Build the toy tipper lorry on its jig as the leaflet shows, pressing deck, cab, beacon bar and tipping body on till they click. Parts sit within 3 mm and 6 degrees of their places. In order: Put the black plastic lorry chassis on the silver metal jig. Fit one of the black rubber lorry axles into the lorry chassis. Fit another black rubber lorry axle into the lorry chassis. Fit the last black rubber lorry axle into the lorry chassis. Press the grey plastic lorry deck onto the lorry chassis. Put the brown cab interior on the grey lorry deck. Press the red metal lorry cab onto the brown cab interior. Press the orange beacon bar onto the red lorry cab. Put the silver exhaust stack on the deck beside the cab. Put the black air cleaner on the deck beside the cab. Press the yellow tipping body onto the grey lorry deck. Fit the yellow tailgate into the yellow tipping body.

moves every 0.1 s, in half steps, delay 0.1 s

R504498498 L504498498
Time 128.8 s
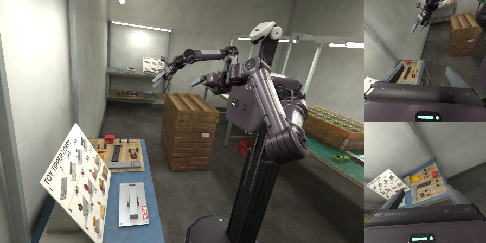C520 R462574579434567464495544590110e582515622 L528554493454546576588531535110e578565384

R504494498 L504494498
R502480498e496484502 L502482498e500484500
R502464500e496466502 L502466498e500468500
R504452498e496456500 L504452498e498456500
R504448498e498458500 L504448498e496454502
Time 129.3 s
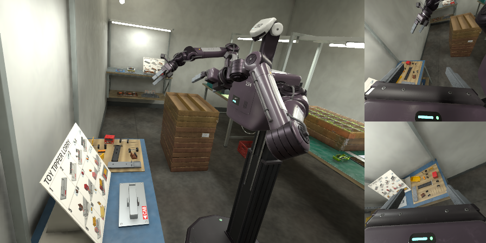C520 R462568579435567464495544590110e582511622 L528548493454547576588531535110e578561384

R504450498e496460500 L504452498e496456502
R502458498e496460502 L504460498e500462500
R502460498e496460502 L504462500e502462500
R502460498e496460502 L502460500e502462500
R504462498e496460502 L502462498e502464500
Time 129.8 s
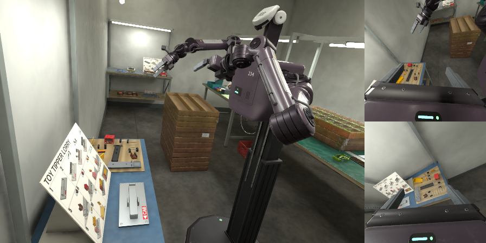C520 R462556579435567464495544590110e582500622 L528536493454547576588531535110e578548384

R504474498e494466501 L504474498e506474499
hold
hold
hold
hold
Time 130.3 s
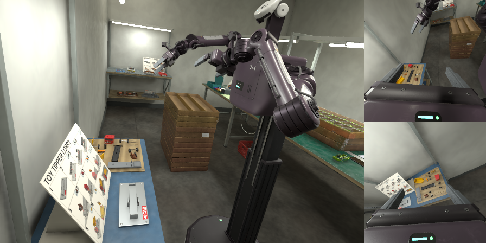C520 R462552579435567464495544590110e581493622 L528532493454547576588531535110e578543384

hold
R504506496502502500500 L505498488
R505522492504504500500 L508498479
R503542488506506503500 L510498463e535518490
R502558484510508503500 L511498449e537538496
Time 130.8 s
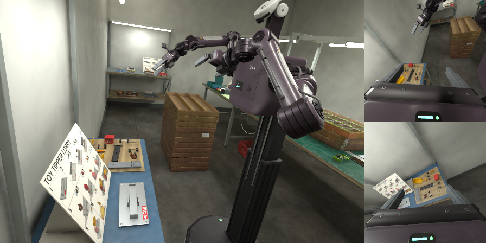C520 R462556579434567467497542591110e581493622 L528532490454547576588531535110e581543383

R500578480512510501500 L515500435e549540495
R500594476514512501500 L515500429e572526485
R503598474516514502500 L515500433e576510486
R504600476516514502500 L514498445
R502600476516514500500 L510498461
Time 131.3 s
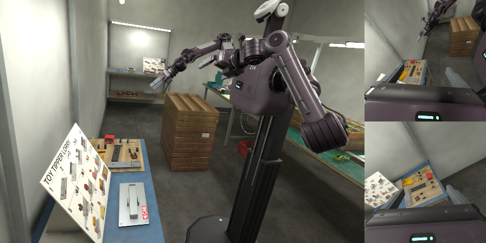C520 R461580573430570483507530595110e567498625 L531532472454546576588531535110e598550380

R502600478514516499500 L506500477
R500600478514514499500 L503500488
R502602478516514500500
R502600476516514500500
R502600476516514500500
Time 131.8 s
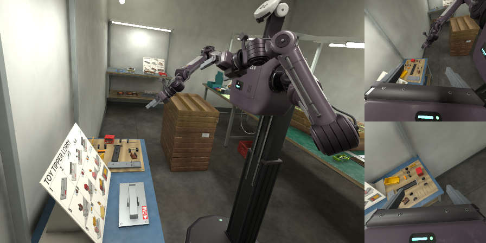C520 R461609566430571503520516597110e546520626 L532532468454547576588531535110e605551379

R504598476516514500500
R504594476514514497500
R504582480512512499500
R504568482510508499500
R503546488506506499500
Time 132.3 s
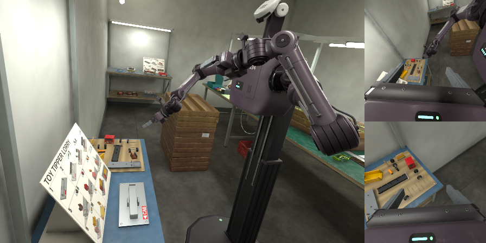C520 R462635560433571521532502595110e536549619 L532532468454547576588531535110e604550379

R501526492504504500500
R502512498
hold
hold
hold
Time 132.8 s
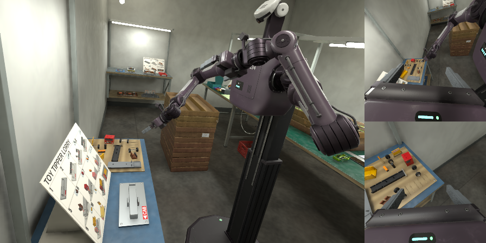C520 R462640559433570524534500594110e534556615 L532532468454547576588531535110e604550379

hold
hold
hold
R502496500 L506498501
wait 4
B505502501
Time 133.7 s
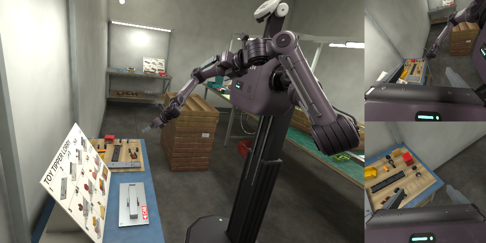C520 R462640559433570524534500594110e534556615 L532531468454547576588531535110e605550379

B515505503
B525509505
B534512506
B541515507
B545516509
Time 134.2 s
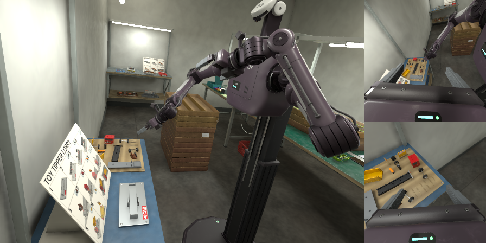C520 R453640551433570523533500595110e525556607 L525531461453547575588532536110e598550372

B547517509
B547517509
B544516508
L506498501 B539514508
B533511506
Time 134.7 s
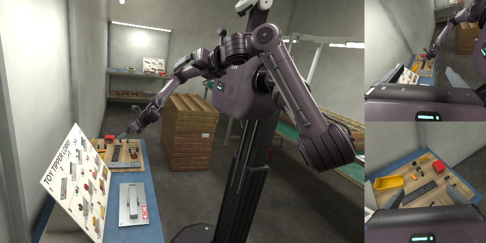C520 R431640527432570521530500596110e501556587 L505532440451547573587531539110e582550355

B524508505
B514505503
hold
hold
hold
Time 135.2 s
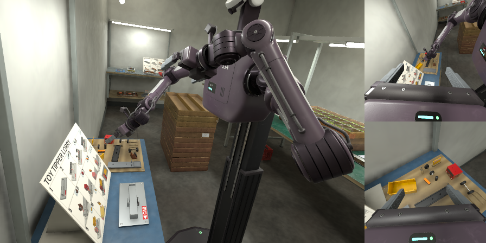C520 R421640517432570520528500596110e491555578 L497532430449546573586531540110e575550347

hold
hold
hold
hold
hold
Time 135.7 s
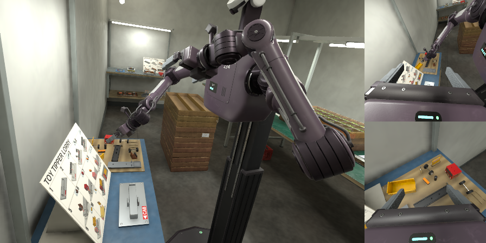C520 R421640517432571520528500596110e491556578 L497532431449547573586531540110e575550347

hold
hold
R502502500500504500460
R502504500500510500460
R502508500500516500460
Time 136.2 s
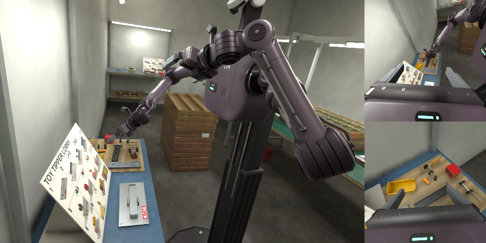C520 R422640517432570521529500596110e491556577 L498531431449547573586531540110e575550347

R504512501500522500500
R504516503500530500500
R505520505500536500462
R508520503500538500500
R508520503500536500500
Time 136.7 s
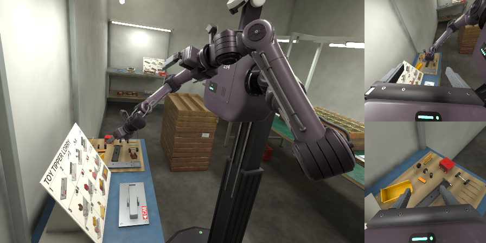C520 R422644518439571536551500586069e493569571 L498531431449547573586531540110e575550347

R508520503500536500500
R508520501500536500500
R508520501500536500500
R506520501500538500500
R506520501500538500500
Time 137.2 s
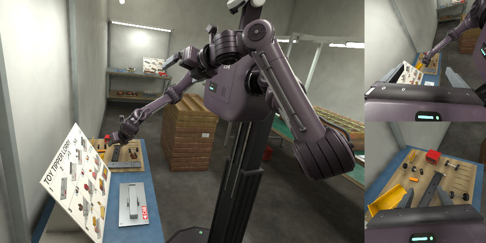C520 R423650518456571555578500563060e496582558 L498531431449547573586531540110e575550347

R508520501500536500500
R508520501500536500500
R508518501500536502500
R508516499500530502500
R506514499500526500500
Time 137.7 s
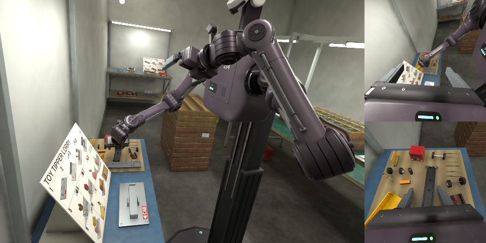C520 R425656519478571567595500531060e495589545 L498531431449547573586531540110e575550347

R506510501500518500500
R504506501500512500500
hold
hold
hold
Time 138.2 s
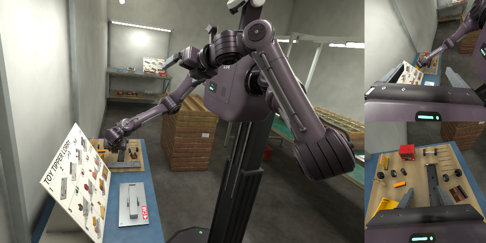C520 R426659518489571570599500516060e494590539 L498531431449547573586531540110e575550347

hold
R514498502
R526498502
R532506505498498502500
R531516509
R518524511500500500500
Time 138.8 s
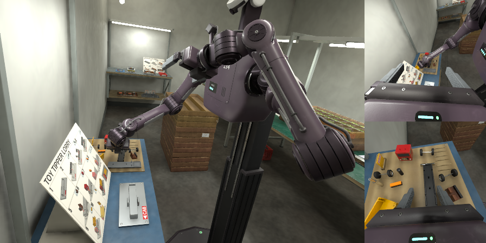C520 R430659519488571569599500517060e497591542 L498531431449547573586531540110e575550347

R507526509
R499520506
R499512504
hold
hold
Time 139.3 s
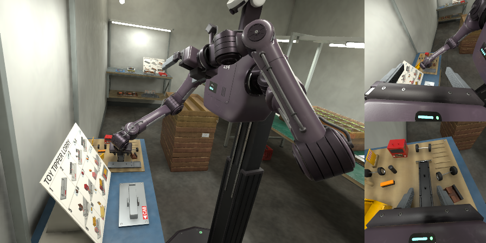C520 R432665520488571569599500517060e498591542 L498532431449547573586531540110e575550347

R504498503500500500460
R502500502500500500460
R502500500500500500460
hold
hold
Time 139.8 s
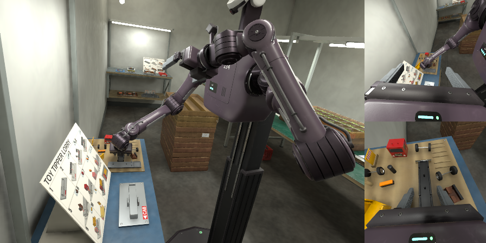C520 R432666521488571569599500517060e498591542 L498531431449547573586531540110e575550347

R502498502500500500460
R502498502500500500466
hold
hold
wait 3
R502492500
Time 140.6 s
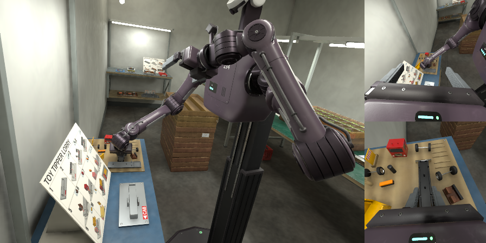C520 R433666521488571569599500517034e498591542 L498531431449547573586531540110e575550347

R502486500
R502480498500494500500
R505472493500486500500
R511464486500476500500
R515462480500466500500
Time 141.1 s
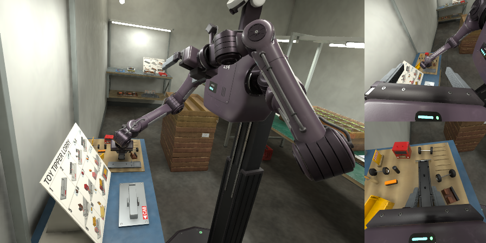C520 R433660519483572568597500524034e499591545 L498531431449547573586531540110e575550347

R516462474500456500500
R517464468500450500500
R520464465500450500500
R520468463500450500500
R521472459500448500500
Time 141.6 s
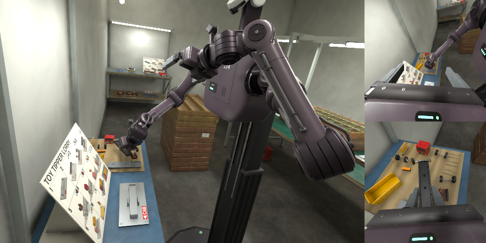C520 R438650510455572554577500564034e499585557 L498531431449547573586531540110e575550347

R520474455500448500500
R522476453500448500500
R522478451500448500500
R522480451500450500500
R521484449500454498500
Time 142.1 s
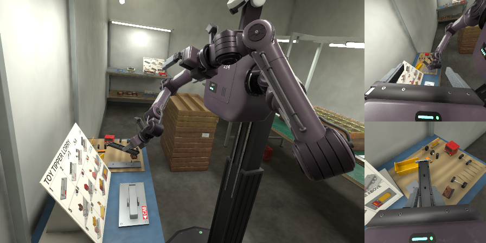C520 R443644497435571525536500593034e488571564 L498531431449547573586531540110e575550347

R520488451500456498500
R522490455498456500500e436420471
R521492457500458500500
R523494457500456498500e445424452
R522494453500454500500e447422439
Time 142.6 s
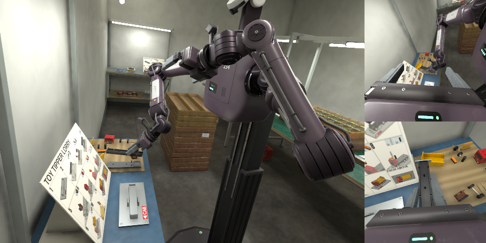C520 R449641484430572496495500600034e470551558 L498531431449547573586531540110e575551347

R522496451500452500500e453424427
R523498449500450500500e471450444
R523502447500448500500e495490491
R525504447500448500500e505512509
R525506447500448500500e505510509
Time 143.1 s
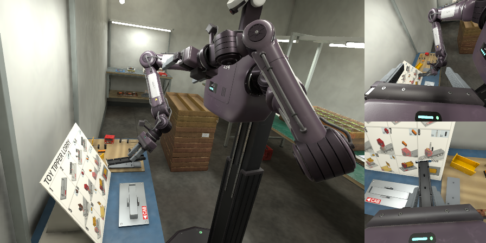C520 R455641469440572465450500586034e461536545 L498532430449546573586531540110e576550347

R523508445500448500500e505510509
R523512447500448500500e506516511
R523516447498448500500e507520509
R521518449498448500500e505520505
R520520451500448500500e504524499
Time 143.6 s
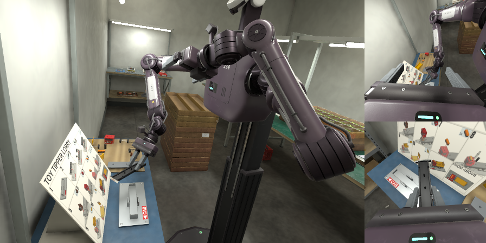C520 R461644453464572440414500551034e462540547 L498532431449547573586531540110e576550347

R520524455500448498500e502526488
R517528456500448498500e501526484
R513530460500448500500e500530474
R512532463500450500500e498528465
R509530467500456500500e497526459
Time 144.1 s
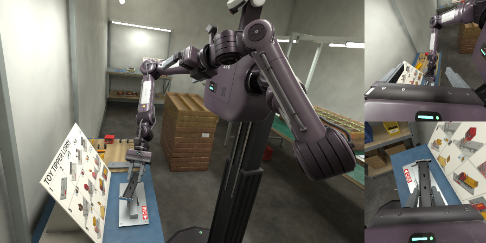C520 R465652440498572431400500503034e462547543 L498531431449547573586531540110e576550347

R509524473500462500500e500526464
R507516483500474500500e501518472
R506510491500484500500
hold
R502498500500498500500
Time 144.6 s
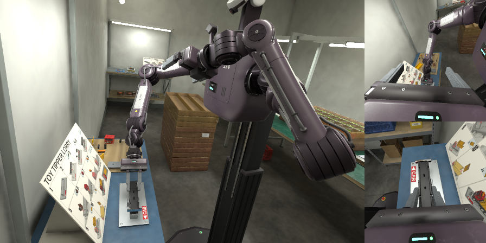C520 R466657434517572432403500476034e462552534 L498531431449547573586531540110e576550347

hold
hold
R499504504
R497508504
R500508502
R502508502
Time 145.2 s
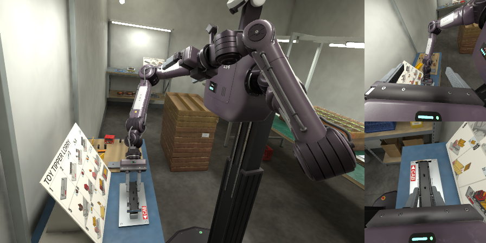C520 R466658434517572433403500476034e462553534 L498531431449547573586531540110e576550347

R502508502
R502506502
R502506500
R502508500
R502506500
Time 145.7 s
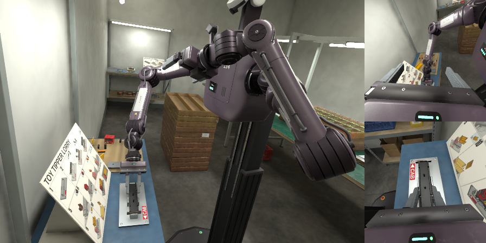C520 R466661435517572433403500476034e462554533 L498531431449547573586531540110e576550347

R502506500
R502502500
R502500500
R502498500500502500500
hold
hold
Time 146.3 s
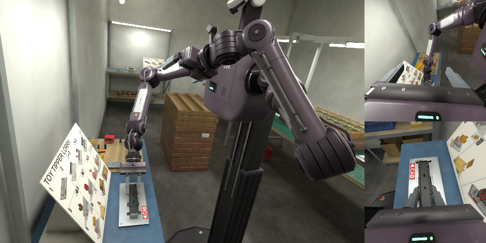C520 R466662435516572432403500477034e463555533 L498532431449547573586531540110e576550347

hold
R500500500500500500513
hold
hold
hold
hold
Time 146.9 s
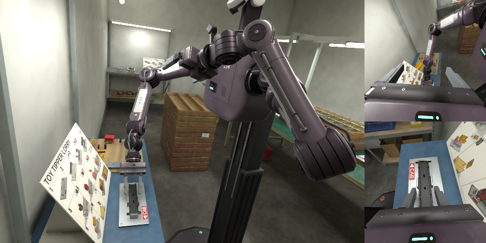C520 R466662434516572432403500477047e463555532 L498531431449547573586531540110e576550347

hold
R503496505
R501490504
R498484512500504500500
R496478526500510500500
R492476545502518500500
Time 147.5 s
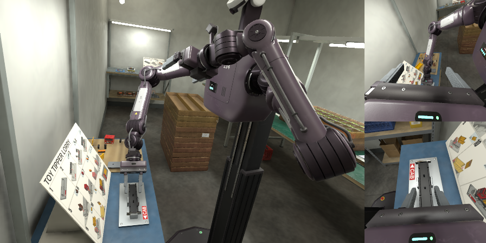C520 R465660435516572432402500478047e462554534 L498531431449546573586531540110e576550347

R487476567502526500500
R484480583500530500500
R483484590500534500500
R482488594502536500476
R480492594502536500500
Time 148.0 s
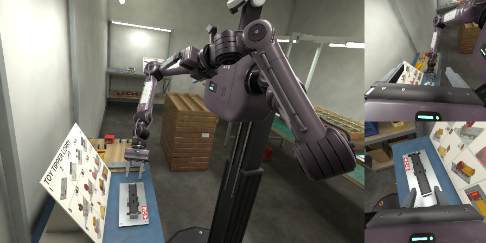C520 R462654454498573431400500503047e467549554 L498531431449546573586531540110e576550347

R480494596502538500500e548488575
R482494598502538500500
R482496598502536500500
R482498596502536498500
R482500598502536498500
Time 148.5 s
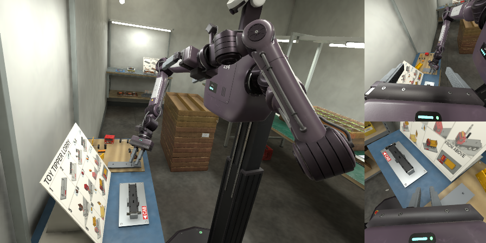C520 R456653481475574438407500538023e481544574 L498531431449547573586531540110e576550347

R482502598502536500500
R484504599502538500500
R484506599502538498500
R484508599502536498500
R484510599502536498500
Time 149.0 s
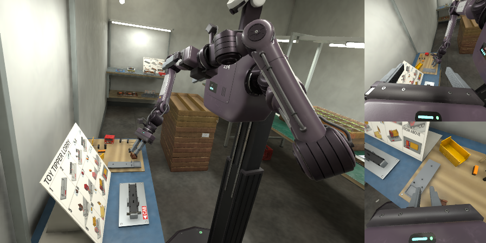C520 R451654509456576452427500568023e492538584 L498531431449547573586531540110e576550347

R485512591502534498500
R487510579500530500500
R492508561500524500500
R495506540502516500500
R498504522502508500500
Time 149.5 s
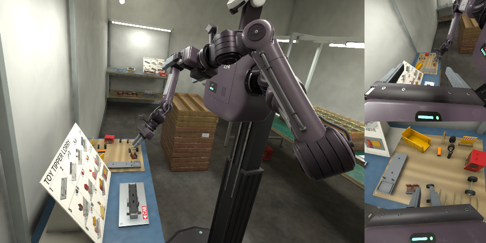C520 R447657532445577467450501586023e496536587 L498531431449547573586531540110e576550347

R501500508
hold
hold
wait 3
R503498496
hold
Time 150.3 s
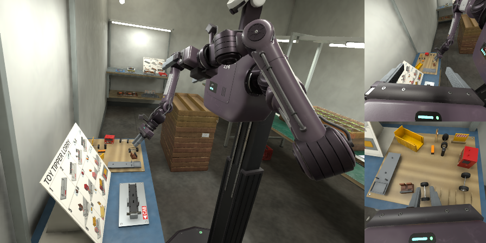C520 R446657535444577470453500588023e497536587 L498531431449547573586531540110e576550347

hold
hold
R500508498500502500500
R499516496
R497524495
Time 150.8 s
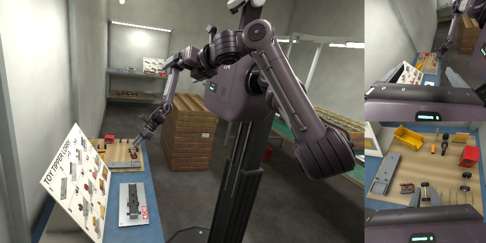C520 R446659534444577470453500589023e496536587 L498531431449547573586531540110e576550347

R495528495
R496522497
R498512498
hold
hold
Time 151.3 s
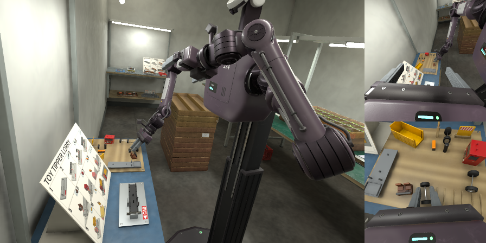C520 R445664533444577470453500589023e492541584 L498531431449547573586531540110e576550347

R504498501500502500478
hold
hold
hold
hold
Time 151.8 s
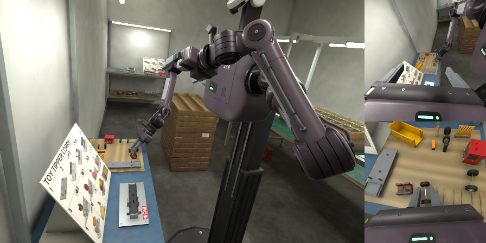C520 R445664533443577471454500589021e492541584 L498531431449547573586531540110e576550347

hold
hold
hold
hold
hold
R502492500
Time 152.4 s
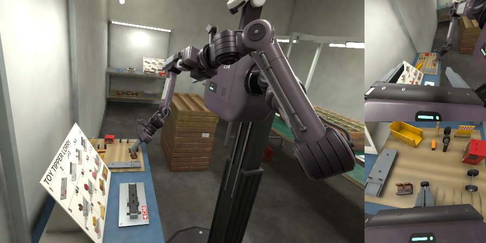C520 R445664533443577471454500589002e492541584 L498531431449547573586531540110e576550347

R502486500
R501476496
R504468488
R507462473
R511460455500502500500
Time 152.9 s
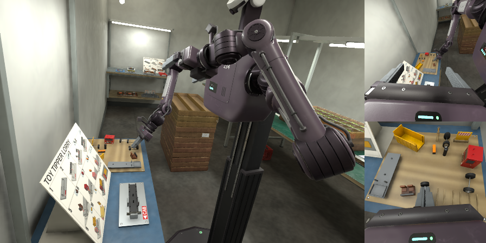C520 R445659532443577471454500589002e494538586 L498531431449547573586531540110e576550347

R515462436500504500500
R518466418500506502500
R522472406500506500500
R523478400500506500500
R523482398500506500500e454540458
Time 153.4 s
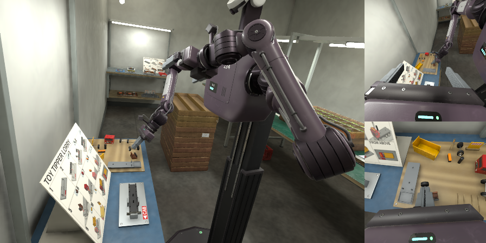C520 R449650511442577473458500591002e492539584 L498531431449547573586531540110e576550347

R523484398500506500500e450542449
R523486398500506500500e451546441
R525492401500506500500
R523494398500506500500
R523496398500506500500
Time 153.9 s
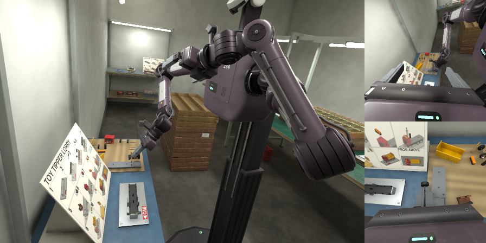C520 R455647482441577477464500593002e480551570 L498531431449547573586531540110e576550347

R523498400500506500500
R525502401500506500500
R525504401500506500500
R525506399498506500500
R523510400498506500500
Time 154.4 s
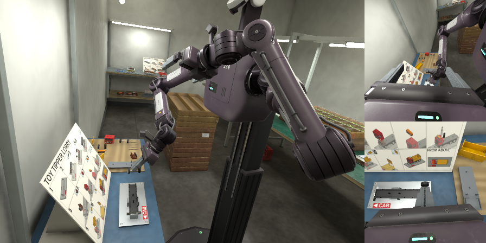C520 R461647454439577481469500595002e475569548 L498531431449547573586531540110e576550347

R522514402500506500500
R522518402500504500500
R524520405500504500500
R520520418500506502500
R517518434
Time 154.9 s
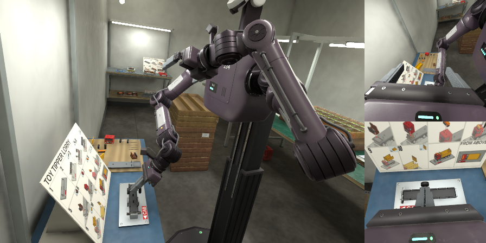C520 R466652426438577484475499597002e481583522 L498532430449547573586531540110e576550347

R512512453498502500500
R509508473
R504504490
hold
hold
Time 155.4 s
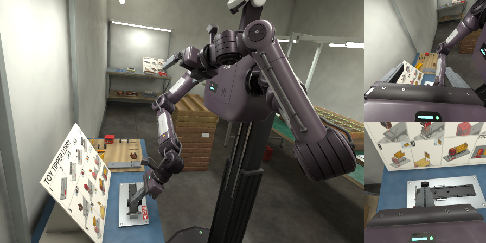C520 R469655417438577485477500597002e485585509 L498531431449547573586531540110e575550347

hold
hold
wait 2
R499500506
hold
hold
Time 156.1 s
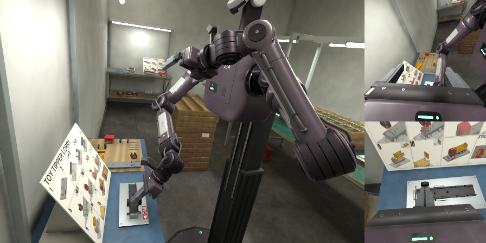C520 R468656417438577485476500597002e485585510 L498531430449546573586531540110e576550347

hold
R502502500
R502508500
R502514502
R502516502498500502500
R502512502
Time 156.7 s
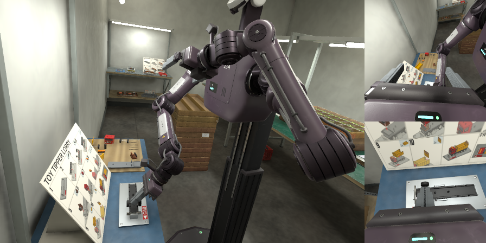C520 R468657417438577485476500597002e485585509 L498531430449546573586531540110e576550347

R502506502
R502506500
R502508502
R502506502
R502504502
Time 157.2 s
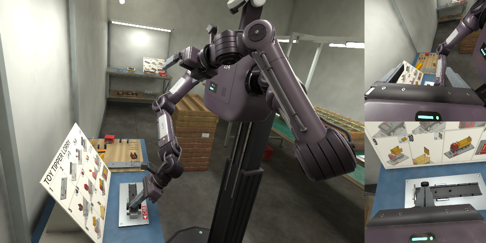C520 R468660417437576484477500597002e485585508 L498531430449546573586531540110e575550347

hold
R501498504
hold
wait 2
R500498502500500500511
hold
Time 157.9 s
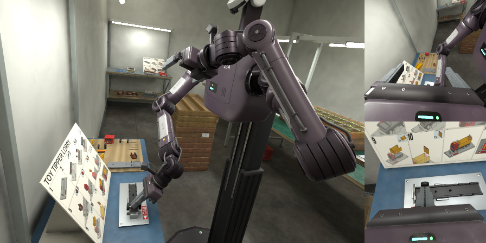C520 R468661417437576484476500597002e485585508 L498532430449546573586531540110e575550347

hold
hold
hold
hold
R502496502
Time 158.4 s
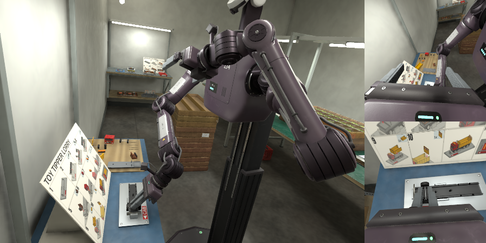C520 R468661417437576485476500597013e486585508 L498531431449546573586531540110e575550347

R501490504
R494484511
R486476524
R475470540
R462468559e483492564
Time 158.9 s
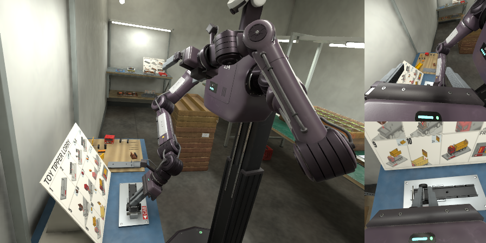C520 R467658419437576484476500597013e484584511 L498531430449546573586531540110e576550347

R452468571
R448472581
R444478584500502502500
R443482586
R443484588500500502510
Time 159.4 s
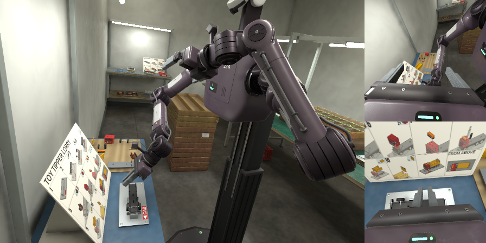C520 R454650438437576485477501597013e479580532 L498531431449546573586531540110e576550347

R443488588
R441490588
R443492588500502502500
R443494588
R441496586
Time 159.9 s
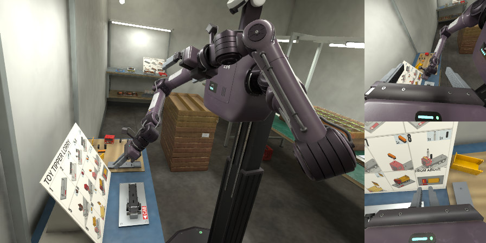C520 R438647462436575485477500597023e479570554 L498531431449546573586531540110e576550347

R443498586
R443500588
R443504588500500502500
R443504588
R445506586
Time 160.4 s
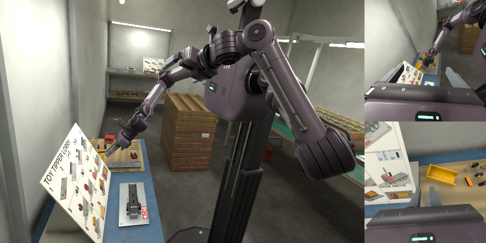C520 R421647486436575485477500597023e483559568 L498531431449547573586531540110e576550347

R443508586
R444510584500500502500
R444512584
R444516584500502502500
R446520584
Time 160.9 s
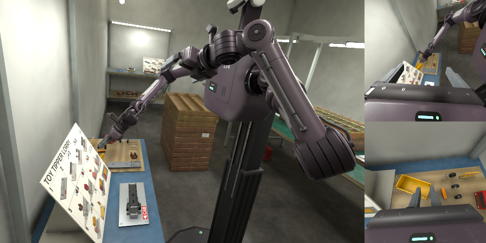C520 R405650510435574485477500597023e485553574 L498531431449547573586531540110e576550347

R451522577
R459520566
R469516550
R480510533
R489506518
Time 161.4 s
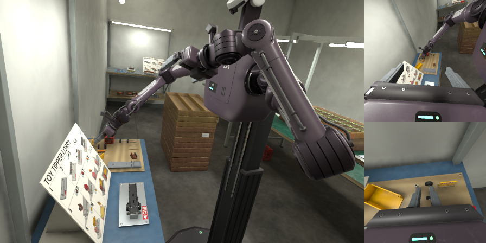C520 R392656530435574485478501598023e485554574 L498531431449547573586531540110e576550347

hold
hold
hold
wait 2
R505496497
hold
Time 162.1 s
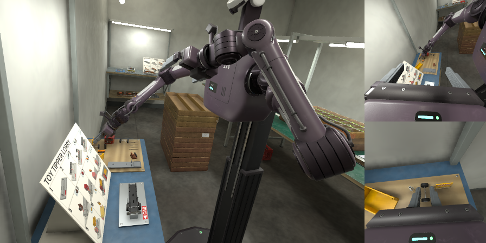C520 R390657532434574485478500598023e485555573 L498531431449547573586531540110e576550347

hold
R502498500
hold
R502500498
R500506498500500502500
R498514498
R494524497
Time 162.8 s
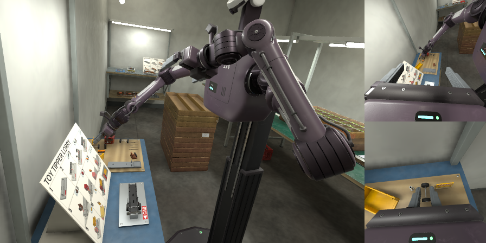C520 R390658532434574485478500598023e485556573 L498531431449547573586531540110e576550347

R494528497
R496522497
R498510500
R502502498
hold
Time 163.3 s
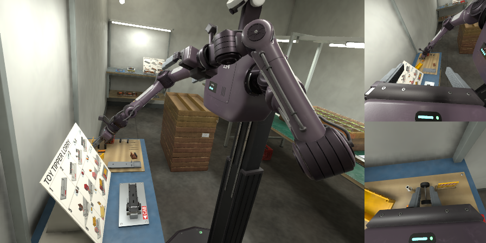C520 R388664531434573485478501598023e483560568 L497531431449547573586531540110e576550347

R502498500
R502498500502500500478
hold
hold
hold
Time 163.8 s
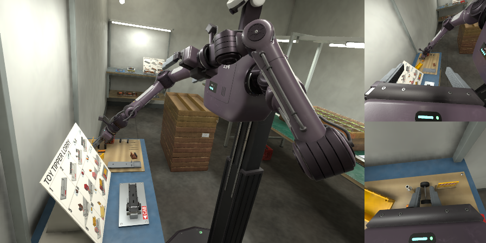C520 R388664531434574485478500598023e483560568 L498531431449547573586531540110e576550347

hold
hold
hold
hold
hold
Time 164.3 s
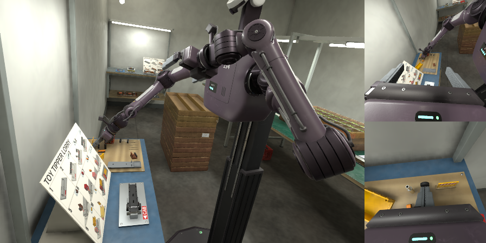C520 R388664531434574485478500598002e483560568 L498531431449547573586531540110e576550347

R502492500
R502486500
R500474500
R502466498
R504458499
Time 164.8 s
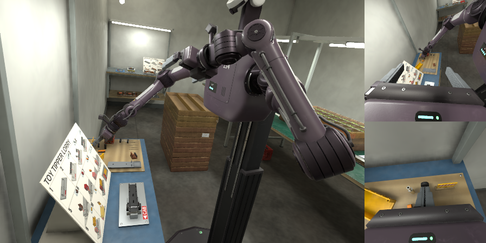C520 R388661531434574486478500598002e483559570 L498531431449547573586531540110e576550347

R507452495
R513450484
R525452470
R540456452
R553462436500498500500
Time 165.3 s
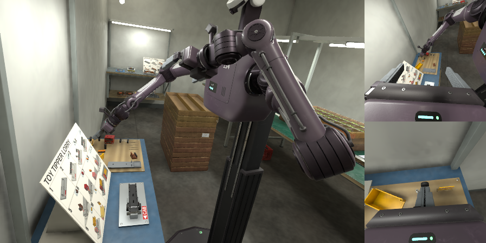C520 R391649528434573486478500598002e485551576 L498531431449547573586531540110e576550347

R561468425
R566474420
R568480418
R569486416
R569490416
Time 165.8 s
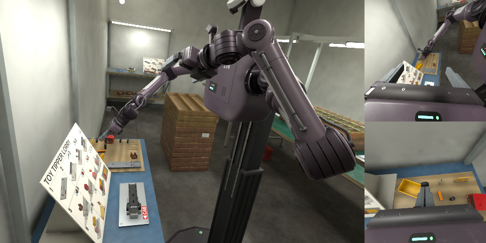C520 R408641507434574485477500597002e487550577 L498531431449547573586531540110e576550347

R569494416
R569498416
R571502416e482538461
R571506416e479540454
R567508416
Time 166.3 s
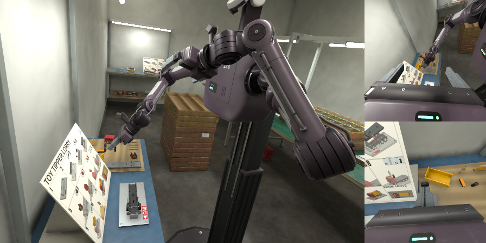C520 R426640484434574485477500597002e483558570 L498531431449547573586531540110e576550347

R567512416
R568516418
R568520420
R568522420498498500500
R566528422
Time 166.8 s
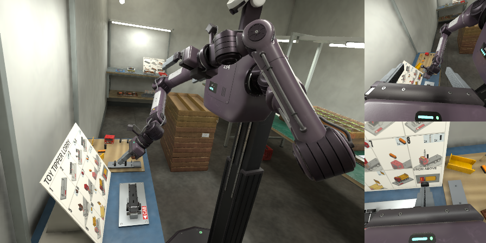C520 R445644461434574485477499597002e478570553 L498531431449547573586531540110e575550347

R563534425
R555534434
R547530447
R534522463
R522514479
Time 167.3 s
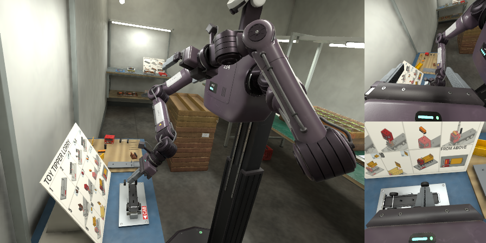C520 R460653441434574484477500597002e476578530 L498531430449547573586531540110e575550347

R511506494
hold
hold
hold
hold
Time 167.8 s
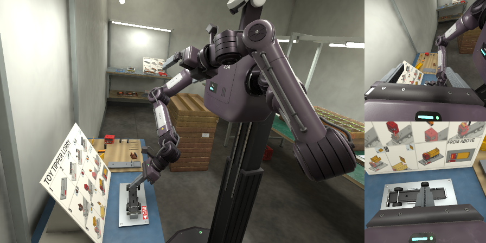C520 R463655438434574484477500597002e477579526 L498531431449547573586531540110e575550347

hold
hold
R499500504
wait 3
R502504502500500502500
R502508502502500502500
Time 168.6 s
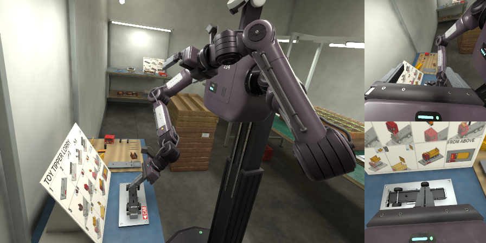C520 R463655438434574484477500597002e477579527 L498531431449546573586531540110e576550347

R502512502
R502516502
R502514502
R502510502
R502506502
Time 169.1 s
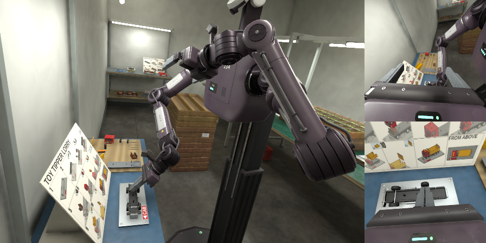C520 R463659438434573485477499597002e478580525 L498531430449546573586531540110e576550347

R502506502
R502508502
R502506502
hold
R502498502
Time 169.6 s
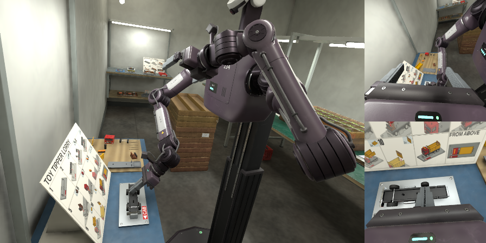C520 R463661438433573485477499597002e478580524 L498531431449546573586531540110e576550347

hold
hold
hold
R500498502500502500511
hold
R502498502
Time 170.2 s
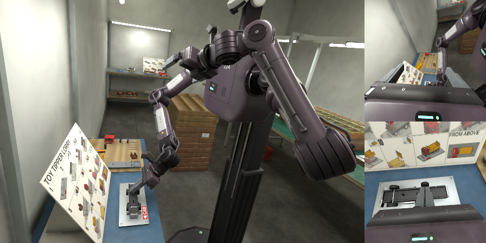C520 R463661438434573485477499597002e478580524 L498531431449546573586531540110e576550347

hold
hold
hold
hold
R501494504
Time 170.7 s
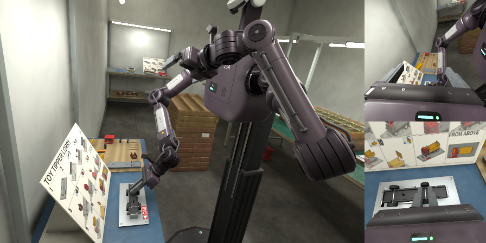C520 R463661438434573485477499597013e478580524 L498531431449546573586531540110e576550347

R499488508
R495482519
R490478537
R484476558
R477476575498502500500
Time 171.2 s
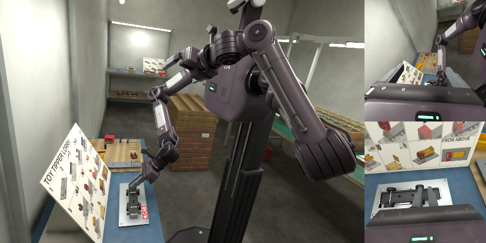C520 R461657444434573485477499597013e476578528 L498531430449546573586531540110e576550347

R475480589500504500500
R474484597500504500500e495460576
R472488599500504500500e501458577
R472490599500504500510e504454574
R472492599e508452572
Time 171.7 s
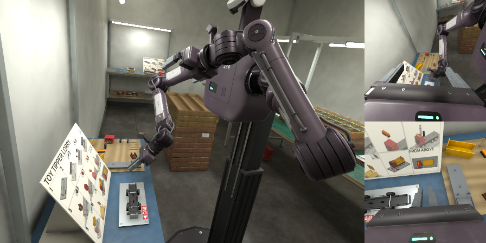C520 R454652469433573487481500598013e473566549 L498531431449546573586531540110e576550347

R471494601500504500500e517452572
R471496601e523454569
R471496601500504500500
R473498599
R473500601500502500500
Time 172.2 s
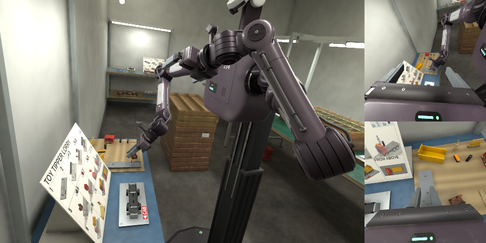C520 R445651496433574489484500599023e478553568 L498531431449547573586531540110e576550347

R471500601500504500500
R472502599
R472504597500504500500
R473504599
R473506599500504500500
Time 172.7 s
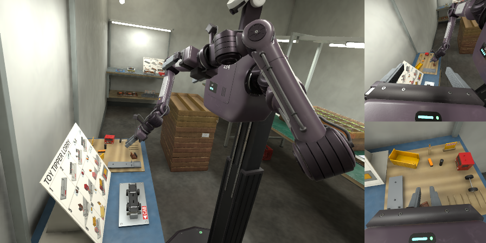C520 R437652524433574491487500599023e489542581 L498531431449547573586531540110e576550347

R473508599
R472510597500502500500
R472514595500504500500
R478514584
R483512568
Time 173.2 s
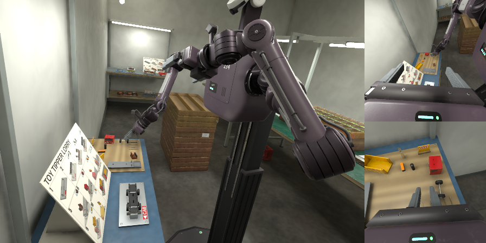C520 R429655551433574493490500599023e495536587 L498531431449547573586531540110e576550347

R486506548502502500500
R493504529
R498500514
R501498504
hold
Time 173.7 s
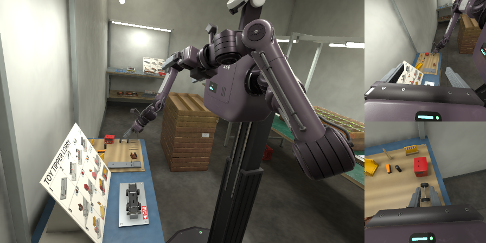C520 R426657561433574494491500600023e496536587 L498531431449547573586531540110e575550347

hold
hold
R502498498
R503498496
hold
hold
R502498498
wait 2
R500506498
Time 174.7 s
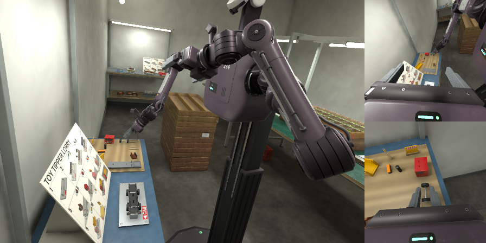C520 R426657560433574494491500600023e496536587 L498531431449547573586531540110e575550347

R498516498
R494524497
R492528499498502500500e477522482
R496522497e477516482
R498510498e487510490
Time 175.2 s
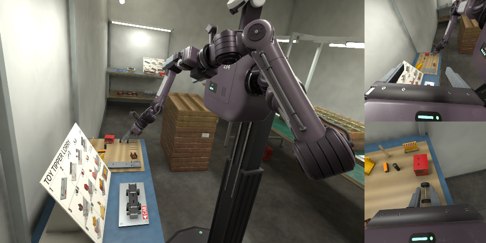C520 R425662560434574494491500600023e492540584 L498531431449547573586531540110e576550347

hold
hold
hold
R500498500500500500478
hold
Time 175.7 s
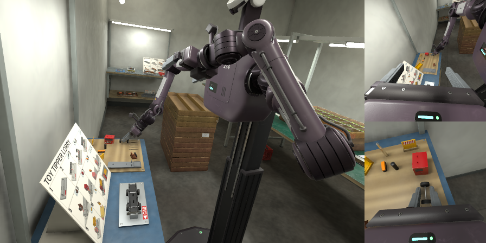C520 R425664560433574494491500600023e491541583 L498531431449547573586531540110e576550347

R502498498
hold
hold
hold
hold
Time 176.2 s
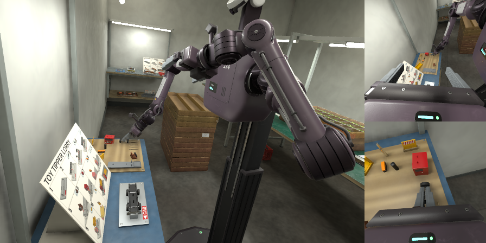C520 R424664560434574494491501600002e491541583 L498531431449547573586531540110e576550347

hold
R502492500
R502486498
R503478494
R506470491
R510464475500498502500
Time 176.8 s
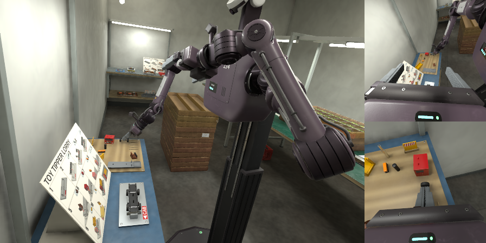C520 R425662559434575494491501600002e492539584 L498531431449547573586531540110e576550347

R515464456
R523470433500498500500
R528476415502496500500
R530480406500496500500
R532484402500496500500
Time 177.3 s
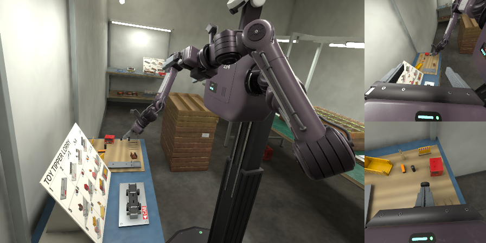C520 R429653545433574493489500599002e495536586 L498531431449547573586531540110e576550347

R534488402500496500500
R535490400
R535492400500496500500e461526467
R535494400e458532461
R530494402500496502500e460536457
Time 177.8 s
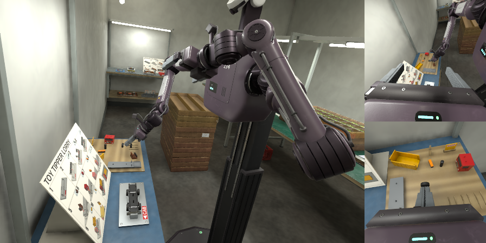C520 R438651518434575490486500599002e488542581 L498531431449547573586531540110e576550347

R534498402500496500500
R535498400500496500500
R535500400
R534502402500496500500
R534502402
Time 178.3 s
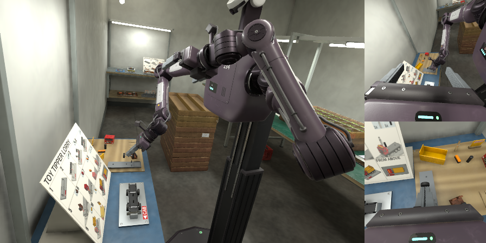C520 R447650490434574488483500598002e477554566 L498531431449547573586531540110e576550347

R534504402500496500500
R534508402
R534510402498496500500
R534512406498496500500
R530512418500496500500
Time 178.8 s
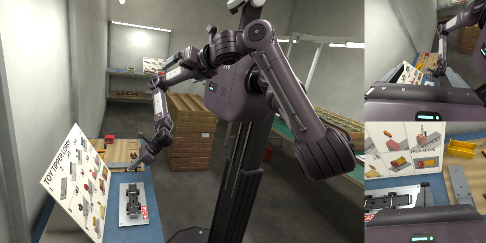C520 R455652462435574486479500598002e473567547 L498531431449547573586531540110e576550347

R526510431
R518508452500498500500
R511504471
R506502489
hold
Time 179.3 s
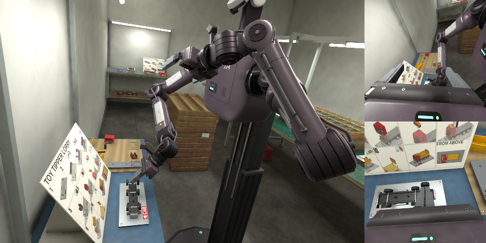C520 R461655445435574485477500597002e475576533 L498531430449546573586531540110e576550347

hold
hold
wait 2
R501500504
R499500506
hold
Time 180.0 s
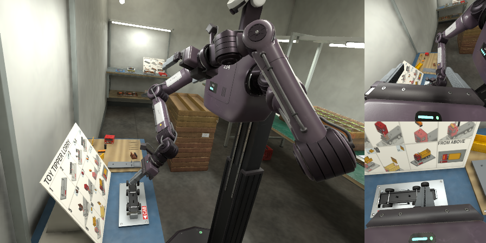C520 R461655445435574485477500597002e475576532 L498531431449546573586531540110e576550347

hold
hold
R504504503
R504510501
R502514500500500502500
R502516502
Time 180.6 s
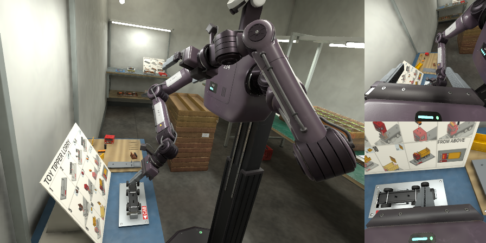C520 R461656445435574485477500597002e475576532 L498531431449546573586531540110e576550347

R502514502
R502510502
R502508502
R502506502
R502506502
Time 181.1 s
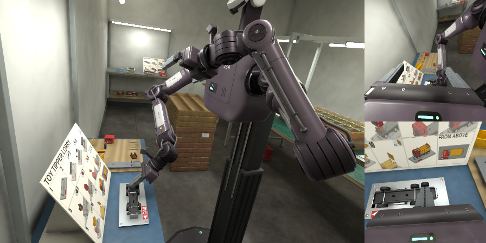C520 R461660445434574485477500597002e475577530 L498531431449546573586531540110e576550347

R502506502
R502502502
R502500502
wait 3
R502500502498500500511
hold
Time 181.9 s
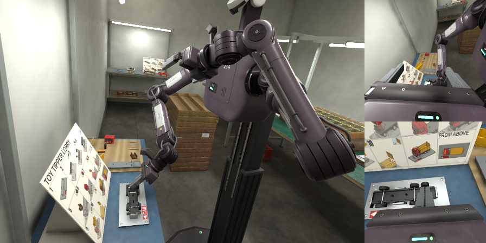C520 R461661445434574485477500597002e476577530 L498531431449546573586531540110e576550347

hold
hold
hold
hold
R501496504
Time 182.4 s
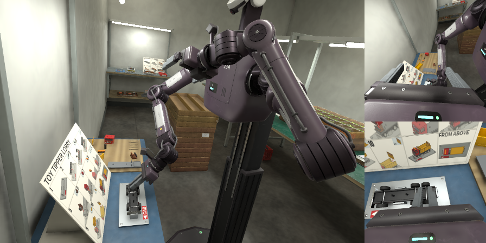C520 R461661445434574484477501597013e475577530 L498531430449546573586531540110e576550347

R501492504
R496486510500500498500
R492482521501500494500
R490482539502500490500
R485482556504500487500
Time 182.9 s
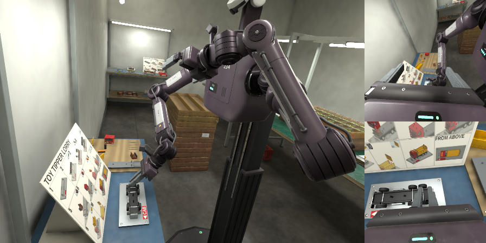C520 R460658448437576485477500597013e476576534 L498531430449546573586531540110e576550347

R478486573505500483540
R474492583504500478540
R473498589504500478540
R473500591506500479540
R471502590506502477540
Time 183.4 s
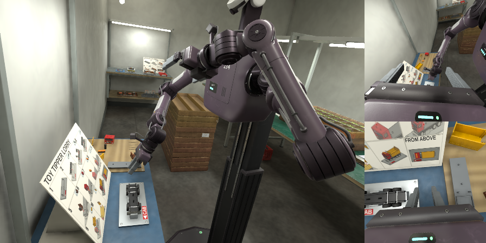C520 R454656470452587488477501597040e487576558 L498531431449546573586531540110e576550347

R471506588506502477528
R474508583506502479500
R478508571505500483500
R485508554504500487500
R490506537504500490500
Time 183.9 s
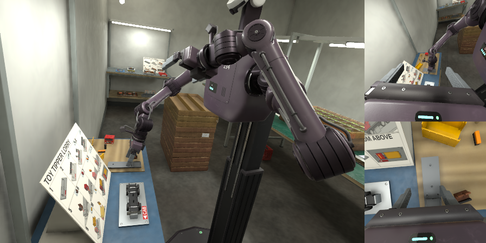C520 R447658492469595493478500597075e492571568 L498531431449547573586531540110e576550347

R497502520501500494500
hold
hold
hold
hold
hold
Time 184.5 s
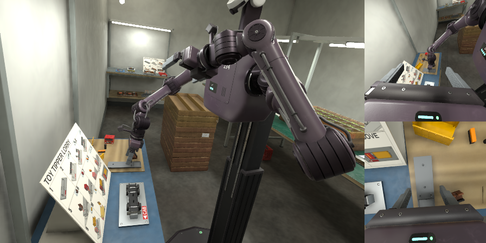C520 R446659495473596493478500598075e492570569 L498531431449547573586531540110e576550347

R500500498
hold
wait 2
R502504500
R500512500
R498520500
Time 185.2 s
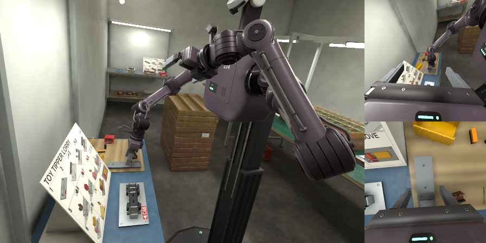C520 R446660495473596493478500598075e492570569 L498531431449547573586531540110e576550347

R498526500502502500500
R498524500
R498520500
R500514500
R502506500
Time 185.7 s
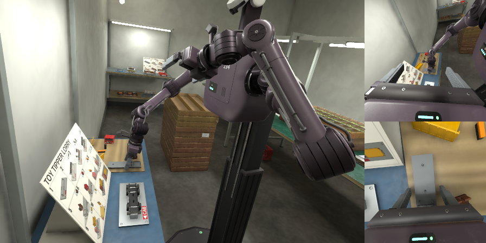C520 R445666495473596495479499598075e492573566 L498531431449547573586531540110e576550347

hold
hold
R502500500498500500460
R502500500500500500460
R502498500500500500460
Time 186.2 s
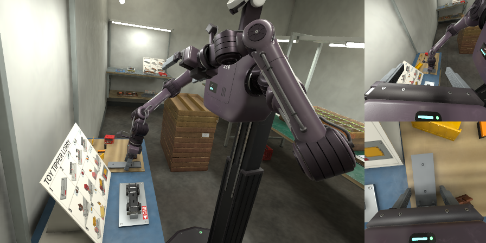C520 R445667495473596494479500598075e492573566 L498531431449547573586531540110e576550347

R502498500500500502460
R502498502500500502460
R502500500500500500490
R500500500500500500490
R500500500500500500490
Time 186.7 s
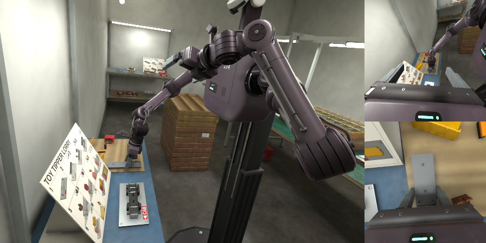C520 R445667495473596494479500598053e492573566 L498531431449547573586531540110e576550347

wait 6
R502500502
hold
hold
R502494502
R504488501
R507478495500504502500e504504499
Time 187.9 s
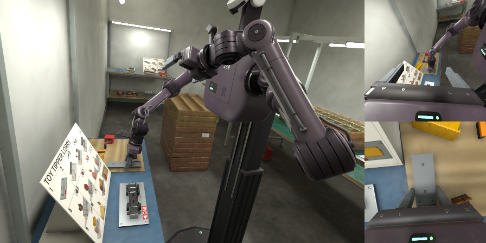C520 R445666495473596494479500598053e492573566 L498531431449547573586531540110e576550347

R512472490500510502500
R519470481500518500500
R525468472500524500500
R528470464500530500500
R531474459500536500500
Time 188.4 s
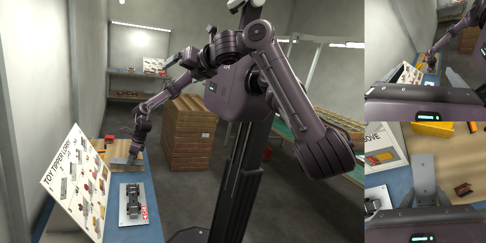C520 R449659490472596498494500600053e493576564 L498531431449547573586531540110e576550347

R534478455500538500500
R532482453500534500500
R523486457500526500500e471516432
R516490466500518500500e421466452
R510492479500516498500e397430463
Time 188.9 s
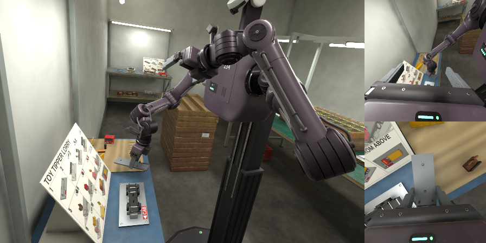C520 R457654477472596506524501597053e493586548 L498531431449547573586531540110e576550347

R510496489500516498500e411428465
R512496488502518498500e432442456
R519492469500524498500e435440428
R522488453500532498500e435432402
R521490449502536500500e451438393
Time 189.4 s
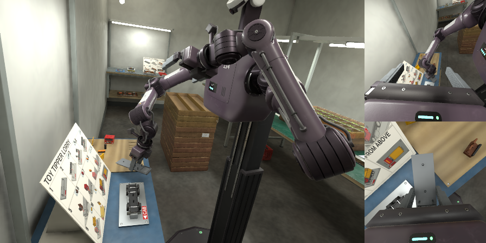C520 R460652470475596511542501591053e471569535 L498531431449547573586531540110e576550347

R521492447502538500500e471452396
R519492444500538500500e487464405
R519494444498538500500e501474411
R517498444498536500500e508476414
R515500444500536500500e514476415
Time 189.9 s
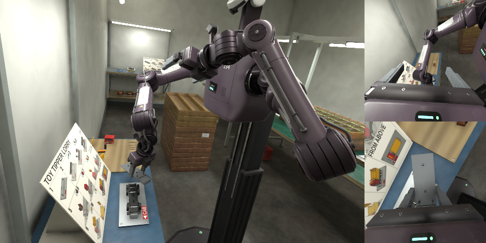C520 R465651454481596520571500570053e464557508 L498531430449547573586531540110e576550347

R513500443500536500500e520478418
R509504443500536500500e527484421
R505508444500536500500e533484422
R503510446498536500500e538490427
R500510451498532500500e541500438
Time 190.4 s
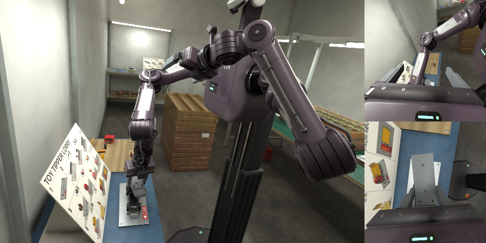C520 R467653438489596526591499541053e470551486 L498532430449547573586531540110e576550347

R498510461500526502500
R500506474498518502500
R500502486498510500500
R501500496
R502500500500502500500
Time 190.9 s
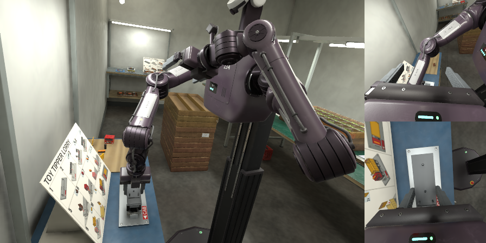C520 R467655429494596527597500523053e478552475 L498531430449546573586531540110e575550347

hold
hold
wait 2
R501496506
hold
hold
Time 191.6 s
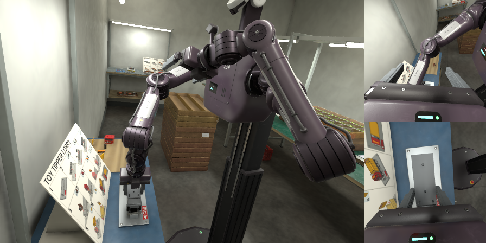C520 R467655429494596527597500523053e479553474 L498532430449546573586531540110e575550347

hold
R501502504
R501506504
R502508502
R502508502
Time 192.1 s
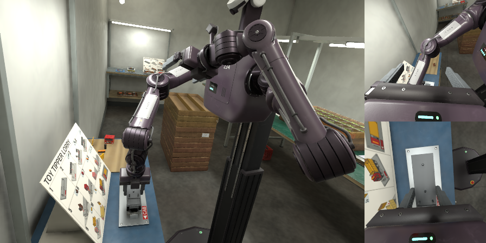C520 R467656429494596527597500523053e479553474 L498531430449546573586531540110e575550347

R501506504
R501506504
R501508504
R502510502
R502514502
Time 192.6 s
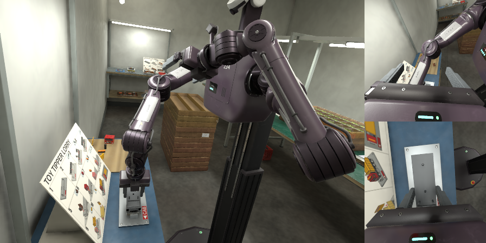C520 R467659429494596527597500523053e481555473 L498532431449547573586531540110e575550347

R502516502
R502522502
R502526502
R502526502498500500500
R502522502
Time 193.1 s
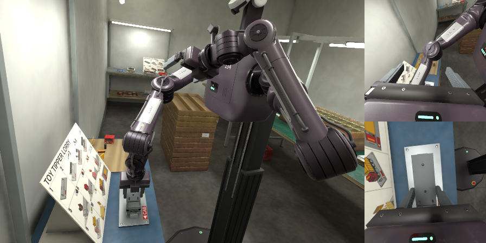C520 R467660430493596528597500523053e483556471 L499531431449546573586532540110e575550347

R502512502
R502500502
R502498502
hold
hold
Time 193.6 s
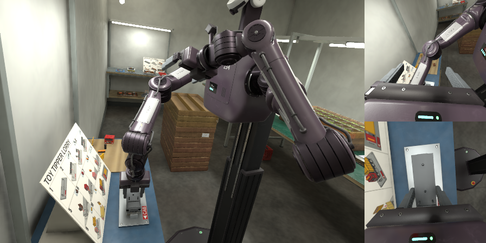C520 R467660430494596528597500523053e482555472 L497532430449546573586531540110e575550347

hold
R502498502498500500513
hold
hold
hold
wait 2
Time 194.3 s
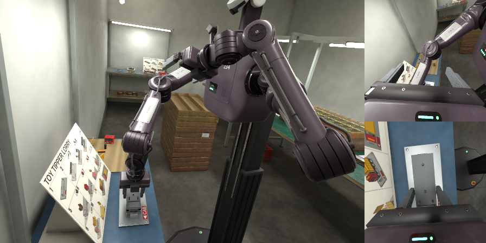C520 R467660429494596527597500523063e481555473 L498531430449546573586531540110e575550347

hold
R501494504
R501488506500496500500
R498484514500488500500
R496480524502480500500
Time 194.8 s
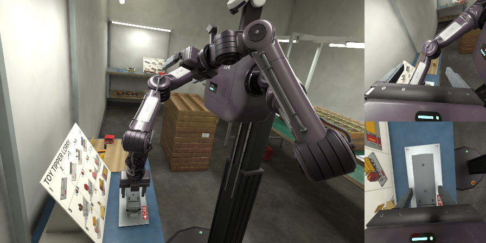C520 R467658430493596527597500524066e480555474 L498531430449546573586531540110e575550347

R492480535504470503500
R491484545506460503500
R488486551506452503500
R485488552506448503500
R485492554505446505500e470470534
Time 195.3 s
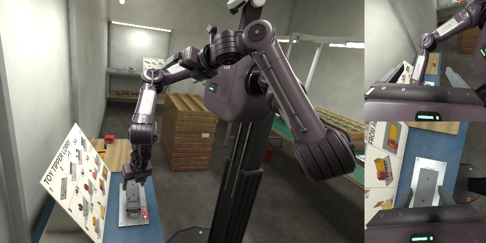C520 R464654439483595527584500554066e471549482 L498531431449546573586531540110e575550347

R487494553505446507500
R487494553505446507500
R485494552505446505480
R485496552503448507500
R488496551503448507500e477478553
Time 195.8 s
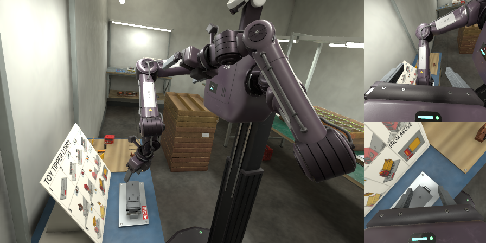C520 R460652453466592518546500589066e463541494 L498531430449546573586531540110e576550347

R488496551501446506500e477492577
R488498551501446506500e479506600
R490500551501446508500e486508611
R488498549499446508500e495498619
R490500549497446508500e502484622
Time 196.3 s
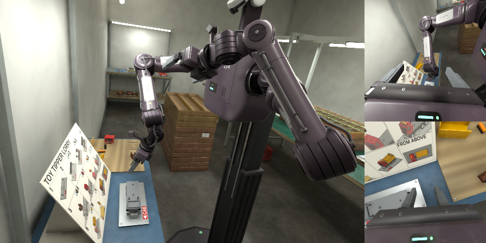C520 R456652466455589498496500600046e457539517 L498531431449546573586531540110e576550347

R490500547497446508500e513480620
R492500547497446506500e520476611
R492500547495444505500e531480608
R492500545495444507500e543492610
R492500545493444507500e553502606
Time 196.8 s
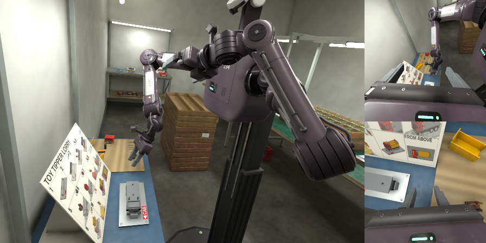C520 R453652480457587474448500585046e462534548 L498531431449546573586531540110e576550347

R494502546493444505500e559502597
R494502548493444505500e563506585
R494502548493444505500e556504566
R496504548493444505500e547504548
R498506548491444503500e537506534
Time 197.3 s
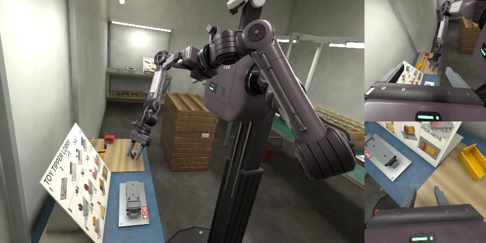C520 R451653493473582450412500547046e478535573 L498531431449547573586531540110e576550347

R500506551492446501500e525510520
R500504551492446501500e514510511
R500506551494446501500e500512498
R502508549494446499500e486514486
R500508549492446499500
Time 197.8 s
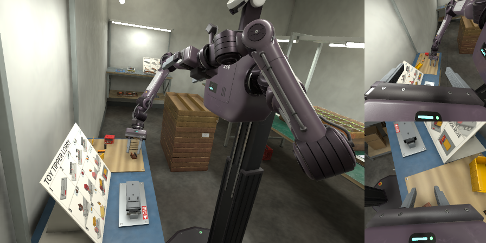C520 R451655507502578437400500497046e484537579 L498531431449547573586531540110e576550347

R501508545492452499500
R500506536494462499500
R502504525498472498500
R504502515500482498500
R503500507500492500500
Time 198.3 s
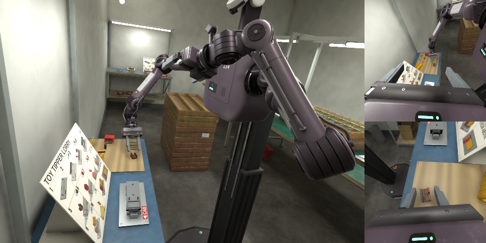C520 R450657518529574439409500458046e477540572 L497531431449547573586531540110e576550347

hold
hold
hold
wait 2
R502498498
R503498496
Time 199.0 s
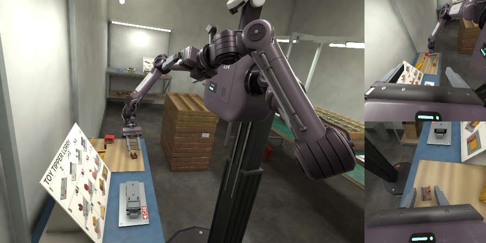C520 R450657519531574440411500455046e476540570 L498531431449547573586531540110e576550347

R503498496
hold
hold
R505508497500498500500
R505516495500496500500
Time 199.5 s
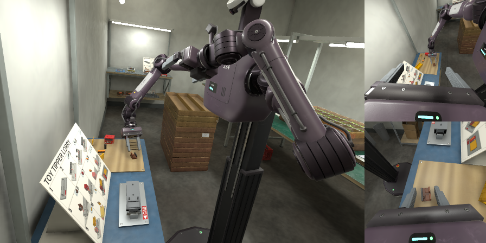C520 R450657518531574440411500455046e476540570 L498531431449547573586531540110e576550347

R505524493
R505528493500498502500
R505522495
R505512497
R504504499500500500500
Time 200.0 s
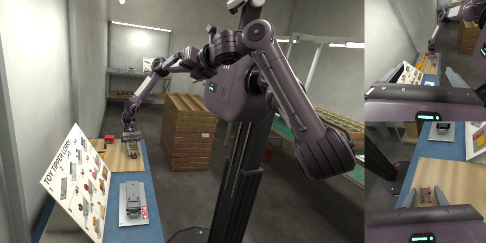C520 R451663517532574441412500452046e474544567 L498531431449547573586531540110e576550347

hold
hold
R502498500500500500460
R502498500500500500460
R502498500500500500460
hold
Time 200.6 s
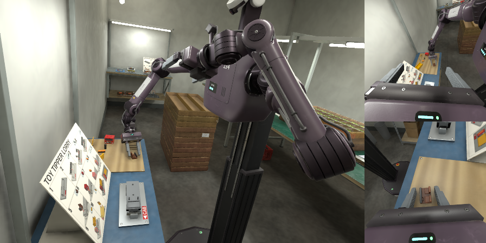C520 R451664517532574441412500452045e474545566 L498531431449547573586531540110e576550347

R502498498500500500462
hold
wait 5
R502494500
R502486498
R504476490500504500500
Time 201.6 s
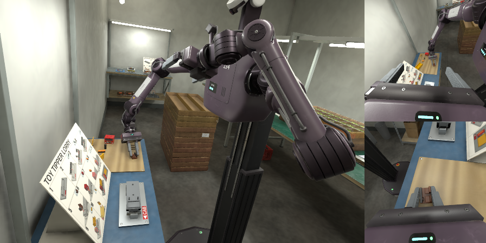C520 R451664516532574441412500452028e474545566 L498531431449547573586531540110e576550347

R505470483500510500500
R507464469500518500500
R508458455500524500500
R510460441500530500500
R511464433500534500500
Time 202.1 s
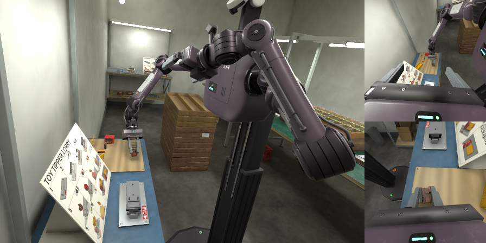C520 R452656510525574437407500464028e478540573 L498531431449547573586531540110e576550347

R511466431500536500500
R510468429500536502500
R510474427500536502500
R512478427498538500500
R512480427498538500500
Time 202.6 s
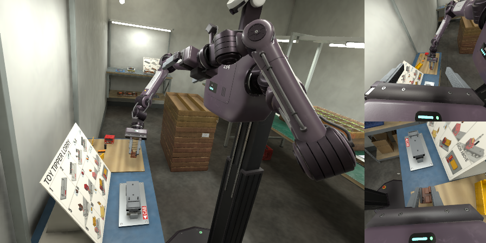C520 R454647490502574433400500497028e484538578 L498531431449547573586531540110e576550347

R512482427500536500500
R514484427500536500500e474514473
R512484427500536502500
R512488429500536502500
R514492429500536500500
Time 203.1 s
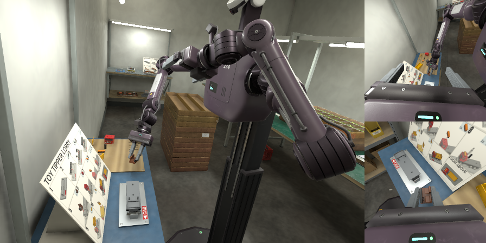C520 R457642470479574436405500532028e479543573 L498531431449547573586531540110e576550347

R514494429502536500500
R512494429502536500500
R514498429500536500500
R513500431500536502500
R513502431500536502500
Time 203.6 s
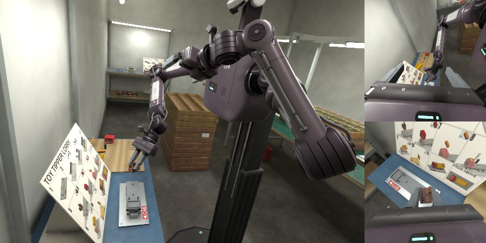C520 R460641450459574447422501562028e471555556 L498531431449547573586531540110e576550347

R513504431500538500500
R513508431500538500500
R515512434500536500500
R515516436500536500500
R514518439500534500500
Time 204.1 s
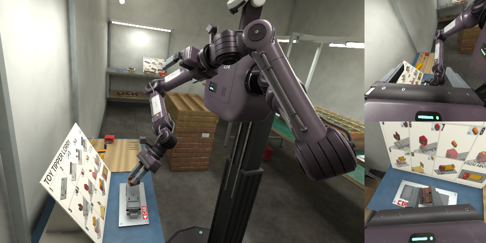C520 R464644430443574465449501586028e473573531 L498531431449547573586531540110e576550347

R513518445500530500500
R511518457500526500500
R509512471500518502500
R507506483500512502500
R503502494
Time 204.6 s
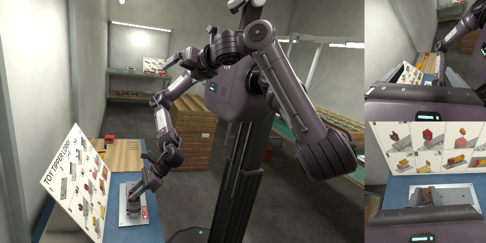C520 R467649416435574482473500596028e482582510 L498532430449547573586531540110e576550347

hold
hold
hold
hold
hold
hold
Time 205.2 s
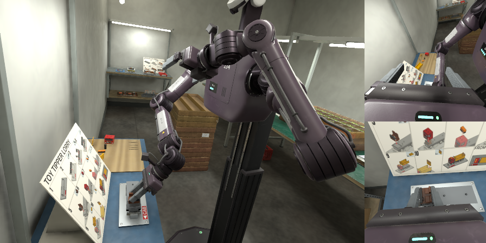C520 R467649415435574484476500597028e482583508 L498531430449546573586531540110e576550347

R499498504
hold
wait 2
R501504504
R501508504
R502512502
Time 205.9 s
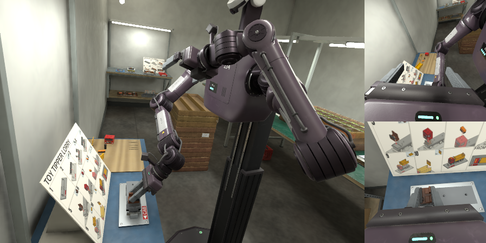C520 R467650415435574484476500597028e482583509 L498531430449546573586531540110e576550347

R502512502
R502510502
R502506502498500498500
R502506502
R502506502500500500500
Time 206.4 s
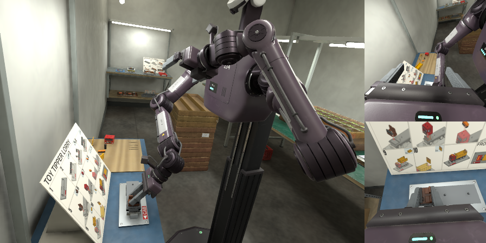C520 R467653415435574483476500597028e483583508 L498532430449546573586531540110e576550347

R502506502
R502506502
R502502502
R502500502
hold
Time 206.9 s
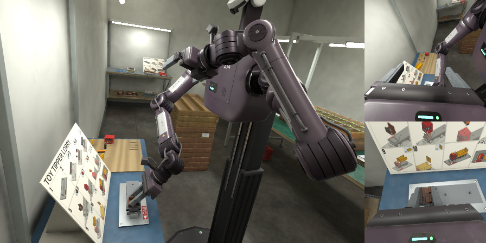C520 R467654415435574484476500597028e483583507 L498531431449546573586531540110e576550347

hold
hold
R502500502500500500512
hold
hold
hold
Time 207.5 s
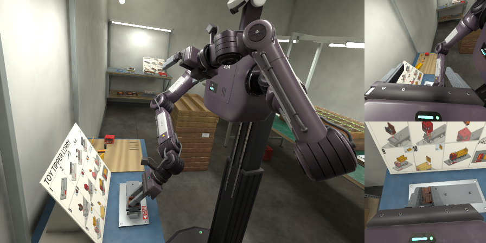C520 R467654415435574484476500597033e483583507 L498531431449546573586531540110e576550347

hold
R503494505
R507488505
R509480510
R508474515
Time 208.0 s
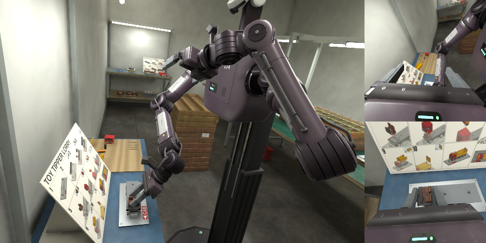C520 R467653416435574484476500597040e483583508 L498531430449546573586531540110e576550347

R501472533
R490472549500502500500
R476474569500504502500
R466480584
R461484591500502502500
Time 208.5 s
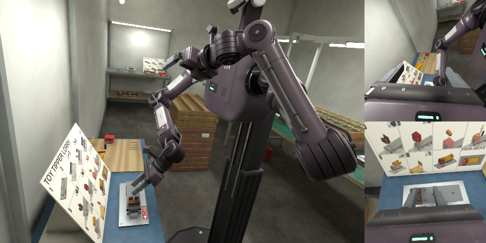C520 R466646426434574485477500597040e479581519 L498531430449546573586531540110e576550347

R458488592500504502500
R458490594
R458492594500502502522
R458494596500504502500
R458496596e503456578
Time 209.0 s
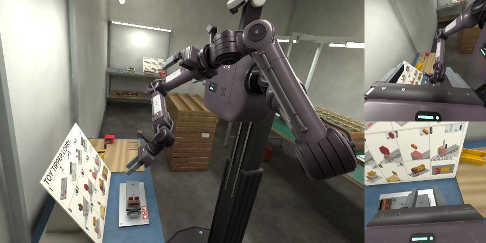C520 R454643451433573486479500598040e473570542 L498531431449546573586531540110e576550347

R458498596500502502500e508454574
R458498596500504502500e509450566
R458500594500504502500e514452563
R458502594500502502500e520456560
R458502596500502502500e525458557
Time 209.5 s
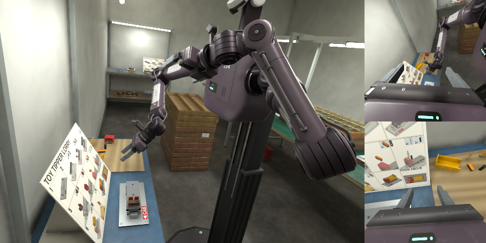C520 R442642478432572487482500598062e475556562 L498531431449546573586531540110e576550347

R458502594500504502500
R460504595
R458504594500504502500
R458506594
R460508593500502502500
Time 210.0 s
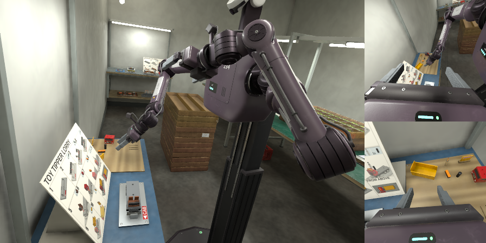C520 R430644504430571489485500599062e483545576 L498531431449547573586531540110e576550347

R458508594502502502500
R458510592502504502500
R458512592500504502500
R460512593
R460516593500502502500
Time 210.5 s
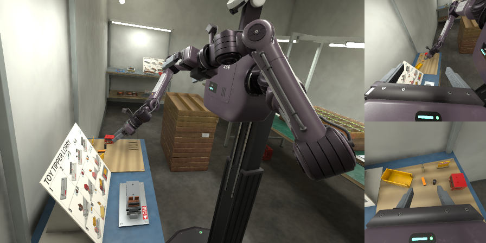C520 R418647530429570491488500599062e490539583 L498531431449547573586531540110e576550347

R461518589500504502500
R467516578
R473514564500502502500
R480510545
R489504529
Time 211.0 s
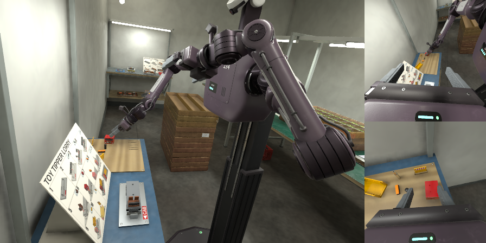C520 R407652553428569492490501599062e491540584 L498531431449547573586531540110e576550347

R496500513
hold
hold
hold
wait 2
R505498497
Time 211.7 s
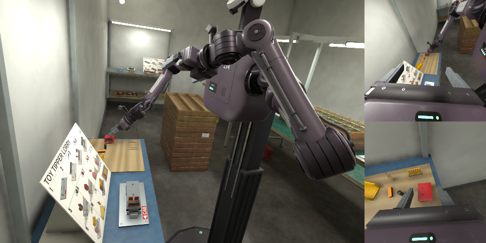C520 R406653557428569493490500600062e491540583 L498531431449547573586531540110e576550347

hold
hold
hold
R500504498e489502492
R498512498
R492520497
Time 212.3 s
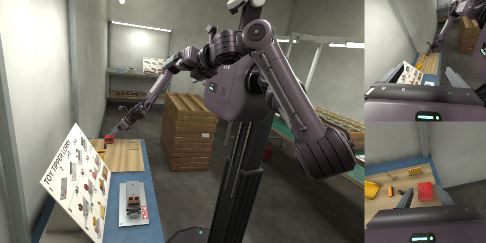C520 R406653556428569493490500600062e490540583 L498531431449547573586531540110e576550347

R494530499502502500500
R494528497
R494524497
R496514499
R500506498
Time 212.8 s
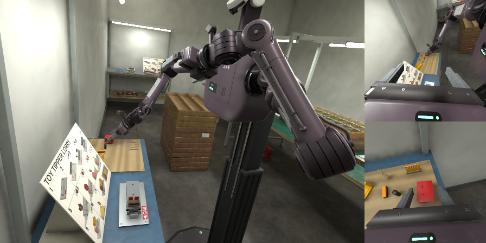C520 R403661556428569494491500600062e486546578 L497531431449547573586531540110e576550347

hold
R502500498
R502498500500500500460
R502498498500500500460
R502498498500500500460
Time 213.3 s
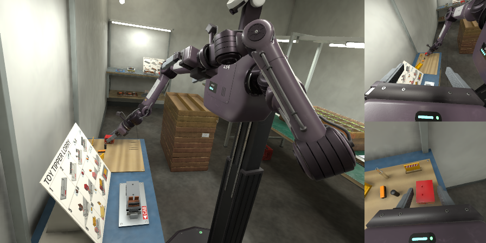C520 R403662556428569494491500600062e486547578 L498531431449547573586531540110e576550347

R502498498500500500460
R502496500500500500460
R502496500500500500490
R502496498500500500490
R502498498500500500490
hold
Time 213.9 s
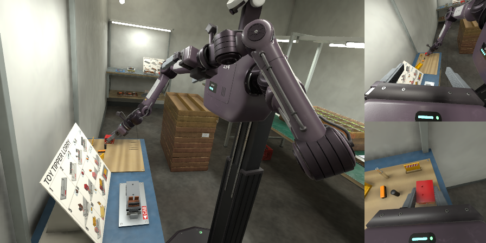C520 R403662556428569494491500600042e486547578 L498531431449547573586531540110e576550347

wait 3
R502492498
R502484498
R503474496
R508468491
R514464474500498502500
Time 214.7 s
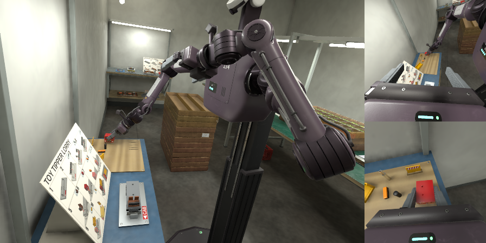C520 R403658555428569494491500600042e487545579 L498531431449547573586531540110e576550347

R523462457
R531462436500498500500
R537466421
R543472412500498500500
R544476408
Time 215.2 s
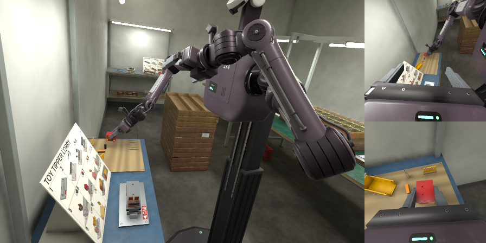C520 R411649539428569493489500599042e490540583 L498531431449547573586531540110e576550347

R544478406500496500500
R546480406e479510482
R548482407500498500500
R544484406500498502500
R546486406500496500500
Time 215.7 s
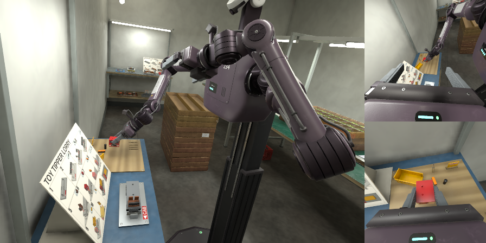C520 R423644513428569491487500599042e486542579 L498531431449547573586531540110e576550347

R546486406
R546488406500498500500
R546488406500498502500
R548488407500496502500
R548492407
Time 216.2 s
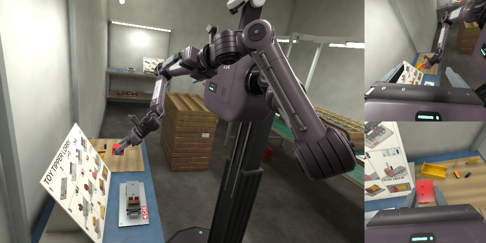C520 R435641487428569489484499599042e478551569 L498531431449547573586531540110e576550347

R546494406498498500500e473538433
R546494406498498500500
R546494406500496500500
R548496407
R548496409500498500500
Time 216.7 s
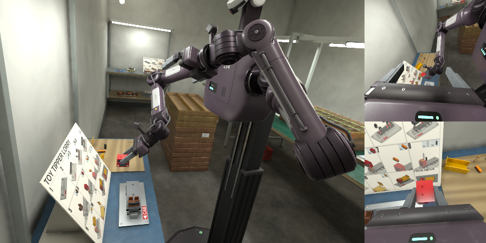C520 R447640461428569487482500598042e471562550 L498532431449547573586531540110e576550347

R548498409500496500500
R546500406
R546504406
R546506408498496500500
R545506412
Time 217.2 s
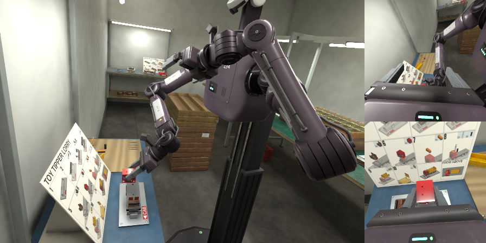C520 R459640434429569486480499598042e473574527 L498531431449547573586531540110e576550347

R541506424500498500500
R535506435500498500500
R524506455
R514504474498498500500
R508500489
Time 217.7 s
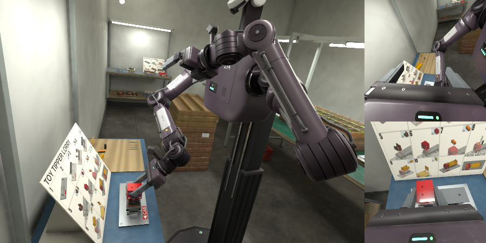C520 R468642416429569484478499598042e479579508 L498532430449546573586531540110e576550347

hold
hold
hold
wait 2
R499498504
R499498506
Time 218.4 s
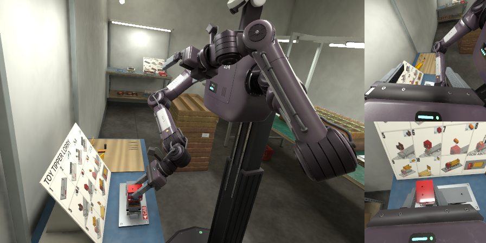C520 R469643415429569484477500597042e480579506 L498531430449546573586531540110e576550347

hold
hold
hold
R500504502
R500510502
R501516504500500498500
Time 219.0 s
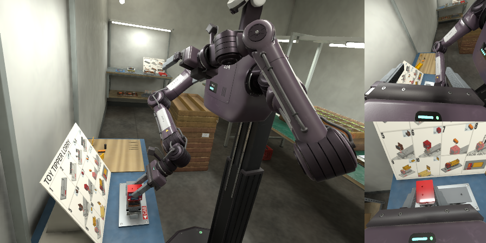C520 R468643415429569483477500597042e480579507 L498531431449546573586531540110e576550347

R501520504
R502522502
R502522502
R502516502
R502510502
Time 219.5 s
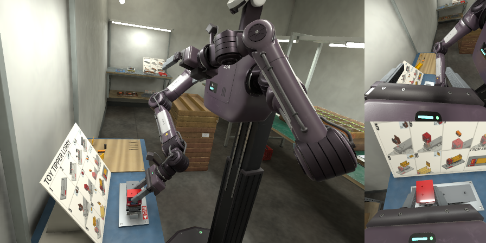C520 R468649416430569484477500597042e481581506 L498531431449546573586531540110e576550347

R502508502
R501508504
R501510504
R502514502
R502516502
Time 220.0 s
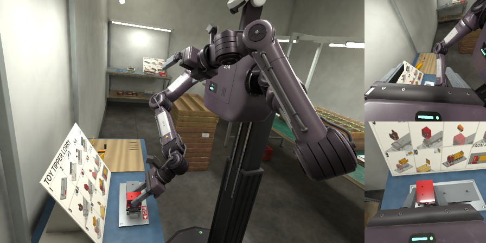C520 R468652416430569484477500597042e482581505 L498531431449546573586531540110e576550347

R502520502
R500520502
R500518502
R499508504
R499500504
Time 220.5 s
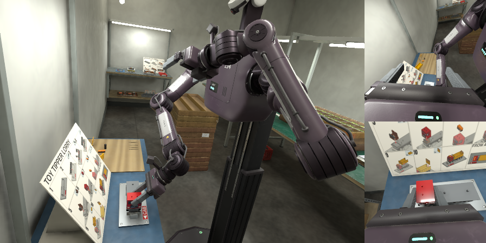C520 R468652416429569484478500598042e482581504 L498531431449546573586531540110e576550347

R501498504
R502498502
hold
hold
hold
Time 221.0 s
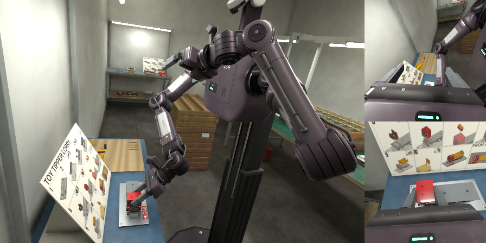C520 R468652416430569484478500597042e482581505 L498532430449547573586531540110e576550347

R502498502500500500512
hold
hold
hold
hold
hold
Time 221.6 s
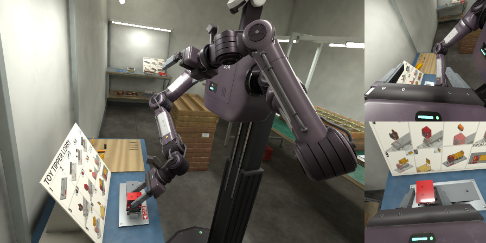C520 R469652416430569484477500597054e482581505 L498531431449546573586531540110e576550347

R499496504
R499492504
R500484502
R502474502
R501464504
R499458506
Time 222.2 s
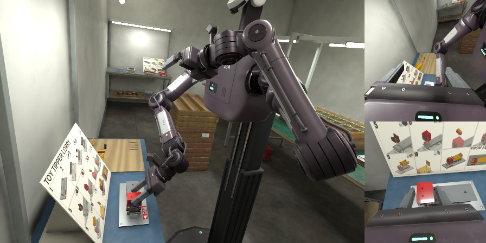C520 R468648416430569484477500597054e481580506 L498531430449546573586531540110e576550347

R491460517
R483466532
R471476550500498500500
R461484566500496500500
R454494580
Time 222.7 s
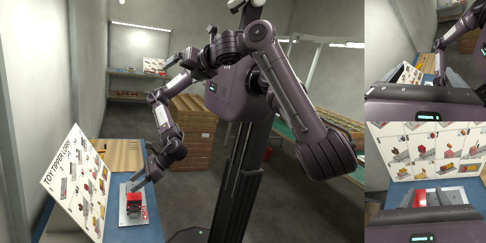C520 R465639422430569483477500597054e476578515 L498531430449546573586531540110e576550347

R451500587500498502500
R449502589500498502469e488472585
R449504587500496500500e498472587
R451508589
R449508589500498500500
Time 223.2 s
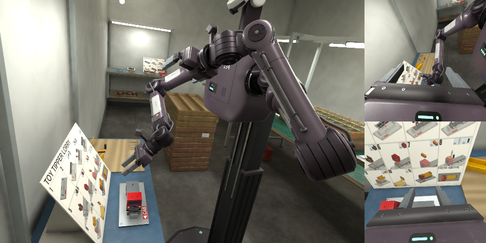C520 R451639445430569481474500596054e472570538 L498531431449546573586531540110e576550347

R449512587500498500500
R449514587500496500500
R449514587
R451514587500498500500
R451516587500496500500
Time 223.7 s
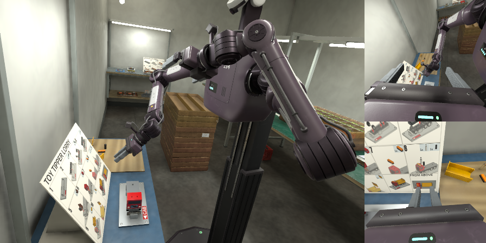C520 R436642469431569479471500596023e474559558 L498531431449547573586531540110e576550347

R451516587
R451518587500498500500
R451520585500496500500
R449522585
R451522585500498500500
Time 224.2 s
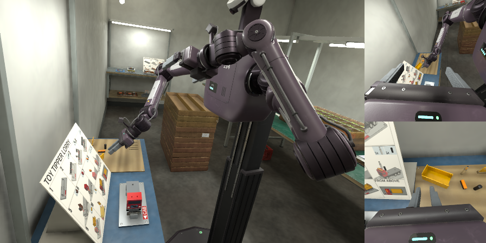C520 R422648493432569477468500595023e480550571 L498531431449547573586531540110e576550347

R452524583500496500500
R452528583
R457528576500498502500
R463524565500498502500
R473518550500498500500e491500492
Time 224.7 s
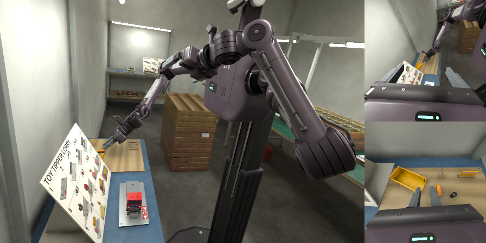C520 R408655516432569475466500594023e483549575 L498531431449547573586531540110e576550347

R482510534e491500492
R491504517
R499502506
hold
hold
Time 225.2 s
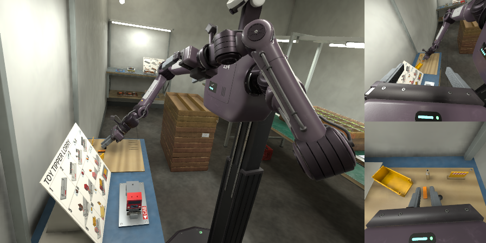C520 R403659524433569474465500594023e482549574 L498531431449547573586531540110e576550347

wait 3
R505498497
hold
hold
R502498500
hold
R500502500
R498510498
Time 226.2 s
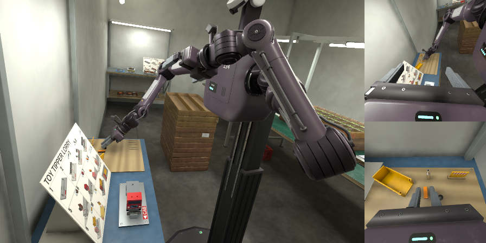C520 R404659524432569474465500594023e482549574 L498531431449547573586531540110e576550347

R497520495500498500500
R492526497
R492524497
R496516497
hold
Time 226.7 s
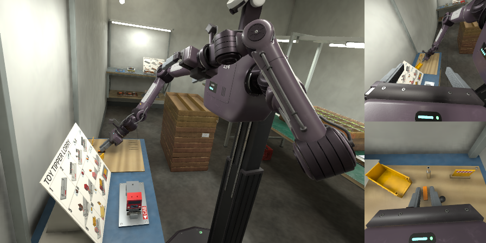C520 R402664523433569474464500593023e481553570 L498531431449547573586531540110e576550347

R502500500
R502498500500500502477
hold
hold
hold
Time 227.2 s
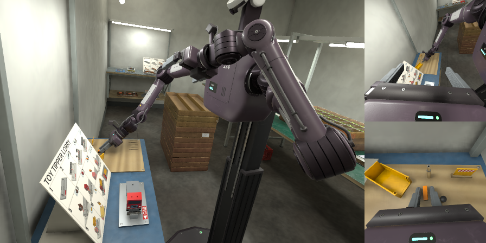C520 R402666523432569474464500593018e480554569 L498531431449547573586531540110e576550347

hold
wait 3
R502492500
R502486500
R505478497
R508470489
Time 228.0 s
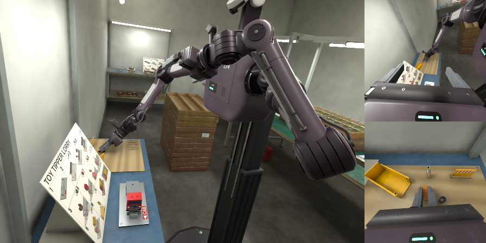C520 R402664523432569474464500593011e481553570 L498531431449547573586531540110e576550347

R516464478
R526460464500502500500
R535462445
R544466428502502500500
R550468419500502500500
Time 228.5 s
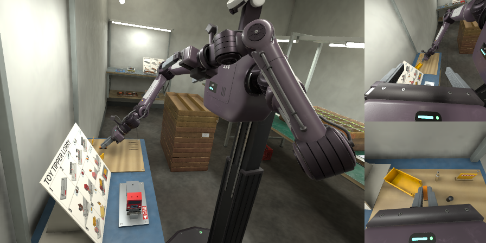C520 R407655515432569474465500594011e482549574 L498531431449547573586531540110e576550347

R552472417500504500500
R554476416
R555476414500502500500e479516470
R554478416500504500500
R553480415
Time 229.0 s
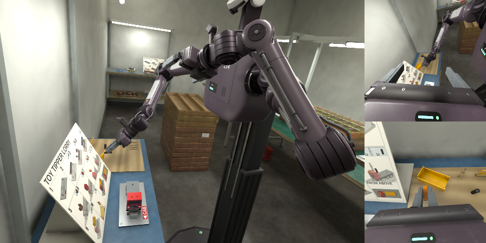C520 R421648492432569477467500594011e479551570 L498531431449547573586531540110e576550347

R557484414500502500500
R555484414500502500500
R554484416500504500500
R554486416
R554488416500502500500
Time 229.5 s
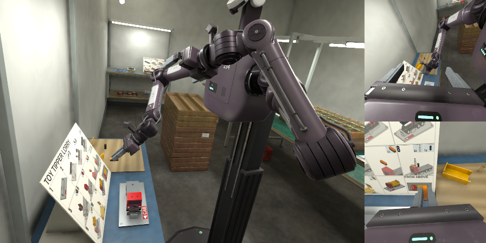C520 R435643468431569479470500595011e474559557 L498531431449547573586531540110e576550347

R555488414500504500500
R557490414
R556492416500502500500
R554494416498502500500
R554496416498504500500
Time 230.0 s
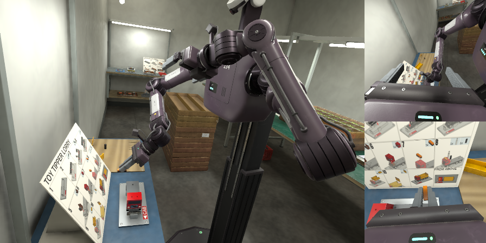C520 R450641444430569481473499596011e472570537 L498531431449547573586531540110e576550347

R554500418
R554502420500502500500
R548502429500502500500
R540502440500502500500
R527502458
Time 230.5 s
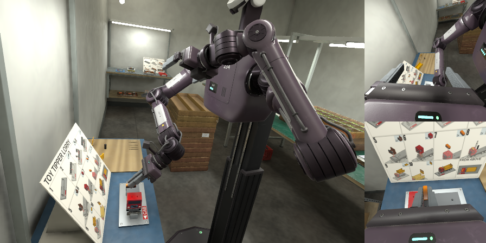C520 R464641421430569483476500597011e477578513 L498531430449547573586531540110e576550347

R518500477
R510500491
hold
hold
hold
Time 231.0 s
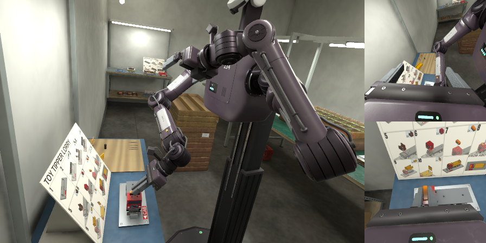C520 R469642414430569483476500597011e480580506 L498531431449547573586531540110e576550347

hold
hold
R499498504
hold
R499498504
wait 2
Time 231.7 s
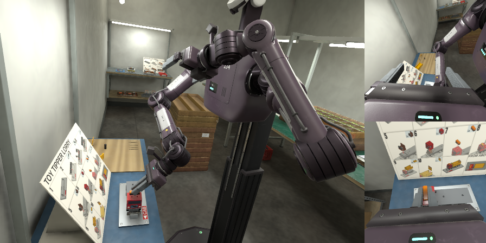C520 R469642414430569483476500597011e480580507 L498531431449546573586531540110e576550347

R502502502500502502500
R502506502
R502508502
R501508504
R501508504
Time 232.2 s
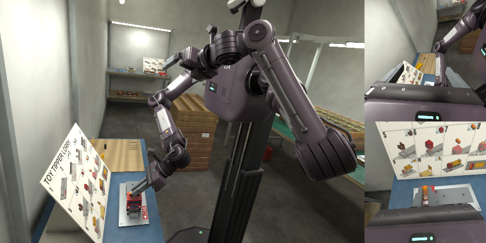C520 R469643414429569483477499597011e480580506 L498531430449546573586531540110e576550347

R502508502
R502510502
R502512502
R500514502
R499516504
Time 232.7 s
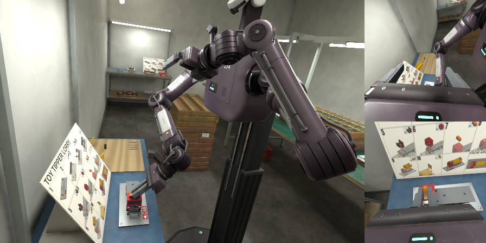C520 R469645414429568483477500597011e481580505 L498531431449546573586531540110e576550347

R499516504500498498500
hold
R499508504
R499500504
hold
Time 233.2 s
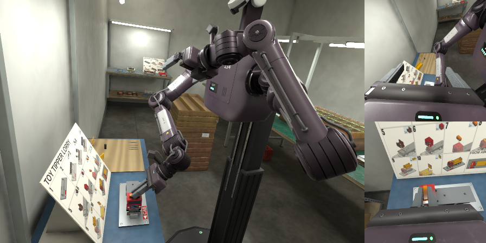C520 R469645414429568483477500597011e481580505 L498532431449546573586531540110e576550347

hold
hold
R502498502
R502498502500500500500
hold
hold
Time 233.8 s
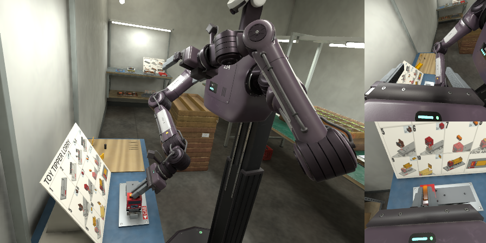C520 R469645414429569483477500597011e480580505 L498531430449546573586531540110e576550347

R502498502500500500513
hold
hold
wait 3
R499496504
R499492504
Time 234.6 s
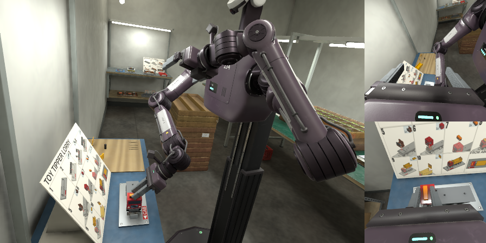C520 R469645414429569483477500597024e481580505 L498531431449546573586531540110e576550347

R497486506
R494480509
R489474520
R477472539500498502500
R464476557
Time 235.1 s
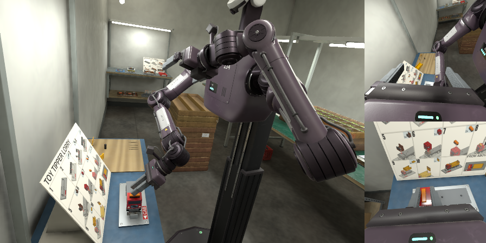C520 R467641416430569483477500597024e479579508 L498531430449546573586531540110e576550347

R454484571
R446490580500498500500
R444494584
R441498588500498500506
R443500588
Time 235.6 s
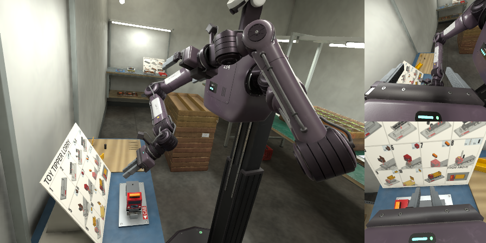C520 R454637435429568482475500597024e472573529 L498531431449546573586531540110e576550347

R443500586500498502500e500466583
R443502586500498502500e505464578
R443506586500498500500
R443508586500498500500
R443508586500498500500
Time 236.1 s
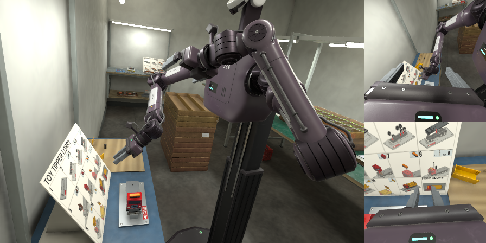C520 R438638459430568480473500596030e472562552 L498531431449546573586531540110e576550347

R443508586500498500500
R443510586500498502500
R444510584498498502500
R446512584500496500500
R445514586
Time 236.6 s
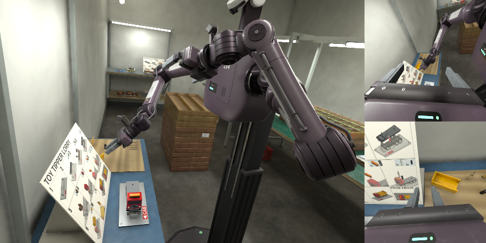C520 R422641482430568478471500596030e478553567 L498531431449547573586531540110e576550347

R446516584500498500500
R446518582
R444518582500498502500
R446520582500498502500
R451522577500498500500
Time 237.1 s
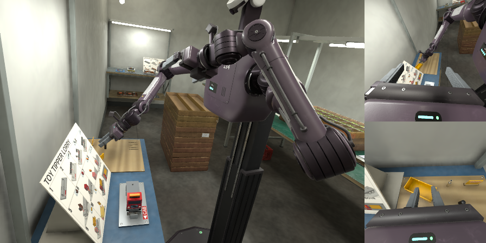C520 R406646506430568477468500595030e482548574 L498531431449547573586531540110e576550347

R456520568500498500500e495500495
R465516555e493502493
R476510537e495504493
R489506520
hold
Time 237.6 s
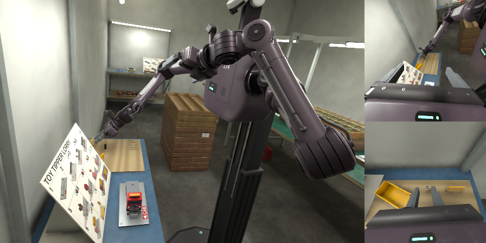C520 R394651523430568476467500594030e482548574 L498531431449547573586531540110e576550347

hold
hold
R502498500
hold
R502498498
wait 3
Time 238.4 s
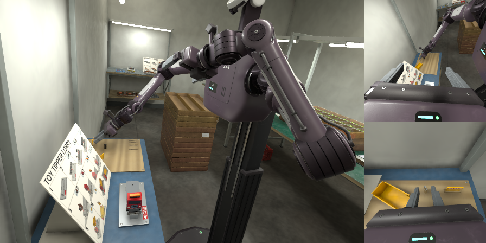C520 R394652523430568476467500594030e482548574 L498531431449547573586531540110e576550347

R500506498
R498516498500498500500
R494528497
R491536494
R491538494
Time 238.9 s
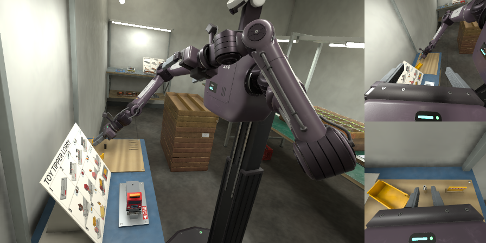C520 R392657523431568475466500594030e481551571 L498531431449547573586531540110e576550347

R492532497
R498520498
R498508498
R500502500
hold
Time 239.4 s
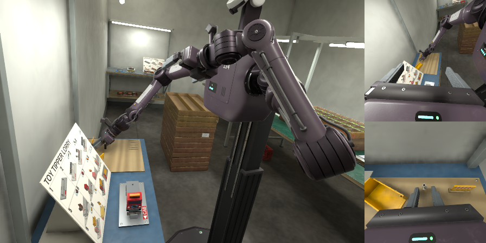C520 R390663522431568475466500594030e479556566 L498531431449547573586531540110e576550347

hold
R502498498500500502470
hold
hold
hold
hold
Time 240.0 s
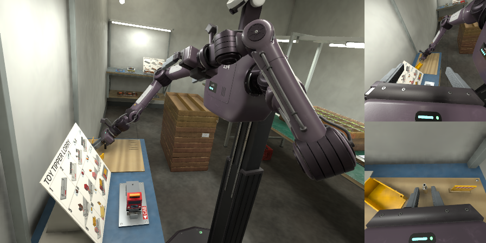C520 R390663522430567475466500594027e479557566 L498531431449547573586531540110e576550347

hold
hold
hold
R502492500
R502486500
R502476500
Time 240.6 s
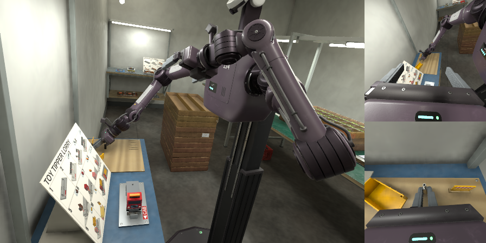C520 R390663522430567475466500594011e479557566 L498531431449547573586531540110e576550347

R504468499
R511462492500496500500
R522460479500490500500
R536464465500484500500
R548468453500476500500
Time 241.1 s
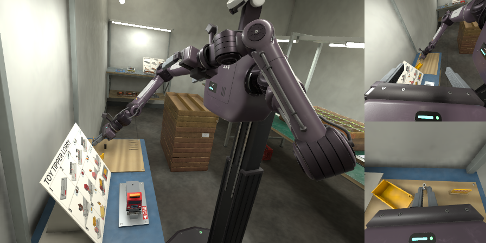C520 R394654519432567472462500592011e480551571 L498531431449547573586531540110e576550347

R562474441500470500500
R570478431500468500500
R571482425500466500500
R570484422500464500500e496492499
R570486420498464500500e491494494
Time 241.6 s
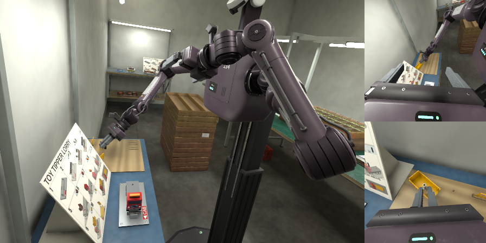C520 R411648501443567453436499577011e483546576 L498531431449547573586531540110e576550347

R570488420498466500500
R570490420500466500500
R566490420500464500500
R564490417500464500500
R564492417500466500500
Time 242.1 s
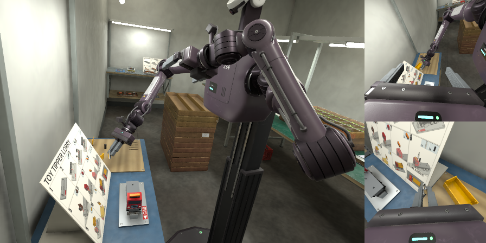C520 R429645479462567437414500552011e481546573 L498531431449547573586531540110e576550347

R564494417500466500500
R562496417500464500500
R560498417500466500500e467512452
R560498417500466500500
R559500414500466500500
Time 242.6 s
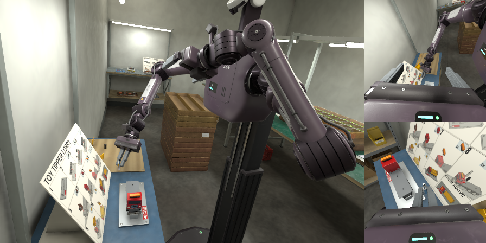C520 R446644455484567428402500521011e474550564 L498531431449547573586531540110e576550347

R554502416500466500500
R551504415500466500500
R548508417500466500500
R541508426500470500500
R532508438500476500500
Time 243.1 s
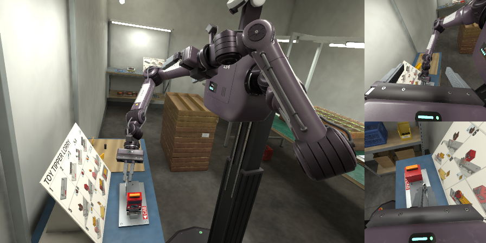C520 R460646432508567426401500489011e466555546 L498531431449547573586531540110e576550347

R523506457500482500500
R514504474500488500500
R506500489
hold
hold
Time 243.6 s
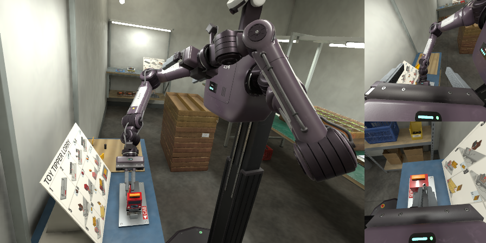C520 R464648422517567428403500476011e464557534 L498531431449547573586531540110e576550347

hold
hold
R501500504
hold
hold
R502498502
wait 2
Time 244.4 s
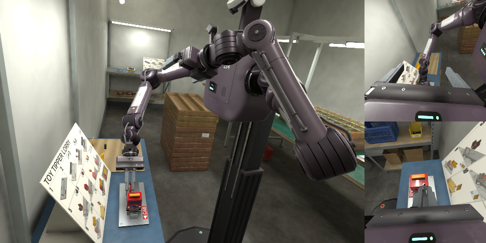C520 R464648423517567428403500477011e464557534 L498531431449547573586531540110e576550347

R500500500
R500504498
R502506498
R502506500
R502506500
R502504502
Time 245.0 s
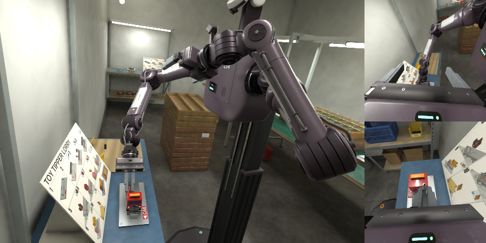C520 R464649422517567428403500477011e464558533 L498531431449547573586531540110e576550347

R502504502
R502504502
hold
R500502502
hold
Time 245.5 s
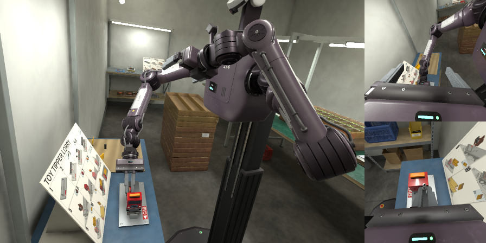C520 R464650422517567428403500477011e464559533 L498531431449547573586531540110e576550347

hold
hold
R502504502
R502508502
R502510502
R502508502500500500511
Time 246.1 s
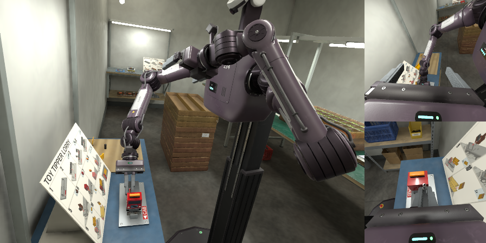C520 R464652422517567428403500477011e465559532 L498531431449547573586531540110e576550347

hold
hold
hold
hold
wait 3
R499494504
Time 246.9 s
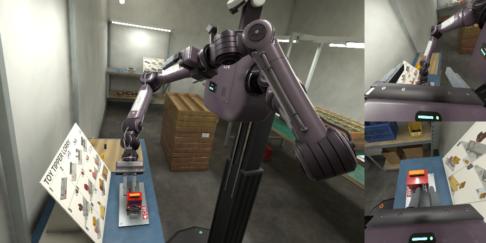C520 R464653422517567428403500477022e465560532 L498531431449547573586531540110e576550347

R498490510
R492484521500504500500
R486480536500508500500
R475478555500512500500
R466480569500516500500e505474558
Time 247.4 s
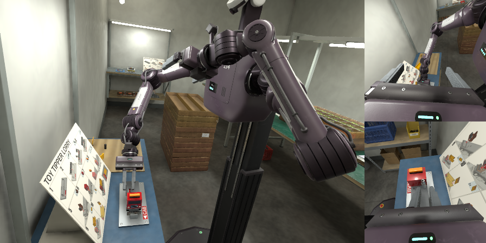C520 R462650428514567428402500481022e465558537 L498531430449546573586531540110e576550347

R460484581500520500500
R457488588500524500500
R456492592500524500500
R456494592500524500508
R456498592500524500500
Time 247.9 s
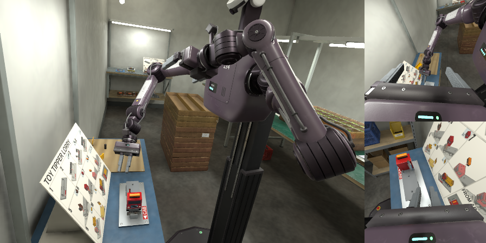C520 R450646451499568426400500502022e469551556 L498531431449547573586531540110e576550347

R454500592500524500500
R454502592500524500500
R455502590500526500500
R455502590502526500500
R456504592502524500500
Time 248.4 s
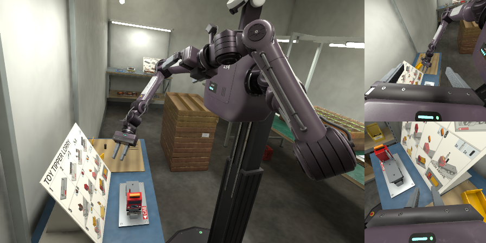C520 R437647477481568429403500526030e478546571 L498531431449547573586531540110e576550347

R454506592500524500500
R456508592500524500500
R454508592500524500500
R454510592500526500500
R457512590502526500500e507494507
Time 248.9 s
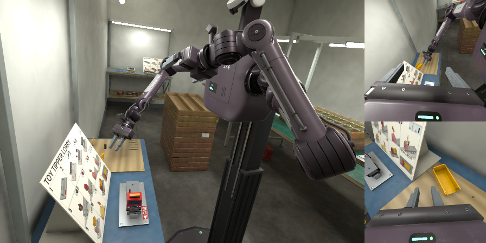C520 R424649503466568436412500547030e485543579 L498531431449547573586531540110e576550347

R458514592502524500500e505496505
R457516590500524500500e502504500
R459520590500524500500
R463518577500522500500
R471516564502518500500
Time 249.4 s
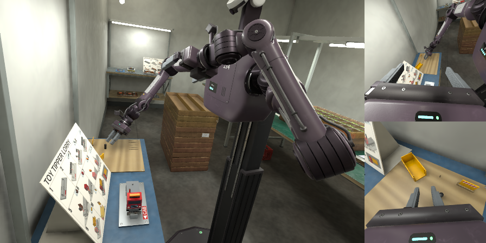C520 R412654528452569446425501566030e487543580 L498531431449547573586531540110e576550347

R480510545502512500500
R489506529500508500500
R496502513
hold
hold
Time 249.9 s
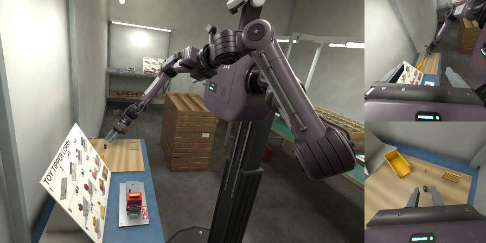C520 R407656537448569450431501572030e487545579 L498531431449547573586531540110e576550347

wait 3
R503496496
hold
hold
R504498499
hold
R502500498
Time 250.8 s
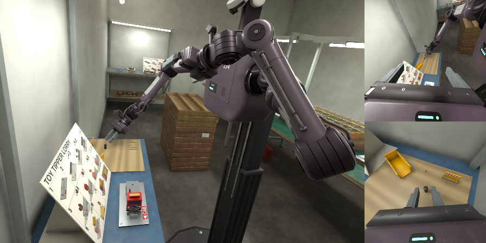C520 R407656536448569450431501572030e487545579 L498531431449547573586531540110e576550347

R500504498500502502500
R499510496
R497520493
R497526493502500500500
R497526493
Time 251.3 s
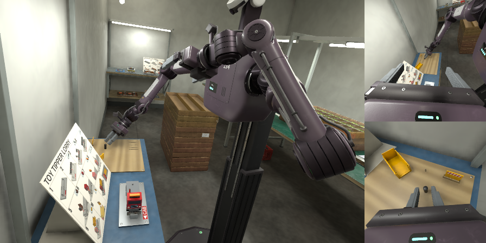C520 R406660536447569450431500573030e486548577 L498531431449547573586531540110e576550347

R497520495
R501514496
R500506498
hold
hold
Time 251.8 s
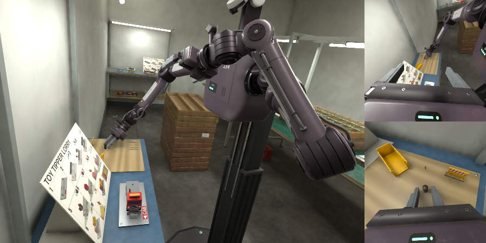C520 R405665535447569451432500573030e484552574 L498531431449547573586531540110e576550347

R502498498500500500470
hold
hold
hold
hold
hold
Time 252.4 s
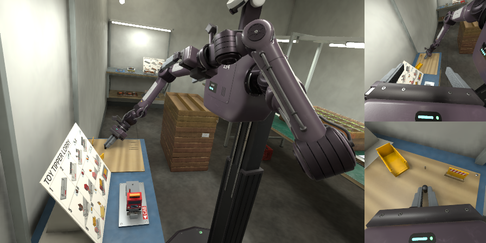C520 R405665535447569451432500573013e484552574 L498531431449547573586531540110e576550347

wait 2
R502492498
R502486498
R502476498
R505468497
R510462487500496500500
R516458474500492500500
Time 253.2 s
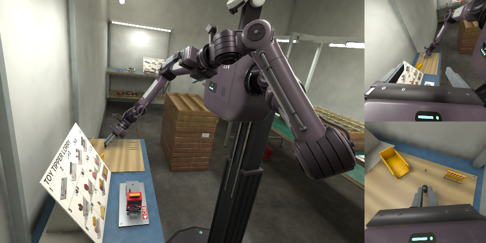C520 R406660534447569451432500573013e485549576 L498531431449547573586531540110e576550347

R528462456500488500500
R538466439500484500500
R547472423500480500500
R553476411500476500500
R556480408500474500500
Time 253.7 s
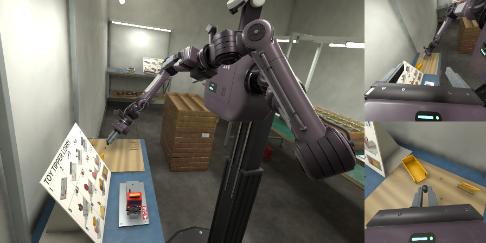C520 R414651521454569445423500564013e488542580 L498531431449547573586531540110e576550347

R557484410500474500500e486498489
R557486410498476500500
R556486408498476500500
R558490408500474500500
R558490408500474500500
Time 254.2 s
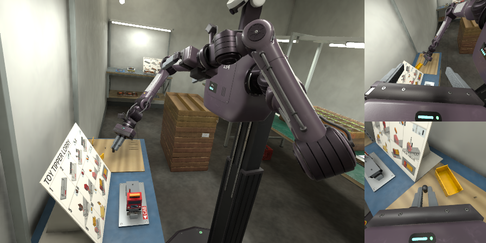C520 R429647496468569435410500544013e485542578 L498531431449547573586531540110e576550347

R558492408500476500500
R557494410500476500500
R557494410500476500500
R557496410500474500500e463516453
R557498410500474500500
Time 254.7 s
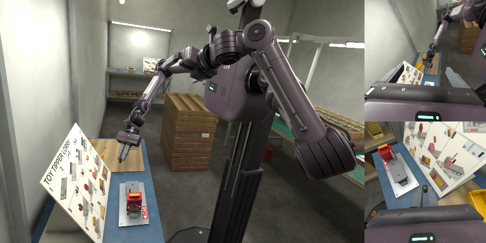C520 R444645470485569429402500521013e478546571 L498531431449547573586531540110e576550347

R557500412500476500500
R559502412500476500500
R559504412500476500500
R557504412500476500500
R554508416500476500500
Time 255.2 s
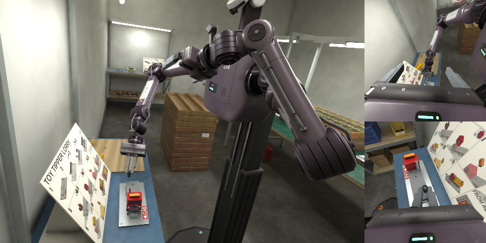C520 R460646445502569428400500497013e469552555 L498531431449547573586531540110e576550347

R549510425500478500500
R541508438500482500500
R531506459500488500500e490508452
R518502475500492500500
R510500491
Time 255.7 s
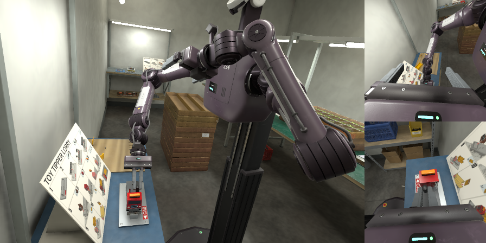C520 R472649426515569429402500479013e465558538 L498532430449547573586531540110e576550347

hold
R502498502
hold
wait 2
R501500504
hold
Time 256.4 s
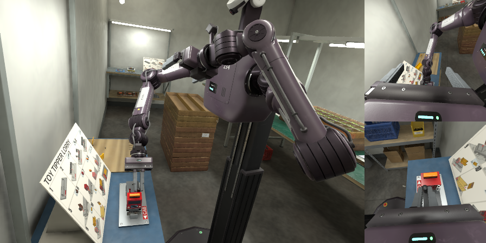C520 R472649424517569430403500477013e464558536 L498531431449547573586531540110e576550347

hold
hold
R500502500
R500506500498500500500
R502506500
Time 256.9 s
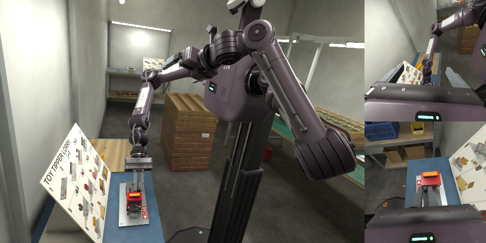C520 R472650424517569430403500477013e464558536 L498531431449547573586531540110e576550347

R502506500
R502506500
R502504502
R502504502
R502504502
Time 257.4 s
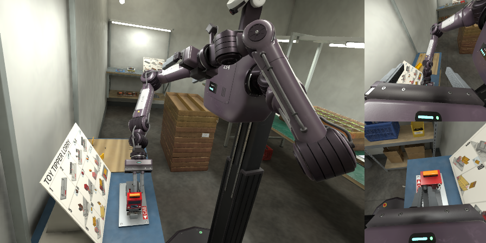C520 R472651424517569429403500477013e465559535 L498531431449547573586531540110e576550347

R502504502
hold
hold
hold
R502504502
R502510502
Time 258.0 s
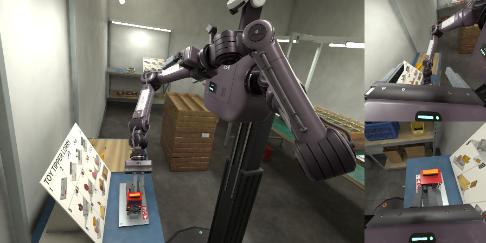C520 R472652424517569429403500477013e465560535 L498531431449547573586531540110e576550347

R502510502
R500508500500500500510
hold
hold
R502500502
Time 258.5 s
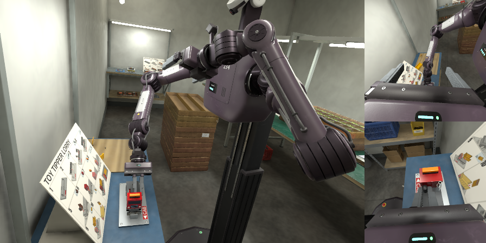C520 R472655424517569429403500477013e465561534 L498531431449547573586531540110e576550347

hold
hold
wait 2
R501492504
R500488510
R498484524500502502500
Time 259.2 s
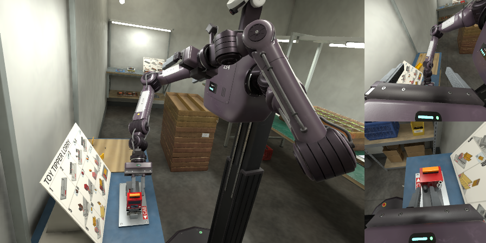C520 R473654424517569429403500477023e465561534 L498531431449547573586531540110e576550347

R495480540500504502500
R490476559498506500500
R483478576498508500500
R471484587500510500500
R461488589500512500540
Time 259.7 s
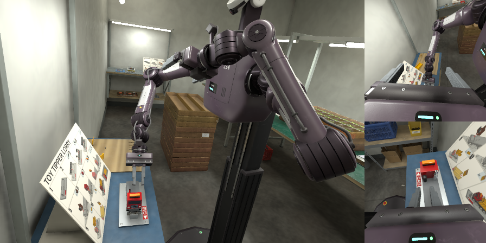C520 R470649437513568428402499482023e467556548 L498531431449546573586531540110e576550347

R451492587500512500540
R444496584500512500540
R438498579500512500540
R433500576500512500540e514478529
R429502573500512500529
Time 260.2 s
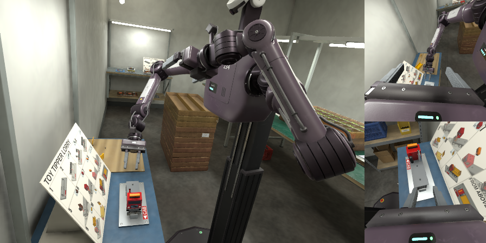C520 R456647461504569427400499493047e473548564 L498531431449547573586531540110e576550347

R425504571500512500500
R422506566500512500500
R421506562500512500500
R419508560500512500500
R416508557500512500500
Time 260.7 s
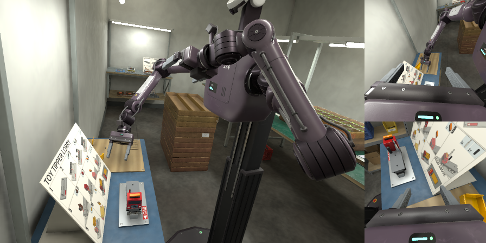C520 R434649480496568427400500505076e476546568 L498531431449547573586531540110e576550347

R413510550500512500500
R414512544500512500500
R423512536500512502500
R435510528502510502500
R454506521502506500500
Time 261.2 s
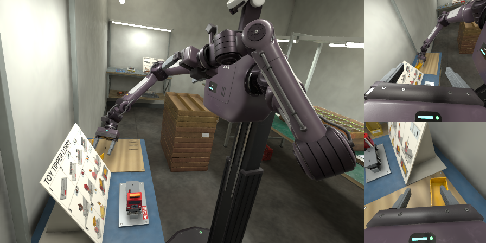C520 R410652493488568428401500516076e473550563 L497531431449547573586531540110e576550347

R471502514500504500500
hold
R500498500
R502498500
hold
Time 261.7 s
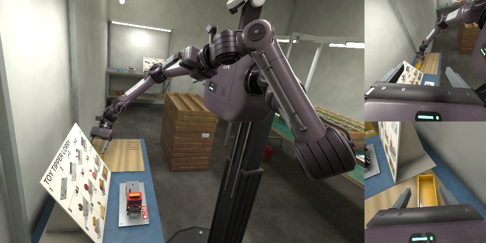C520 R403653497486568428402500519076e471552559 L498531431449547573586531540110e576550347

hold
R500506498
R499514494
R498524489500502500500
R496530489
R498532489
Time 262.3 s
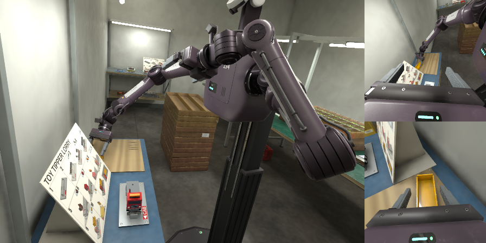C520 R402657496486568428402500520076e471555556 L498531431449547573586531540110e576550347

R499526492
R503518494
R501508496
R502502498
hold
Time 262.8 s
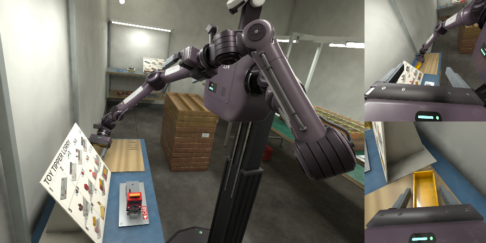C520 R401664493485568428402500520076e471561550 L498531431449547573586531540110e576550347

R502498500502500500460
R502498500502500500460
R502498500500500500460
R504498501500500500460
R502498500500500502460
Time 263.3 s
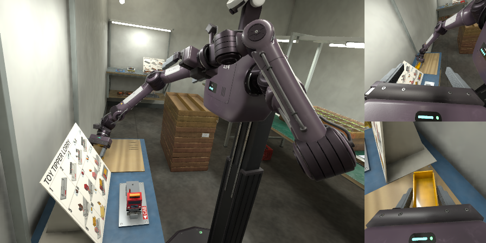C520 R401664493485569429402500520056e470561549 L498531431449547573586531540110e576550347

R502498500500500502490
R502498500500500500490
R502498500500500500490
hold
hold
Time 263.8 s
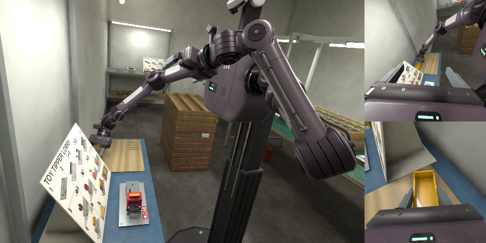C520 R401664493485569429402500520056e470561550 L498531431449547573586531540110e576550347

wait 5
R504496499
hold
hold
R502492498
R502484498
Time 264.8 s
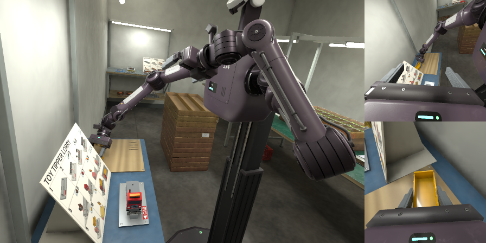C520 R401664493485569429402500520056e471561550 L498531431449547573586531540110e576550347

R504474501
R504466501
R504458501
R510450500
R525450498500496500500
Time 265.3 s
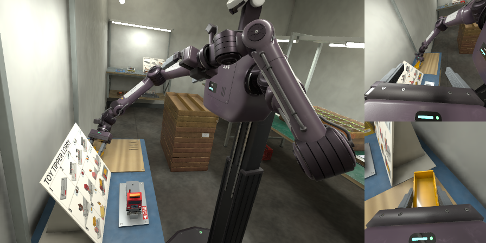C520 R402655493485569429402499520056e470555555 L498531431449547573586531540110e576550347

R543452495500494500500
R566456495498494500500
R584458494498492500500
R597460490500488500500
R602462486500488498500
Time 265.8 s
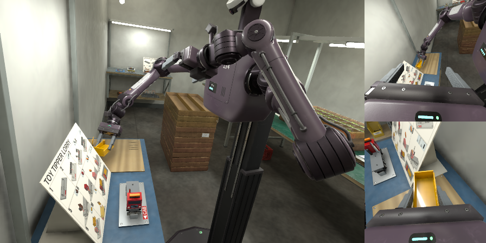C520 R418643492489569428401499515056e476544569 L498531431449547573586531540110e576550347

R604466483500488498500
R603468479500488500500
R604470473498488500500
R603474466498488500500
R600476460500488500500
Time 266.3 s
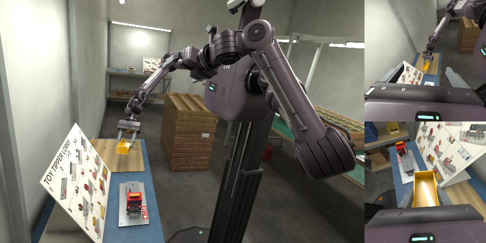C520 R446635486497569427400499504056e486537580 L498531431449547573586531540110e576550347

R597480453500490500500
R592488444500490500500e489502492
R585496437500488498500e473512477
R569504426500488500500e458520463
R554514420500488500500e448532447
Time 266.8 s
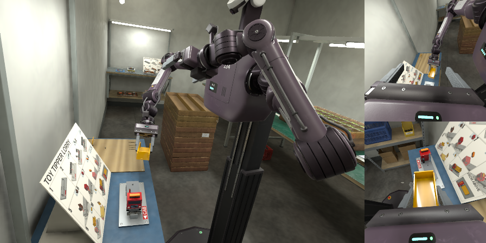C520 R471632471505569428400500493056e486537580 L498531431449547573586531540110e576550347

R530524414500490500500
R508536412500490500500
R485542417498488500500
R468544426500490500500
R461542441500492500500
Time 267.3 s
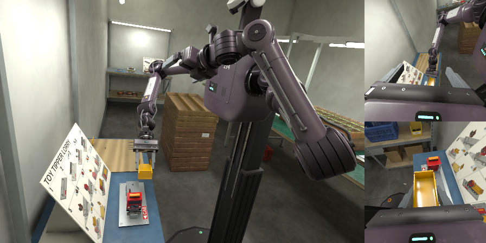C520 R473641447513569429402500482056e471548561 L498531431449547573586531540110e576550347

R461536453500492502500
R471526469500494502500
R483514481
R493506493
R498500500500500500500
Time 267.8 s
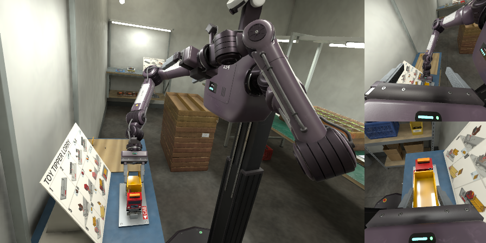C520 R465649437516569429403500477056e466554545 L498531431449547573586531540110e576550347

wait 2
R502498502
hold
R502500500
R502504500
R502508498498500500500
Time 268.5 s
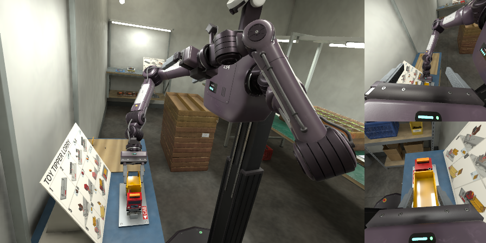C520 R465650437517569430403500477056e466555545 L498531431449547573586531540110e576550347

R502508498
R502506498
R502506500
R502506502
R502508502
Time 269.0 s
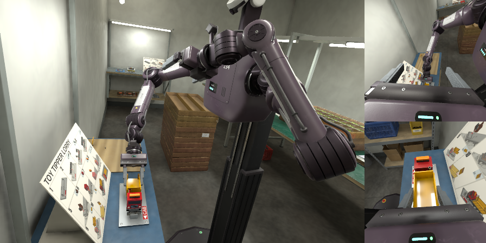C520 R465652436517568429403500477056e466556544 L498531431449547573586531540110e576550347

R502510502
R502514502
R502516502
R502520502
R502522502
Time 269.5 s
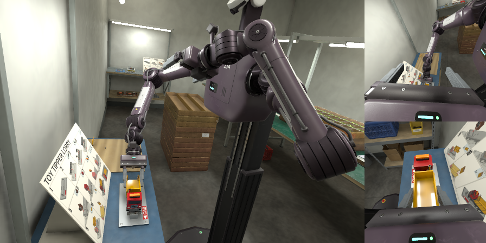C520 R465654436517568429403500477056e466557543 L498531431449547573586531540110e576550347

hold
R501514504
R501502504
R501498504
R504496503
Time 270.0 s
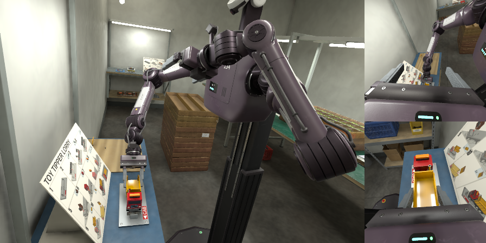C520 R465654436517568429403500477056e466557543 L498532430449546573586531540110e576550347

hold
hold
hold
hold
R502498502500500500513
hold
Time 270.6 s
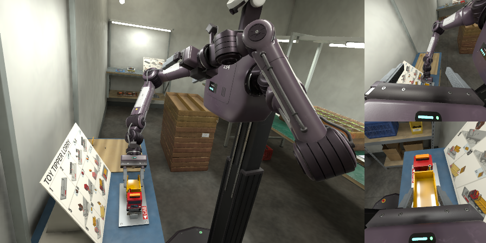C520 R465654436516568429403500477056e466557543 L498531431449547573586531540110e576550347

hold
hold
R500498502
R500494502
R500488500
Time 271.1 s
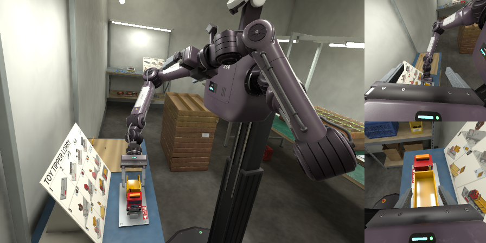C520 R465653436516568429403500477069e466557543 L498531431449547573586531540110e576550347

R502478502
R499468506500502500500
R487464518498506500500
R477464531498512500500
R464470549500520500500e511474546
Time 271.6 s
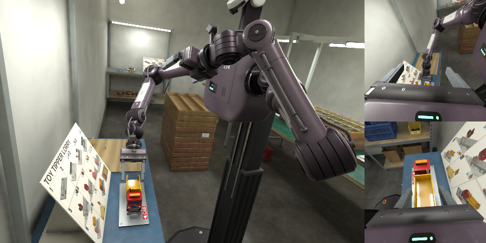C520 R463646439514568428402500480069e466554547 L498531431449546573586531540110e576550347

R451478565500528500500e517472556
R441484577500532500500
R435488585498534500500
R433494586498536500500
R433498586500536500496
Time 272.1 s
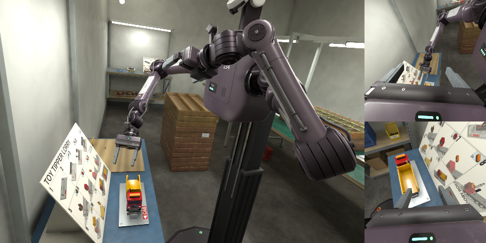C520 R447641458493568427400500509069e472547563 L498531431449547573586531540110e576550347

R433498586500536500500
R433500588500536502500
R433502588500536502500
R435504589500536500500
R435502589500536500500
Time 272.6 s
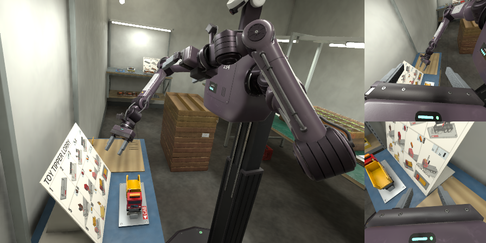C520 R428641483469568433410500543065e481543575 L498531431449547573586531540110e576550347

R435504589500536500500
R434508590500536502500
R435508589500536502500e502496502
R437510589500536500500
R435510589500536502500
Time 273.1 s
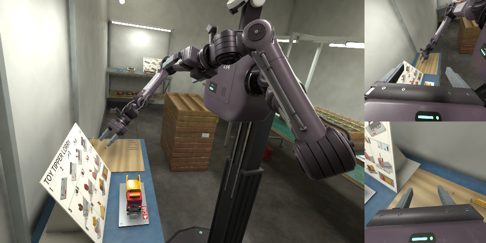C520 R410644508448567448429500571065e485541579 L498531431449547573586531540110e576550347

R438514591500536500500
R437514589500536500500
R439518589502536500500
R441518586502536502500
R449518577500532502500
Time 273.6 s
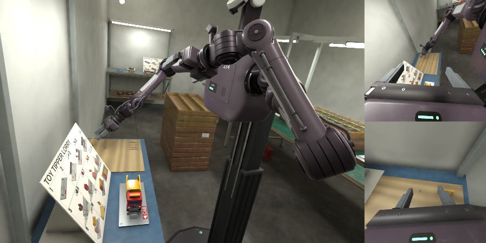C520 R392648533433567469457500591065e484544577 L498531431449547573586531540110e576550347

R457516564500526502500
R472512546502520500500
R485506528502512500500
R494500511
R500498502500502500500
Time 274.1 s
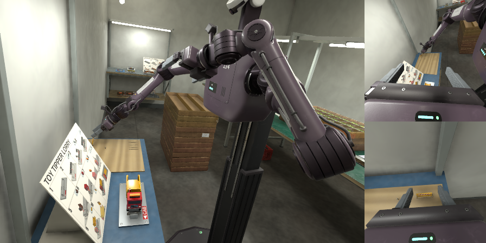C520 R382652546428567482475500597065e482549573 L497531431449547573586531540110e576550347

hold
hold
R505506497500502500500
R505516495
R501522494500502500500
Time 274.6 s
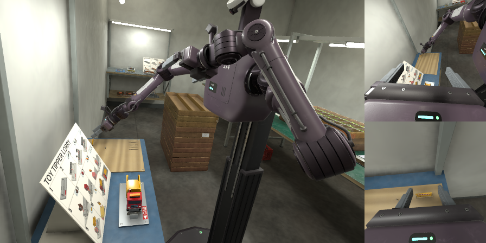C520 R383654546428567483477500597065e482550573 L498531431449547573586531540110e576550347

R497526495500502502500
R498520498
R500510498
R502502498
R502500498
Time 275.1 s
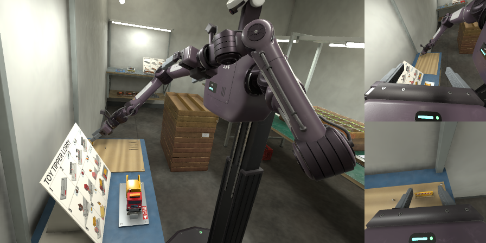C520 R381659545427567483478500597065e480554569 L497531431449547573586531540110e576550347

hold
R502498500500500500460
R502498500500500500460
R504496501502502500460
R504496501502502500460
R501498506500500500460
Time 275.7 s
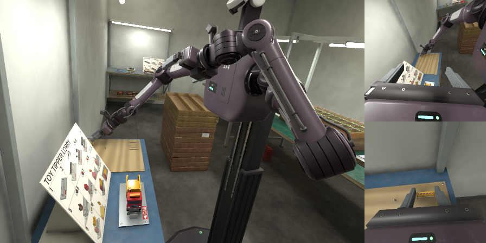C520 R382659545427567484478500598048e480555569 L498531431449547573586531540110e576550347

R501498504500500500490
R501498504502500500490
R501498504502500500490
hold
hold
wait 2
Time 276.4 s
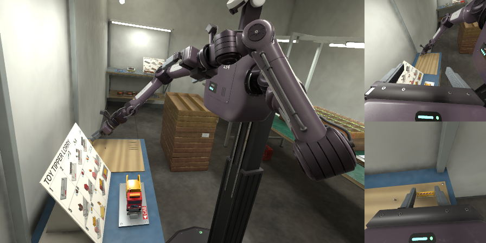C520 R382659545428567483477500597048e480555569 L498531431449547573586531540110e576550347

R501492506e494492497
R501486506
R503474505
R506464503
R512458490502494500500
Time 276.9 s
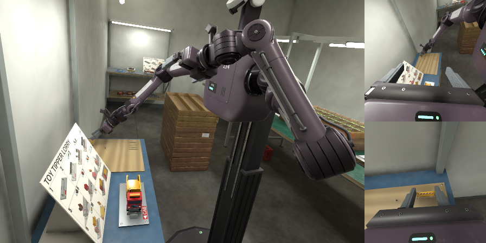C520 R382656545427567484478500598048e480552570 L497531431449547573586531540110e576550347

R521458471500486500500
R534460453500480500500
R547466439500472500500
R556470428500466500500
R563474423498464500500
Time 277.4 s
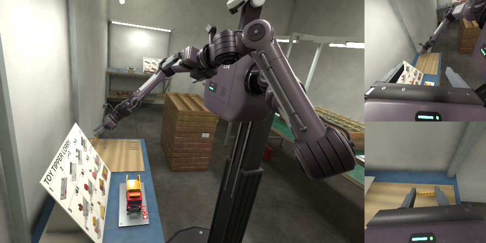C520 R390646534432567471461499592048e484544577 L498531431449547573586531540110e576550347

R564478419498462500500
R564480419500462500500
R566482420500464500500
R568484420500464500500
R566486420500462500500
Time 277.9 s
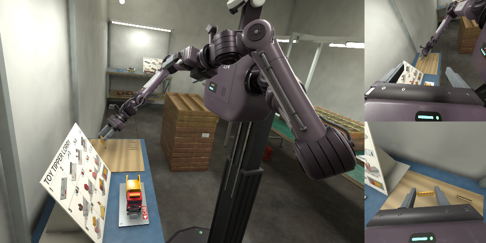C520 R408641512446567449431499573048e487540581 L498531431449547573586531540110e576550347

R566488422498462500500
R568488420498462500500
R568490420500462500500e484502487
R568490422500464500500e479502482
R569492424500464500500
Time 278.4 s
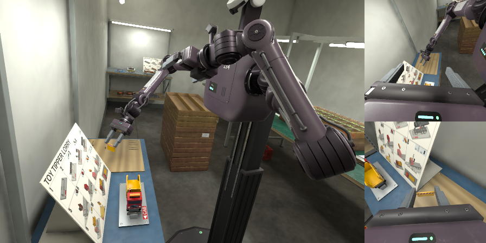C520 R426638490467567433410499544048e486540580 L498531431449547573586531540110e576550347

R570494422500462500500
R569496424500462500500
R569496424500464500500
R569498424500464500500
R569502424500462500500
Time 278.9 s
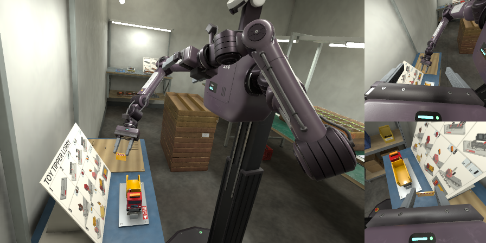C520 R445637469492567426400499510048e480542573 L498531431449547573586531540110e576550347

R567504428500464500500e460514447
R559504439500468500500
R549504449500474500500
R538504464500482498500
R524504480500488500500
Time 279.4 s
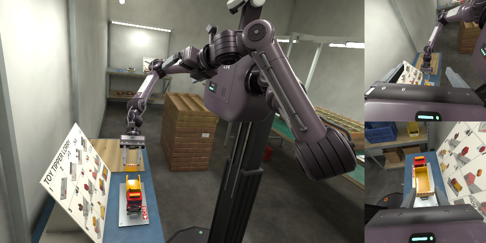C520 R460638451515567427402500480048e471546561 L498531431449547573586531540110e576550347

R511502492
hold
hold
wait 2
R502502502502500500500
R502506502
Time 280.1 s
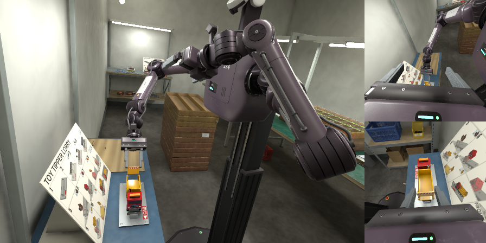C520 R462639449517567428403499476048e469547558 L498531431449547573586531540110e576550347

R502508502
R502508502
R502506500
R502506500
hold
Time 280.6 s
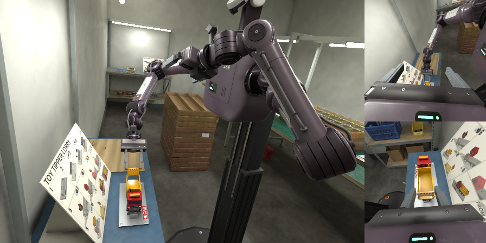C520 R462641449517567428403500476048e469548557 L498531431449547573586531540110e576550347

R502502500
R502502500502500500500
hold
hold
R502504502
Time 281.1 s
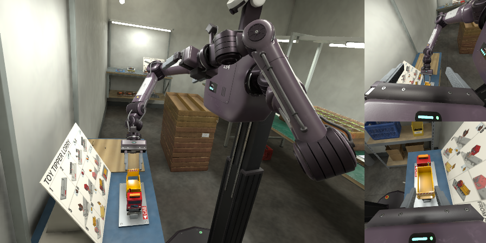C520 R462642449517568429403500476048e469548557 L498531431449547573586531540110e576550347

R502510502
R502518502
R502522500
R502518500
R502510500500500500512
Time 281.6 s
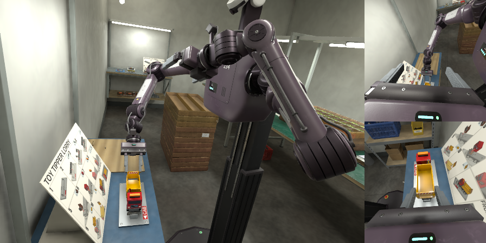C520 R462646449517568429403500476048e469550555 L498531431449547573586531540110e576550347

hold
hold
hold
hold
hold
R499494504
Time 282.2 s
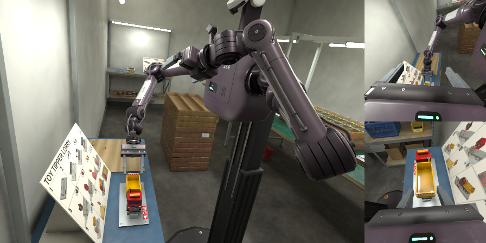C520 R462647449517568429403500476060e469551555 L498531431449547573586531540110e576550347

R498488510
R496474522
R494462534498500500520
R490452551
R485448564
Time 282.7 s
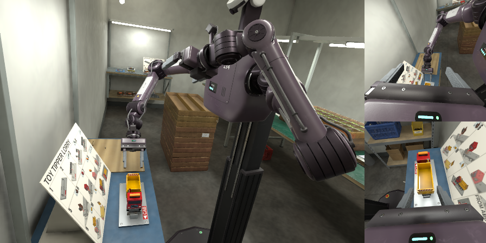C520 R461641455517568428403500476060e470547560 L498531431449547573586531540110e576550347

R485450566
R488460559
R491472543
R493484527
R498492514
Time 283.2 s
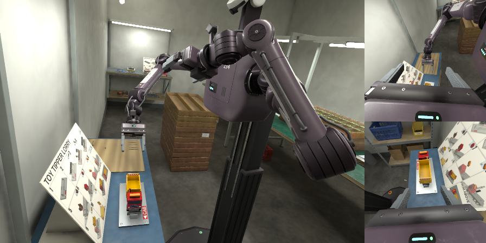C520 R457630470517567428403500477080e478539573 L498531431449547573586531540110e576550347

hold
hold
hold
hold
hold
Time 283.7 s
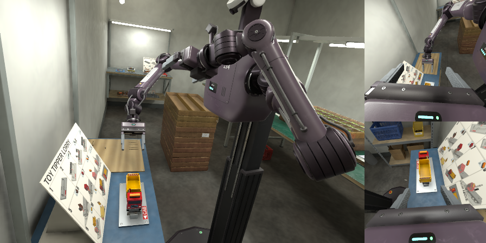C520 R457630471518567428403500476080e479538574 L498531431449547573586531540110e576550347

hold
hold
hold
hold
hold
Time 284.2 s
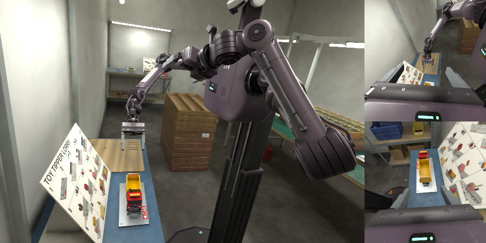C520 R457630471518567428403500476080e479538574 L498531431449547573586531540110e576550347

done
